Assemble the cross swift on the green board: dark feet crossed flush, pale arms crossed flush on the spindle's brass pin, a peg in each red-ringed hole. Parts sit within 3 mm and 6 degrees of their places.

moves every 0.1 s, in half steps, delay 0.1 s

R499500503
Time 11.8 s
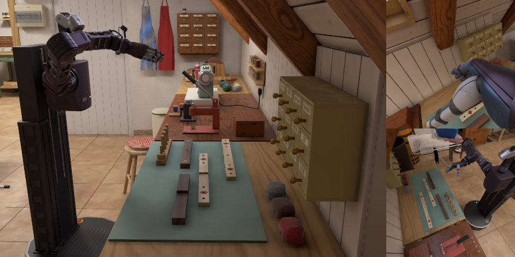C516 R460533655568548556566493425081t513490603i518589604m503590605r489590602l476588586e386520588

hold
Ri501500500r500491501l500498501
Rm501500500r500464495l502480506
Ri502500500m502500500r502446473l505455497
Rr502456456l506448474
Rr502478462l504466460
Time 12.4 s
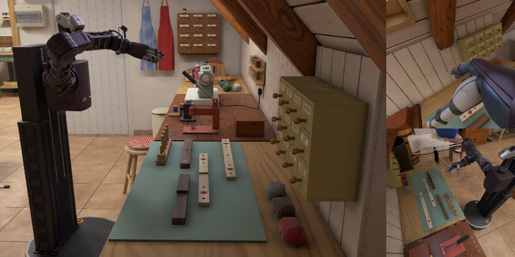C516 R460533654568548556566493425081t513490603i519589604m504590605r489555597l478567591e386520588

hold
Rr500500495l500500487
Rr500500498l501500498
R499494503r500501496l500500498
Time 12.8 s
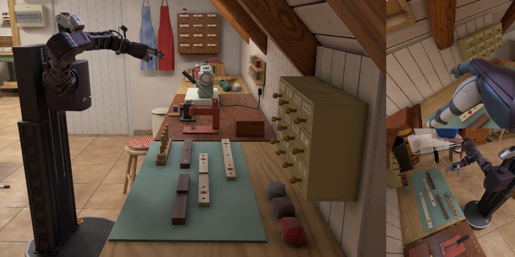C516 R460533654568548556566493425081t513489603i520589604m505590605r491533559l482533552e386520588

R499480503r500501497e499482498
R499462503e499464498
R499452503e499454498
R499454503e499456498
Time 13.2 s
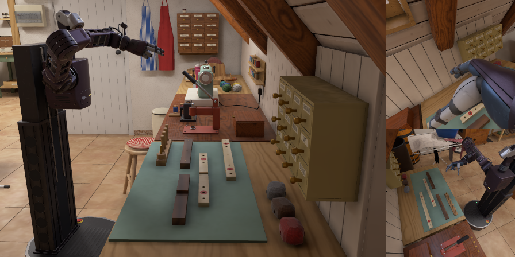C516 R460529654568548556566493425081t513489603i520589604m505590605r491534556l482533551e386516588

R499462503e499460498
R501480502e499476498
Re500494500
hold
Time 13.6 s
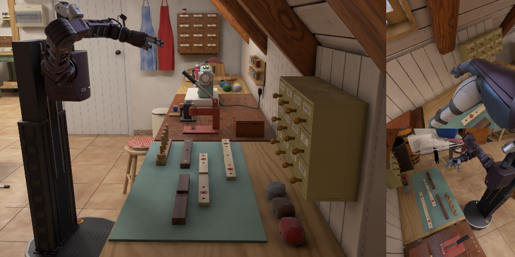C516 R460522654568548556566493425081t513489603i520589604m505590605r491534556l482533551e386508588

R499498503
hold
hold
B500499501
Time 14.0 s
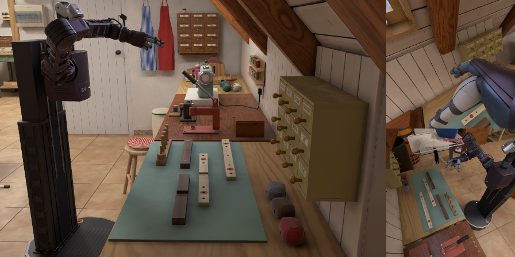C516 R460522654568548556566493425081t513489603i520589604m505590605r491534556l482533551e386508588

B502493506
B506484514
B510474523
B514465532
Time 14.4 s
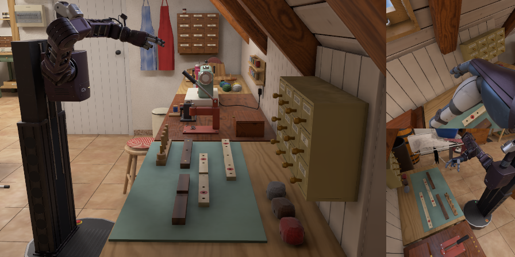C516 R461521654566548558568493427081t513489603i520589604m505590605r491534556l482533551e388508585

B517457539
B520450545
B522446549
B524443553
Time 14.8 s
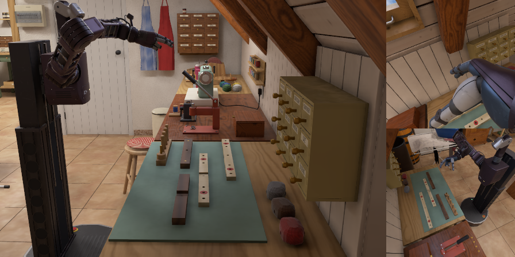C516 R470522647559548565577493436081t513489603i520589604m505590605r491534556l482533551e404508572

B525442554
B524442553
B522445551
B521448548
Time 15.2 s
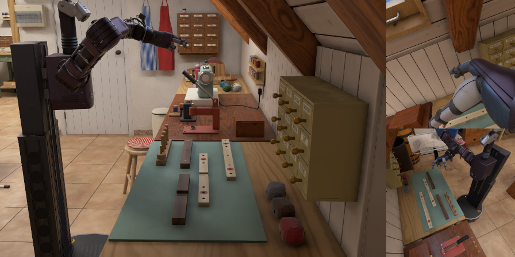C516 R484522642548548574586493449081t513489603i520589604m505590605r491534556l482533551e430508558

B519452543
B516460536
B513468529
B508478520
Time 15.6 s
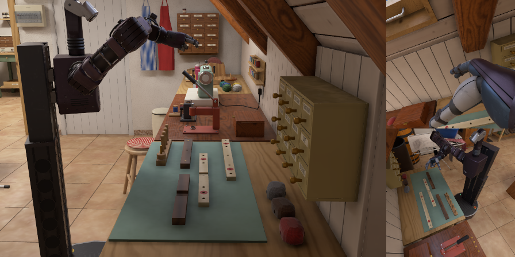C516 R494522639538548579591493460081t513489603i520589604m505590605r491534556l482533551e453508549

B504488511
hold
hold
hold
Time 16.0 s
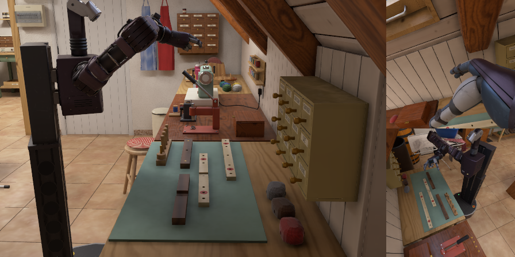C516 R496522639536548580593493463081t513489603i520589604m505590605r491534556l482533551e460508547

hold
hold
hold
hold
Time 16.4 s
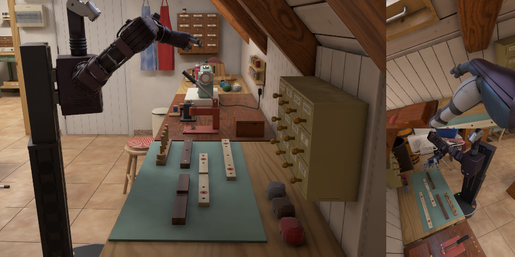C516 R496522639536548580592493463081t513489603i520589604m505590605r491534556l482533551e459508546

hold
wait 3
R497500504
R498504505498498501500
R498506510497496504500e509510500
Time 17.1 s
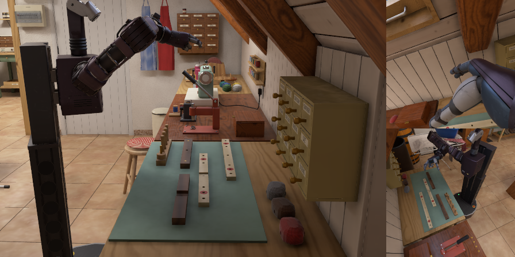C516 R496522639536548580592493463081t513489603i520589604m505590605r491534556l482533551e459508547

R499508512497494504500e514518502
R498512514495492504500e517520503
R498514514495490504500e520526504
R497516517495488507500e522530505
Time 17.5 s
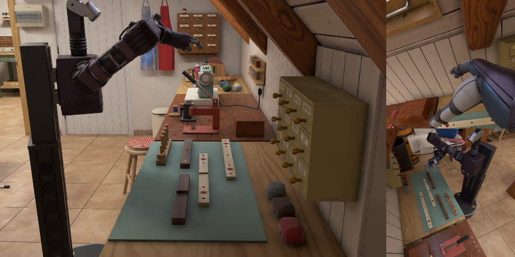C516 R496524641531551580594495466081t513489603i520589604m505590605r491534556l482533551e462511547

R498518519495486507500e524536504
R498520519495484507500e525540506
R500522518495484509500e526546503
R501524515495482509500e524550504
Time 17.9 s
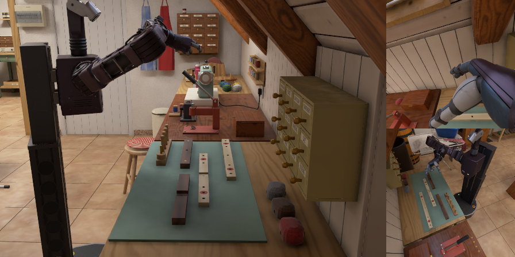C516 R495528644521555581597498476081t513489603i520589604m505590605r491534556l482533551e467517549

R503526514497482508500e524556504
R503526510498480510500e521560503
R505528506499480512500e520568499
R509528500501480511500e516574501
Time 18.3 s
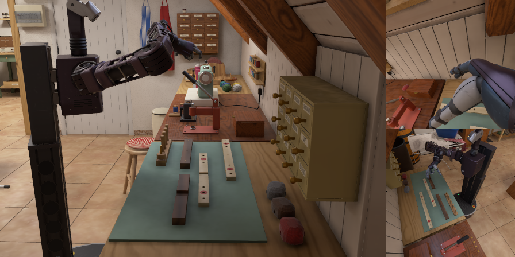C516 R496533647507558581599505489081t513489603i520589604m505590605r491534556l482533551e472529550

R512530497503482510500e513580498
R515534490503482510500e505580493
R518536482504484509500
R521540474506484508500e491584491
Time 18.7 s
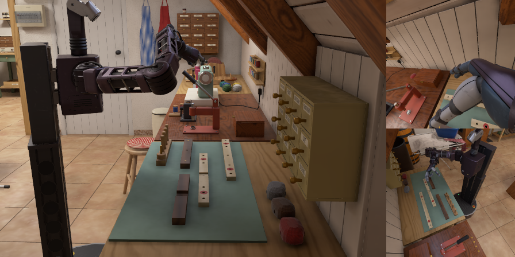C516 R498539646491557581599513502081t513489603i520589604m505590605r491534556l482533551e475544550

R524542466506486508500e489598496
R529550459506488508500e480598492
R529554450507492505500e470582479
R527558442507494505500e462580476
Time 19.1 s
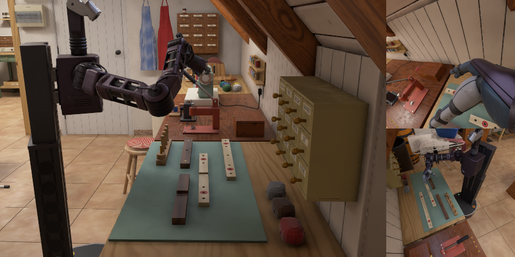C516 R503548639479553582597518513081t513489603i520589604m505590605r491534556l482533551e472562548

R527560431506496504500e455576475
R525566423505498502500e447572473
R522570418504500500500e441564471
R516572410504502500500e436558469
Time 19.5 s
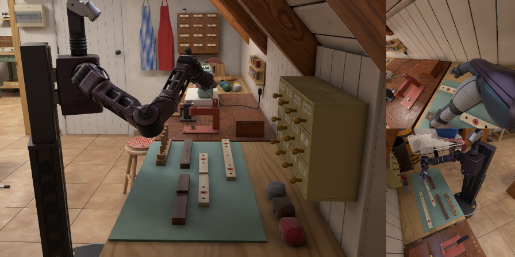C516 R509561625475548584596520517081t513489603i520589604m505590605r491534556l482533551e463578542

R511572403502504499500e431550469
R504572398498506496500e429542468
R497572394496508495500e426532467
R492568393493508495500e428524466
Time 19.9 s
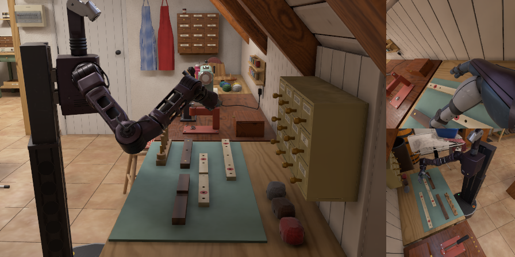C516 R512576604478546586597518515081t513489603i520589604m505590605r491534556l482533551e449588536

R486562389491508495500
R479556392488508495500
R472550393486508494500e429498468
R470542397485508492500e433490468
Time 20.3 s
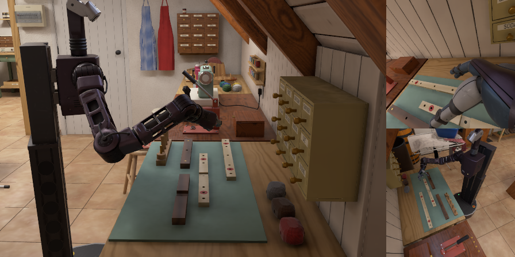C516 R510589581485552584599515508081t513489603i520589604m505590605r491534556l482533551e433593529

R467534400485506492500e439486470
R467528405483506493500e443484474
R466520412481504494500e448480476
R467514418481504494500e454476478
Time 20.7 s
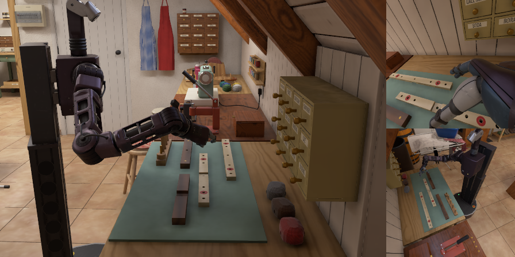C516 R504597559493561579600509501081t513489603i520589604m505590605r491534556l482533551e420591523

R468508426484504494500e459476480
R469504433484502494500e463476483
R471502441484502494500e469478486
R475498448485500496500e471476487
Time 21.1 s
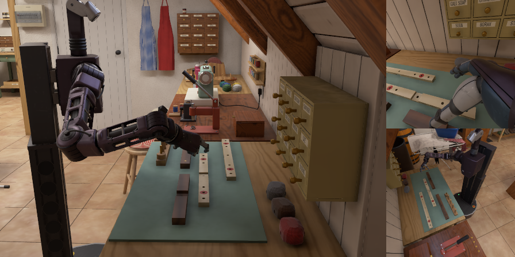C516 R497600542499570571600505497081t513489603i520589604m505590605r491534556l482533551e410586519

R479496457488500497500e477478489
R483496466489500496500e482482491
R485496474490500498500e486486494
R489496481493500499500e491490495
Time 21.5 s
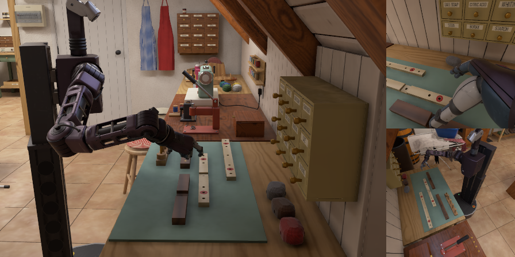C516 R493599532501576564600501497081t513489603i520589604m505590605r491534556l482533551e405582517

R495498489e495494498
R498498496497500499500
hold
hold
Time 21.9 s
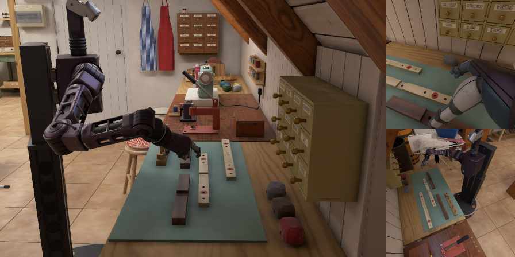C516 R491599529502579562600500497081t513489603i520589604m505590605r491534556l482533551e404580516

hold
hold
hold
R500500504
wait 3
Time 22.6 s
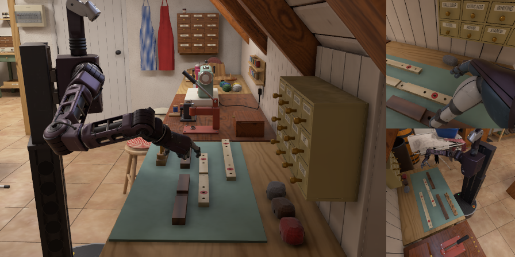C516 R491599529502579561600500497081t513489603i520589604m505590605r491534556l482533551e403580516

R501514506498500501500t500511501i500492501m500489500
R500532509496500500500
R498554514491500500500t500507501m500495500
R497572517489500501500i500499500m500500499
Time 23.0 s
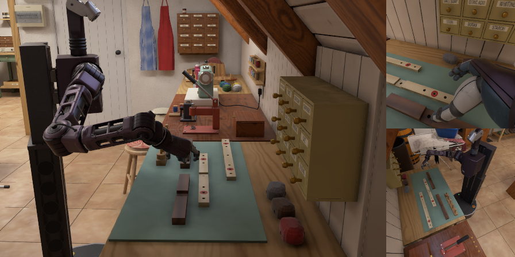C516 R491603530502580560600500497069t513499605i520581605m505580605r491534556l482533551e403581517

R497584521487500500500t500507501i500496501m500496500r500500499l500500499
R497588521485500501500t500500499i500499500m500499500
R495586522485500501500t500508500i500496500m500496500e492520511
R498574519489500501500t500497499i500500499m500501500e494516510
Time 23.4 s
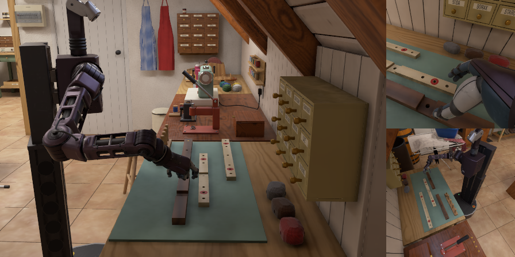C516 R490621533501585552600500497064t513502605i520579606m505579605r491534555l482533550e401586520

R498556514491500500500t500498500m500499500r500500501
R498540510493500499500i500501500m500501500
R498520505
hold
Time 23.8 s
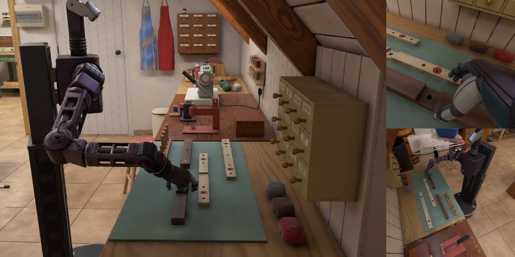C516 R490632536501588547600500497066t513500604i520579605m505579605r492534556l482533550e400589521

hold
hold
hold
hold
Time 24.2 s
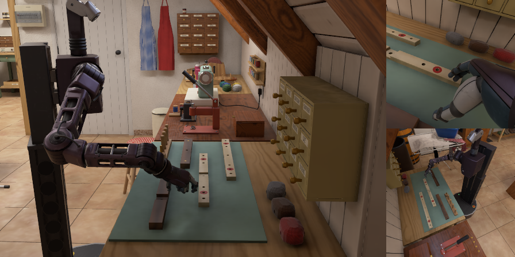C516 R490632536502588547600500497066t513500604i520579605m505579605r491534556l482533550e400590522

R493512499t500505500i500496500m500495500
R484524494498500501500
R482536495t500505500i500496500m500495500
R485540496t500505500i500496500m500495500
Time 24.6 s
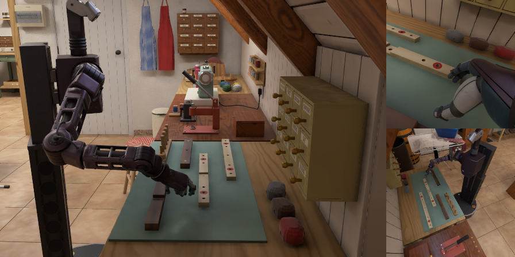C516 R488635535501588547600500497058t513504605i520575605m505575605r491534556l482533550e399591522

R493538499t500505500i500495500m500495500
R498530501m500495500
R501516502t500504500i500495500m500495500
Rt500504500i500495500m500495500
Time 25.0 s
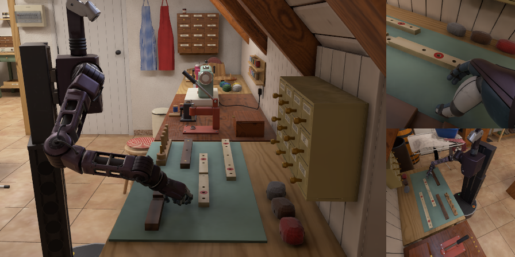C516 R486643534501588547600500497048t513509605i520570605m505569605r491534556l482533550e398594525

Rt500504500i500495500m500495500
Rt500504500i500495500m500495500
Rt500504500i500495500m500495500
Rt500504500i500495500m500495500
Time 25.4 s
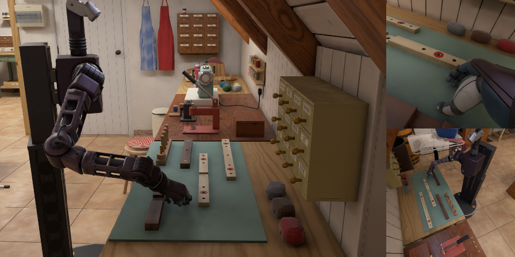C516 R486643534501588547600500497038t513513605i520564605m505563605r491534556l482533550e398594525

Rt500504500i500495500m500495500
Rt500504500i500495500m500495500
Rt500504500i500495500m500495500
Rt500505500i500495500m500495500
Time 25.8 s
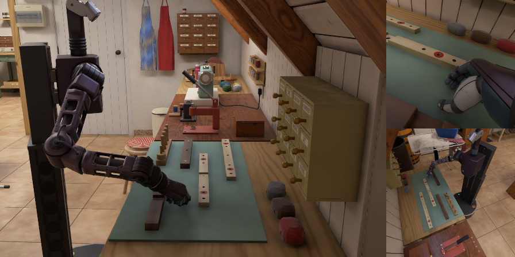C516 R486643534501588547600500497027t513518605i520558605m505557605r491534556l482533550e398594525

Rt500505500i500494500m500495500
Rt500505500i500494500m500495500
R501494502503500501500t500505500i500494500m500495500
R501488502505500502500t500505500i500494500m500495500
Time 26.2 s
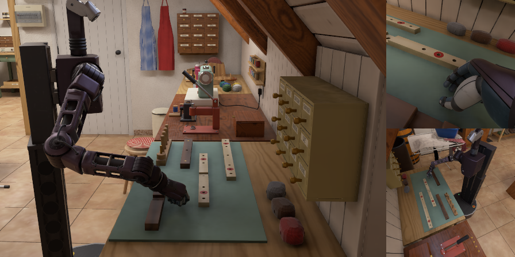C516 R486643534501588547600500497015t513523605i520551606m505551605r491534556l482533550e398594525

R500476500506500499500t500505500i500494500m500495500
R500468500t500505500i500494500m500495500
R499466503503500501500t500505500i500495500m500495500
R499468503t500505500i500496499m500496500
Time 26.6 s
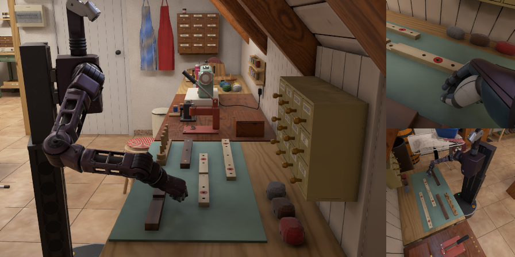C516 R486638534501587550600500497003t513529605i520545606m505545605r491534556l482533550e398593524

R501480502t500505500
Rt500505500
Rt500505498i500499500m500497499r500500499
Rt501506498r500500497l501501498
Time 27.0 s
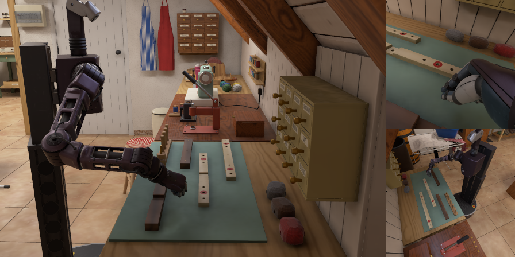C516 R486634534501586550600501497000t512533605i519540605m505542605r491534556l482533550e397591523

Rt500504498m500498499
Rt500505498
R493498499t500502499i500501500m500501500
R475494494497500499500t500489501i502514502m501515502r500500501l500500501
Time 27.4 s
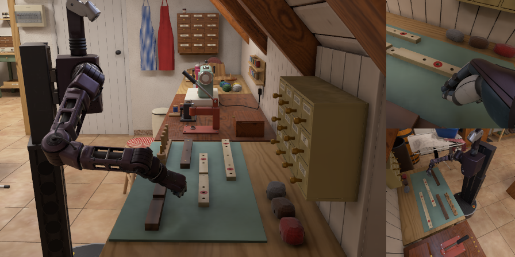C516 R486634534501586550600501497000t513534604i520541605m505541605r492534553l482534548e397591523

R454490487t500473502i503530502m501529502r500500502
R436486478495500498500t500467500i501530500m500531500
R432488475i500524498l500500501
R446496482496498500500i497513498m499513498r500500501
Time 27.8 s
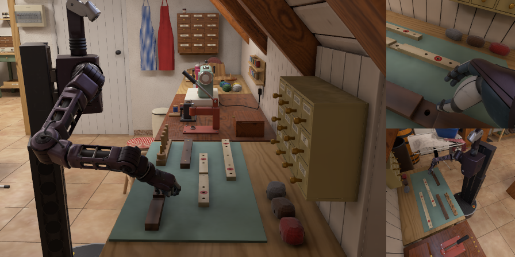C516 R476632530502588548600500497049t513508606i522569607m506570607r492534555l482534549e389590524

R469502491i498507499
R488502497l500499501
hold
hold
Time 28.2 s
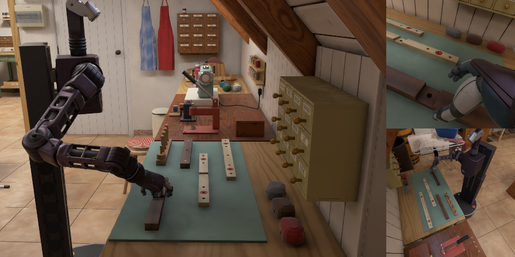C516 R470632528502588547600499498066t513500604i520578605m505578605r492534556l482533550e383589525

R502514504t500506500i500496500m500495500
R502528504
R503536501501500502500t500506500i500495500m500495500
R503538501t500506500i500495500m500495500
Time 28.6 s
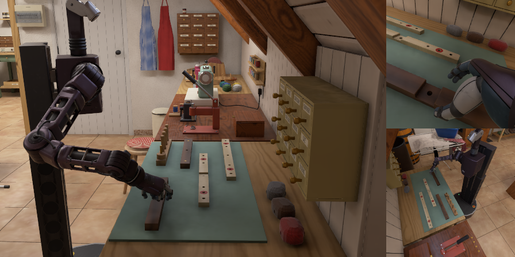C516 R470636528501588547600500498058t513505604i520575605m505574605r492534556l482533550e383590526

R501534502t500505500i500495500m500495500
R499528503t500505500i500495500m500495500
R501516502t500505500i500495500m500495500
Rt500504500i500495500m500495500
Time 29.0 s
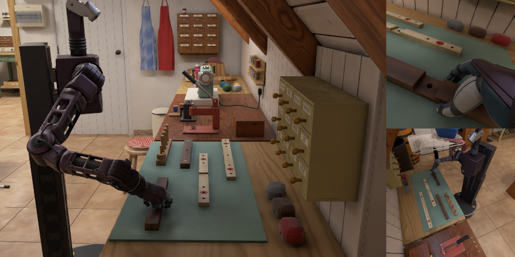C516 R470643528501588547600500498046t513510604i520569605m505569605r492534555l482533550e385593528

Rt500504500i500495500m500495500
Rt500504500i500495500m500495500
Rt500499500i500495500m500495500
Ri500495500m500499500
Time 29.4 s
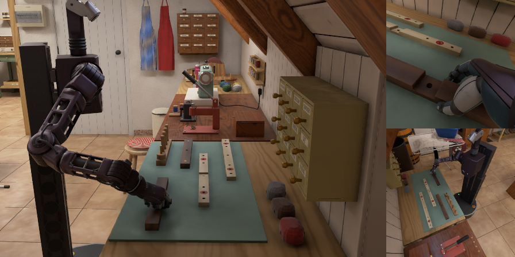C516 R470643528501588547600500498038t513513604i520563606m505563606r492534555l482533550e385594528

Rt500506499i500497499m500497499
Rt501519497i499492498m500491497r500501498l501501498
Rt502530492i498486496m500486495r500500497
Rt503531491i498485496m500485495
R499498503503500501500t503532490i499484496m499485495r500500498l500500498
R499490503507500501500r500500498
R499476503r500500498l500500498
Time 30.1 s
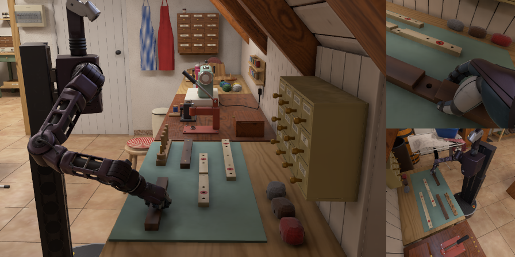C516 R470642528501588548600500498034t513514604i520561605m505561605r491534553l482534548e385594528

R501464502504500500500t502529492i498486497m500487496r500500498l501500498e498482487
R501462502t501524494i499490498m500490497r500500498e496480487
R501468502t501525494i499489498r500500498l500500498
R501478502t501529492i499487497m500488496r500500498
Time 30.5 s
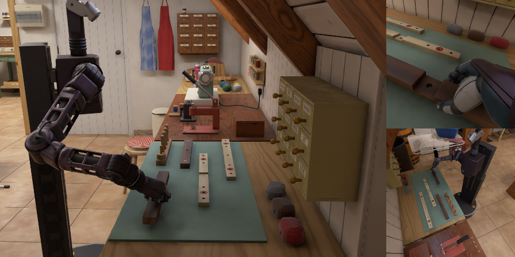C516 R470636528501587550600500498035t513514605i520561605m505561605r491534551l482534546e384591526

Rt502531490i499485496m500487495r500500498l500500498
Rt502533490m500486495r500501498l500501498
Rr500501498
Ri498485496r500501498
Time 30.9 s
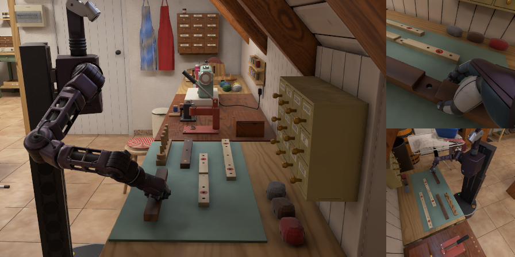C516 R470634528501587550600500498034t513514605i520561605m505561605r491535549l482534543e384590525

R508498498
R522498489
R541498475500502500500
R562496463
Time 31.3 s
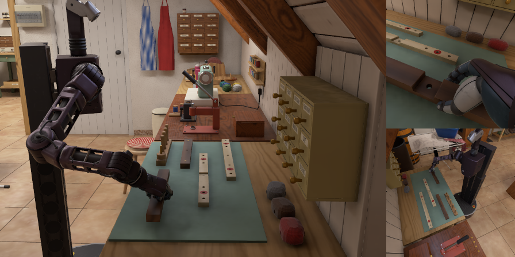C516 R473634526501586550600500498034t512514605i520561605m505561605r491535548l482535543e386590525

R574496455499502498500
R581496451
R573502458497500499500
R557510466
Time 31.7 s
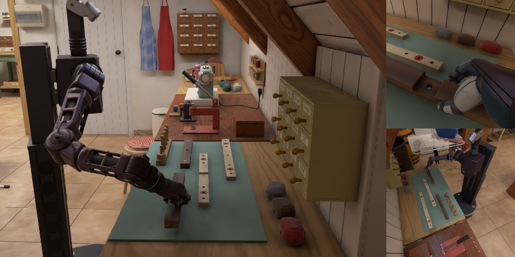C516 R488634516502586550600500497034t512514605i520561605m505561605r491535548l482535543e401589521

R533520481497502499500
R514526493
R503528501
R499526503
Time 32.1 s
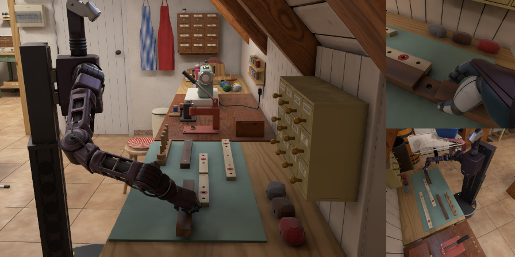C516 R494639512502587549600499497034t512514605i520561605m505561605r492535548l482535543e413590521

R499518503
hold
R499500503
hold
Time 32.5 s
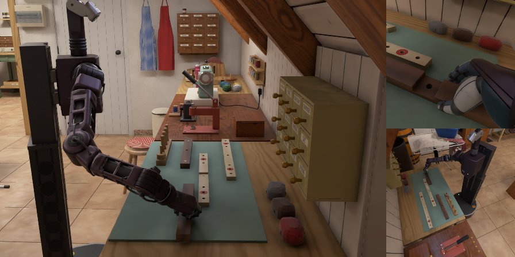C516 R494642513502587549600499496034t512514605i520561605m505561605r492535548l482535543e414591523

hold
R499500503497500499500t501517497i500492499m500493498
R499500503496500500500t499500500i500499500m500499500
R499498503496500500500t500498500i500502500m500502500
R499498503496498500500t500496500i499504500m500504500
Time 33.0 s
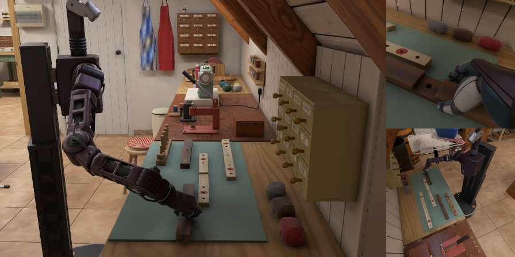C516 R494643513503588548600499496036t513513605i520562606m506562605r492535548l482535543e413591523

R499500503496498500500t500491499i500510499m500510499r500500501l500500501
Ri500511500m500511500r500500503l501498502
Rt500495500i500507500m500507500r500499503l500499504
Rt500499500i500502500r500499505
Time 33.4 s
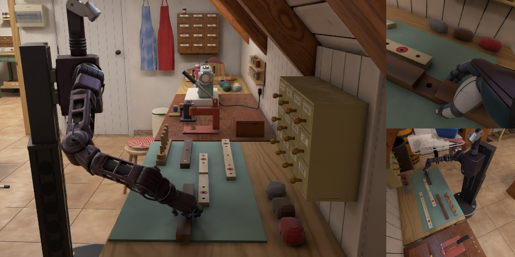C516 R494643513502589545600499497052t512506604i520570605m506570605r492535549l482534544e413591522

Rt500501501r500499504l500500502
R501490502500502500500t500496500i500506500m500506500r500499504l500500503
R501472502r500500502
R501458515500502500500r500500502
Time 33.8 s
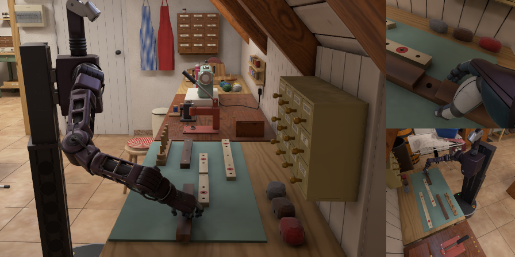C516 R494642513502589545600499497057t512504605i520574605m506574605r492534554l482533547e413591522

R500452540r500500501e473480486
R499462570l501500501e466486490
R497478595e468496498
R498492610e475504503
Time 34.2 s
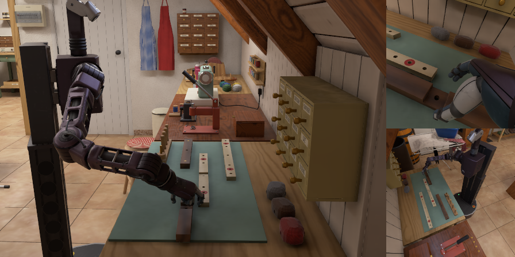C516 R494634520503589545600499496066t512501604i520579605m506579605r492534556l482533549e407587520

R500494614
R499494616
R498496614
R499496616503500501500
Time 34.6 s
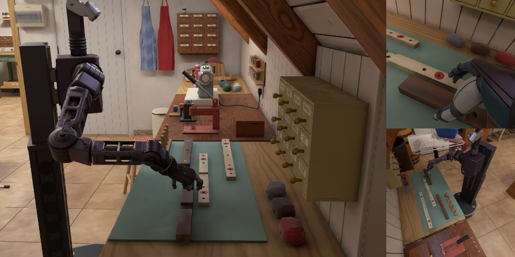C516 R494632542503589545600499496066t512500604i520579605m506579605r492534556l482533550e403588520

R500494614
R500494614
R498494614
R499494616
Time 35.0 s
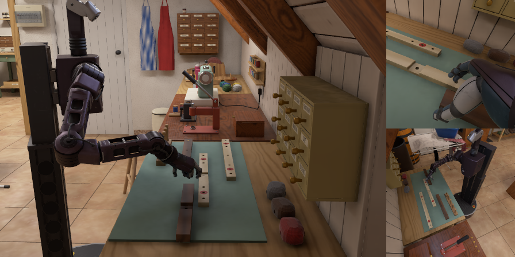C516 R494631566502589546600500496066t512500604i520579605m506579605r492534556l482533550e406594524

R498494614
R500494614
R500496614
R499496616
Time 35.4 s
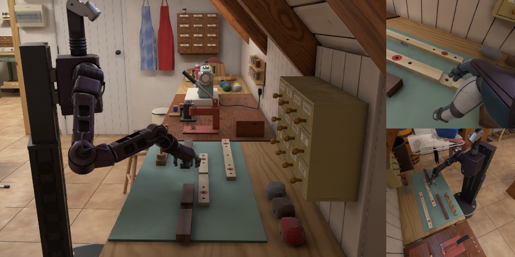C516 R493630589502589546600500496066t512500604i520579605m506579605r492534556l482533550e413604534

R498494614
R498494614
R499496612
R497500608
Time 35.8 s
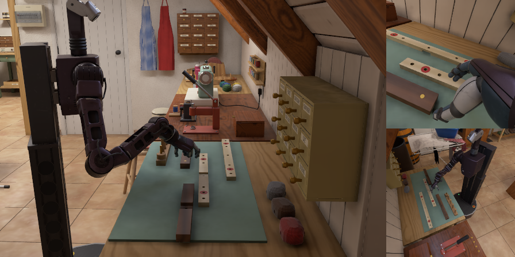C516 R493629613502589546600500496066t512500604i520579605m506579605r492534556l482533550e421615551

R496504606
R498508601503500501500
R499510594
R498510581
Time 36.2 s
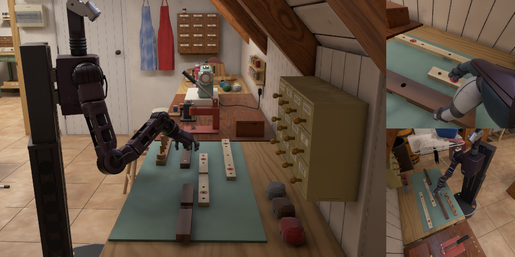C516 R493630635502589546600500496066t512500604i520579605m506579605r492534556l482533550e426621570

R499508561e510504544
R498506537e513498518
R499502516
hold
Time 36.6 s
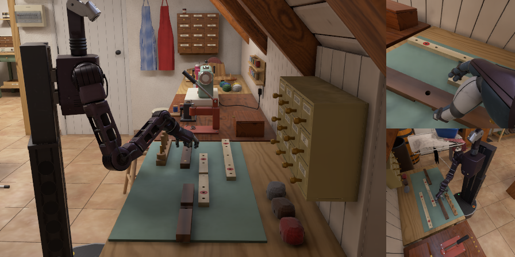C516 R492632648502588547600500496066t512500604i520579605m506579605r492534556l482533550e429622580

hold
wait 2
R498500501
R497502499
hold
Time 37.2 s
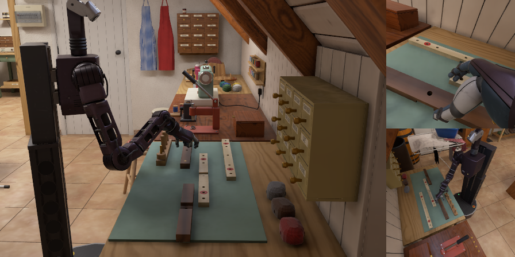C516 R492632648502588547600500496066t512500604i520579605m506579605r492534556l482533550e429622580

hold
hold
R499512503500498500500t500506500i500496500m500495500
R502526504
R502538504t500506500i500496500m500495500
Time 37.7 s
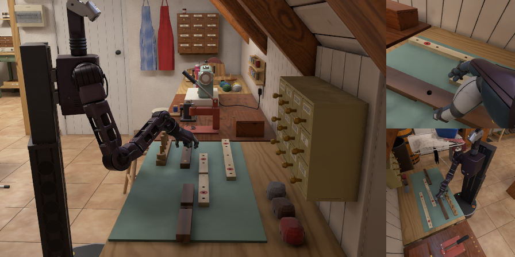C516 R492633648502588547600500496064t512501604i520578605m506578605r492534556l482533550e428622579

R499540503t500505500i500496500m500495500
R499534503499500498500t500505500i500496500m500495500
R498526501t500505500i500496500m500495500
R498516501t500505500i500496500m500495500
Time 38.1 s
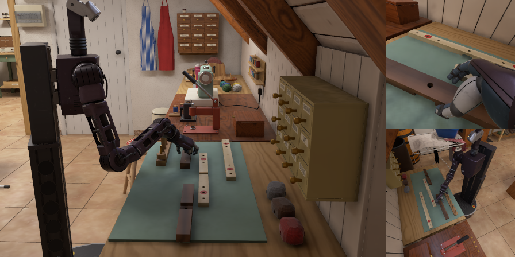C516 R493641648502588547600500497051t512508604i520573605m506571605r492534556l482533550e426623579

Rt500504500i500496500m500495500
Rt500504500i500495500m500495500
Rt500504500i500495500m500495500
Rt500499500i500495500m500495500
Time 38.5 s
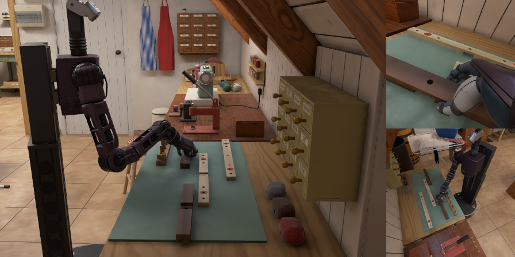C516 R492643648502588547600499497041t512513604i520568605m506565605r492534556l482533550e425623578

Ri500495500m500497500
Ri500495500m500500499
Rt500501500i500499500m500498499
Rt501513498i500494499m500493498r500500499l500500499
R499500503t502525494i499488497m499487496r500500497l500500498
R499496503503498501500t503532491i499484496m499484495
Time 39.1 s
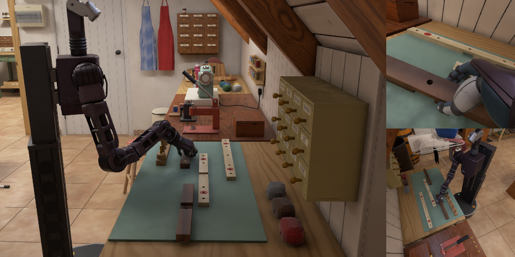C516 R493643648502588547600499497036t513514604i520562606m506562605r492534555l482533549e425623578

R499488503507500501500l501500498
R498472501t503532490i498484496m500484495r500500498l501500498
R498460501504500500500r500500498
R500458500t502530491i499487496m500486495r500500498l500500498
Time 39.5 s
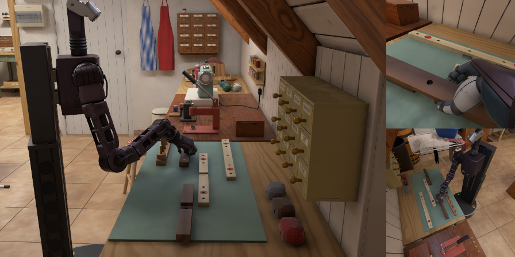C516 R492639648502587549600500497034t513514605i519561605m506560605r492534553l483533547e425623578

R500464500502500499500t503533489i499485496m499485494r500500498l500500498
R499476503r500500498
R499490503r500500498l500500498
Rr500500498
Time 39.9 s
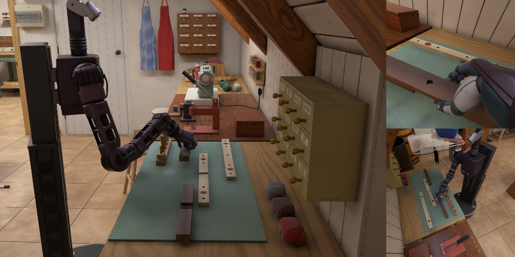C516 R493633648502587550600500497034t513514605i520561605m505561605r492533550l482533545e427622579

hold
hold
R500498482500506500500
R503498461500514500500t502532489r500501499l500501499
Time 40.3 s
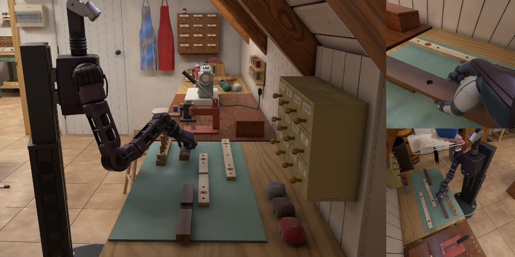C516 R493633648502587550600500497034t513514605i519561605m505561605r492533549l482533544e427622579

R507498432500524500500e479500466
R509498413500530500500e473500458
R511498399500536500500e467500456
R513498394500538500500
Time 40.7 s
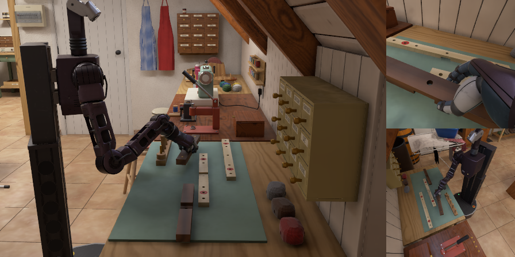C516 R495633633511587549598500479034t512514604i519561605m505561605r492534548l482534543e423622573

R513498394500538500500r500501499l500501500
R513498394499538498500
R512498392499538498500
R512498392499540498500e476492469
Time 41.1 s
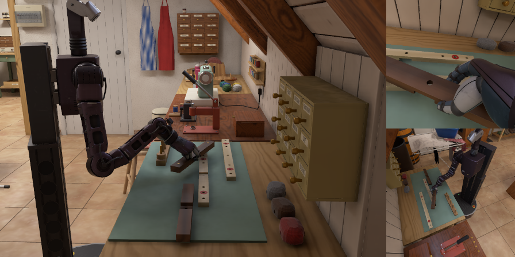C516 R498633610524586545589500454034t512514604i519561605m505561605r492535548l482535543e417622565

R508498394498540501500
R504498395498538501500
R498498396500538500500
R493498394499538498500
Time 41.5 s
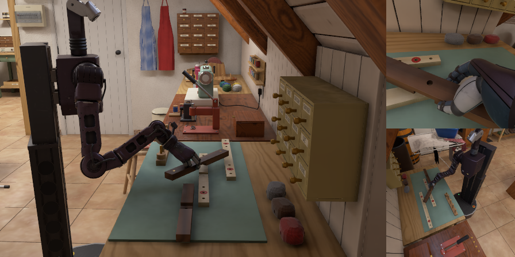C516 R500633588534587536573500432034t512514604i519561605m505561605r492535547l482535543e412620560

R487498395497540499500e467502505
R481498398498540501500e468512534
R471500400498538501500e466518550
R465500401498538501500e473516549
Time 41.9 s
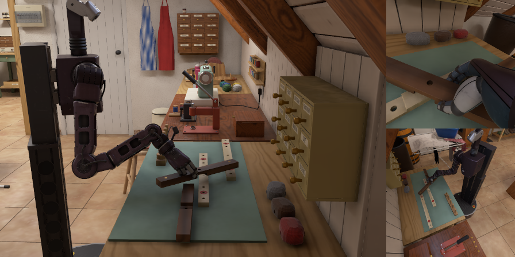C516 R497632566543587525551500414034t512514604i519561605m505561605r492535547l482535543e405621561

R462500400498538501500e480512541
R462500400500538500500e489508537
R464502404500538500500e497506526
R468502407498536501500e505504515
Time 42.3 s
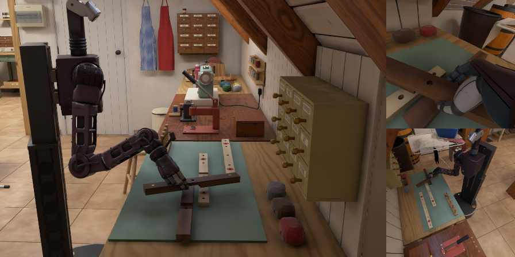C516 R490633544548587513527500404034t512514604i519561605m505561605r492535547l482535543e401623569

R476504414498534501500e511502504
R483506424497530499500e515500495
R491506440497524499500e515500490
R495504458500516500500
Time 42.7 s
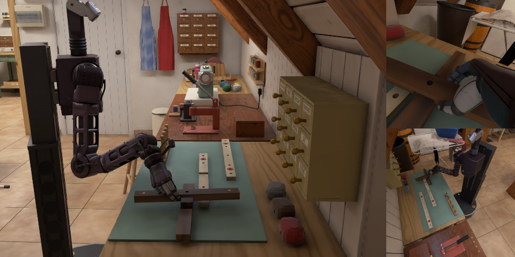C516 R486634526549587501505499400034t512514604i519561605m505561605r492535547l482535543e402624570

R498500479500510500500
hold
hold
hold
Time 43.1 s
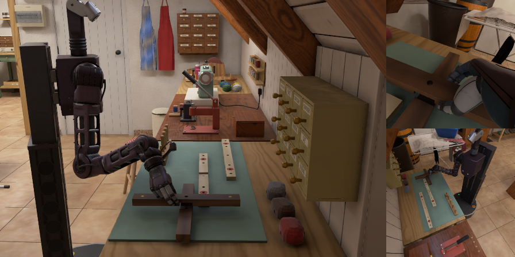C516 R485634522549587498499499400034t512514604i519561605m505561605r492535547l482535543e405624569

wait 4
R499502503501502497500
R499508503
R499514503501502497500
R499518503
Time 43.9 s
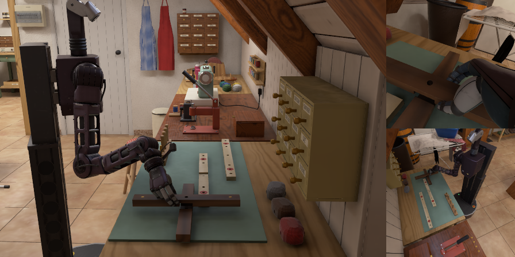C516 R485635522550587498498499400034t512514604i519561605m505561605r492535547l482535543e404624570

R498516501
R499514503
R501510502
R501506502
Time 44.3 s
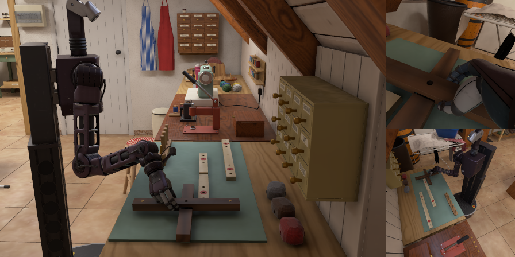C516 R485639522550586498497500400034t512514604i520561605m505561605r492535547l482535543e403624571

R500500500500500500500
R498500501
R496500502
R497500504
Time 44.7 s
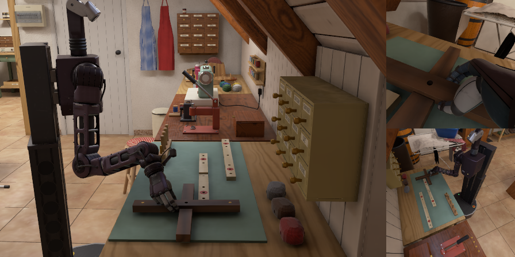C516 R485640522550587498497500400034t512514604i520561605m505561605r492535547l482535543e403624571

R500498504
R503500505
R502502504
R501506502
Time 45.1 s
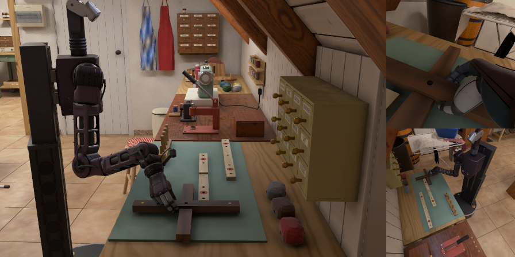C516 R485640522550587498497500400034t512515604i520561605m505561605r492535547l482535543e403624571

R498508501
R498508501
hold
R501500502
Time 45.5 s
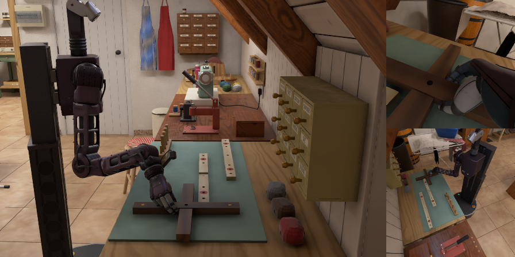C516 R485642522550587498497500400034t512514604i520561605m505561605r492535547l482535543e403624572

hold
hold
R501500502499500503500t502517497i499492499m500491498
R501500502500500504500t500499500i500499500m500499500
R501500502500500504500t500498500i500502500m500502500
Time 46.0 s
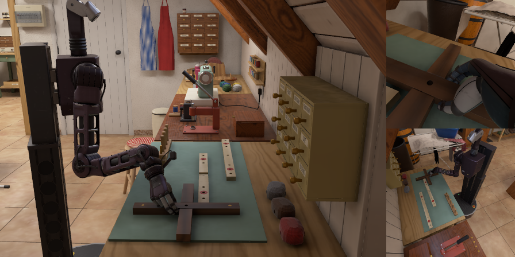C516 R485642522549587498497499400034t512514604i519561605m505561605r492535547l482535543e403624572

R501500502500500504500t500496500i500504500m500504500
Rt500491500i500511500m500510500r500500501l500500501
Rt500491500i500511500m500511500l500498504
Rt501495500i500507500m500507500r500499505l500499503
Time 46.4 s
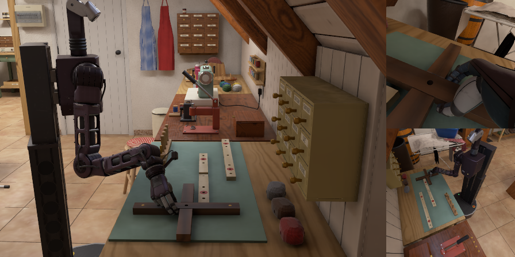C516 R485642522547588498497499400044t512509604i520566606m506566606r492535547l482535543e404624571

Rt501500500r500499504l501498504
Rl500500503
R498496501r500500502
R498486501t500501500r500500503l500500501e499484494
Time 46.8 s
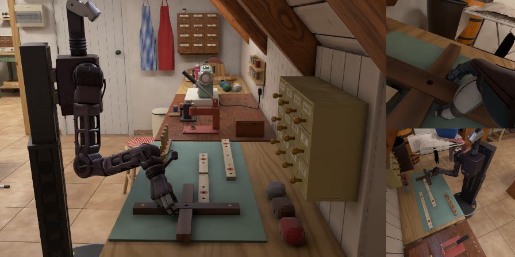C516 R485642522547588498497499400056t513505604i520573606m506573606r492534552l482533547e404624571

R501470502l500500501e499468494
R501456502r500500503l501499502e503456496
R499446503e504456498
R499448503r500500501e504456498
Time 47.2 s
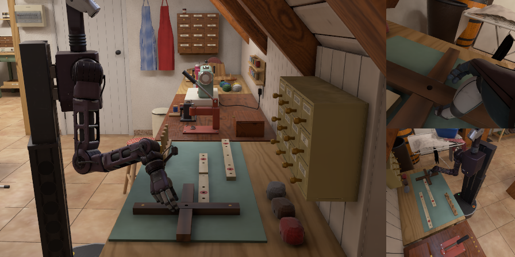C516 R485637522547588498497499400055t513506604i520573606m506573606r492534555l482533549e404619571

R501452502e503456496
R501458502e502456499
R501458502e502456499
R499460503e500456500
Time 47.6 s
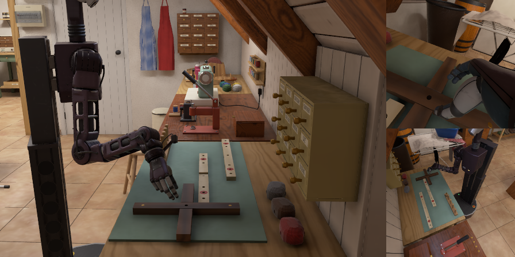C516 R485627522547588498497499400055t513506604i520573606m506573606r492534556l482533550e404610570

R499474503e498462501
Re498478501
hold
hold
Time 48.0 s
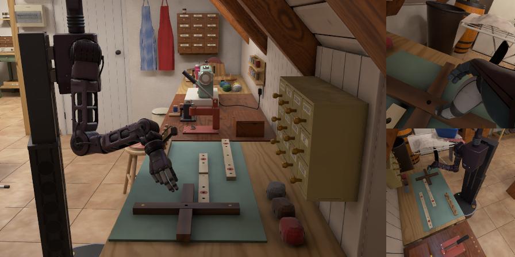C516 R485621522547588498497499400055t513506604i520573606m506573606r492534556l482533550e404602571

hold
hold
R500498513500494500500t500494500i500505500m500506500
R500498527500484500500
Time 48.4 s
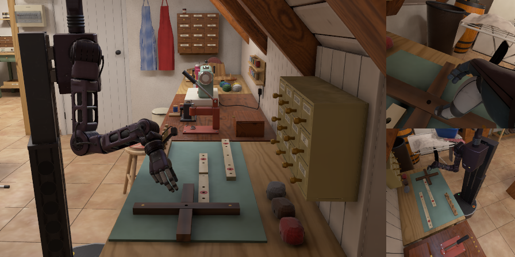C516 R485621522547588498498499400055t513506604i520573606m506573606r492534556l482533550e404603571

R498498546499474498500t500495500
R498498559501466497500
R499498567501462497500e453492485
R499500567501460497500e449482460
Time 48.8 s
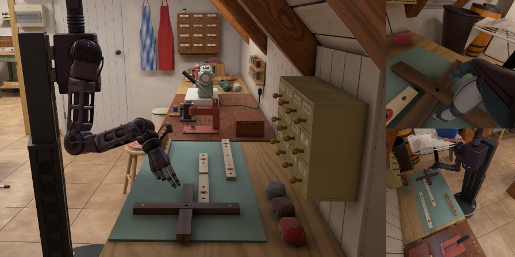C516 R485621532547588508517499401066t513500605i520578606m506579606r492534556l482533550e398602571

R500500569503460496500e448474439
R499500570503460496500e458472442
R499500570503460496500e468478458
R501500571501458497500
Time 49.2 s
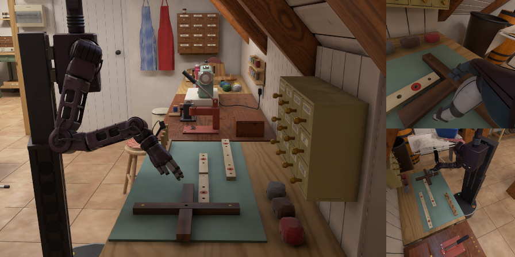C516 R485621547545587521544499410066t513500605i520578606m506579606r492534556l482533550e388598562

R501500571501458497500
R500500569504460498500
R501500571504460498500
R501500571504460498500
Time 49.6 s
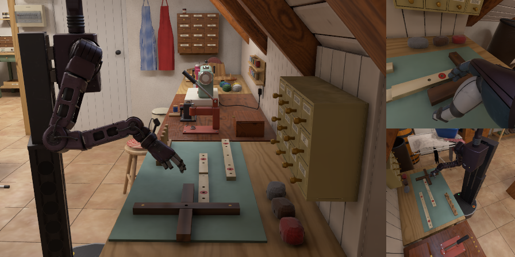C516 R484622561538586534568500426066t513500605i520578606m506579606r492534556l482533550e385595557

R501498571504458498500
R500498569504460498500
R495500572504460498500e515482462
R488500575504460498500e516482463
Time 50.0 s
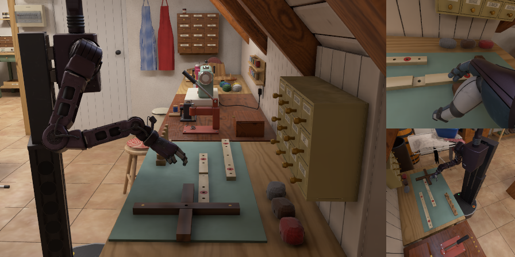C516 R484621576527585546586500449066t513500605i520578606m506579606r492534556l482533550e386593551

R479500579502460499500
R471500586502460499500
R464500586504460498500
R462500586504460500500
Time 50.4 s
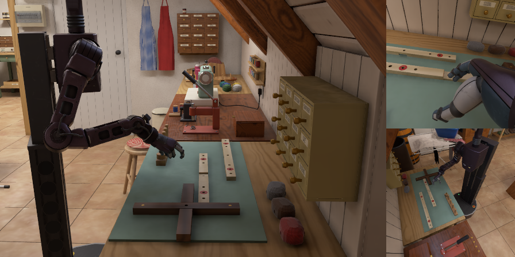C516 R478622593514584553597500475066t513500605i520578606m506579606r492534556l482533550e389590546

R464502585504460500500
R470506579503462501500
R478508573503464501500
R484508568503466501500
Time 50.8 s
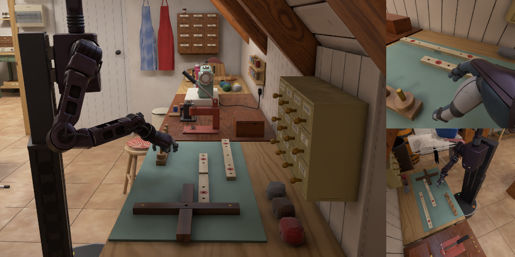C516 R471622610499583556600500502066t513500605i520578606m506579606r492534556l482533550e393590544

R490510565503468501500
R493510559503470501500
R494508547503476501500
R496506533502482499500
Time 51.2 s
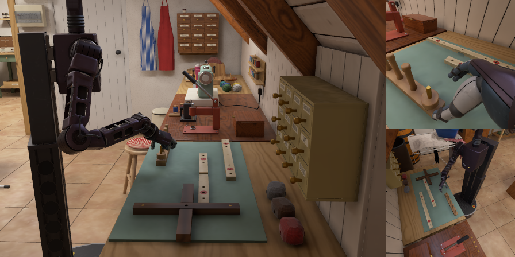C516 R468624622486581556597500524066t513500605i520578606m506579606r492534556l482533550e403591544

R498504519500490500500
hold
hold
hold
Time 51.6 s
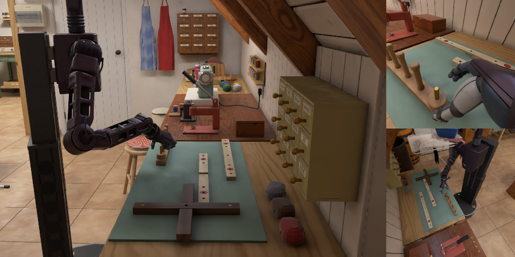C516 R467625625482581555595500530066t513500605i520578606m506579606r492534556l482533550e407592545

R496510515502500499500t500505500i500497500m500495500
R494524528
R493538530t500505500i500497500
R494544523t500505500i500497500m500495500
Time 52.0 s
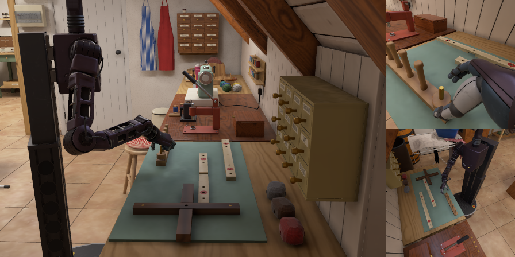C516 R466628629482581556595500530059t513504605i520576606m506575606r492534556l482533550e406593547

R495542513t500505500i500497500m500495500
R498534505i500497500m500495500
R498520501t500504500i500496500m500495500
R498508501t500504500m500495500
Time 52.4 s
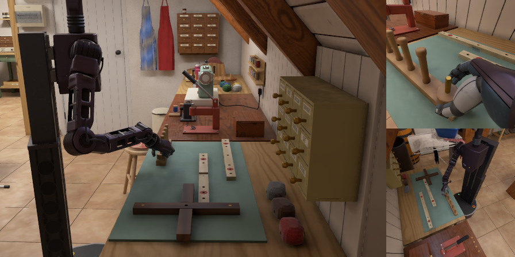C516 R466636631483581556595499530050t513509605i519572606m505569606r492534556l482533550e405595551

Rt500504500i500496500m500495500
Rt500504500i500496500m500494500
Rt500504500i500496500m500494500
Rt500504500i500495500m500494500
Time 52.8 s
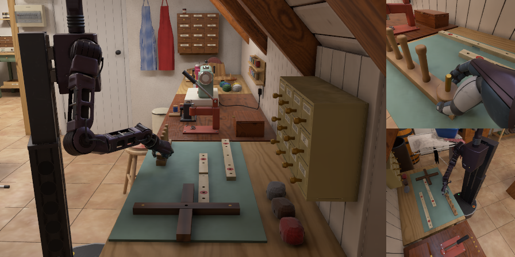C516 R465637631483581556595500530040t513513605i519567606m505563606r492534556l482533550e405595551

Rt500499500i500495500m500499500
Ri500494500m500500499
Ri500494500
Ri500494500
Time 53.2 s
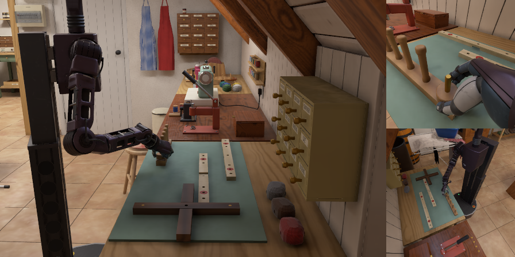C516 R465637631483581556595499530037t513512605i520562606m506562606r492534556l482533550e405595551

Rt500506499i500496499m500496499
Rt501516497i499493498m500492498r500500498l500500498
hold
Rt501518497i499491498m499492498r500500497l501500498
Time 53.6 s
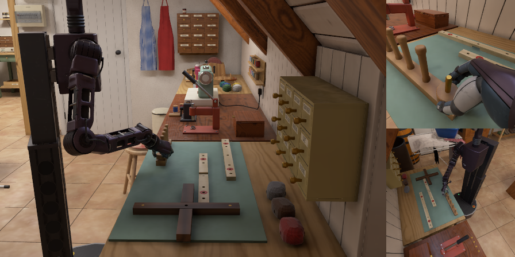C516 R465637631483581556595500530033t513514604i520559605m506561605r492534555l482533549e405595551

Rt501518496m499491497l501499497
hold
hold
hold
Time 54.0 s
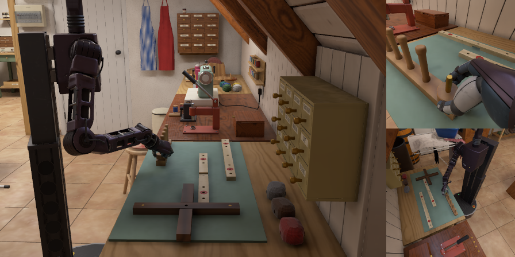C516 R465637631483581556595500530033t513515604i520559605m505561605r492534552l483532546e405595551

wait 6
R501492502501500502500
R501484502
R501480502
R498480501
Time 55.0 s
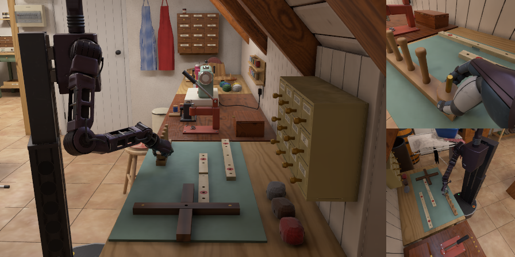C516 R466635631482580557595500530033t513515604i520559605m505561605r492534552l483532546e405595550

R498476501
R498474501
R499472503
R501474502
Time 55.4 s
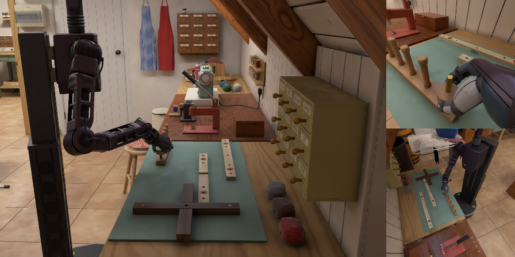C516 R465630631482581557595500530033t513515604i520559605m505561605r492534552l483532546e405595550

R501484502
hold
hold
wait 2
R506500484499504503500
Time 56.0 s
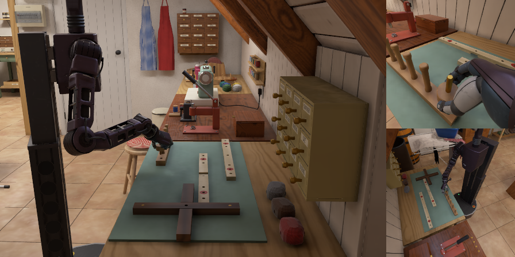C516 R465627631482580557595500530033t513515604i520559605m505561605r492534552l483532546e405595549

R511498459498508505500
R518496429495512509500
R525496410496516511500
R530496396497520512500
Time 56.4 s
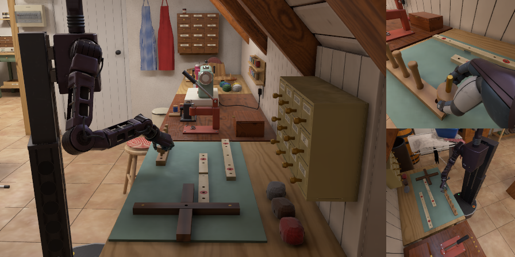C516 R467627623482581556597504525033t513515604i520559605m505561605r492534552l483532546e405592544

R530496392497520512500
R529496390496520511500
R530496392495520509500
R530498392496520506500
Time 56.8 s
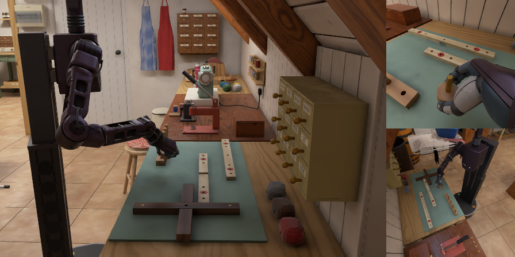C516 R474626600483580557599513511033t513515604i520559605m505561605r492534552l483532546e405580531

R529498390497520504500
R527498391498520501500
R529498390498522496500
R527500391498522492500
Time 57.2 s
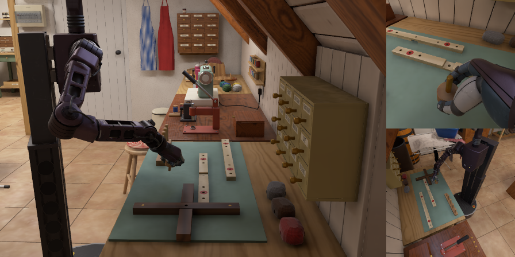C516 R480625577489580558599516497033t513515604i520559605m505561605r492534552l483532546e405568521

R527500391497520490500
R525500392497520488500
R527502391495520489500
R526504394495520489500
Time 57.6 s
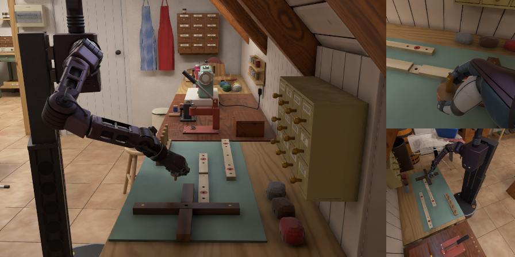C516 R486625554503581558598509482033t513515604i520559605m505561605r492534552l483532546e403560517

R526504398495520489500
R522508409496518491500
R520514419497516495500
R517516438499514498500
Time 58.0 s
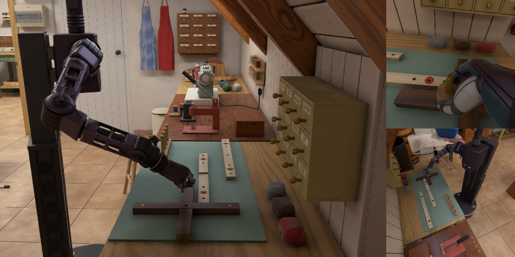C516 R492626532516582555595502469033t513515604i520559605m505561605r492534552l483532546e402562518

R512514456497510499500
R507508479
hold
hold
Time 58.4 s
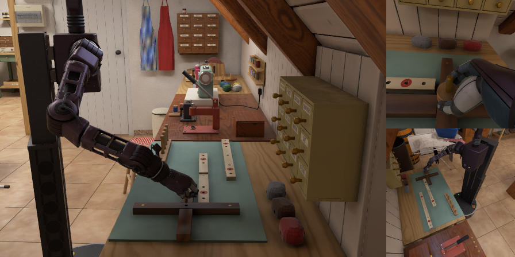C516 R495629522521582553593500462033t513515604i520559605m505561605r492534552l483532546e404567520

R499498503
hold
R499504503
R499514503500502500500
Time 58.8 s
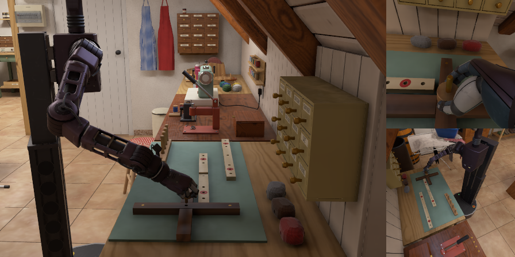C516 R495629522521583552593500462033t513515604i520559605m505561605r492534552l483532546e404567520

R499524503
R502528504
R502526504
R501522502
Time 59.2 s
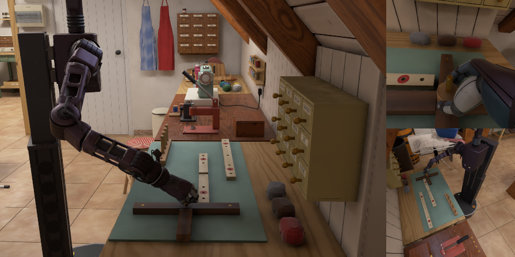C516 R495634522522582552592500462033t513515604i520559605m505561605r492534552l483532546e405571523

R499516503
R499508503
hold
hold
Rt500509499i499496499m500496499
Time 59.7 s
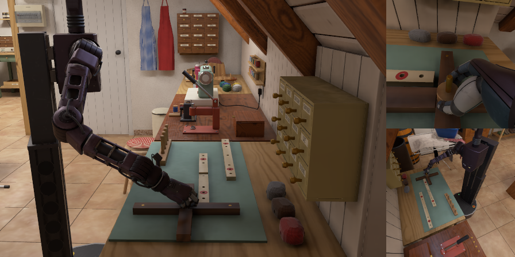C516 R495637522522582552592500462033t513514604i520560605m505561605r492534552l483532546e406573525

Rt499500500i499500500m500499500
R499498503t500498500i500502500m500502500
Rt500496500i500504500m500504500
Rt500490500i500513500m500511500r500500501l500500501
Rt500488500i500515500m500513500r500500502
Rt500493500i500510500m500509500
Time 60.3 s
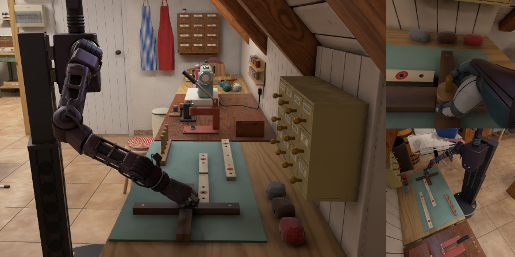C516 R494637522521583552592500462048t513508604i519568606m505568605r492534553l483532547e405573525

Rt500498500l500500501
Rt500501500r500500501l500500501
R501490502t500499500i500502500m500502500
R503472501l500500501
R501450502e493460472
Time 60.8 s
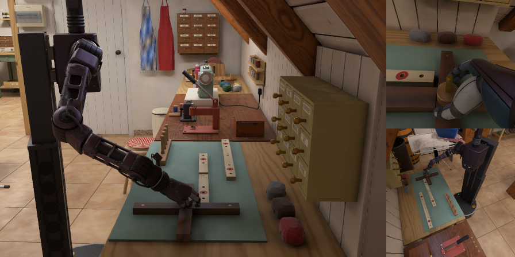C516 R495636522522583552592500462059t513503604i520575606m505575605r492534555l482532548e405573524

R499430503500498500500l500501501e489442463
R505432524500494500500
R516464565498488501500
R527496600498482501500l500500501
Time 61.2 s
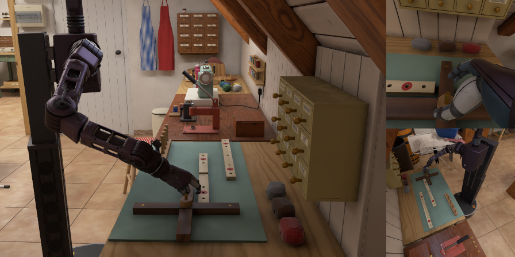C516 R495624523521583552593500463062t513502604i520577606m505576605r492534555l482532549e403562518

R531512614498480501500l500500501
R531516614496480502500
R530518612496480502500
R530518612497480499500
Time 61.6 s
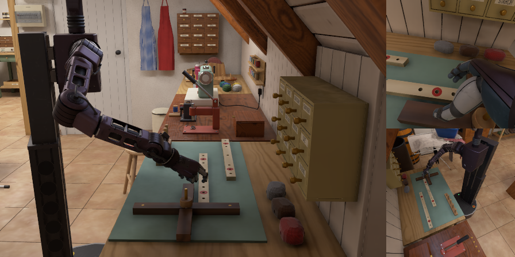C516 R500626545513584553597500476062t513502604i520577606m505576605r492534555l482532550e413559517

R528518611497482499500
R526518608498482501500
R526518599498484501500
R523516584497486499500
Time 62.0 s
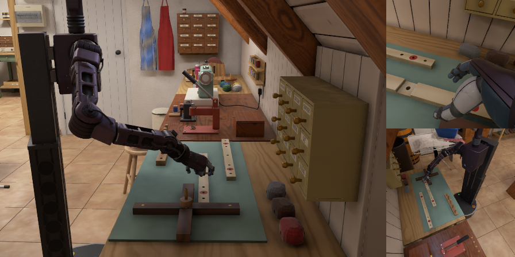C516 R506630567506585553599500489062t513502604i520577606m505576605r492534555l482532550e421571525

R516512565497488499500
R510508544
R503504521500496500500
hold
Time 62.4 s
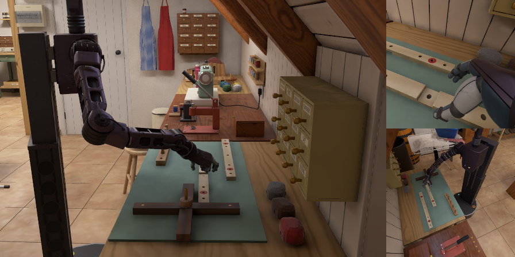C516 R510633581501586551600500497062t513502604i520577606m505576605r492534555l482532550e426578532

R498498501500500500500
hold
hold
hold
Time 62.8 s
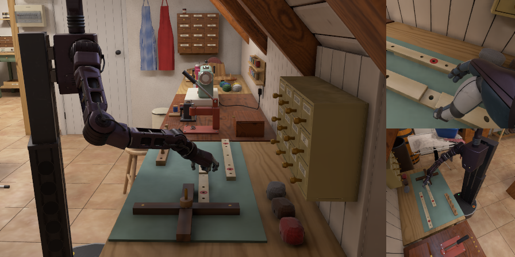C516 R510633581501586552600500498062t513502604i520577606m505576605r492534555l482532550e427579532

hold
R498500501
hold
R498500501
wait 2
R498514501t500506500i500497499m500495500
R498528501
R498536501i500496500m500495500
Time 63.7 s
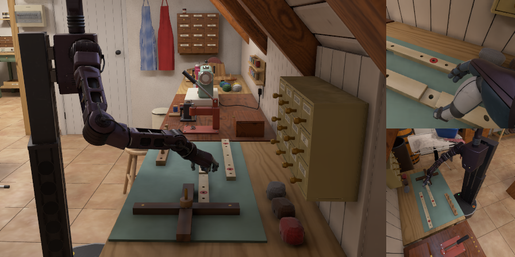C516 R510634581501586552600500498060t513503604i520576606m505575605r492534555l482532550e427579533

R498538501t500505500i500494500m500495500
R499534503t500505500i500494500m500495500
R501526502t500505500i500495500m500495500
R498516501t500504500i500495500m500495500
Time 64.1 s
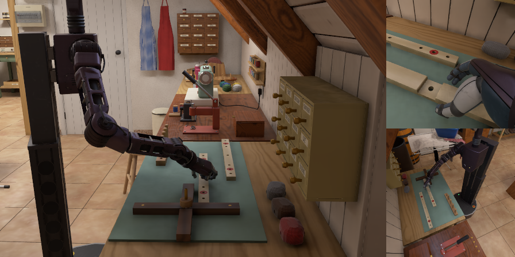C516 R509641581501586552600500498047t513510604i519569605m505569605r492534555l482532550e427581535

Rt500504500i500495500m500495500
R498502501t500504500i500495500
Rt500504500i500496500m500495500
Rt500504500i500496500m500495500
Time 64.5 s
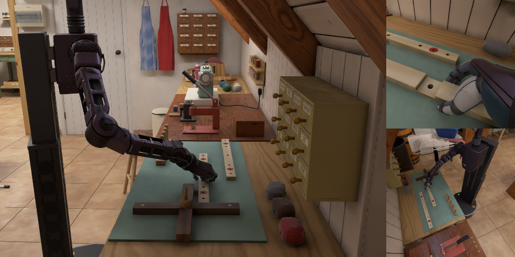C516 R510643581502586552600499498038t513514604i519563605m505566605r492534555l482532550e428582536

Rt500499500i500496500m500495500
Ri500501500m500495500
Rm499494500
hold
Rm499494500
R496500502503500501500m500493499
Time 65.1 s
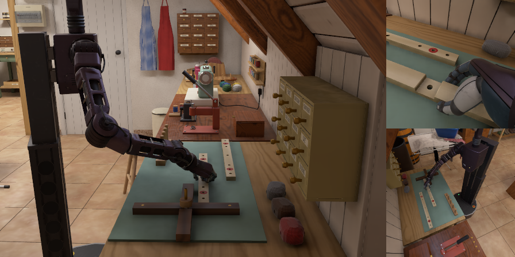C516 R510643581502586552600499498036t513514604i520563605m506562606r492534555l482532550e428582536

R496498502505500502500
R496496502507500501500t500506500i500498500m500496499
R498492501509500500500t501517497i500493499m499493497r499500499l500501498
R498484501509500500500t501519497i500492499m499493497r500500497l501500498
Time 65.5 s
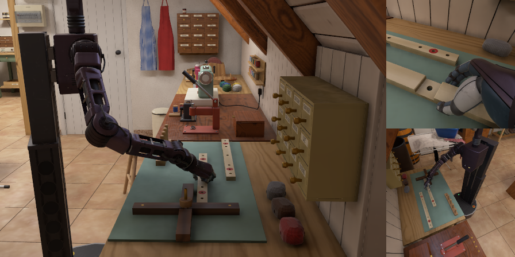C516 R509643581501584555600500498034t513514605i520562605m506559606r492534555l482532550e428581535

R501472502t501513497i500496499
R499452503504500500500t501515497i499495499m500491497l501500498
R498432501t502518496i499493498m500490496r500500498
R498418501t502521495i499492498m500488496r500500498l500500498
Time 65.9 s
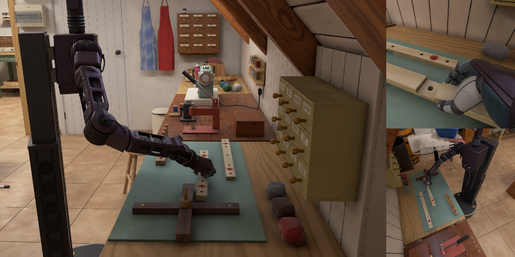C516 R509636581501581558600500498032t513516604i520560605m505560606r492534552l483533547e428578533

R499418503500500500500t502523494i499490498m500487495r500500498l500500498
R499434503t502526492i499489498m499486495r500500498
R499456503t502527491i499489497r499500498l500500498
R499476503l500501498
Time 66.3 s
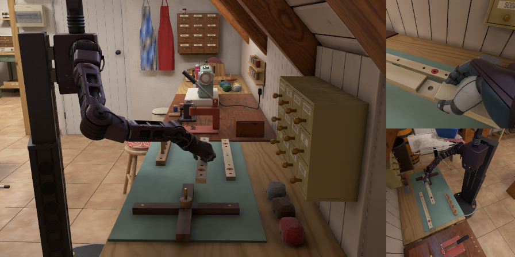C516 R509621581501581558600500498031t513516604i519560605m505559605r492534550l482533545e427572527

R499490503r500501498
hold
hold
hold
R495498485i499488497r499501499l500501499
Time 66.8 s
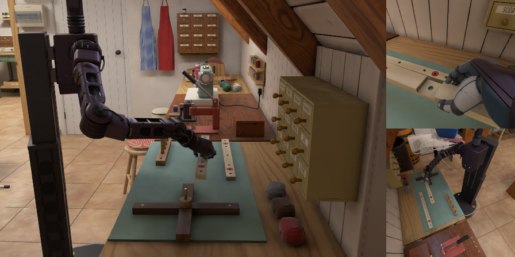C516 R509619581501581558600500498030t513517604i519560605m504559605r492534548l482534543e427571526

R490498465
R484498439502500499500
R480498418501498497500
R477496407501498497500e471460472
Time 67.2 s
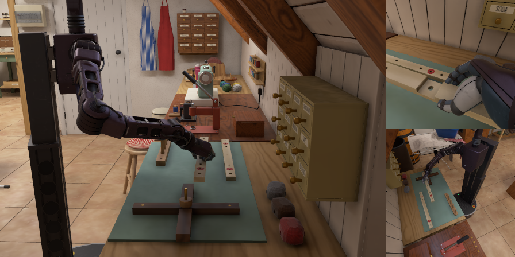C516 R508619574501581559600500498030t513517604i519560605m504559605r491535547l482535543e425565522

R477496402
R473498400502500499500
R473498400504498498500t501526492r500501500
R473498400
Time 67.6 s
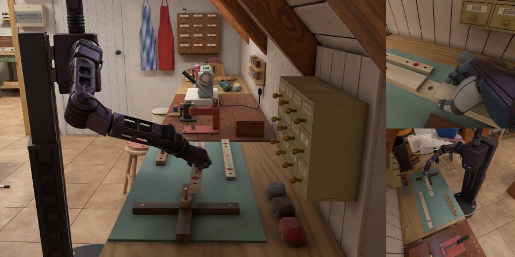C516 R503619553502581559600498499030t513517604i519560605m504559605r491535547l482535543e417561518

R475498399501498497500
R475498403501498497500
R476500409
R478502419502498499500
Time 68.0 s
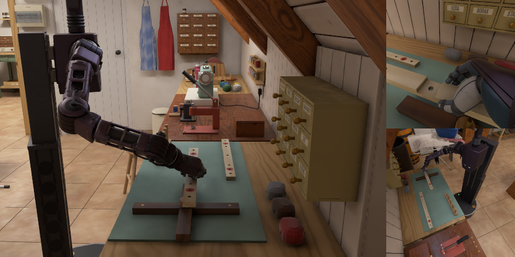C516 R498619532503580560600496500030t512517604i519560605m504559606r491536547l482535543e412565520

R482504427
R486504444
R490504461
R493502481
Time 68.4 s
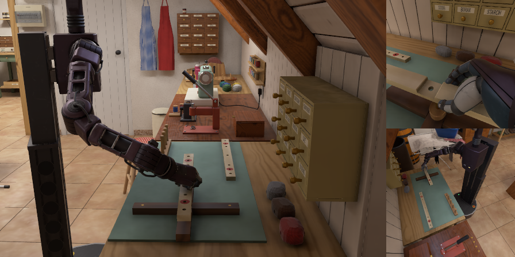C516 R495619516503580560600495500030t512517604i519560605m504559606r491536547l482535543e416566520

hold
R497498504500500500500
hold
R499498503
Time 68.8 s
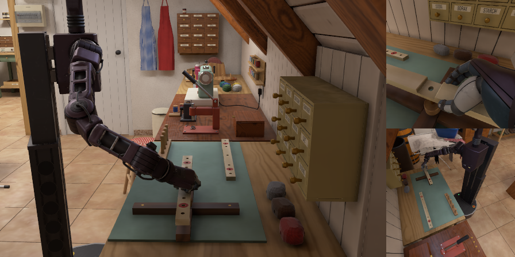C516 R494620513503580560600496501030t512517604i519560605m504559606r491536547l482535543e418566521

R499500503
R499506503503504501500
R499514503504504503500
R500518504
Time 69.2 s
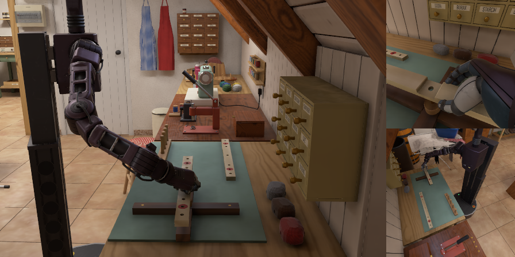C516 R494621513504579561600496499030t512517604i519560605m504559606r491536547l482535543e418566521

R500512504
hold
hold
R499498503
hold
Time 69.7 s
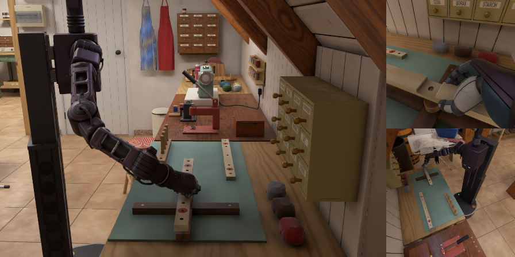C516 R494624513503579562600497499030t512517604i519560605m504559606r491536547l482535543e419568522

R499500503
R498508501
R496518502499502498500
R499522503
R499524503
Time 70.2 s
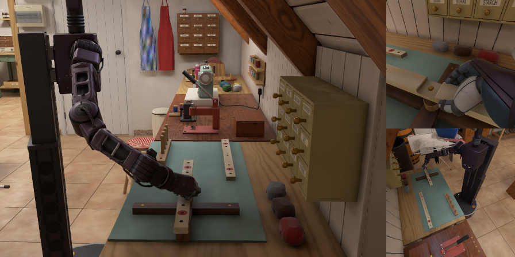C516 R494626513504579561600496498030t512517604i519560605m504559606r491536547l482535543e420569523

R499522503
R499520503
R499510503
R499502503498500501500
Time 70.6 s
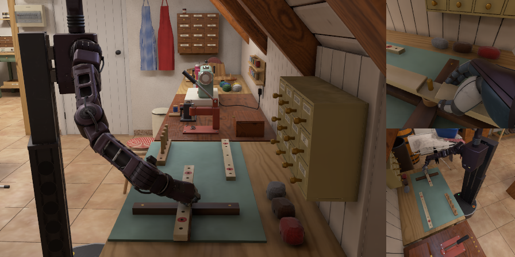C516 R494631513505579561600496498030t512517604i519560605m504559606r491536547l482535542e424571526

hold
hold
hold
R499500503496500500500t500514497i500494499m501492498
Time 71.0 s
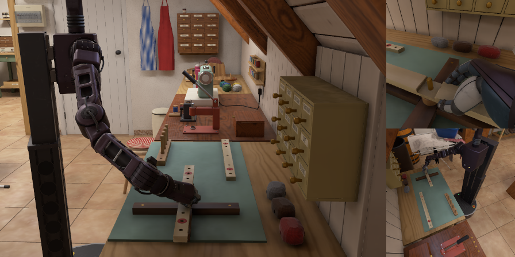C516 R494631513504579561600496498030t512517604i519560605m504559606r491536547l482535542e424571526

R500500504491500500500t499500500i499500500m500499500
R498498505489500501500t500498500i500502500m500502500
R498498505489500501500t500496500i500504500m499504500e480490487
Rt500491500i500511500m500511499r500500501l500500501
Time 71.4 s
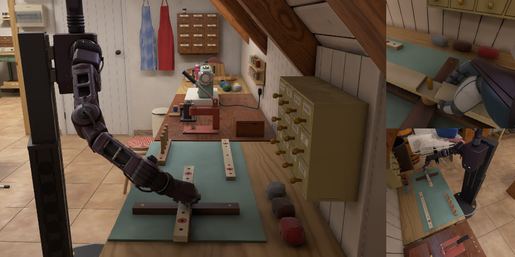C516 R494631513504583556600496498035t512514604i519562605m505561606r491536547l482535542e421571525

Rt500490500i501511500m500512499r500497503l500498504
Rt500494500i501506500m501508499r500498505l500499503
R499498503498500501500r500499503l501498503
Rt500501500m501500500r500500502l501499504
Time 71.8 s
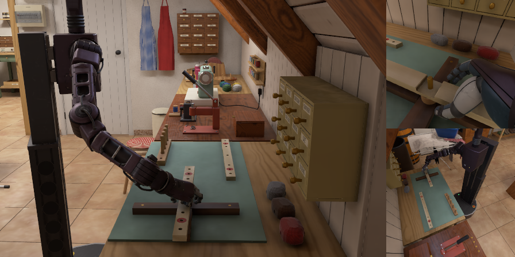C516 R494631513504584555600496498054t512506604i520572605m505572605r492534551l482533546e420570523

Rr500500502
hold
Rr500500502
Rr500500502l500500501
R502498504
Rr500500502
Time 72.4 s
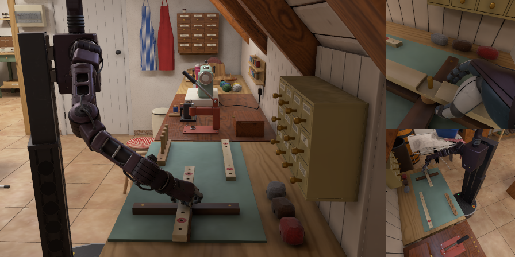C516 R494631513504584554600497498052t512507604i520571605m506572605r492534554l482532549e419570523

R500498504r500500501
hold
hold
hold
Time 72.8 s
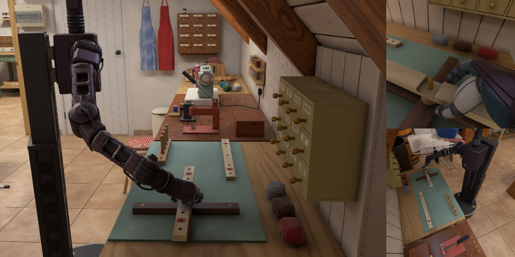C516 R494631514504584554600497498052t512507604i520571605m506572605r492534555l482532550e419570523

R498480501t500495500i500505500m500504500
R500462504499500498500
R509452527
R520458555i500502500
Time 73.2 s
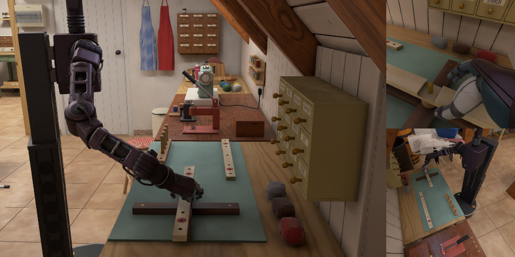C516 R494627514504584554600496498060t512503604i520575605m506575605r492534555l482532550e417568522

R530476583
R537494602
R539504612501502502500
R542506613e530490498
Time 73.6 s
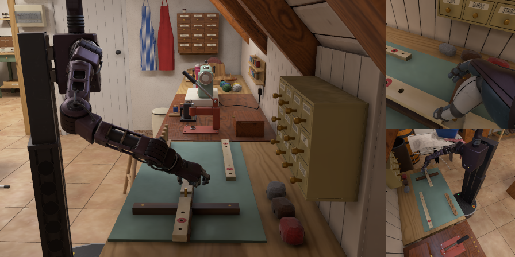C516 R500623531504584554600496498062t512502604i520577605m506576605r492534555l482532550e414565520

R541508611
R541508611498500501500
R541506611
R541506611
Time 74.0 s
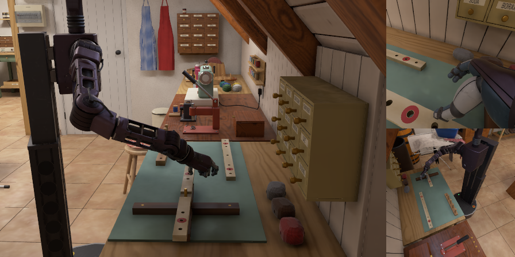C516 R509625554503585553600498498062t512502604i520577605m506576605r492534555l482532550e422563520

R539506612
R539506612
R541506611498502501500
R541508611
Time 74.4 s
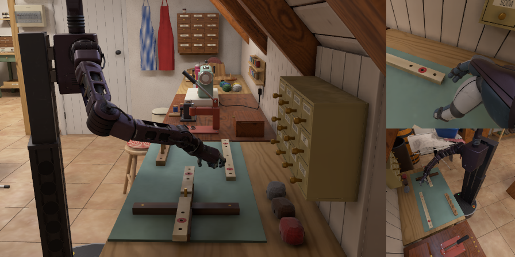C516 R517626577503585553600498498062t512502604i520577605m506576605r492534555l482532550e432569527

R541508611
R539508612498500501500
R538506610
R539506608
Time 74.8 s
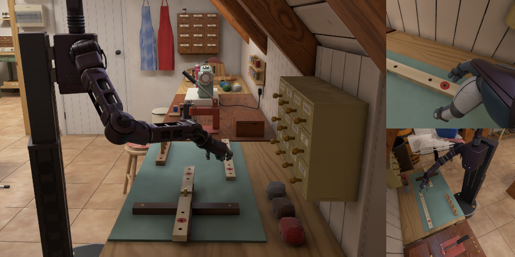C516 R525628600502585552600499497062t512502604i520577605m506576605r492534555l482532550e441582544

R537510607
R536510600
R532512593498502501500
R529514586
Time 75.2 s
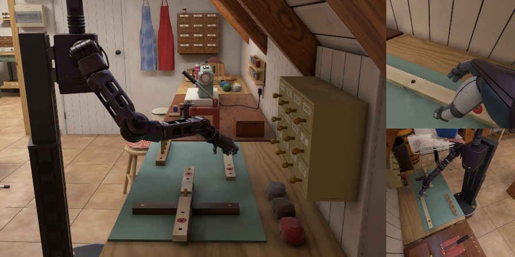C516 R533630621502585552600499497062t512502604i520577605m506576605r492534555l482532550e450587563

R524512571
R516508550
R509502527
R500500509500500500500
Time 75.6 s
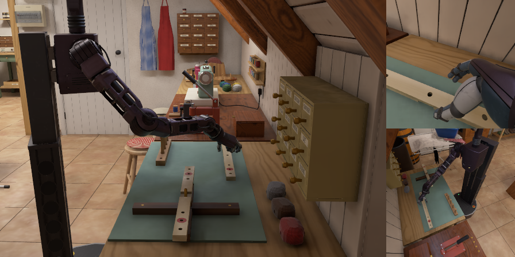C516 R538633634502586552600500497062t512502604i520577605m506576605r492534555l482532550e455586578

hold
hold
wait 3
R497500499
hold
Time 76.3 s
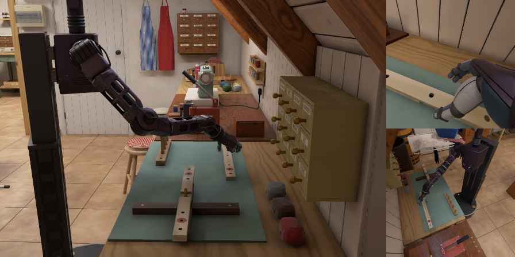C516 R538633635502586552600500497062t512502604i520577605m506576605r492534555l482532550e456586579

hold
R498498501
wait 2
R498512501t500506500i500494500m500495500
R498526501
R498534501m500495500
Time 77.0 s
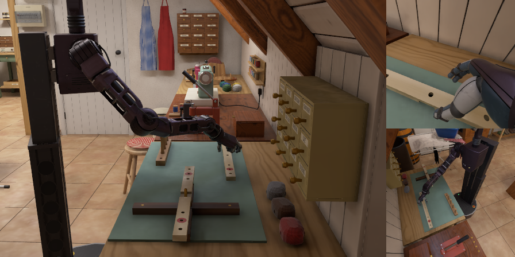C516 R538634634502586552600500497060t512503604i520576605m506575605r492534555l482532550e456586579

R498536501t500505500i500495500m500495500
R498534501t500505500i500495500m500495500
R498526501t500505500i500495500m500495500
R498514501t500504500i500495500m500495500
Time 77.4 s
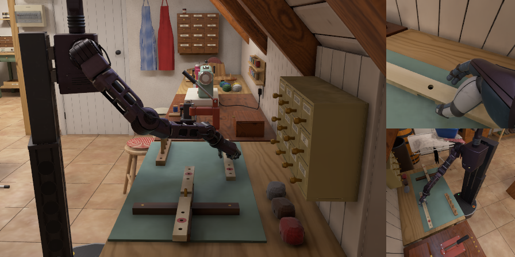C516 R538641634502586552600500497046t512510604i520568605m506568605r492534555l482532550e456586582

Rt500504500i500495500m500495500
Rt500504500i500495500m500495500
Rt500504500i500495500m500495500
Rt500504500i500495500m499495500
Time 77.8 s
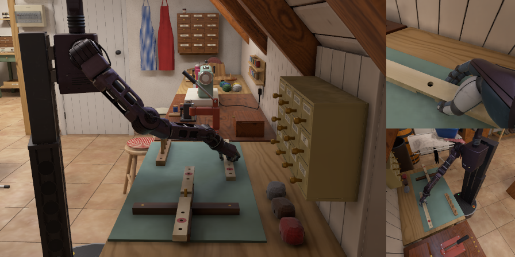C516 R538643634502586552600500497036t512514604i520562605m506564605r492534555l482532550e456586583

Rt500499500i500501500m499495500
Ri500501500m499495500
Rt501502500i500498500m500499500
R496500500t501513498i499492499m500494498r500500499l500501499
Rt502524494i499487497m500490496r500500497l500500498
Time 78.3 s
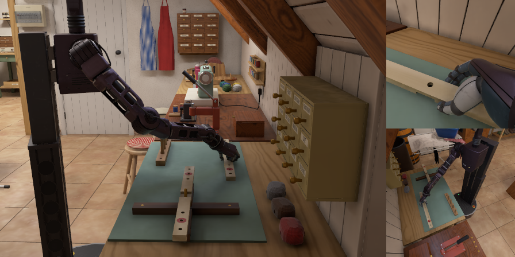C516 R538643634502586552600500497034t512514605i520561606m506561606r492534555l482532550e456586583

R498498501503500501500t503529491i498485496m499485494l501500498
R498494501506500499500t501520495i498489497m499490496l501500498
R498492501508500498500m499490497r500500498l501501498
R498488501509500500500r500500498
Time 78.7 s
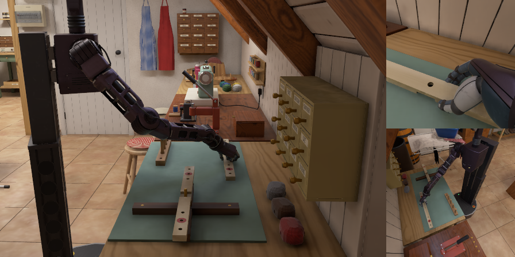C516 R538643634502584554600500497031t512517604i520560605m505560605r492534553l483533548e456586582

R498484501507500501500m500491497r500500498l500500498
R498474501506500499500
R497450499r500500498l500500498
R497430499t503522494i500488497m500489497r500500498
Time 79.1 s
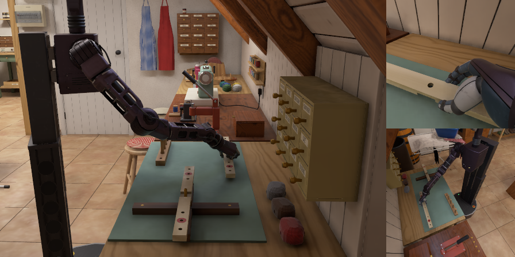C516 R538639634502582558600500497031t512517604i519560605m505560605r492534550l482533545e456586580

R498418501t503525492i499487496m500488496l500501498
R498420501t503528491i499485496m499487495r500501498
R498436501
R499456503l500501499
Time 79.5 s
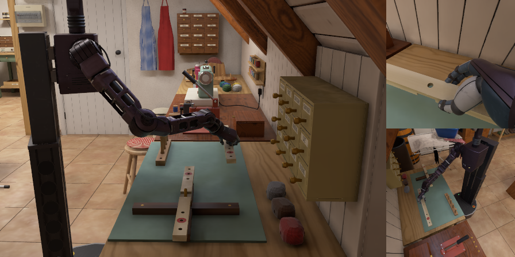C516 R538623634502582558600500496030t512517604i520560605m505560605r492534548l482534543e455586575

R498476501r500501499
R498488501
hold
hold
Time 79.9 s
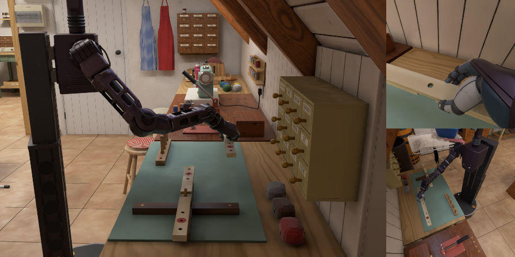C516 R538619634502582558600500497030t511517604i520559605m505560605r492535547l482535543e456585574

hold
hold
R497498504
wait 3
R489496483502506499500
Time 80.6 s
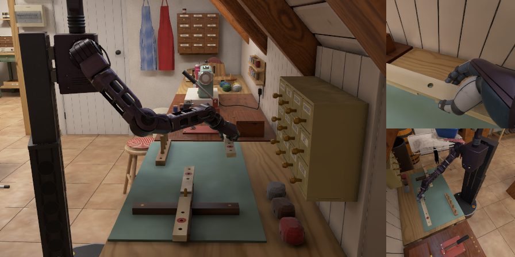C516 R538619635502581558600500497030t511517604i520559605m505560605r492535547l482535543e456585574

R478496464502514499500
R466498439501526502500
R459498425500532500500
R453498414500536500500
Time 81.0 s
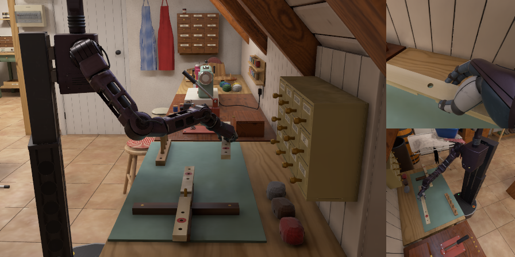C516 R534619627507581558599500487030t511517604i520559605m505560605r492535547l482535543e450589569

R451498408500538500500
R450498407500540500500e428518457
R451500408500538500500
R451500408500538500500
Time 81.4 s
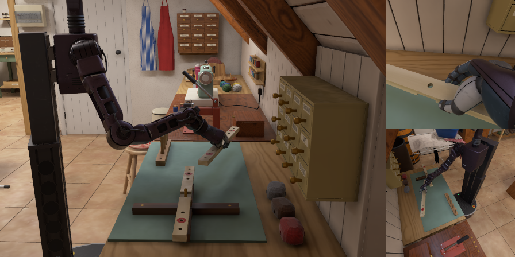C516 R525619609523581554592500461030t511517604i520559605m505560605r492535547l482535543e435594560

R451500408500538500500
R452498407500540500500t505528491m500488496r499501500
R452500407500540500500
R452500410501540502500
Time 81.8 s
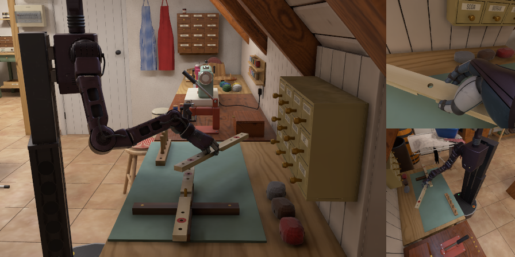C516 R516619589536581546578500437030t511517604i520559605m505560605r492535547l482535543e421596555

R452500410501540502500e441500489
R452500407500540500500e444498490
R453500409500538500500e448498494
R452500410500540500500e451500500
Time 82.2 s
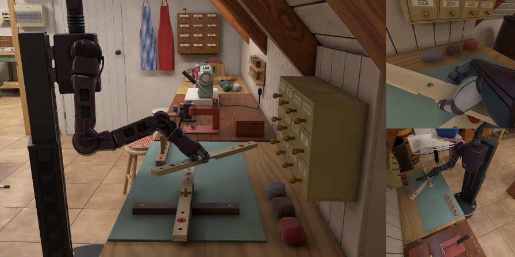C516 R507619569547581534558501418030t512517604i520560605m505560605r491536547l482535543e408596552

R452500410500540500500e456500501
R453500409500540500500e462498503
R455500408498540501500e466498503
R455502413500538500500e471498505
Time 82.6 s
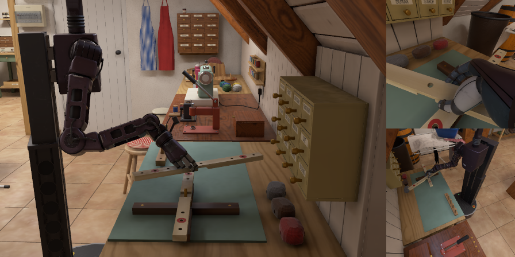C516 R498618550555581520533501406030t512517604i520560605m505560605r491536547l482535543e399596552

R457504416500536500500e478500504
R460508424500534500500e482500504
R466510434500530500500e489500505
R472510447498524501500e493500504
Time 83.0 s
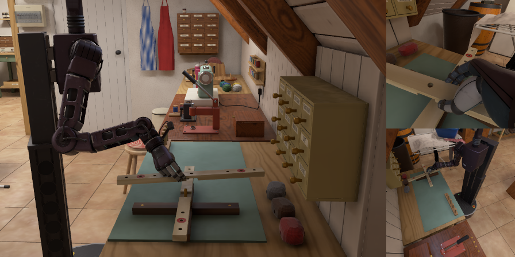C516 R489619531559581506508502400030t512517604i520560605m505560605r491536547l482535543e394596553

R479508461498518501500e497500504
R490504480500510500500e501500502
R497500495e503500501
Re502500499
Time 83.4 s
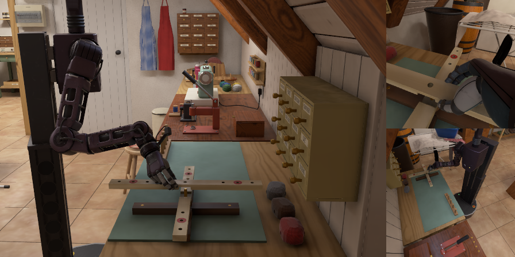C516 R485621522558581498495502400030t512517604i520560605m505560605r491536547l482535543e393596553

hold
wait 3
R502498504
hold
R501498502t503528491m500488497
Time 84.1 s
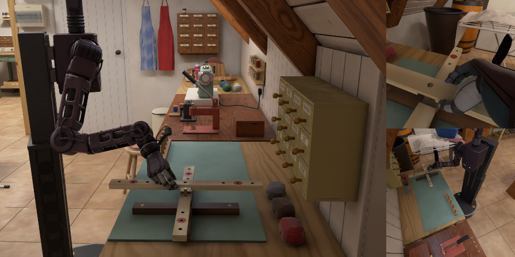C516 R485621522558581498495502400030t512517604i520560605m505560605r491536547l482535543e393596554

hold
hold
hold
R500502504497500499500
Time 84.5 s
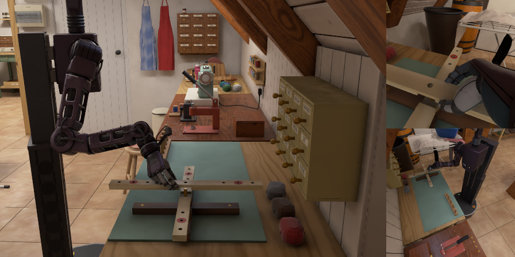C516 R485621522558581498495502400030t512517604i520560605m505560606r491536547l482535543e393596553

R500506504496500500500
R500512504
R502516504
R499516503
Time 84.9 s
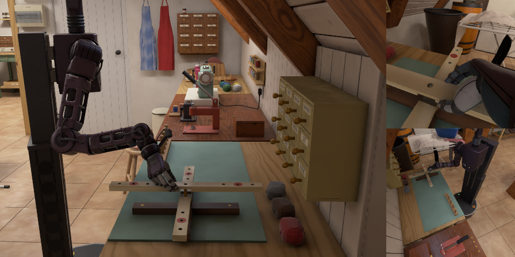C516 R485623523558581497495500400030t512517604i520560605m505560606r491536547l482535543e393596554

R499514503
R499508503
hold
hold
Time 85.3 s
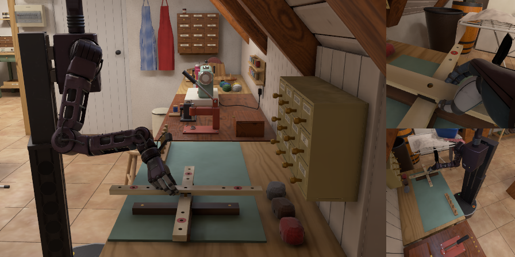C516 R485626523558581497495500400030t512517604i520560605m505560606r491536547l482535543e393597556

hold
R501506502
R501514502501500502500
R499518503
R499518503
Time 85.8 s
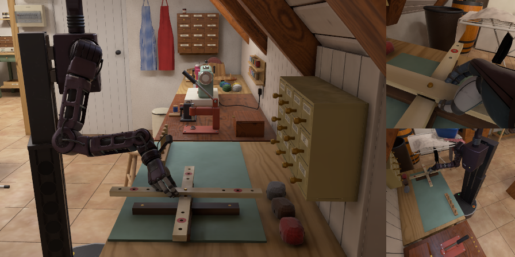C516 R485628523558582497495500400030t512517604i520560605m505560606r491536547l482535543e393597556

R499516503
R501512502
hold
hold
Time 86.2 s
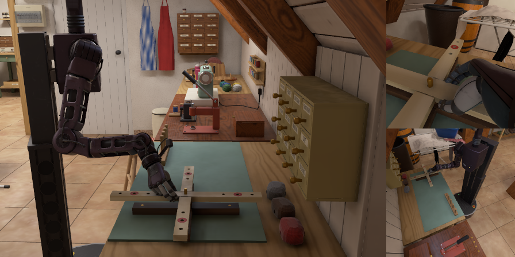C516 R485631523558582497495500400030t512517604i520560605m506560606r491536547l482535543e393597557

R499500503
hold
hold
R501500502500500504500t502514497i499492498m500494498e505496488
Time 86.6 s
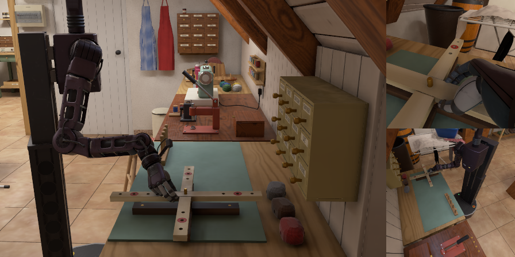C516 R485632523558582497495500400030t512517604i520560605m506560606r491536547l482535543e393597557

R501500502500500509500t499500500i500499500m500499500
R503500501501500511500t500498500i500502500m500502500
R502500504501500511500t500496500i500504500m500504500
Rt500491500i500510500m500510500r500500501l500500501
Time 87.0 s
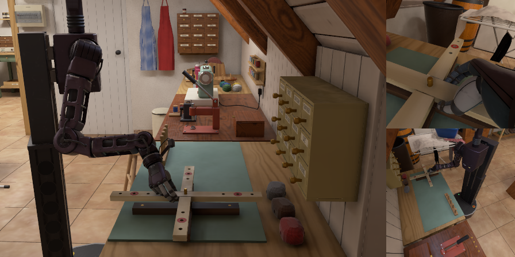C516 R485632523553585497494500400034t512514605i520561606m506562606r491536547l482535543e395597555

R501498502t500490500i500511500m500511500r501497503l500498504
R501498502501500502500t500494500i500508500m500507500r500498505l500499503
Ri499503500r500499503l501498503
Rt501501500r500500502l501500504
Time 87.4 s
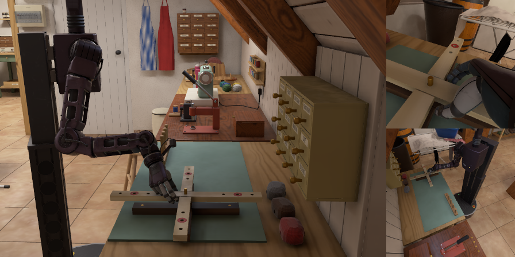C516 R485632523551586498494501400053t512506605i520572606m506572606r492534551l482533546e396597555

Rr500500502
R501494502
R500482500r500500502e499482498
R500466500r500500502e499464498
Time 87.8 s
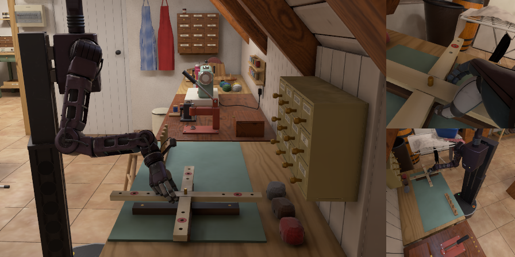C516 R485631523551586498494501400053t513507605i520572606m506572606r492534553l482533549e396597555

R499452503e499454498
R499446503r500500502l500499501e499456498
R501448502r500500501e501456497
R501454502e502456499
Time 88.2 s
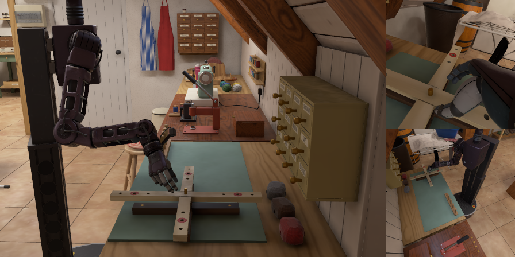C516 R485621523551586498495501400053t513507605i520572606m506572606r492534555l482533550e396589554

R501456502e500456500
R499460503e498456501
R499472503e499460503
hold
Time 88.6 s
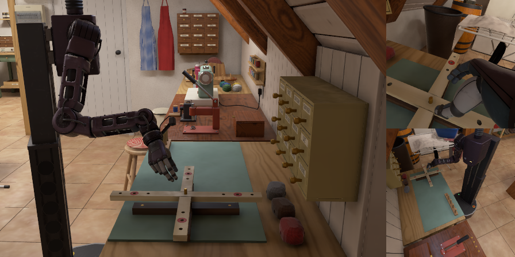C516 R485612523551586498495501400053t513507605i520572606m506572606r492534555l482532550e396580554

hold
hold
hold
hold
R498498514500494500500t500505500i500496500m499495500
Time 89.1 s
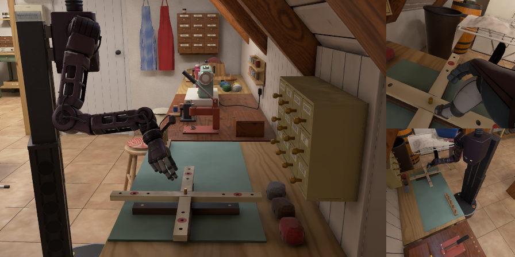C516 R485612523551586498494501400053t513507605i520572606m506572606r492534555l482532550e396577555

R497498530500486500500
R493498550498476501500m500495500
R491496563498468501500t500504500i500496500m500495500
R490496571500464500500t500504500i500495500e463484487
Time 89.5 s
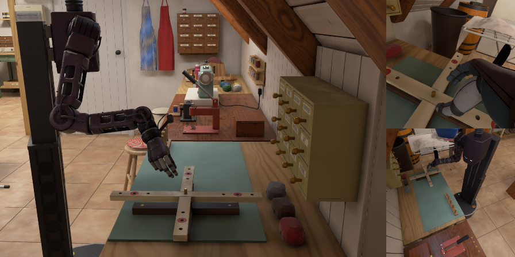C516 R484612528550586502504500400044t513511605i519568606m505567606r492534555l482532550e393577555

R490498574500462500500t500509499i500495499m500495498r500500499l500501499
R490498576501460502500t500502500i500498500m500499500r500501500
R490496576501460502500r500500501
R491496578500462500500r500500501l500500501e480484481
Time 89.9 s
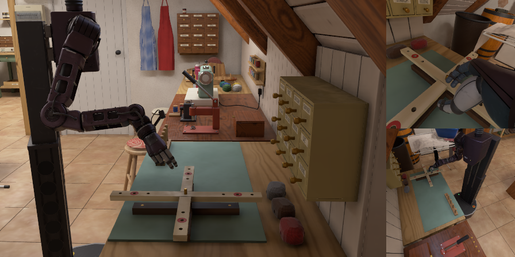C516 R482611543547587515530500405033t513517604i519563605m505562605r492534555l482533550e386574553

R490498576500462500500m500501500
R490498576500460500500
R490498576500460500500
R491498578501462502500
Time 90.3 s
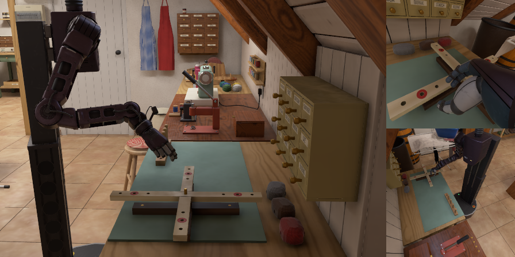C516 R480611559541587527555500417036t513515605i520564606m505564606r492534556l482533550e382571550

R491496578499462503500e508490476
R491496578498462501500e515490475
R491498578500460500500
R491498578500460500500
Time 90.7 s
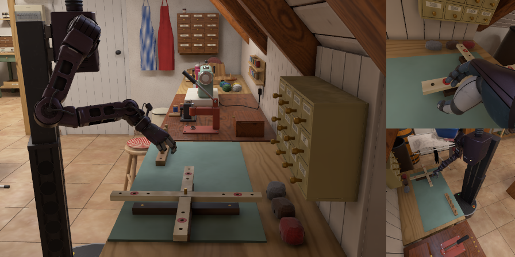C516 R477610575532588536576499434036t513515605i520564606m505564605r492534556l482533550e384569546

R493498577501462502500
R493496577501462502500
R492496580500460500500
R491498578498460501500
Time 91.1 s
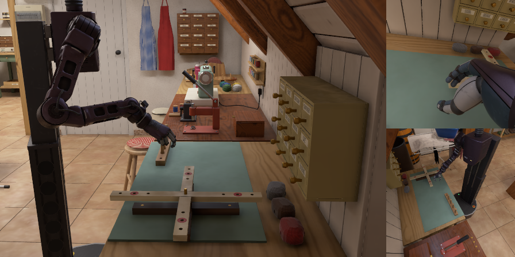C516 R475610591520588543591500458036t513515605i520564606m505564605r492534556l482533550e389569543

R491498578498462501500e550502489
R493498577500462500500
R493498577500462500500
R492498580500460500500
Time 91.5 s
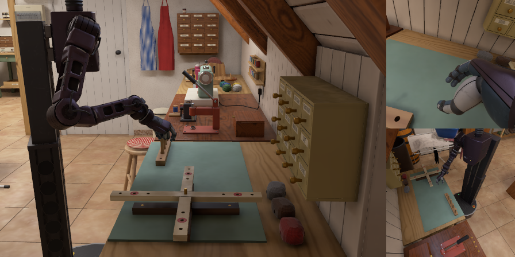C516 R472609607508588546599499484036t513515605i520564606m505564605r492534556l482533550e398570542

R492498580500460500500
R494500574498464501500
R493502572498466501500
R494504570500466500500
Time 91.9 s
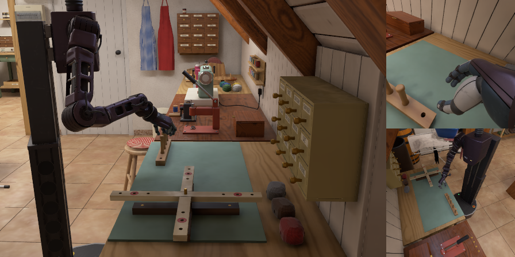C516 R470609623495589546599499512036t513515605i520564606m505564605r492534556l482533550e410572545

R493508568500466500500
R493510563500468500500
R494510561500470500500
R495508549500478500500
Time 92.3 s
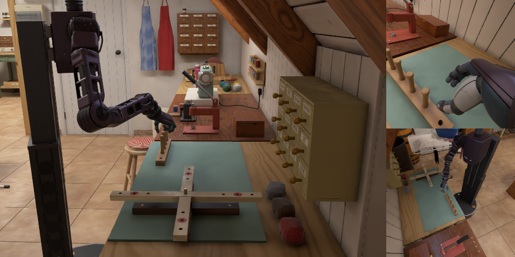C516 R468611637485589543594499535036t513515605i520564606m505564605r492534556l482533550e420574551

R495504536500484500500
R496502520
R499500507500496500500
hold
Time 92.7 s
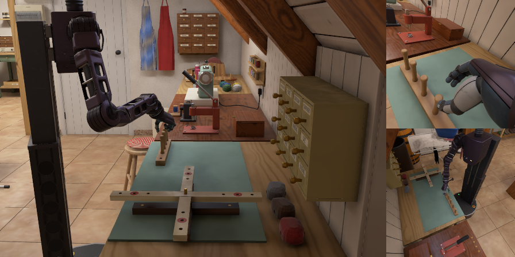C516 R467612644480589541589499546036t513515605i520564606m505564605r492534556l482533550e425575555

hold
hold
R496510506t500505500i500494500m500495500
R491522509
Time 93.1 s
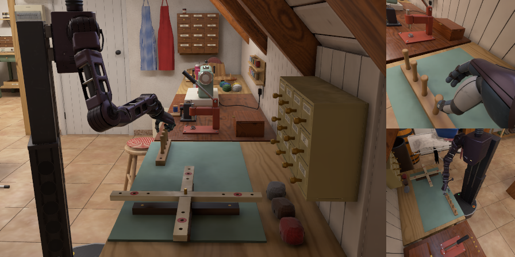C516 R467612644479589541588499547036t513515605i520564606m505564605r492534556l482533550e425575555

R492532511499502503500t500505500i500494500m500495500
R494534510t500504500i500494500m500495500
R496530506t500504500i500494500m500495500
R497522504t500504500i500493500m500494500
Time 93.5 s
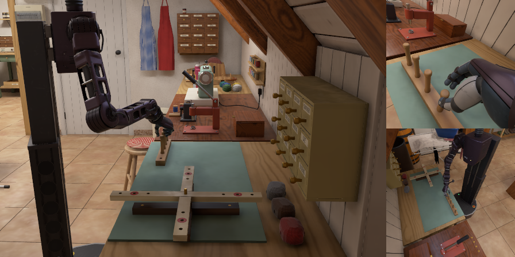C516 R466619646479589540589501546023t513521605i520556606m505557606r492534556l482533550e424577557

R498514501t499504500i500493500m500494500
Rt499504500i500493500m500494500
Rt500505500i500493500m500494500
Rt500502499i500497499m500499499
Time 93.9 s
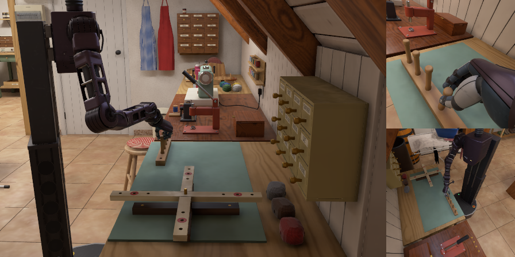C516 R466621646479589540589500546013t512524605i520549606m505551606r492534556l482533550e423577558

R501500502t501506498i500497498m500498498r500500498l501500499
Rl501500498
Rm500498499r500500497
Rt500505499l500500498
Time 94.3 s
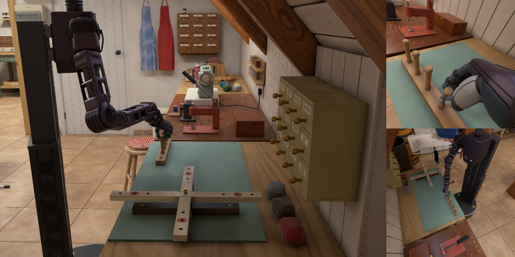C516 R466621646479589540589501546011t513525604i521548605m505551605r492534554l482533549e423577558

hold
Rr500500498
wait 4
Rm500498500
hold
hold
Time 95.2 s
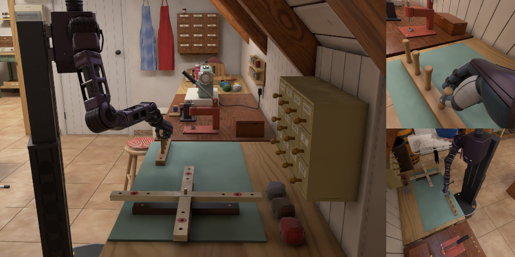C516 R466621646479589540589500546011t513525604i521548605m505551605r492534552l482533548e423577558

hold
hold
R498490501
R498478501500498500500
R501468502
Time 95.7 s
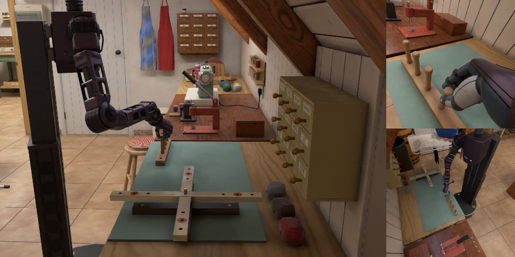C516 R466620646479589540589501546011t513525604i521548605m505551606r492534552l482533548e423577558

R503460501499498498500
R515452495e526486485
R529446486
R534454483
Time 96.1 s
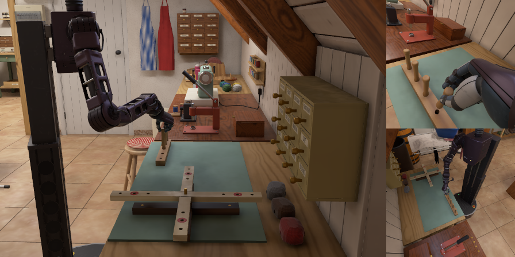C516 R468611645479589540588500547011t513525604i521547605m505551606r492534552l482533548e426575556

R529470486
R517486494
R506494499
hold
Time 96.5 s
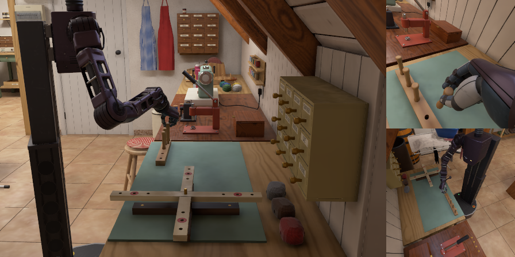C516 R473605642479589540588500547011t513525604i521547605m505551606r492534551l482533548e431572553

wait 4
R498502501
hold
hold
hold
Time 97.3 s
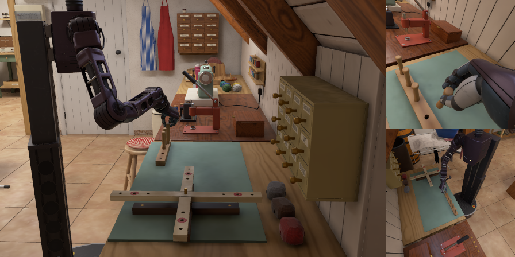C516 R473606642479589540588500547011t513525604i521547605m505551606r492534552l482533548e431572553

R502498481497506504500
R504496458495512509500
R509494427493518512500
R512492405491524518500
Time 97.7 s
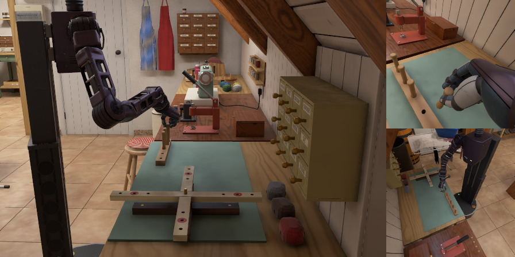C516 R473605636477589539591504542011t513525604i521547605m505551606r492534551l482533548e431571550

R513490391490528520500
R513490387491528522500
R513490387491528522500
R514490388492528524500
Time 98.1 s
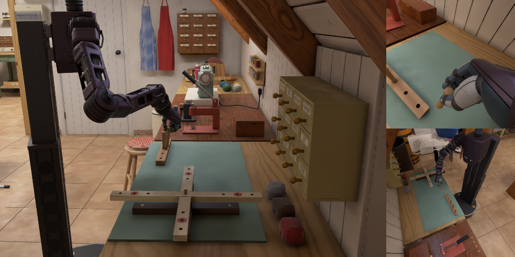C516 R476603613472588539595520523011t513525604i521547605m505551606r492534551l482533548e429561536

R515490386494528523500
R514492384496528520500
R513494387496528515500
R513494385496528511500e495394449
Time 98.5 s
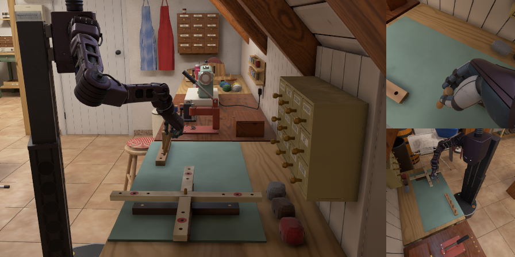C516 R479601589467585542594535503011t513525604i521547605m505551606r492534551l482533548e427545522

R513492385497528508500e497390457
R513492389498528505500e477430471
R513494391496528502500e449480483
R511496386495528498500e427518491
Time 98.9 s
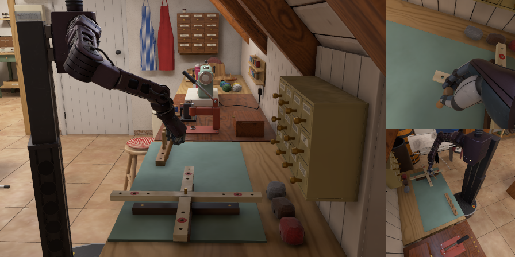C516 R483600565472583547590540484011t513525604i521547605m505551606r492534551l482533548e425526514

R507496383495528494500e420538501
R505498384493528490500e422550509
R505500384489528487500e436542511
R508500385488530486500e448544517
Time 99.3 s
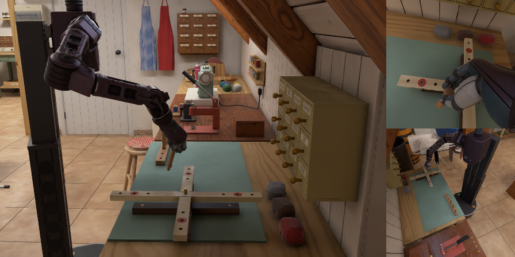C516 R485599541486586549587534464011t513525604i521547605m505551606r492534551l482533548e410531513

R507502387488530484500e458542518
R507502387485530483500
R508502389483528484500
R508502389483528484500
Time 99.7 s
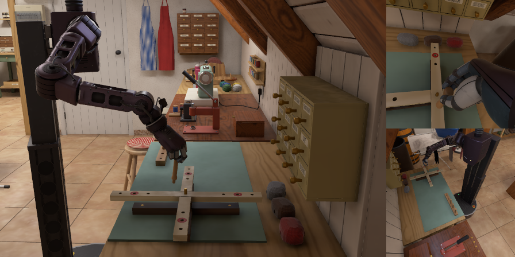C516 R488598517506591542581520444011t513525604i521547605m505551606r492534551l482533548e401538516

R507508392484528486500
R508512398485528487500
R509520409488526493500
R508526420492522497500
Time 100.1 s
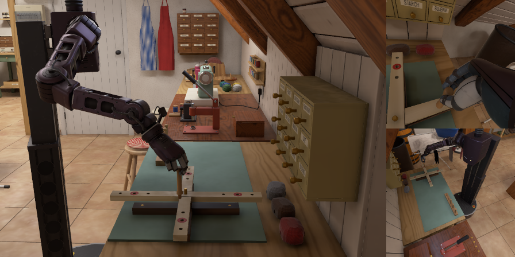C516 R491599494522593530570506428011t513525604i521547605m505551606r492534551l482533548e401541517

R506528439494518501500
R505524460496512502500
R500516482498506501500
R500508496
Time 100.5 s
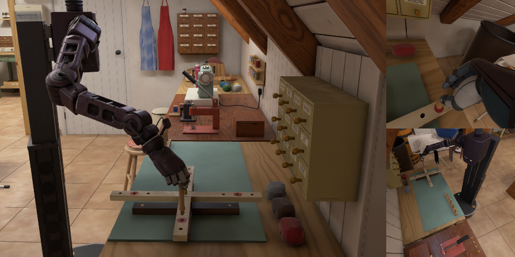C516 R492604482526593525561504421011t513525604i521547605m505551606r492534551l482533548e408543518

hold
hold
hold
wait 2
R501498506
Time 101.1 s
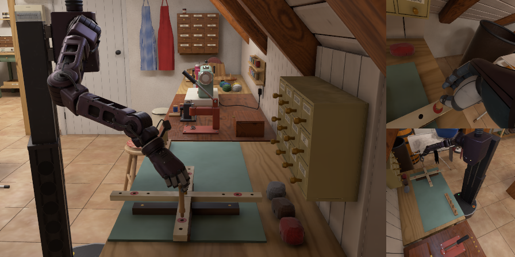C516 R492605481526593524561504421011t513525604i521547605m505551606r492534551l482533548e409544518

hold
hold
hold
R499506503498502501500
R498514501
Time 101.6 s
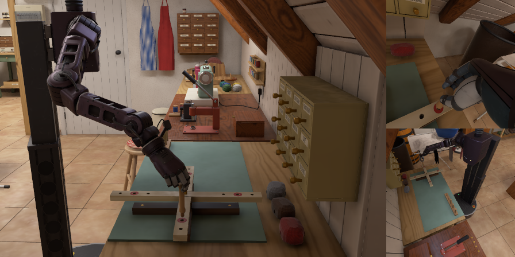C516 R492605482526593524561504421011t513525604i521547605m505551606r492534551l482533548e408544518

R499520503499500503500
R500522504
R499520503
R501514502
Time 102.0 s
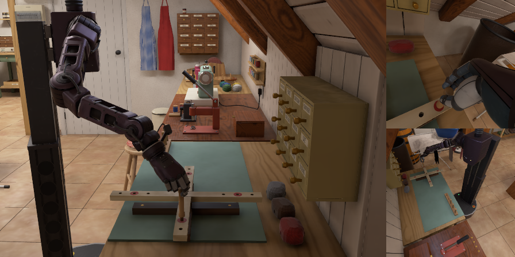C516 R492609482525594524561504421011t513525604i521547605m505551606r492534551l482533548e410545519

R499508503
hold
hold
hold
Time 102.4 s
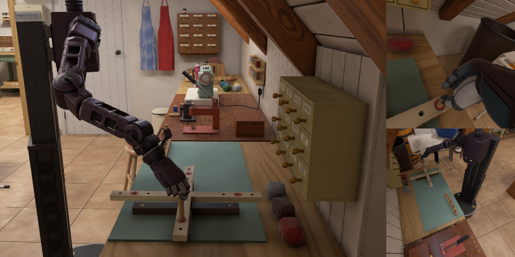C516 R492611482525594524561504421011t513525604i521547605m505551606r492534551l482533548e411547520

hold
hold
hold
R501496502
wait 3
Rt500502500i500499500m500499500
R499496503t499500500i500499500m500499500
Rt500498500i500502500m500502500
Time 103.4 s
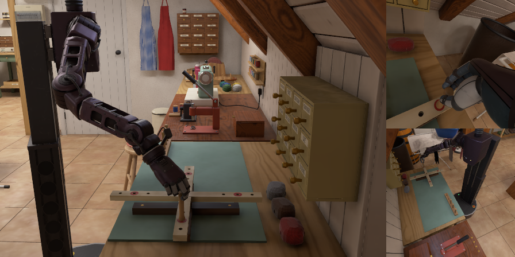C516 R492611481525594524561504421012t512525605i521548605m505551606r492534551l482533548e411546520

Rt500496500i500504500m500504500
Rt501490499i502515499m500512499r500500501l500500501
Rt500489500i500515500m500512499r500500502
Rt500494500i499511500m500508499
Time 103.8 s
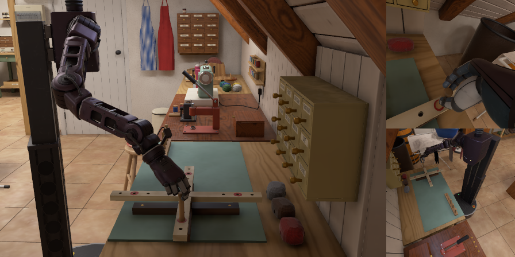C516 R492610481525594524561504421021t512521605i521552605m505556606r492534552l482533548e411546520

Rr500500502l500500501
Rr500500502l500500501
R499492503l500500501
R496474502e491484491
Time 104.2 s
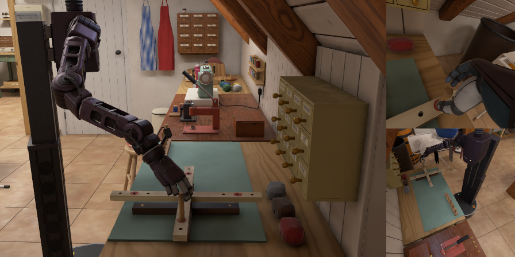C516 R492610481525594524561504421036t512515605i520563605m505564605r492534554l482533549e411546520

R493462512500496500500e478476486
R487466546499488498500e460484491
R483478579501482497500
R482490605501478497500
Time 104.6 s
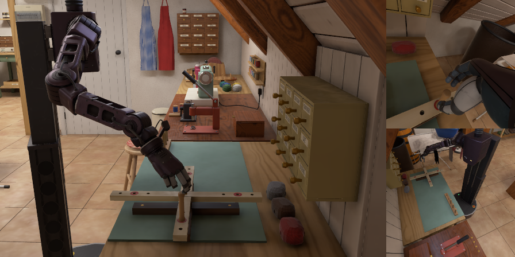C516 R491605485524594524564504423036t512515605i520563605m505564605r492534555l482533550e406543518

R486500616502474499500
R486504622502472499500
R487506620504472498500
R486506618504474498500
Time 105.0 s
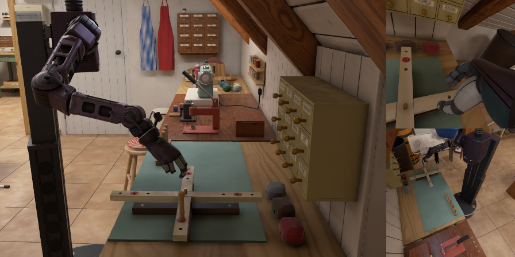C516 R487604507521594528576503435036t512515605i520563605m505564605r492534555l482533550e395546520

R487504620504474498500
R487504620504474498500e486514513
R487506620504472498500
R487506620502472499500
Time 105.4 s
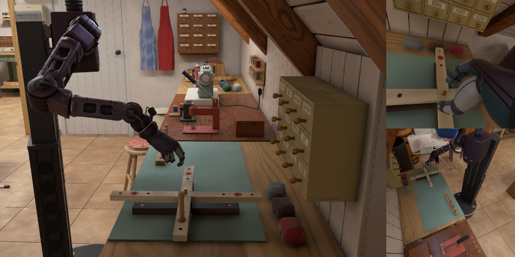C516 R484605531517593533586503450036t512515605i520563605m505564605r492534555l482533550e390550524

R487504620502472499500
R487504620504474498500
R486504618504474498500
R488504617504474498500
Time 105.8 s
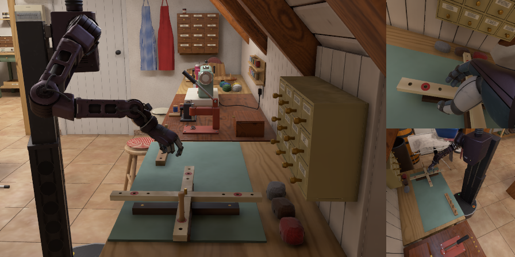C516 R481606555511592537594502467036t512515605i520563605m505564605r492534555l482533550e390555528

R488504617502472499500
R488504617502472499500
R486504618504474500500
R487504620504474500500
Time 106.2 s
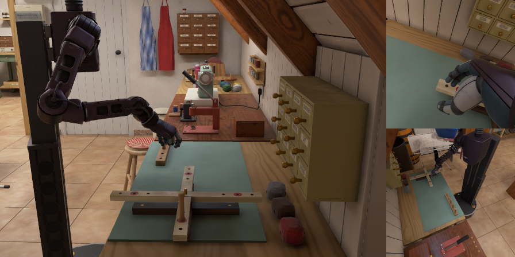C516 R478607579505592540599501486036t512515605i520563605m505564605r492534555l482533550e393562534

R486504618502474499500
R487504620502474499500
R487504620504474500500
R488504617504474500500
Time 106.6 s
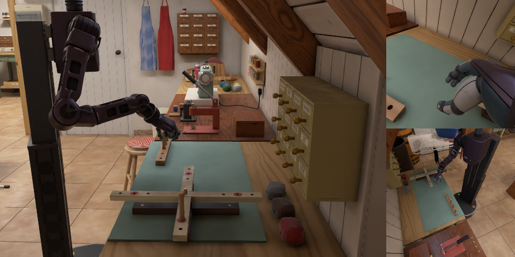C516 R475608604498591541600501504036t512515605i520563605m505564605r492534555l482533550e398571544

R487504615503472501500
R486504616503472501500
R487506615503474501500
R489508610502476499500
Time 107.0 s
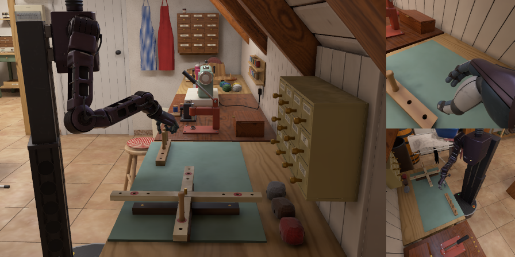C516 R472609628489590542597501523036t512515605i520563605m505564605r492534555l482533550e406578556

R487510606502476499500
R488512599503478501500
R489512588503482501500
R491512569503486501500
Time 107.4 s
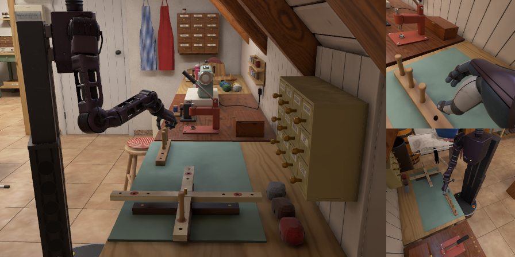C516 R469611650482590541592500539036t512515605i520563605m505564605r492534555l482533550e413582571

R493508546502490499500
R497504521502494499500
R499500507
hold
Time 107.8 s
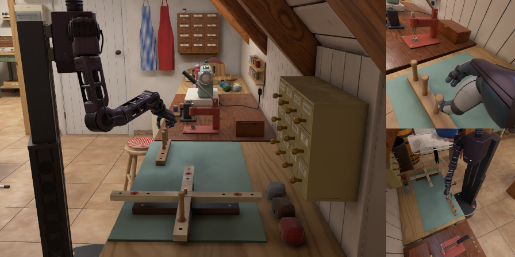C516 R468612660479589540588500547036t512515605i520563605m505564605r492534555l482533550e417583577

hold
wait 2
R500502500
hold
R500502500
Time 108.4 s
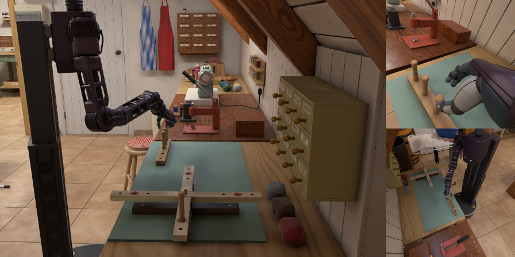C516 R468612660479589540588500547036t512515605i520563605m505564605r492534555l482533550e417583577

hold
hold
R495510504t500504500i500496500m500497500
R491520509t500505500i500495500m500495500e498500501
R492528511t500505500i500495500e506500495
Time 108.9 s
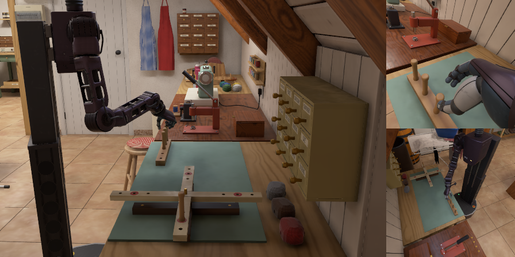C516 R467614660479589540588500547033t512516605i520562605m505562605r492534555l482533550e416583577

R494532510t500505500i500495500m500495500e513498491
R496530506t500505500i500495500m500495500e510498493
R499522503500502500500t500505500i500495500m500495500
R498512501t500505500i500494500m500495500
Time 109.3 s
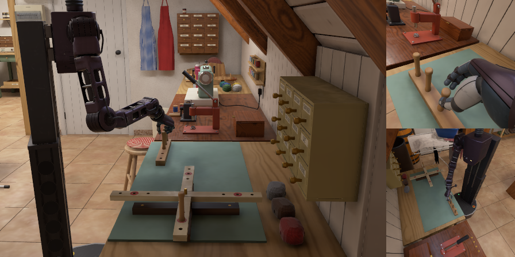C516 R466620661479589540589500547021t513522605i520555605m505556605r492534555l482533550e418583576

R498504501t500505500i500494500m500495500
Rt500505500i500494500m500495500
Rt500500499i500499500m500495500
Rt500500499m500497500
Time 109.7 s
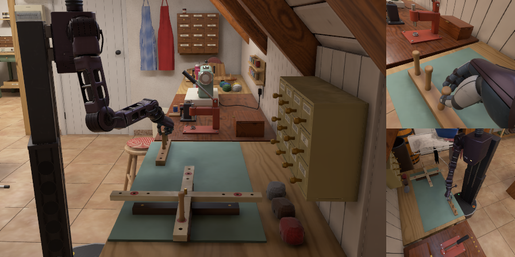C516 R466621661479589541589500546013t512525605i521551606m505551605r492534555l482533550e418583576

Rt501507498i499495498m500499499
Rt501509499r500501498l501500498
Ri499496499r500500498
Rt501507499r500500497
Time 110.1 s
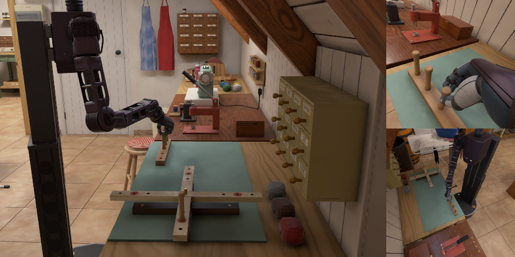C516 R466621661479589540589500546012t512526605i521550606m506550605r492534554l482533549e418583576

Rt500505499i499497499m500498499
Rt500504499
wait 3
Ri500498500
hold
hold
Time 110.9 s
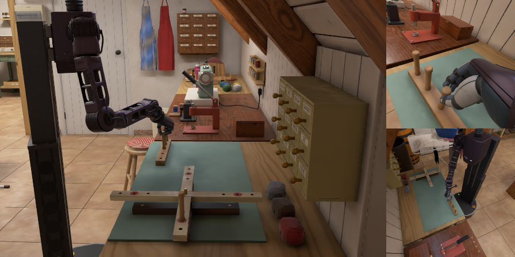C516 R466621661479589540589500546013t512526605i520551606m506551605r492534552l483533548e418583576

hold
hold
R499490503
R501478502498498501500
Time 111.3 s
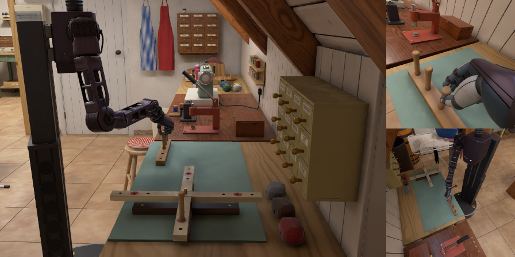C516 R466621661479589540589500546013t512526605i521551606m506551605r492534552l483533548e418583576

R501468502
R503462501
R515454495
R529446486
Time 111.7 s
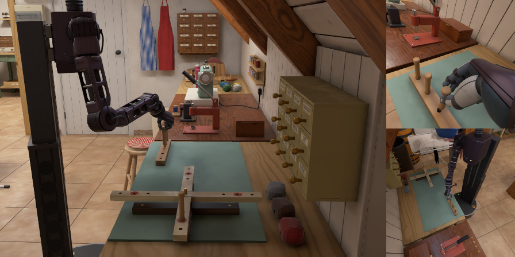C516 R467614661479589540588500547013t512526605i521551606m506551605r492534552l483533548e419583576

R534454483
R529470486
R517486494
R506494499
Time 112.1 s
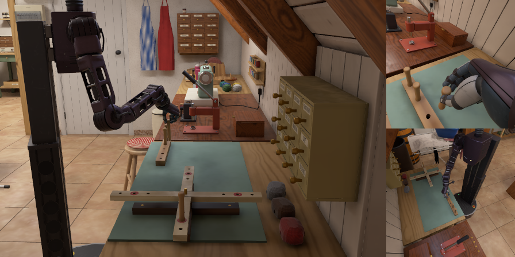C516 R473606658479589540588501547013t512526605i521551606m506551605r492534552l483533547e425581574

hold
hold
hold
R507500483500506500500
R516498459500512500500
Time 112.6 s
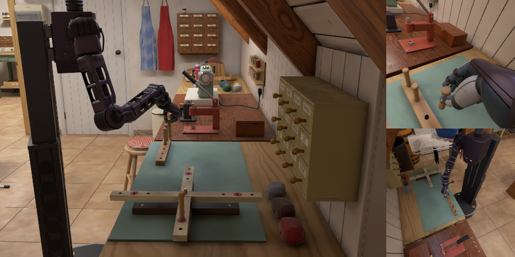C516 R473605658479589540588501547013t512526605i521551606m506551605r492534552l483533547e426581574

R528496430500520500500
R537496411500526500500
R544496398500530500500
R545496396500532500500
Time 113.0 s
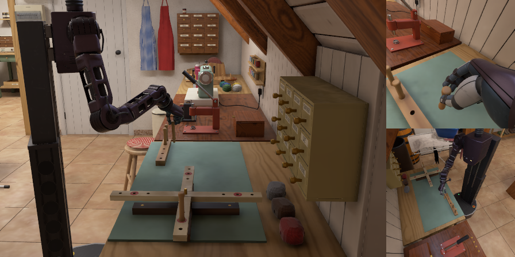C516 R479605645484589542594501535013t512526605i521551606m506551605r492534552l483533548e423580566

R545494396498532501500
R544494394498532501500
R546496393500532500500
R545496396500530500500
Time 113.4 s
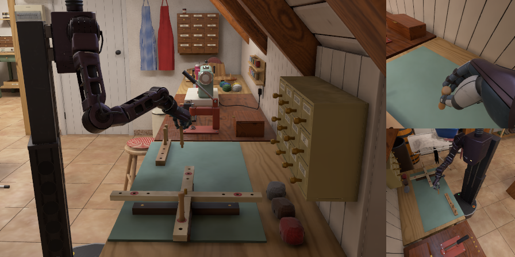C516 R489603623493589545599501513013t512526605i521551606m506551605r492534552l483533547e420576554

R544494394501532502500
R545494396498532501500
R546494393498532501500e499478465
R545494396500532500500e502478468
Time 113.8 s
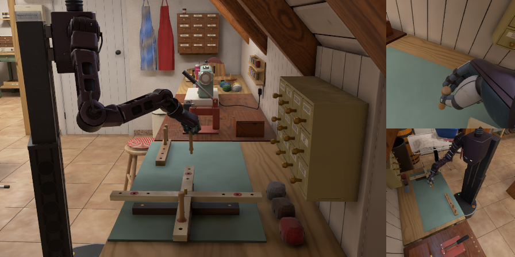C516 R499602600503589546600502490013t512526605i521551606m506551605r492534552l483533547e417572546

R545496396500532500500
R545496396500532500500
R544494398498530501500
R545492396498532501500
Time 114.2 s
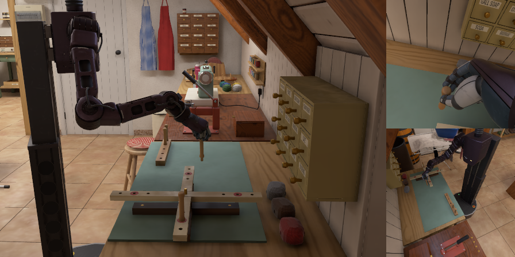C516 R509601578512588545595503468013t512526605i521551606m506551605r492534552l483533547e418568540

R546494398500532500500
R546494398500532500500
R545494396500532500500
R545494396500532500500
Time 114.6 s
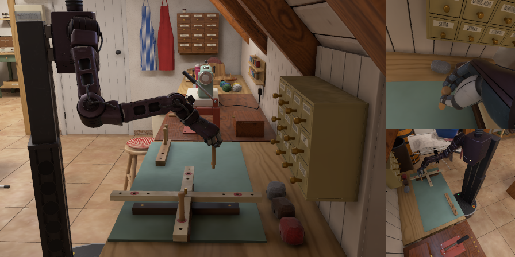C516 R519600556521588542585504448013t512526605i521551606m506551605r492534552l483533548e422565538

R544498398498532501500
R542502404498530501500
R537510413498526501500
R533520426499524498500
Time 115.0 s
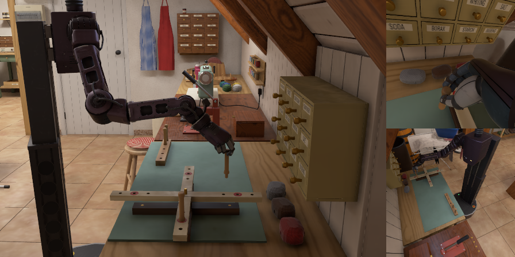C516 R528600534529588536572505431013t512526605i521551606m506551605r492534552l483533547e430562538

R526524443499518498500
R517522463498512501500
R509512482498508501500
hold
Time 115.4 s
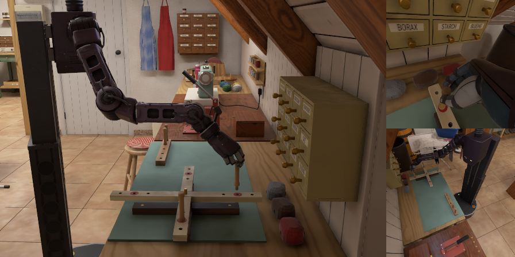C516 R534604521534588533562505422013t512526605i521551606m506551605r492534552l483533547e438560540

hold
hold
hold
hold
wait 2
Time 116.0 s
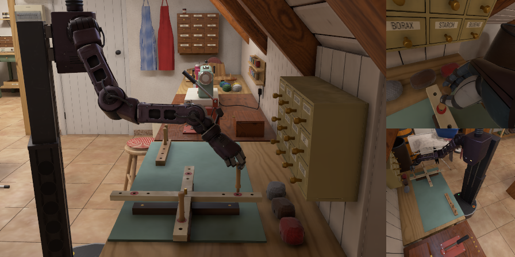C516 R534605520535588532561504421013t512526605i521551606m506551605r492534552l483533547e439560540

R498504501
R497510499
R499518498
R498522501
R499520503
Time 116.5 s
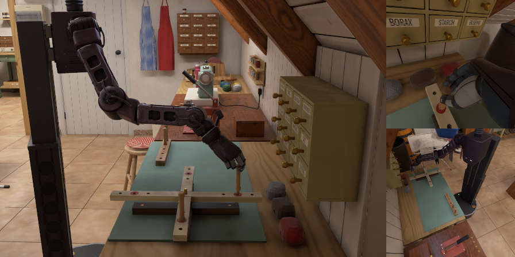C516 R534607520535588532561505421013t512526605i521551606m506551605r492534552l483533547e439560541

R499516503
hold
R498504501
hold
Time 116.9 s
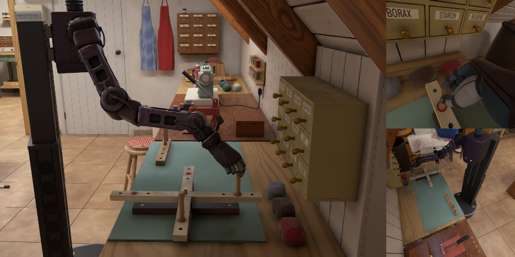C516 R535611520535588532561504421013t512526605i521551606m506551605r492534552l483533547e440561542

hold
hold
R499496503t500502500i500499500m500499500
Rt500499500i500499500m500499500
Rt500498500i500502500m500502500
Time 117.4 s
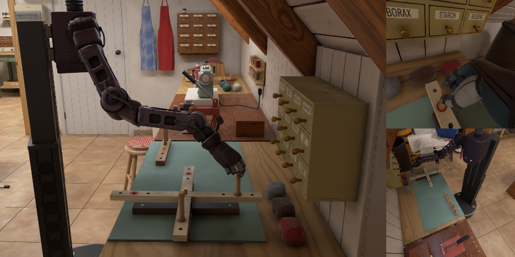C516 R535611520535588532561504421013t512525605i521551606m506551605r492534552l483533547e440561542

Rt500496500i500505500m500505500
Rt500491499i500512499m500512500r500500501l500500501
Rt501490499i499512499m500511500r500500502
Rt501493499
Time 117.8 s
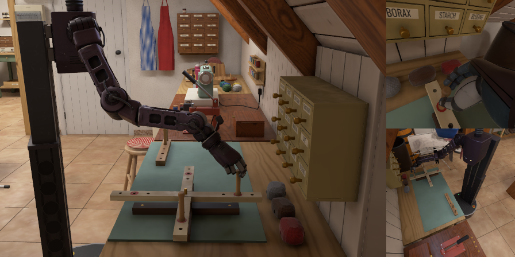C516 R535611520535588532561504421027t512519605i521559606m506558605r492534552l482533548e440561542

Ri499503500r500500502l500500502
hold
R496490502
R496472500r500500501
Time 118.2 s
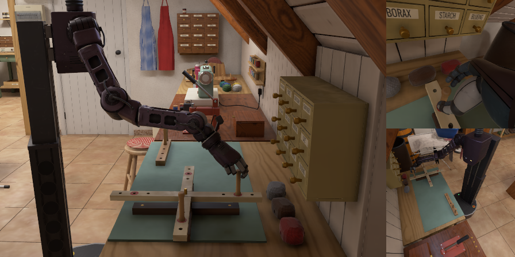C516 R535611520535588532561504421037t513515604i520564606m506563605r492534555l482533550e440561542

R487462509500496500500t500501500
R474462533499488498500e459500476
R462474563499482498500
R458488587500476500500
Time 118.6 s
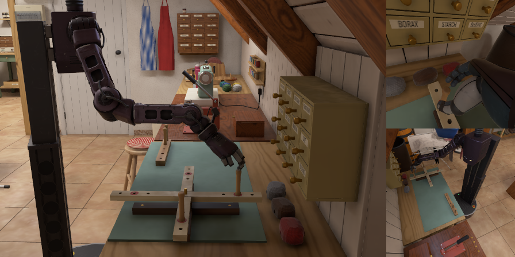C516 R531604524534588533565503424036t513515604i520564606m506563605r492534555l482533550e435561539

R458500601500474500500
R460504604500474500500
R458504605500472500500
R457504608500472500500
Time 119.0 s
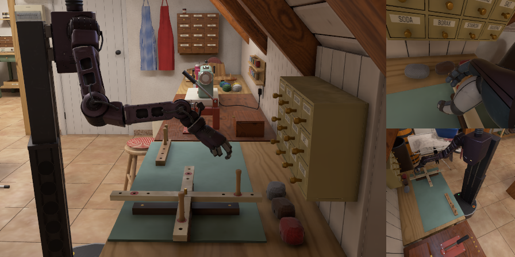C516 R522604544528589537577503436036t513515604i520564606m506563605r492534555l482533550e425565539

R458506605500472500500
R460506604500472500500
R459504607500472500500e480512510
R458504605500472500500e485512510
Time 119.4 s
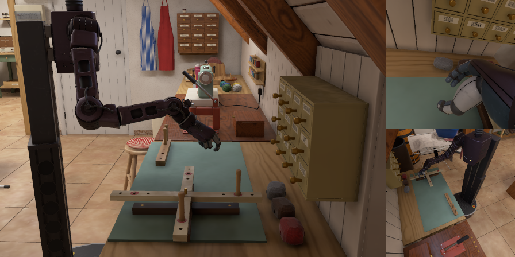C516 R513605565520589541588502453036t513515604i520564606m506563605r492534555l482533550e418569542

R458504605500472500500e487512515
R458504605500474500500e490514520
R459504607500474500500
R460504604502474499500
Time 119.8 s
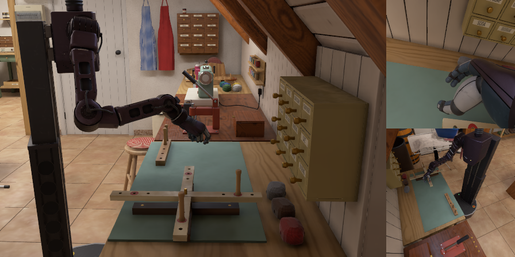C516 R504606587512589544595502470036t513515604i520564606m506563605r492534555l482533550e415572545

R462504603502472499500
R460504604500472500500
R460504604500472500500
R459504603500474500500
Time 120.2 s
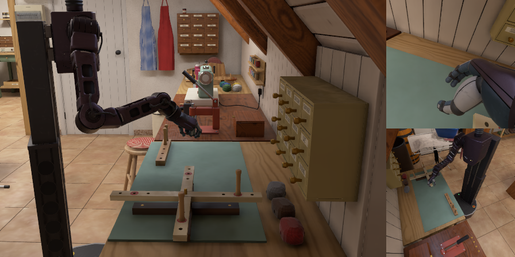C516 R496607608504589545599502489036t513515604i520564606m506563605r492534555l482533550e415576552

R459504603500474500500
R458504605500474500500
R460502604502474499500
R460504604502472499500
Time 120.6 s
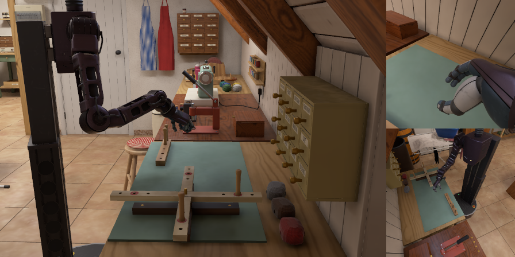C516 R487607629496589545600501507036t513515604i520564606m506563605r492534555l482533550e416579561

R459504603500472500500
R459504603500474500500
R460506600499476498500
R462508599502476499500e518504551
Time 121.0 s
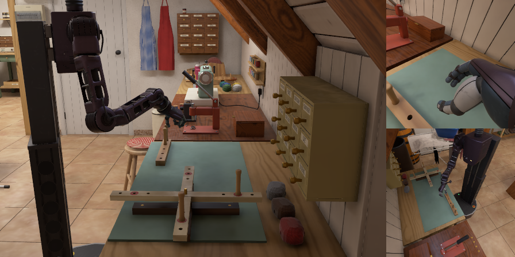C516 R478608650488589544596501526036t513515604i520564606m506563605r492534555l482533550e418582572

R464510591502476499500e535498536
R466512586500478500500e549492527
R470514575500480500500e544492527
R477512558500486500500e528494526
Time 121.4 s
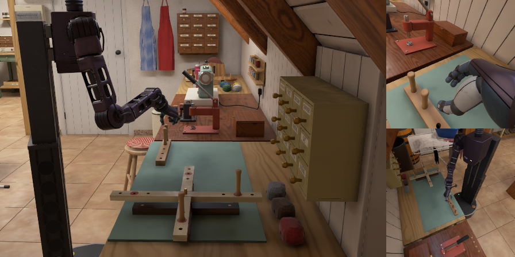C516 R470611669481589541591500542036t513515604i520564606m506563605r492534555l482533550e425582581

R484508537500492500500e511498519
R493502517500496500500e503500510
hold
hold
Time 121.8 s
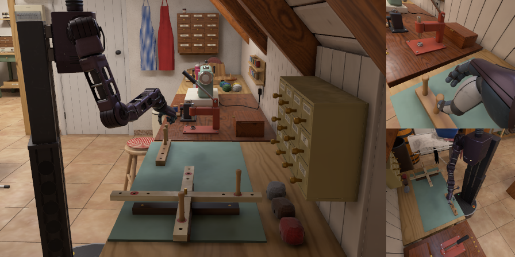C516 R468612675479589540588500547036t513515604i520564606m506563605r492534555l482533550e428581585

hold
hold
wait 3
R497512504t500504500i500494499m500495500
R495522507
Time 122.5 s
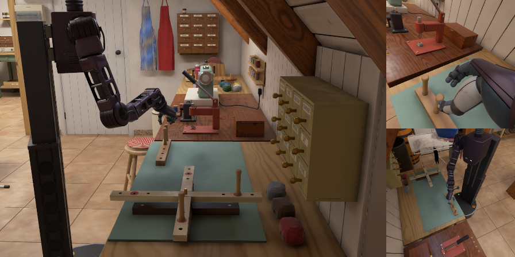C516 R468612675479589540588500547036t513515604i520564606m506563605r492534555l482533550e428581585

R492530511t500504500i500494500m500495500
R494534510t500504500i500496500m500495500
R496532506i500496500m500495500
R499524503t500503500i500495500m500495500
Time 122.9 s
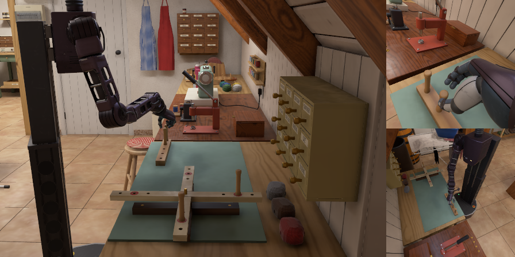C516 R467618677479589540588500547025t513520604i520557605m506558605r492534555l482533550e427582587

R498512501t500503500i500495500m500495500
Rt500504500i500495500m500495500
Ri500495500m500495500
Rt500504500i500495500m500495500
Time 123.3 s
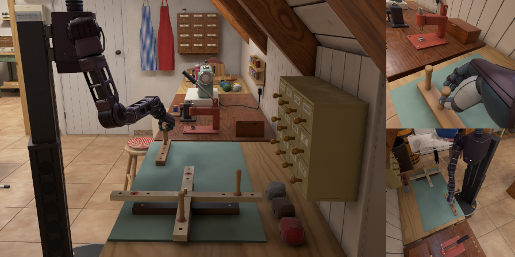C516 R467621677479589540588500547016t513523604i520552605m506551605r492534555l482533550e426582587

Rt500499500i499500500m500495500
Rt500504499i499498499m499499499
Rt500506499i499498499m499499499r500500498l500500498
Rt500508499i500496499
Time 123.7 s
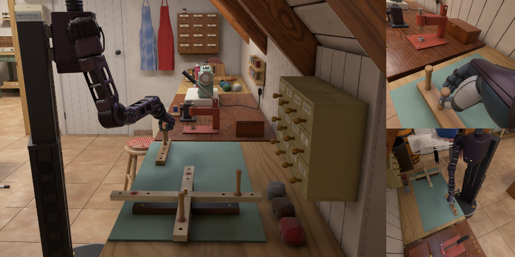C516 R467621677479589540588500547014t513522605i520550606m506548606r492534555l482533550e426582587

Rt500506499m500498499r500500497
hold
Ri499497499
hold
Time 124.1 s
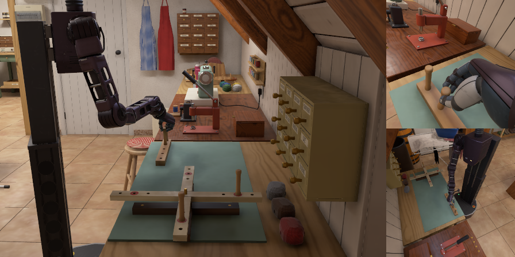C516 R467621677479589540588500547012t513524605i520550606m505548605r492534553l482533548e426582587

Rl501500499
hold
hold
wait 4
R501490502
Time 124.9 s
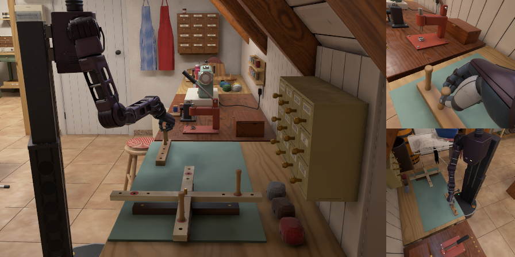C516 R467621677479589540588500547012t513524605i520550606m505548605r492534552l483533547e426582587

R499478503502502499500
R499468503
R500462500
R514452493
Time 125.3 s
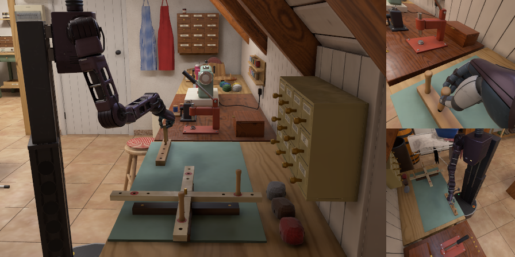C516 R467616677480589541589499546012t513524605i520550606m505548605r492534552l483533547e426582587

R529448486e545486482
R534456483e557480476
R531470485e546482480
R518484491
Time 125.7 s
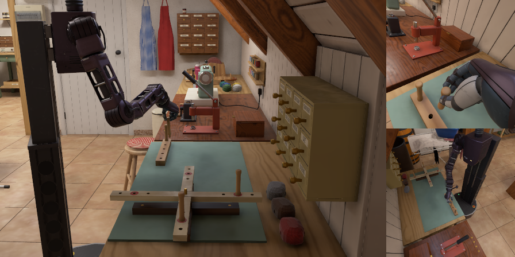C516 R472607674480589541589499546012t513524605i520550606m505548605r492534552l483533547e433580584

hold
hold
hold
hold
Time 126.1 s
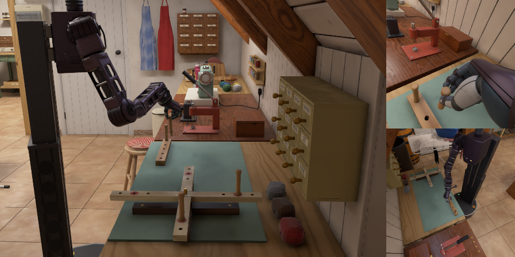C516 R474605673480589541589499546012t513524605i520550606m505548605r492534552l483533547e436579583

R502498481498502505500
R505496460495506509500
R510492430495510512500
R511490410492514515500
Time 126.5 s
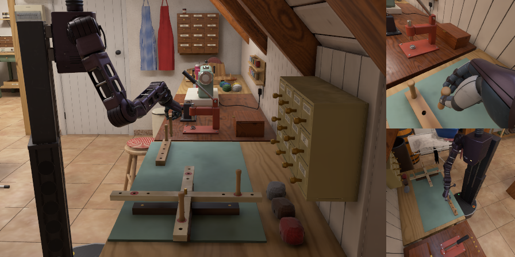C516 R475605667477589540590504543012t513524605i520550606m505548605r492534552l483533547e436578580

R513488395492516520500
R515488390492516520500
R515488390492516520500e511464410
R515488390493516521500e516452405
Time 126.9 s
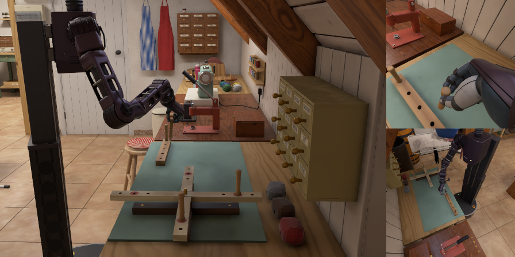C516 R478602646470587538593517533012t513524605i520550606m505548605r492534552l483533547e436575565

R515486390493518521500e504454413
R515486390494516521500e493458421
R513488389494516521500
R511488390496516520500
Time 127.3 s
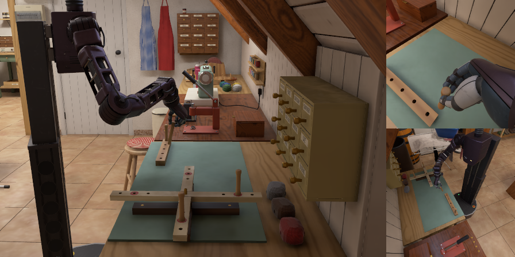C516 R481600622462584539592532520012t512524605i520550606m505548605r492534552l483533547e437566547

R505490388496518515500
R499492389497518512500
R489492387499518507500
R482494386499518503500
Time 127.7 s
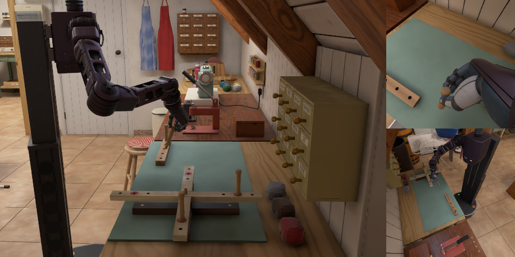C516 R482598599459580543590542508012t512524605i520550606m505548605r492534552l483533547e432555531

R475496390498518496500e437416431
R469498395498518492500e417436449
R460500399498518487500e393464468
R450502398498520483500e367488487
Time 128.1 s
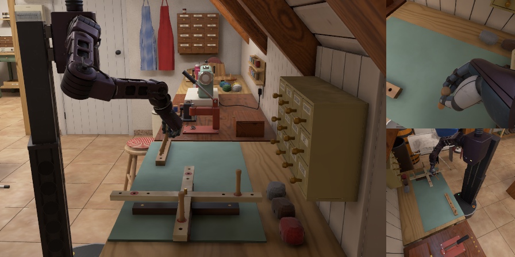C516 R477597576467582548592539496012t512524605i520550606m505548605r492534552l483533547e419539517

R443504397497520479500e344518514
R439504398495520476500e338540546
R436506402493520477500e346550568
R437508404493520477500e367548583
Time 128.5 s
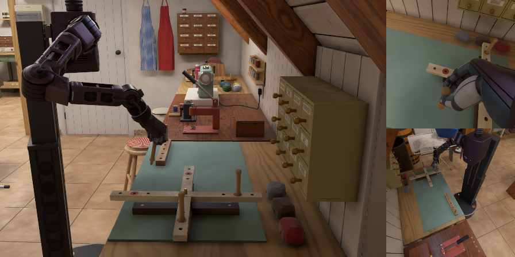C516 R466597555488586550595524482012t512524605i520550606m505548605r492534552l483533547e389540519

R441514406492518479500e396548587
R447518410493518481500e429550586
R461524421494516487500e464552571
R475530430496514493500e490538543
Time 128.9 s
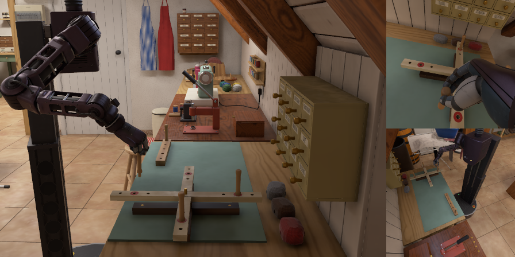C516 R455599535507589546595509469012t512524605i520550606m505548605r492534552l483533547e367550536

R484530445499510498500e504522518
R491522460500508500500e506508504
R497512479
hold
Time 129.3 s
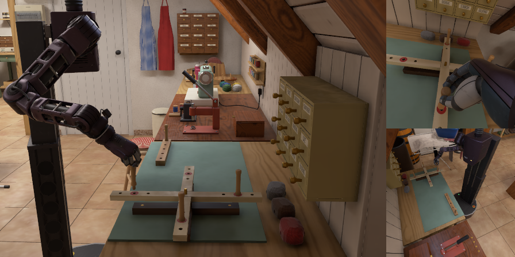C516 R452604523512589545592507462012t512524605i520550606m505548605r492534552l483533547e366555541

R502500504498500501500
hold
hold
R503506505
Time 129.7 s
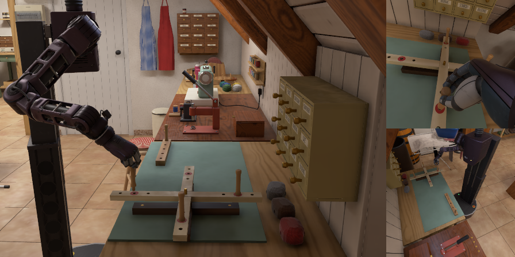C516 R452605523512589544592507462012t512524605i520550606m505548605r492534552l483533547e366555541

R503514505497500499500
R503520505
R502524504
R502522504
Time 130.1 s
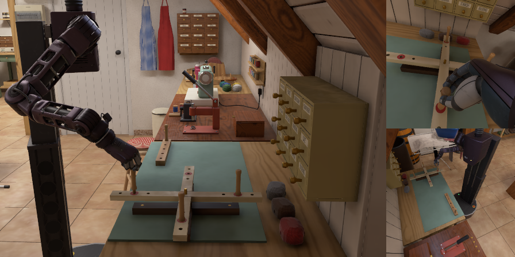C516 R453608524512589543592506462012t512524605i520550606m505548605r492534552l483533547e367556542

R501518502
R501510502
hold
hold
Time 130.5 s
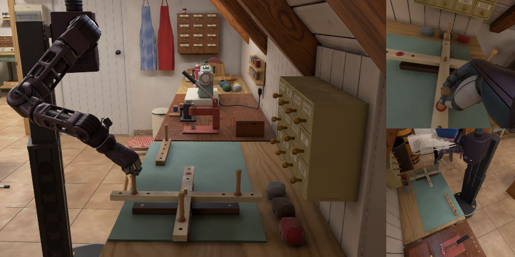C516 R453611524512589543592506462012t512524605i520550606m505548605r492534552l483533547e368558543

hold
R501500502
hold
R502500499
R501500497500498500500
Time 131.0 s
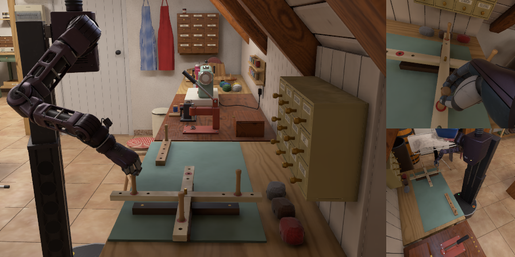C516 R453611524512589543592506462012t512524605i520550606m505548605r492534552l483533547e368558543

R501498497
hold
hold
R502500504
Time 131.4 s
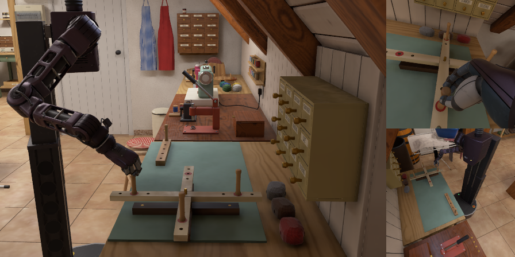C516 R453611523512589544593506463012t512524605i520550606m505548605r492534552l483533547e368558542

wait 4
R502500504
hold
hold
hold
R501498502t500503500i500498500m500499500
R501496502t499500500i500499500m500499500
Rt500498500i500502500m500502500
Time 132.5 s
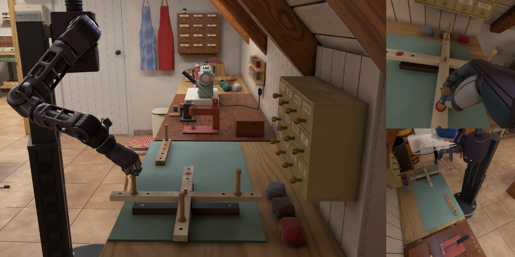C516 R453611523512589544593506463013t512524605i520550606m505549605r492534552l483533547e368558542

Rt500496500i500505500m500504500
Rt501490499i500513499m500514499r500500501l500500501
Ri500513500m500514500r500500502
Rt500495500i500509500
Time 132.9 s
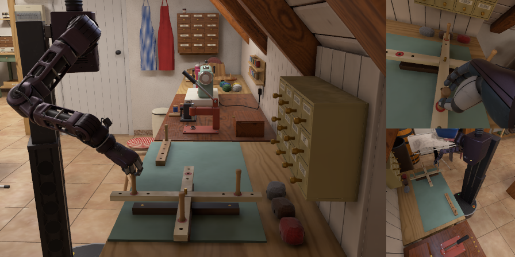C516 R453611523512589543593506463027t513518605i520558606m505557605r492533553l483533548e368558542

Rt500499500i500503500l500500502
Rm500501500r500500501
R501492502r499500501
R500474500
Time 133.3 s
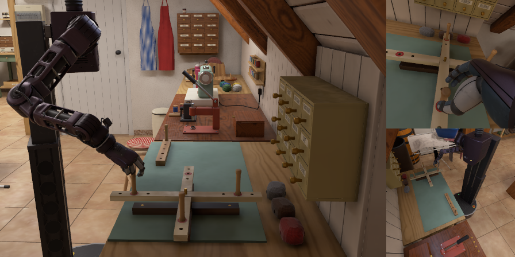C516 R453611523512589544593506463036t513515604i520564606m505564605r492533554l482533550e368558542

R505462511500498500500r500500501
R515464539500492500500
R525476570500488500500
R532492593500484500500
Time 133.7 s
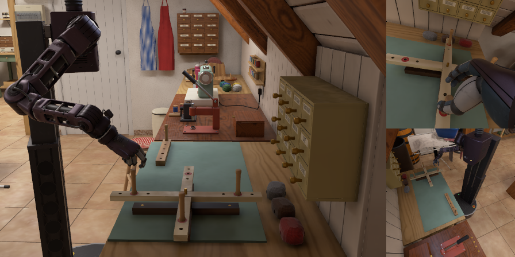C516 R454604528510589544594506466036t513515604i520564605m505564605r492533555l482533550e367555541

R536500605499484498500
R538504609499482498500
R538504610502482499500
R538504610502482499500
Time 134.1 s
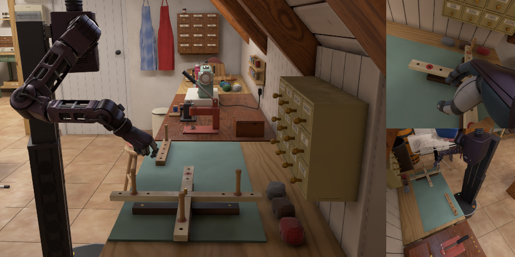C516 R461604549506590544597505478036t513515604i520564605m505564605r492533555l482533550e369560544

R535504608499484498500
R531504609499484498500
R530504612502482499500e541544538
R526504612502482499500
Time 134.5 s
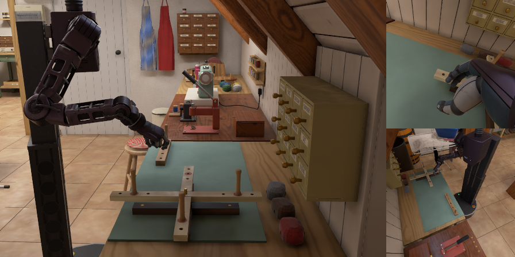C516 R468605571501589545599504489036t513515604i520564605m505564605r492533555l482533550e376568549

R522504614500482500500
R517504612500484500500
R513502614501484497500e537528540
R509502614501484497500e537522531
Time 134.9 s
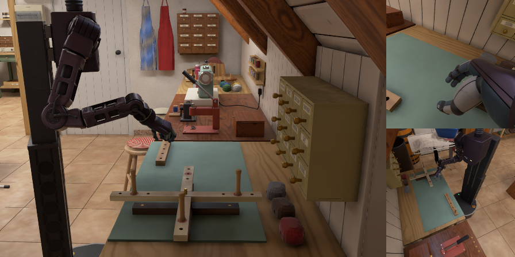C516 R472606594496589545600504501036t513515604i520564605m505564605r492533555l482533550e385576558

R504504614500484500500e539518525
R501504615500484500500e543516524
R498504614502484499500e545514520
R494504614502484499500e547512524
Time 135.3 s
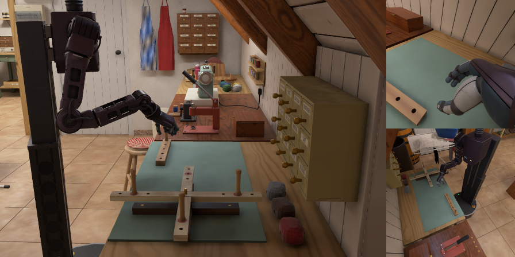C516 R473607618492589544599503513036t513515604i520564605m505564605r492533555l482533550e393580565

R491504614502484499500e547512528
R489502614501484497500e554510529
R488502613501484497500e564508526
R490504612500486500500e571504527
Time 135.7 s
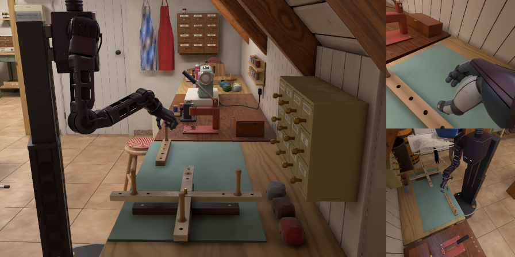C516 R470608641488589543597501524036t513515604i520564605m505564605r492533555l482533550e403583571

R490506612500486500500e579500535
R490506612502484499500e582496540
R493506608502484499500e580492545
R496508605502486499500e565490560
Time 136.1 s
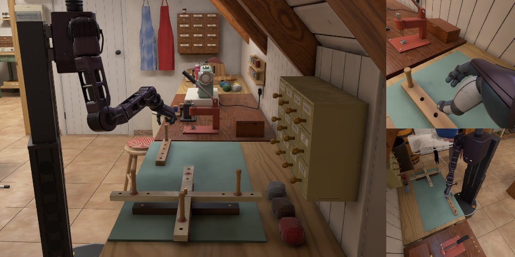C516 R468609664484589542594501534036t513515604i520564605m505564605r492533555l482533550e418583578

R500510600500486500500
R503512597501486502500
R504512585503488501500
R505510564502492499500
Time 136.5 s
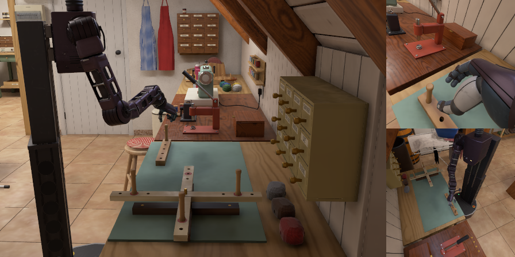C516 R468611684480589540590501543036t513515604i520564605m505564605r492533555l482533550e429581592

R501506539500494500500
R500502518
hold
R500500500
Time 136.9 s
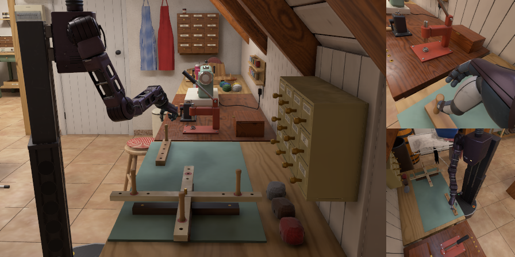C516 R469612691478589539588501547036t513515604i520564605m505564605r492533555l482533550e431579600

hold
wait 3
R497500499
hold
hold
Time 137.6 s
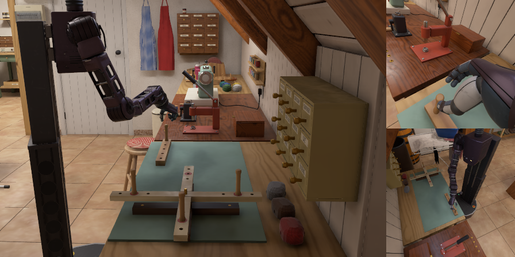C516 R468612691478589540588501547036t513515604i520564605m505564605r492533555l482533550e431579600

hold
R497512504502500499500t500505500i500494500m500495500
R495522507
R494530510t500505500i500494500m500495500
R494532510500502500500t500504500i500494500m500495500
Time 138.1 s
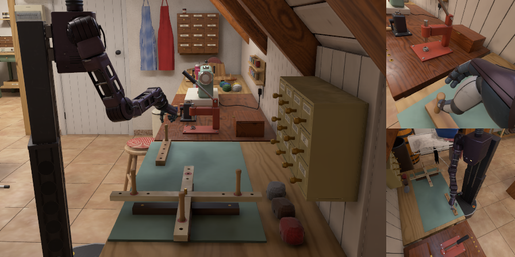C516 R468615691479589540588500547029t513518604i520559606m505560605r492533555l482533550e430580600

R495530504t500504500i500494500m500495500
R496524502t500504500i500494500m500495500
R498512501t500504500i500494500m500495500
Rt500504500i500494500m500495500
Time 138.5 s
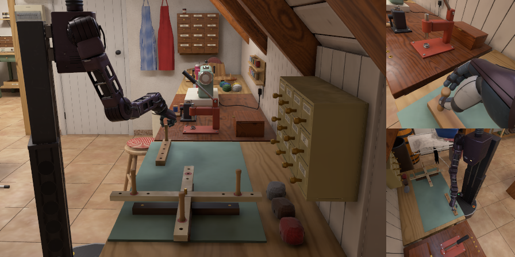C516 R467621692479589540589500546019t513522605i520553606m505554605r492533555l482533550e429580601

Rt500504500i500494500m500495500
Rt499500500i500499499m500495500
Rt500502500i499498499m500499500
Rt500507498i499495498m500498498r500501499l500500499
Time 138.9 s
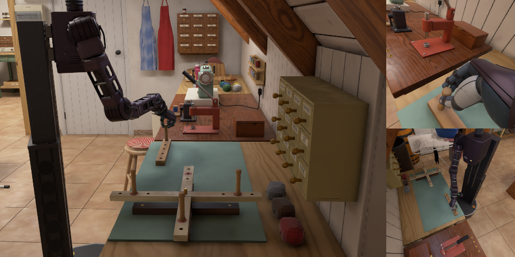C516 R467621692479589540589500546013t513524605i521548606m505550606r492533555l482533550e429580602

Rt501508498m500499499r500500498l500500498
Rr500500497
Ri499496499m500498499l500500498
hold
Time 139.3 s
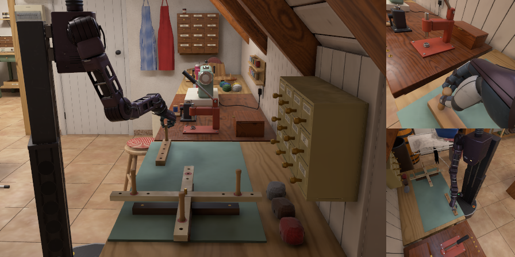C516 R467621692479589540589500546012t512525605i521548606m505550605r492534554l482533548e429580602

hold
Rt501505499i499497499r499501499l501499500
hold
hold
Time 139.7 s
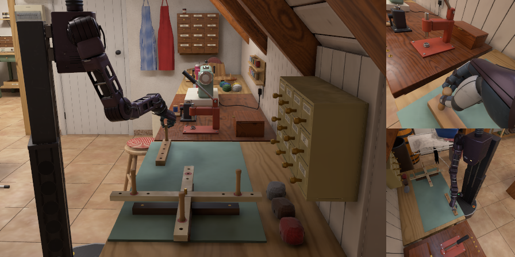C516 R467621692479589540589500546012t513525605i520548606m505550605r492534552l482533547e429580602

Rl500500499
Rt500505499
Ri500498499
hold
hold
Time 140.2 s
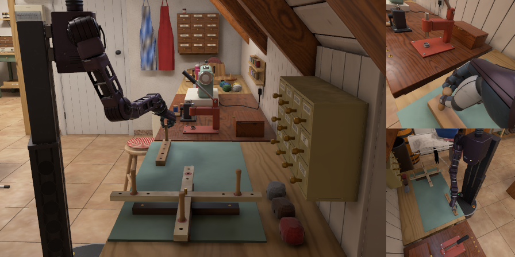C516 R467621692479589540589500546012t512524605i520548606m505550605r491534552l482532547e429580602

hold
R500490500
R500478500
R500468500500498500500
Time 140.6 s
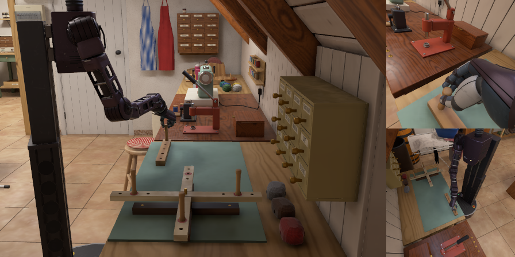C516 R467620692479589541589500546012t512524605i521549606m505550605r491534552l482532547e429580601

R502462499
R514454493
R529446486
R534454483
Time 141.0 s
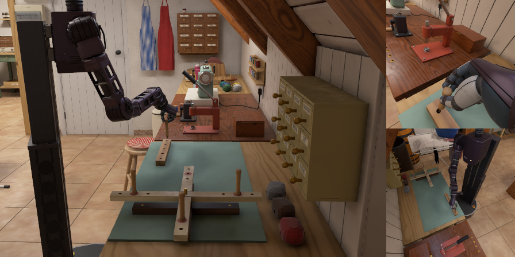C516 R468612692479589540588500547012t512524605i521548606m505550605r491534552l482532547e430579601

R531468485e531490487
R518486491
hold
hold
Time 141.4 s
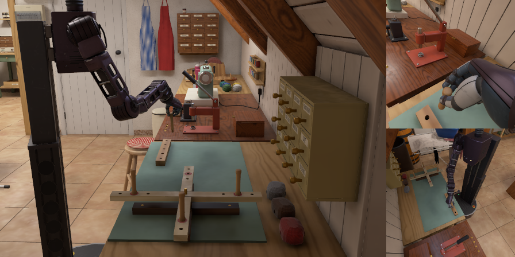C516 R475605689479589540588500547012t512524605i521548606m505550605r491534552l482532547e436578598

hold
R501498484500504500500
R505498460500506500500
R510496433498510501500e503506438
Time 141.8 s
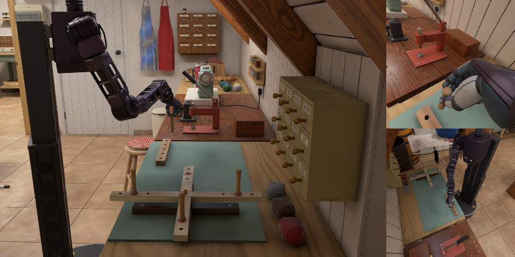C516 R475605688479589541589500546012t512524605i521548606m505550605r491534552l482532547e436578598

R511496414498514501500e510500420
R515494399498516501500e500498409
R515494395498516501500e488498412
R515494395498518501500e484496412
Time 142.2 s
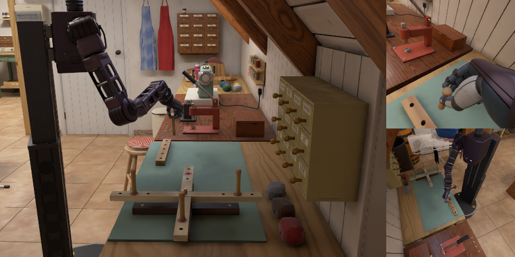C516 R478604671482589542593501538012t512524605i521548606m505550605r491534552l482532547e436578582

R515494395498518501500
R515494395498518501500
R515494395498516501500
R515494395498516501500
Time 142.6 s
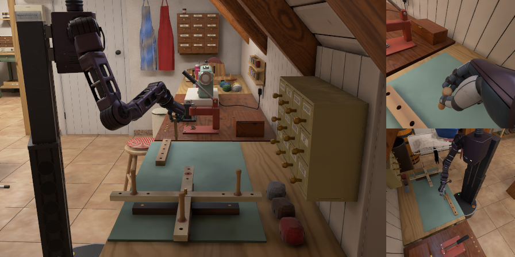C516 R481603648487589543597501525012t512524605i521548606m505550605r491534552l482532547e432577565

R516494396499516503500e470474426
R516494396499518503500e468470426
R515494395498518501500e472462425
R517494394498518501500e476454423
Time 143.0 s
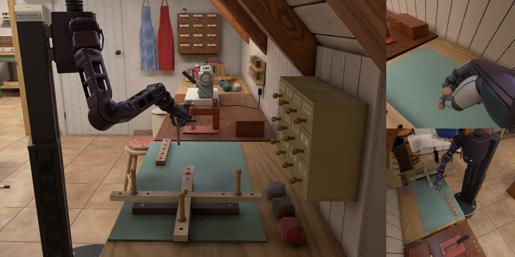C516 R485602626491589544599503514012t512524605i521548606m505550605r491534552l482532547e427571548

R517494394498518501500e476448427
R516496396498518501500
R516494396498518501500
R515494395498516501500
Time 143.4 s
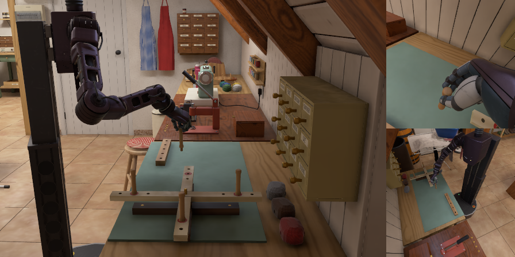C516 R489600604496590544600504501012t512524605i521548606m505550605r491534552l482532547e422561533

R516494396498516501500
R517500398498516501500
R515506404498516501500
R513514413500516500500
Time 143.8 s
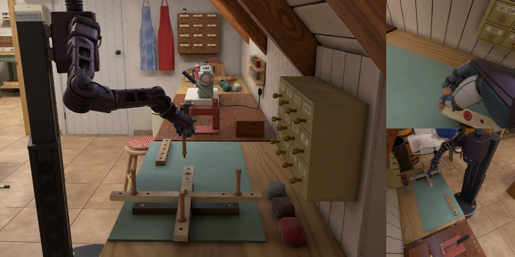C516 R492600582501590544599504489012t512524605i521548606m505550605r491534552l482532547e417549522

R511522428500514500500
R509524445498510501500
R506520462498506501500
R504510480498504501500
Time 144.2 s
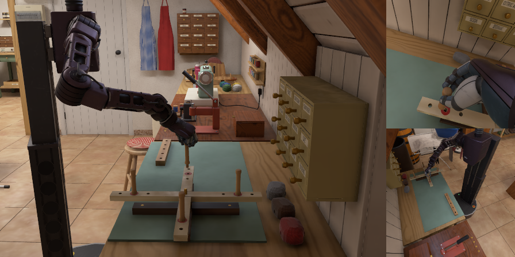C516 R495603566504590544598505480012t512524605i521548606m505550605r491534552l482532547e414543519

hold
hold
hold
hold
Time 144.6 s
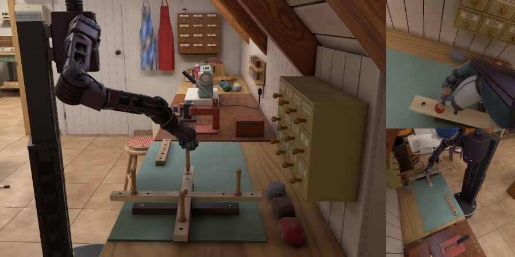C516 R495605563505590543597505478012t512524605i521548606m505550605r491534552l482532547e414543518

hold
R500500504
hold
R500498504
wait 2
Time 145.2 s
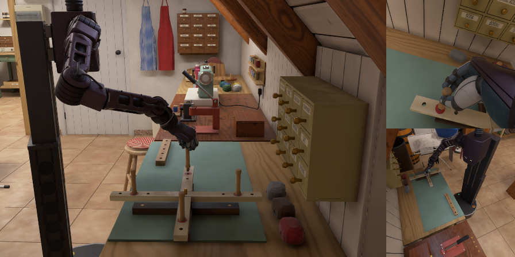C516 R495605563505590543597505478012t512524605i521548606m505550605r491534552l482532547e414543519

hold
R501508502
R501518502502500499500
R501524502
R501524502
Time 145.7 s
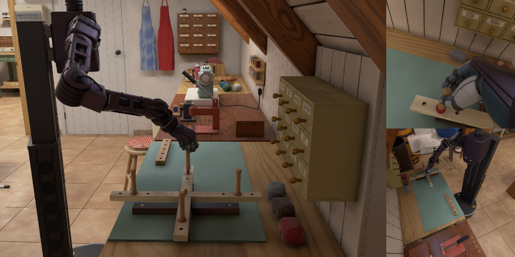C516 R496607563505590544598505478012t512524605i521548606m505550605r491534552l482532547e414544519

R501522502
R501516502
R498510501
hold
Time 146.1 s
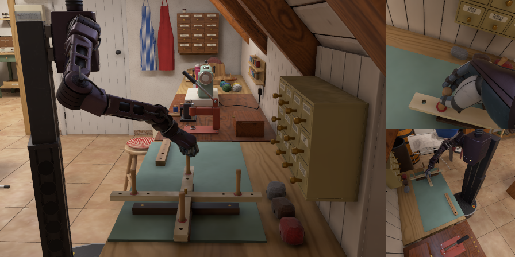C516 R496611563505590544598505478012t512524605i521548606m505550605r491534552l482532547e414547521

hold
hold
Rt500503500i500499500m500499500
R499498503t500501500i500499500m500499500
Rt500498500i500502500m500502500
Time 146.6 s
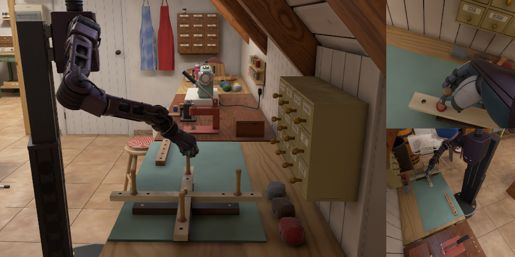C516 R496611563505590544598505478013t512524605i521549606m505550605r491534552l482532547e414547521

R501496502t500496500i500504500m500504500
R500482500t500491499i500512499m500511499r500500501l500500501e507478488
R497462499t500490500i499514500m500513500r500500502e505466482
R491442509506500499500t500494500m500509500
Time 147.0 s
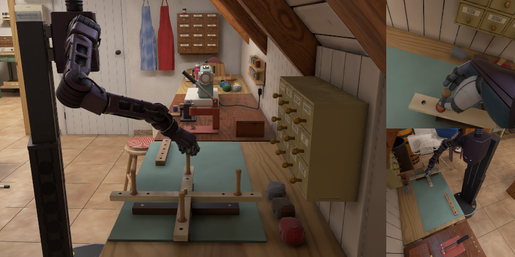C516 R496609563505590544598505478025t512518605i521556605m505557605r491534552l482532547e415545520

R487428524514500497500i499505500r500500502l501500501
R483426542522500496500m500501500r500500502l501500501
R482430554524500495500t500501500l500500501
R485446547520500495500l500500501
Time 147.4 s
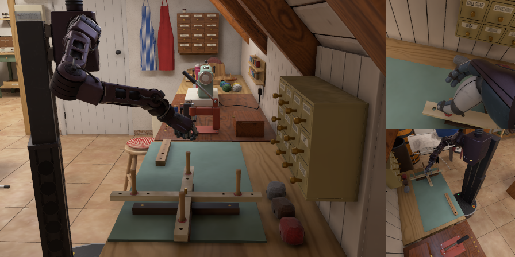C516 R493594569507584553598505479037t512514605i520563605m505563605r491534554l482532548e412539516

R490464534514500497500l500500501
R495482518508500498500
hold
hold
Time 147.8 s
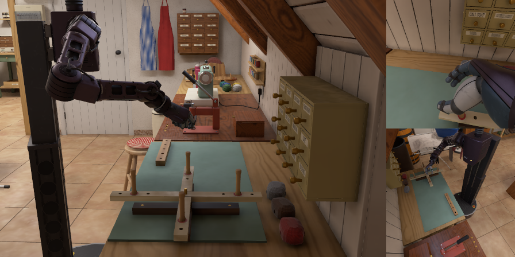C516 R491588575509579560598505479036t512515605i520563605m505564605r491534555l482532549e409540517

hold
hold
hold
hold
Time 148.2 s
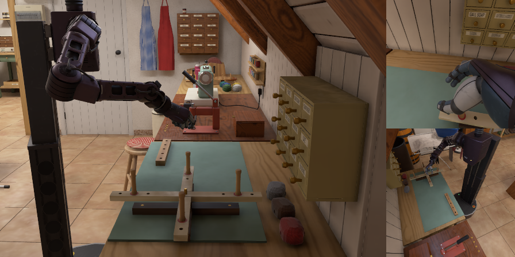C516 R491588575509579561598505479036t512515605i520563605m505564605r491534555l482532549e409540517

hold
hold
hold
hold
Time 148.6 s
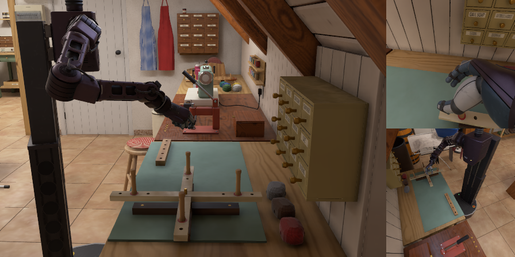C516 R491588574509579561598505479036t512515605i520563605m505564605r491534555l482532549e409540517

done
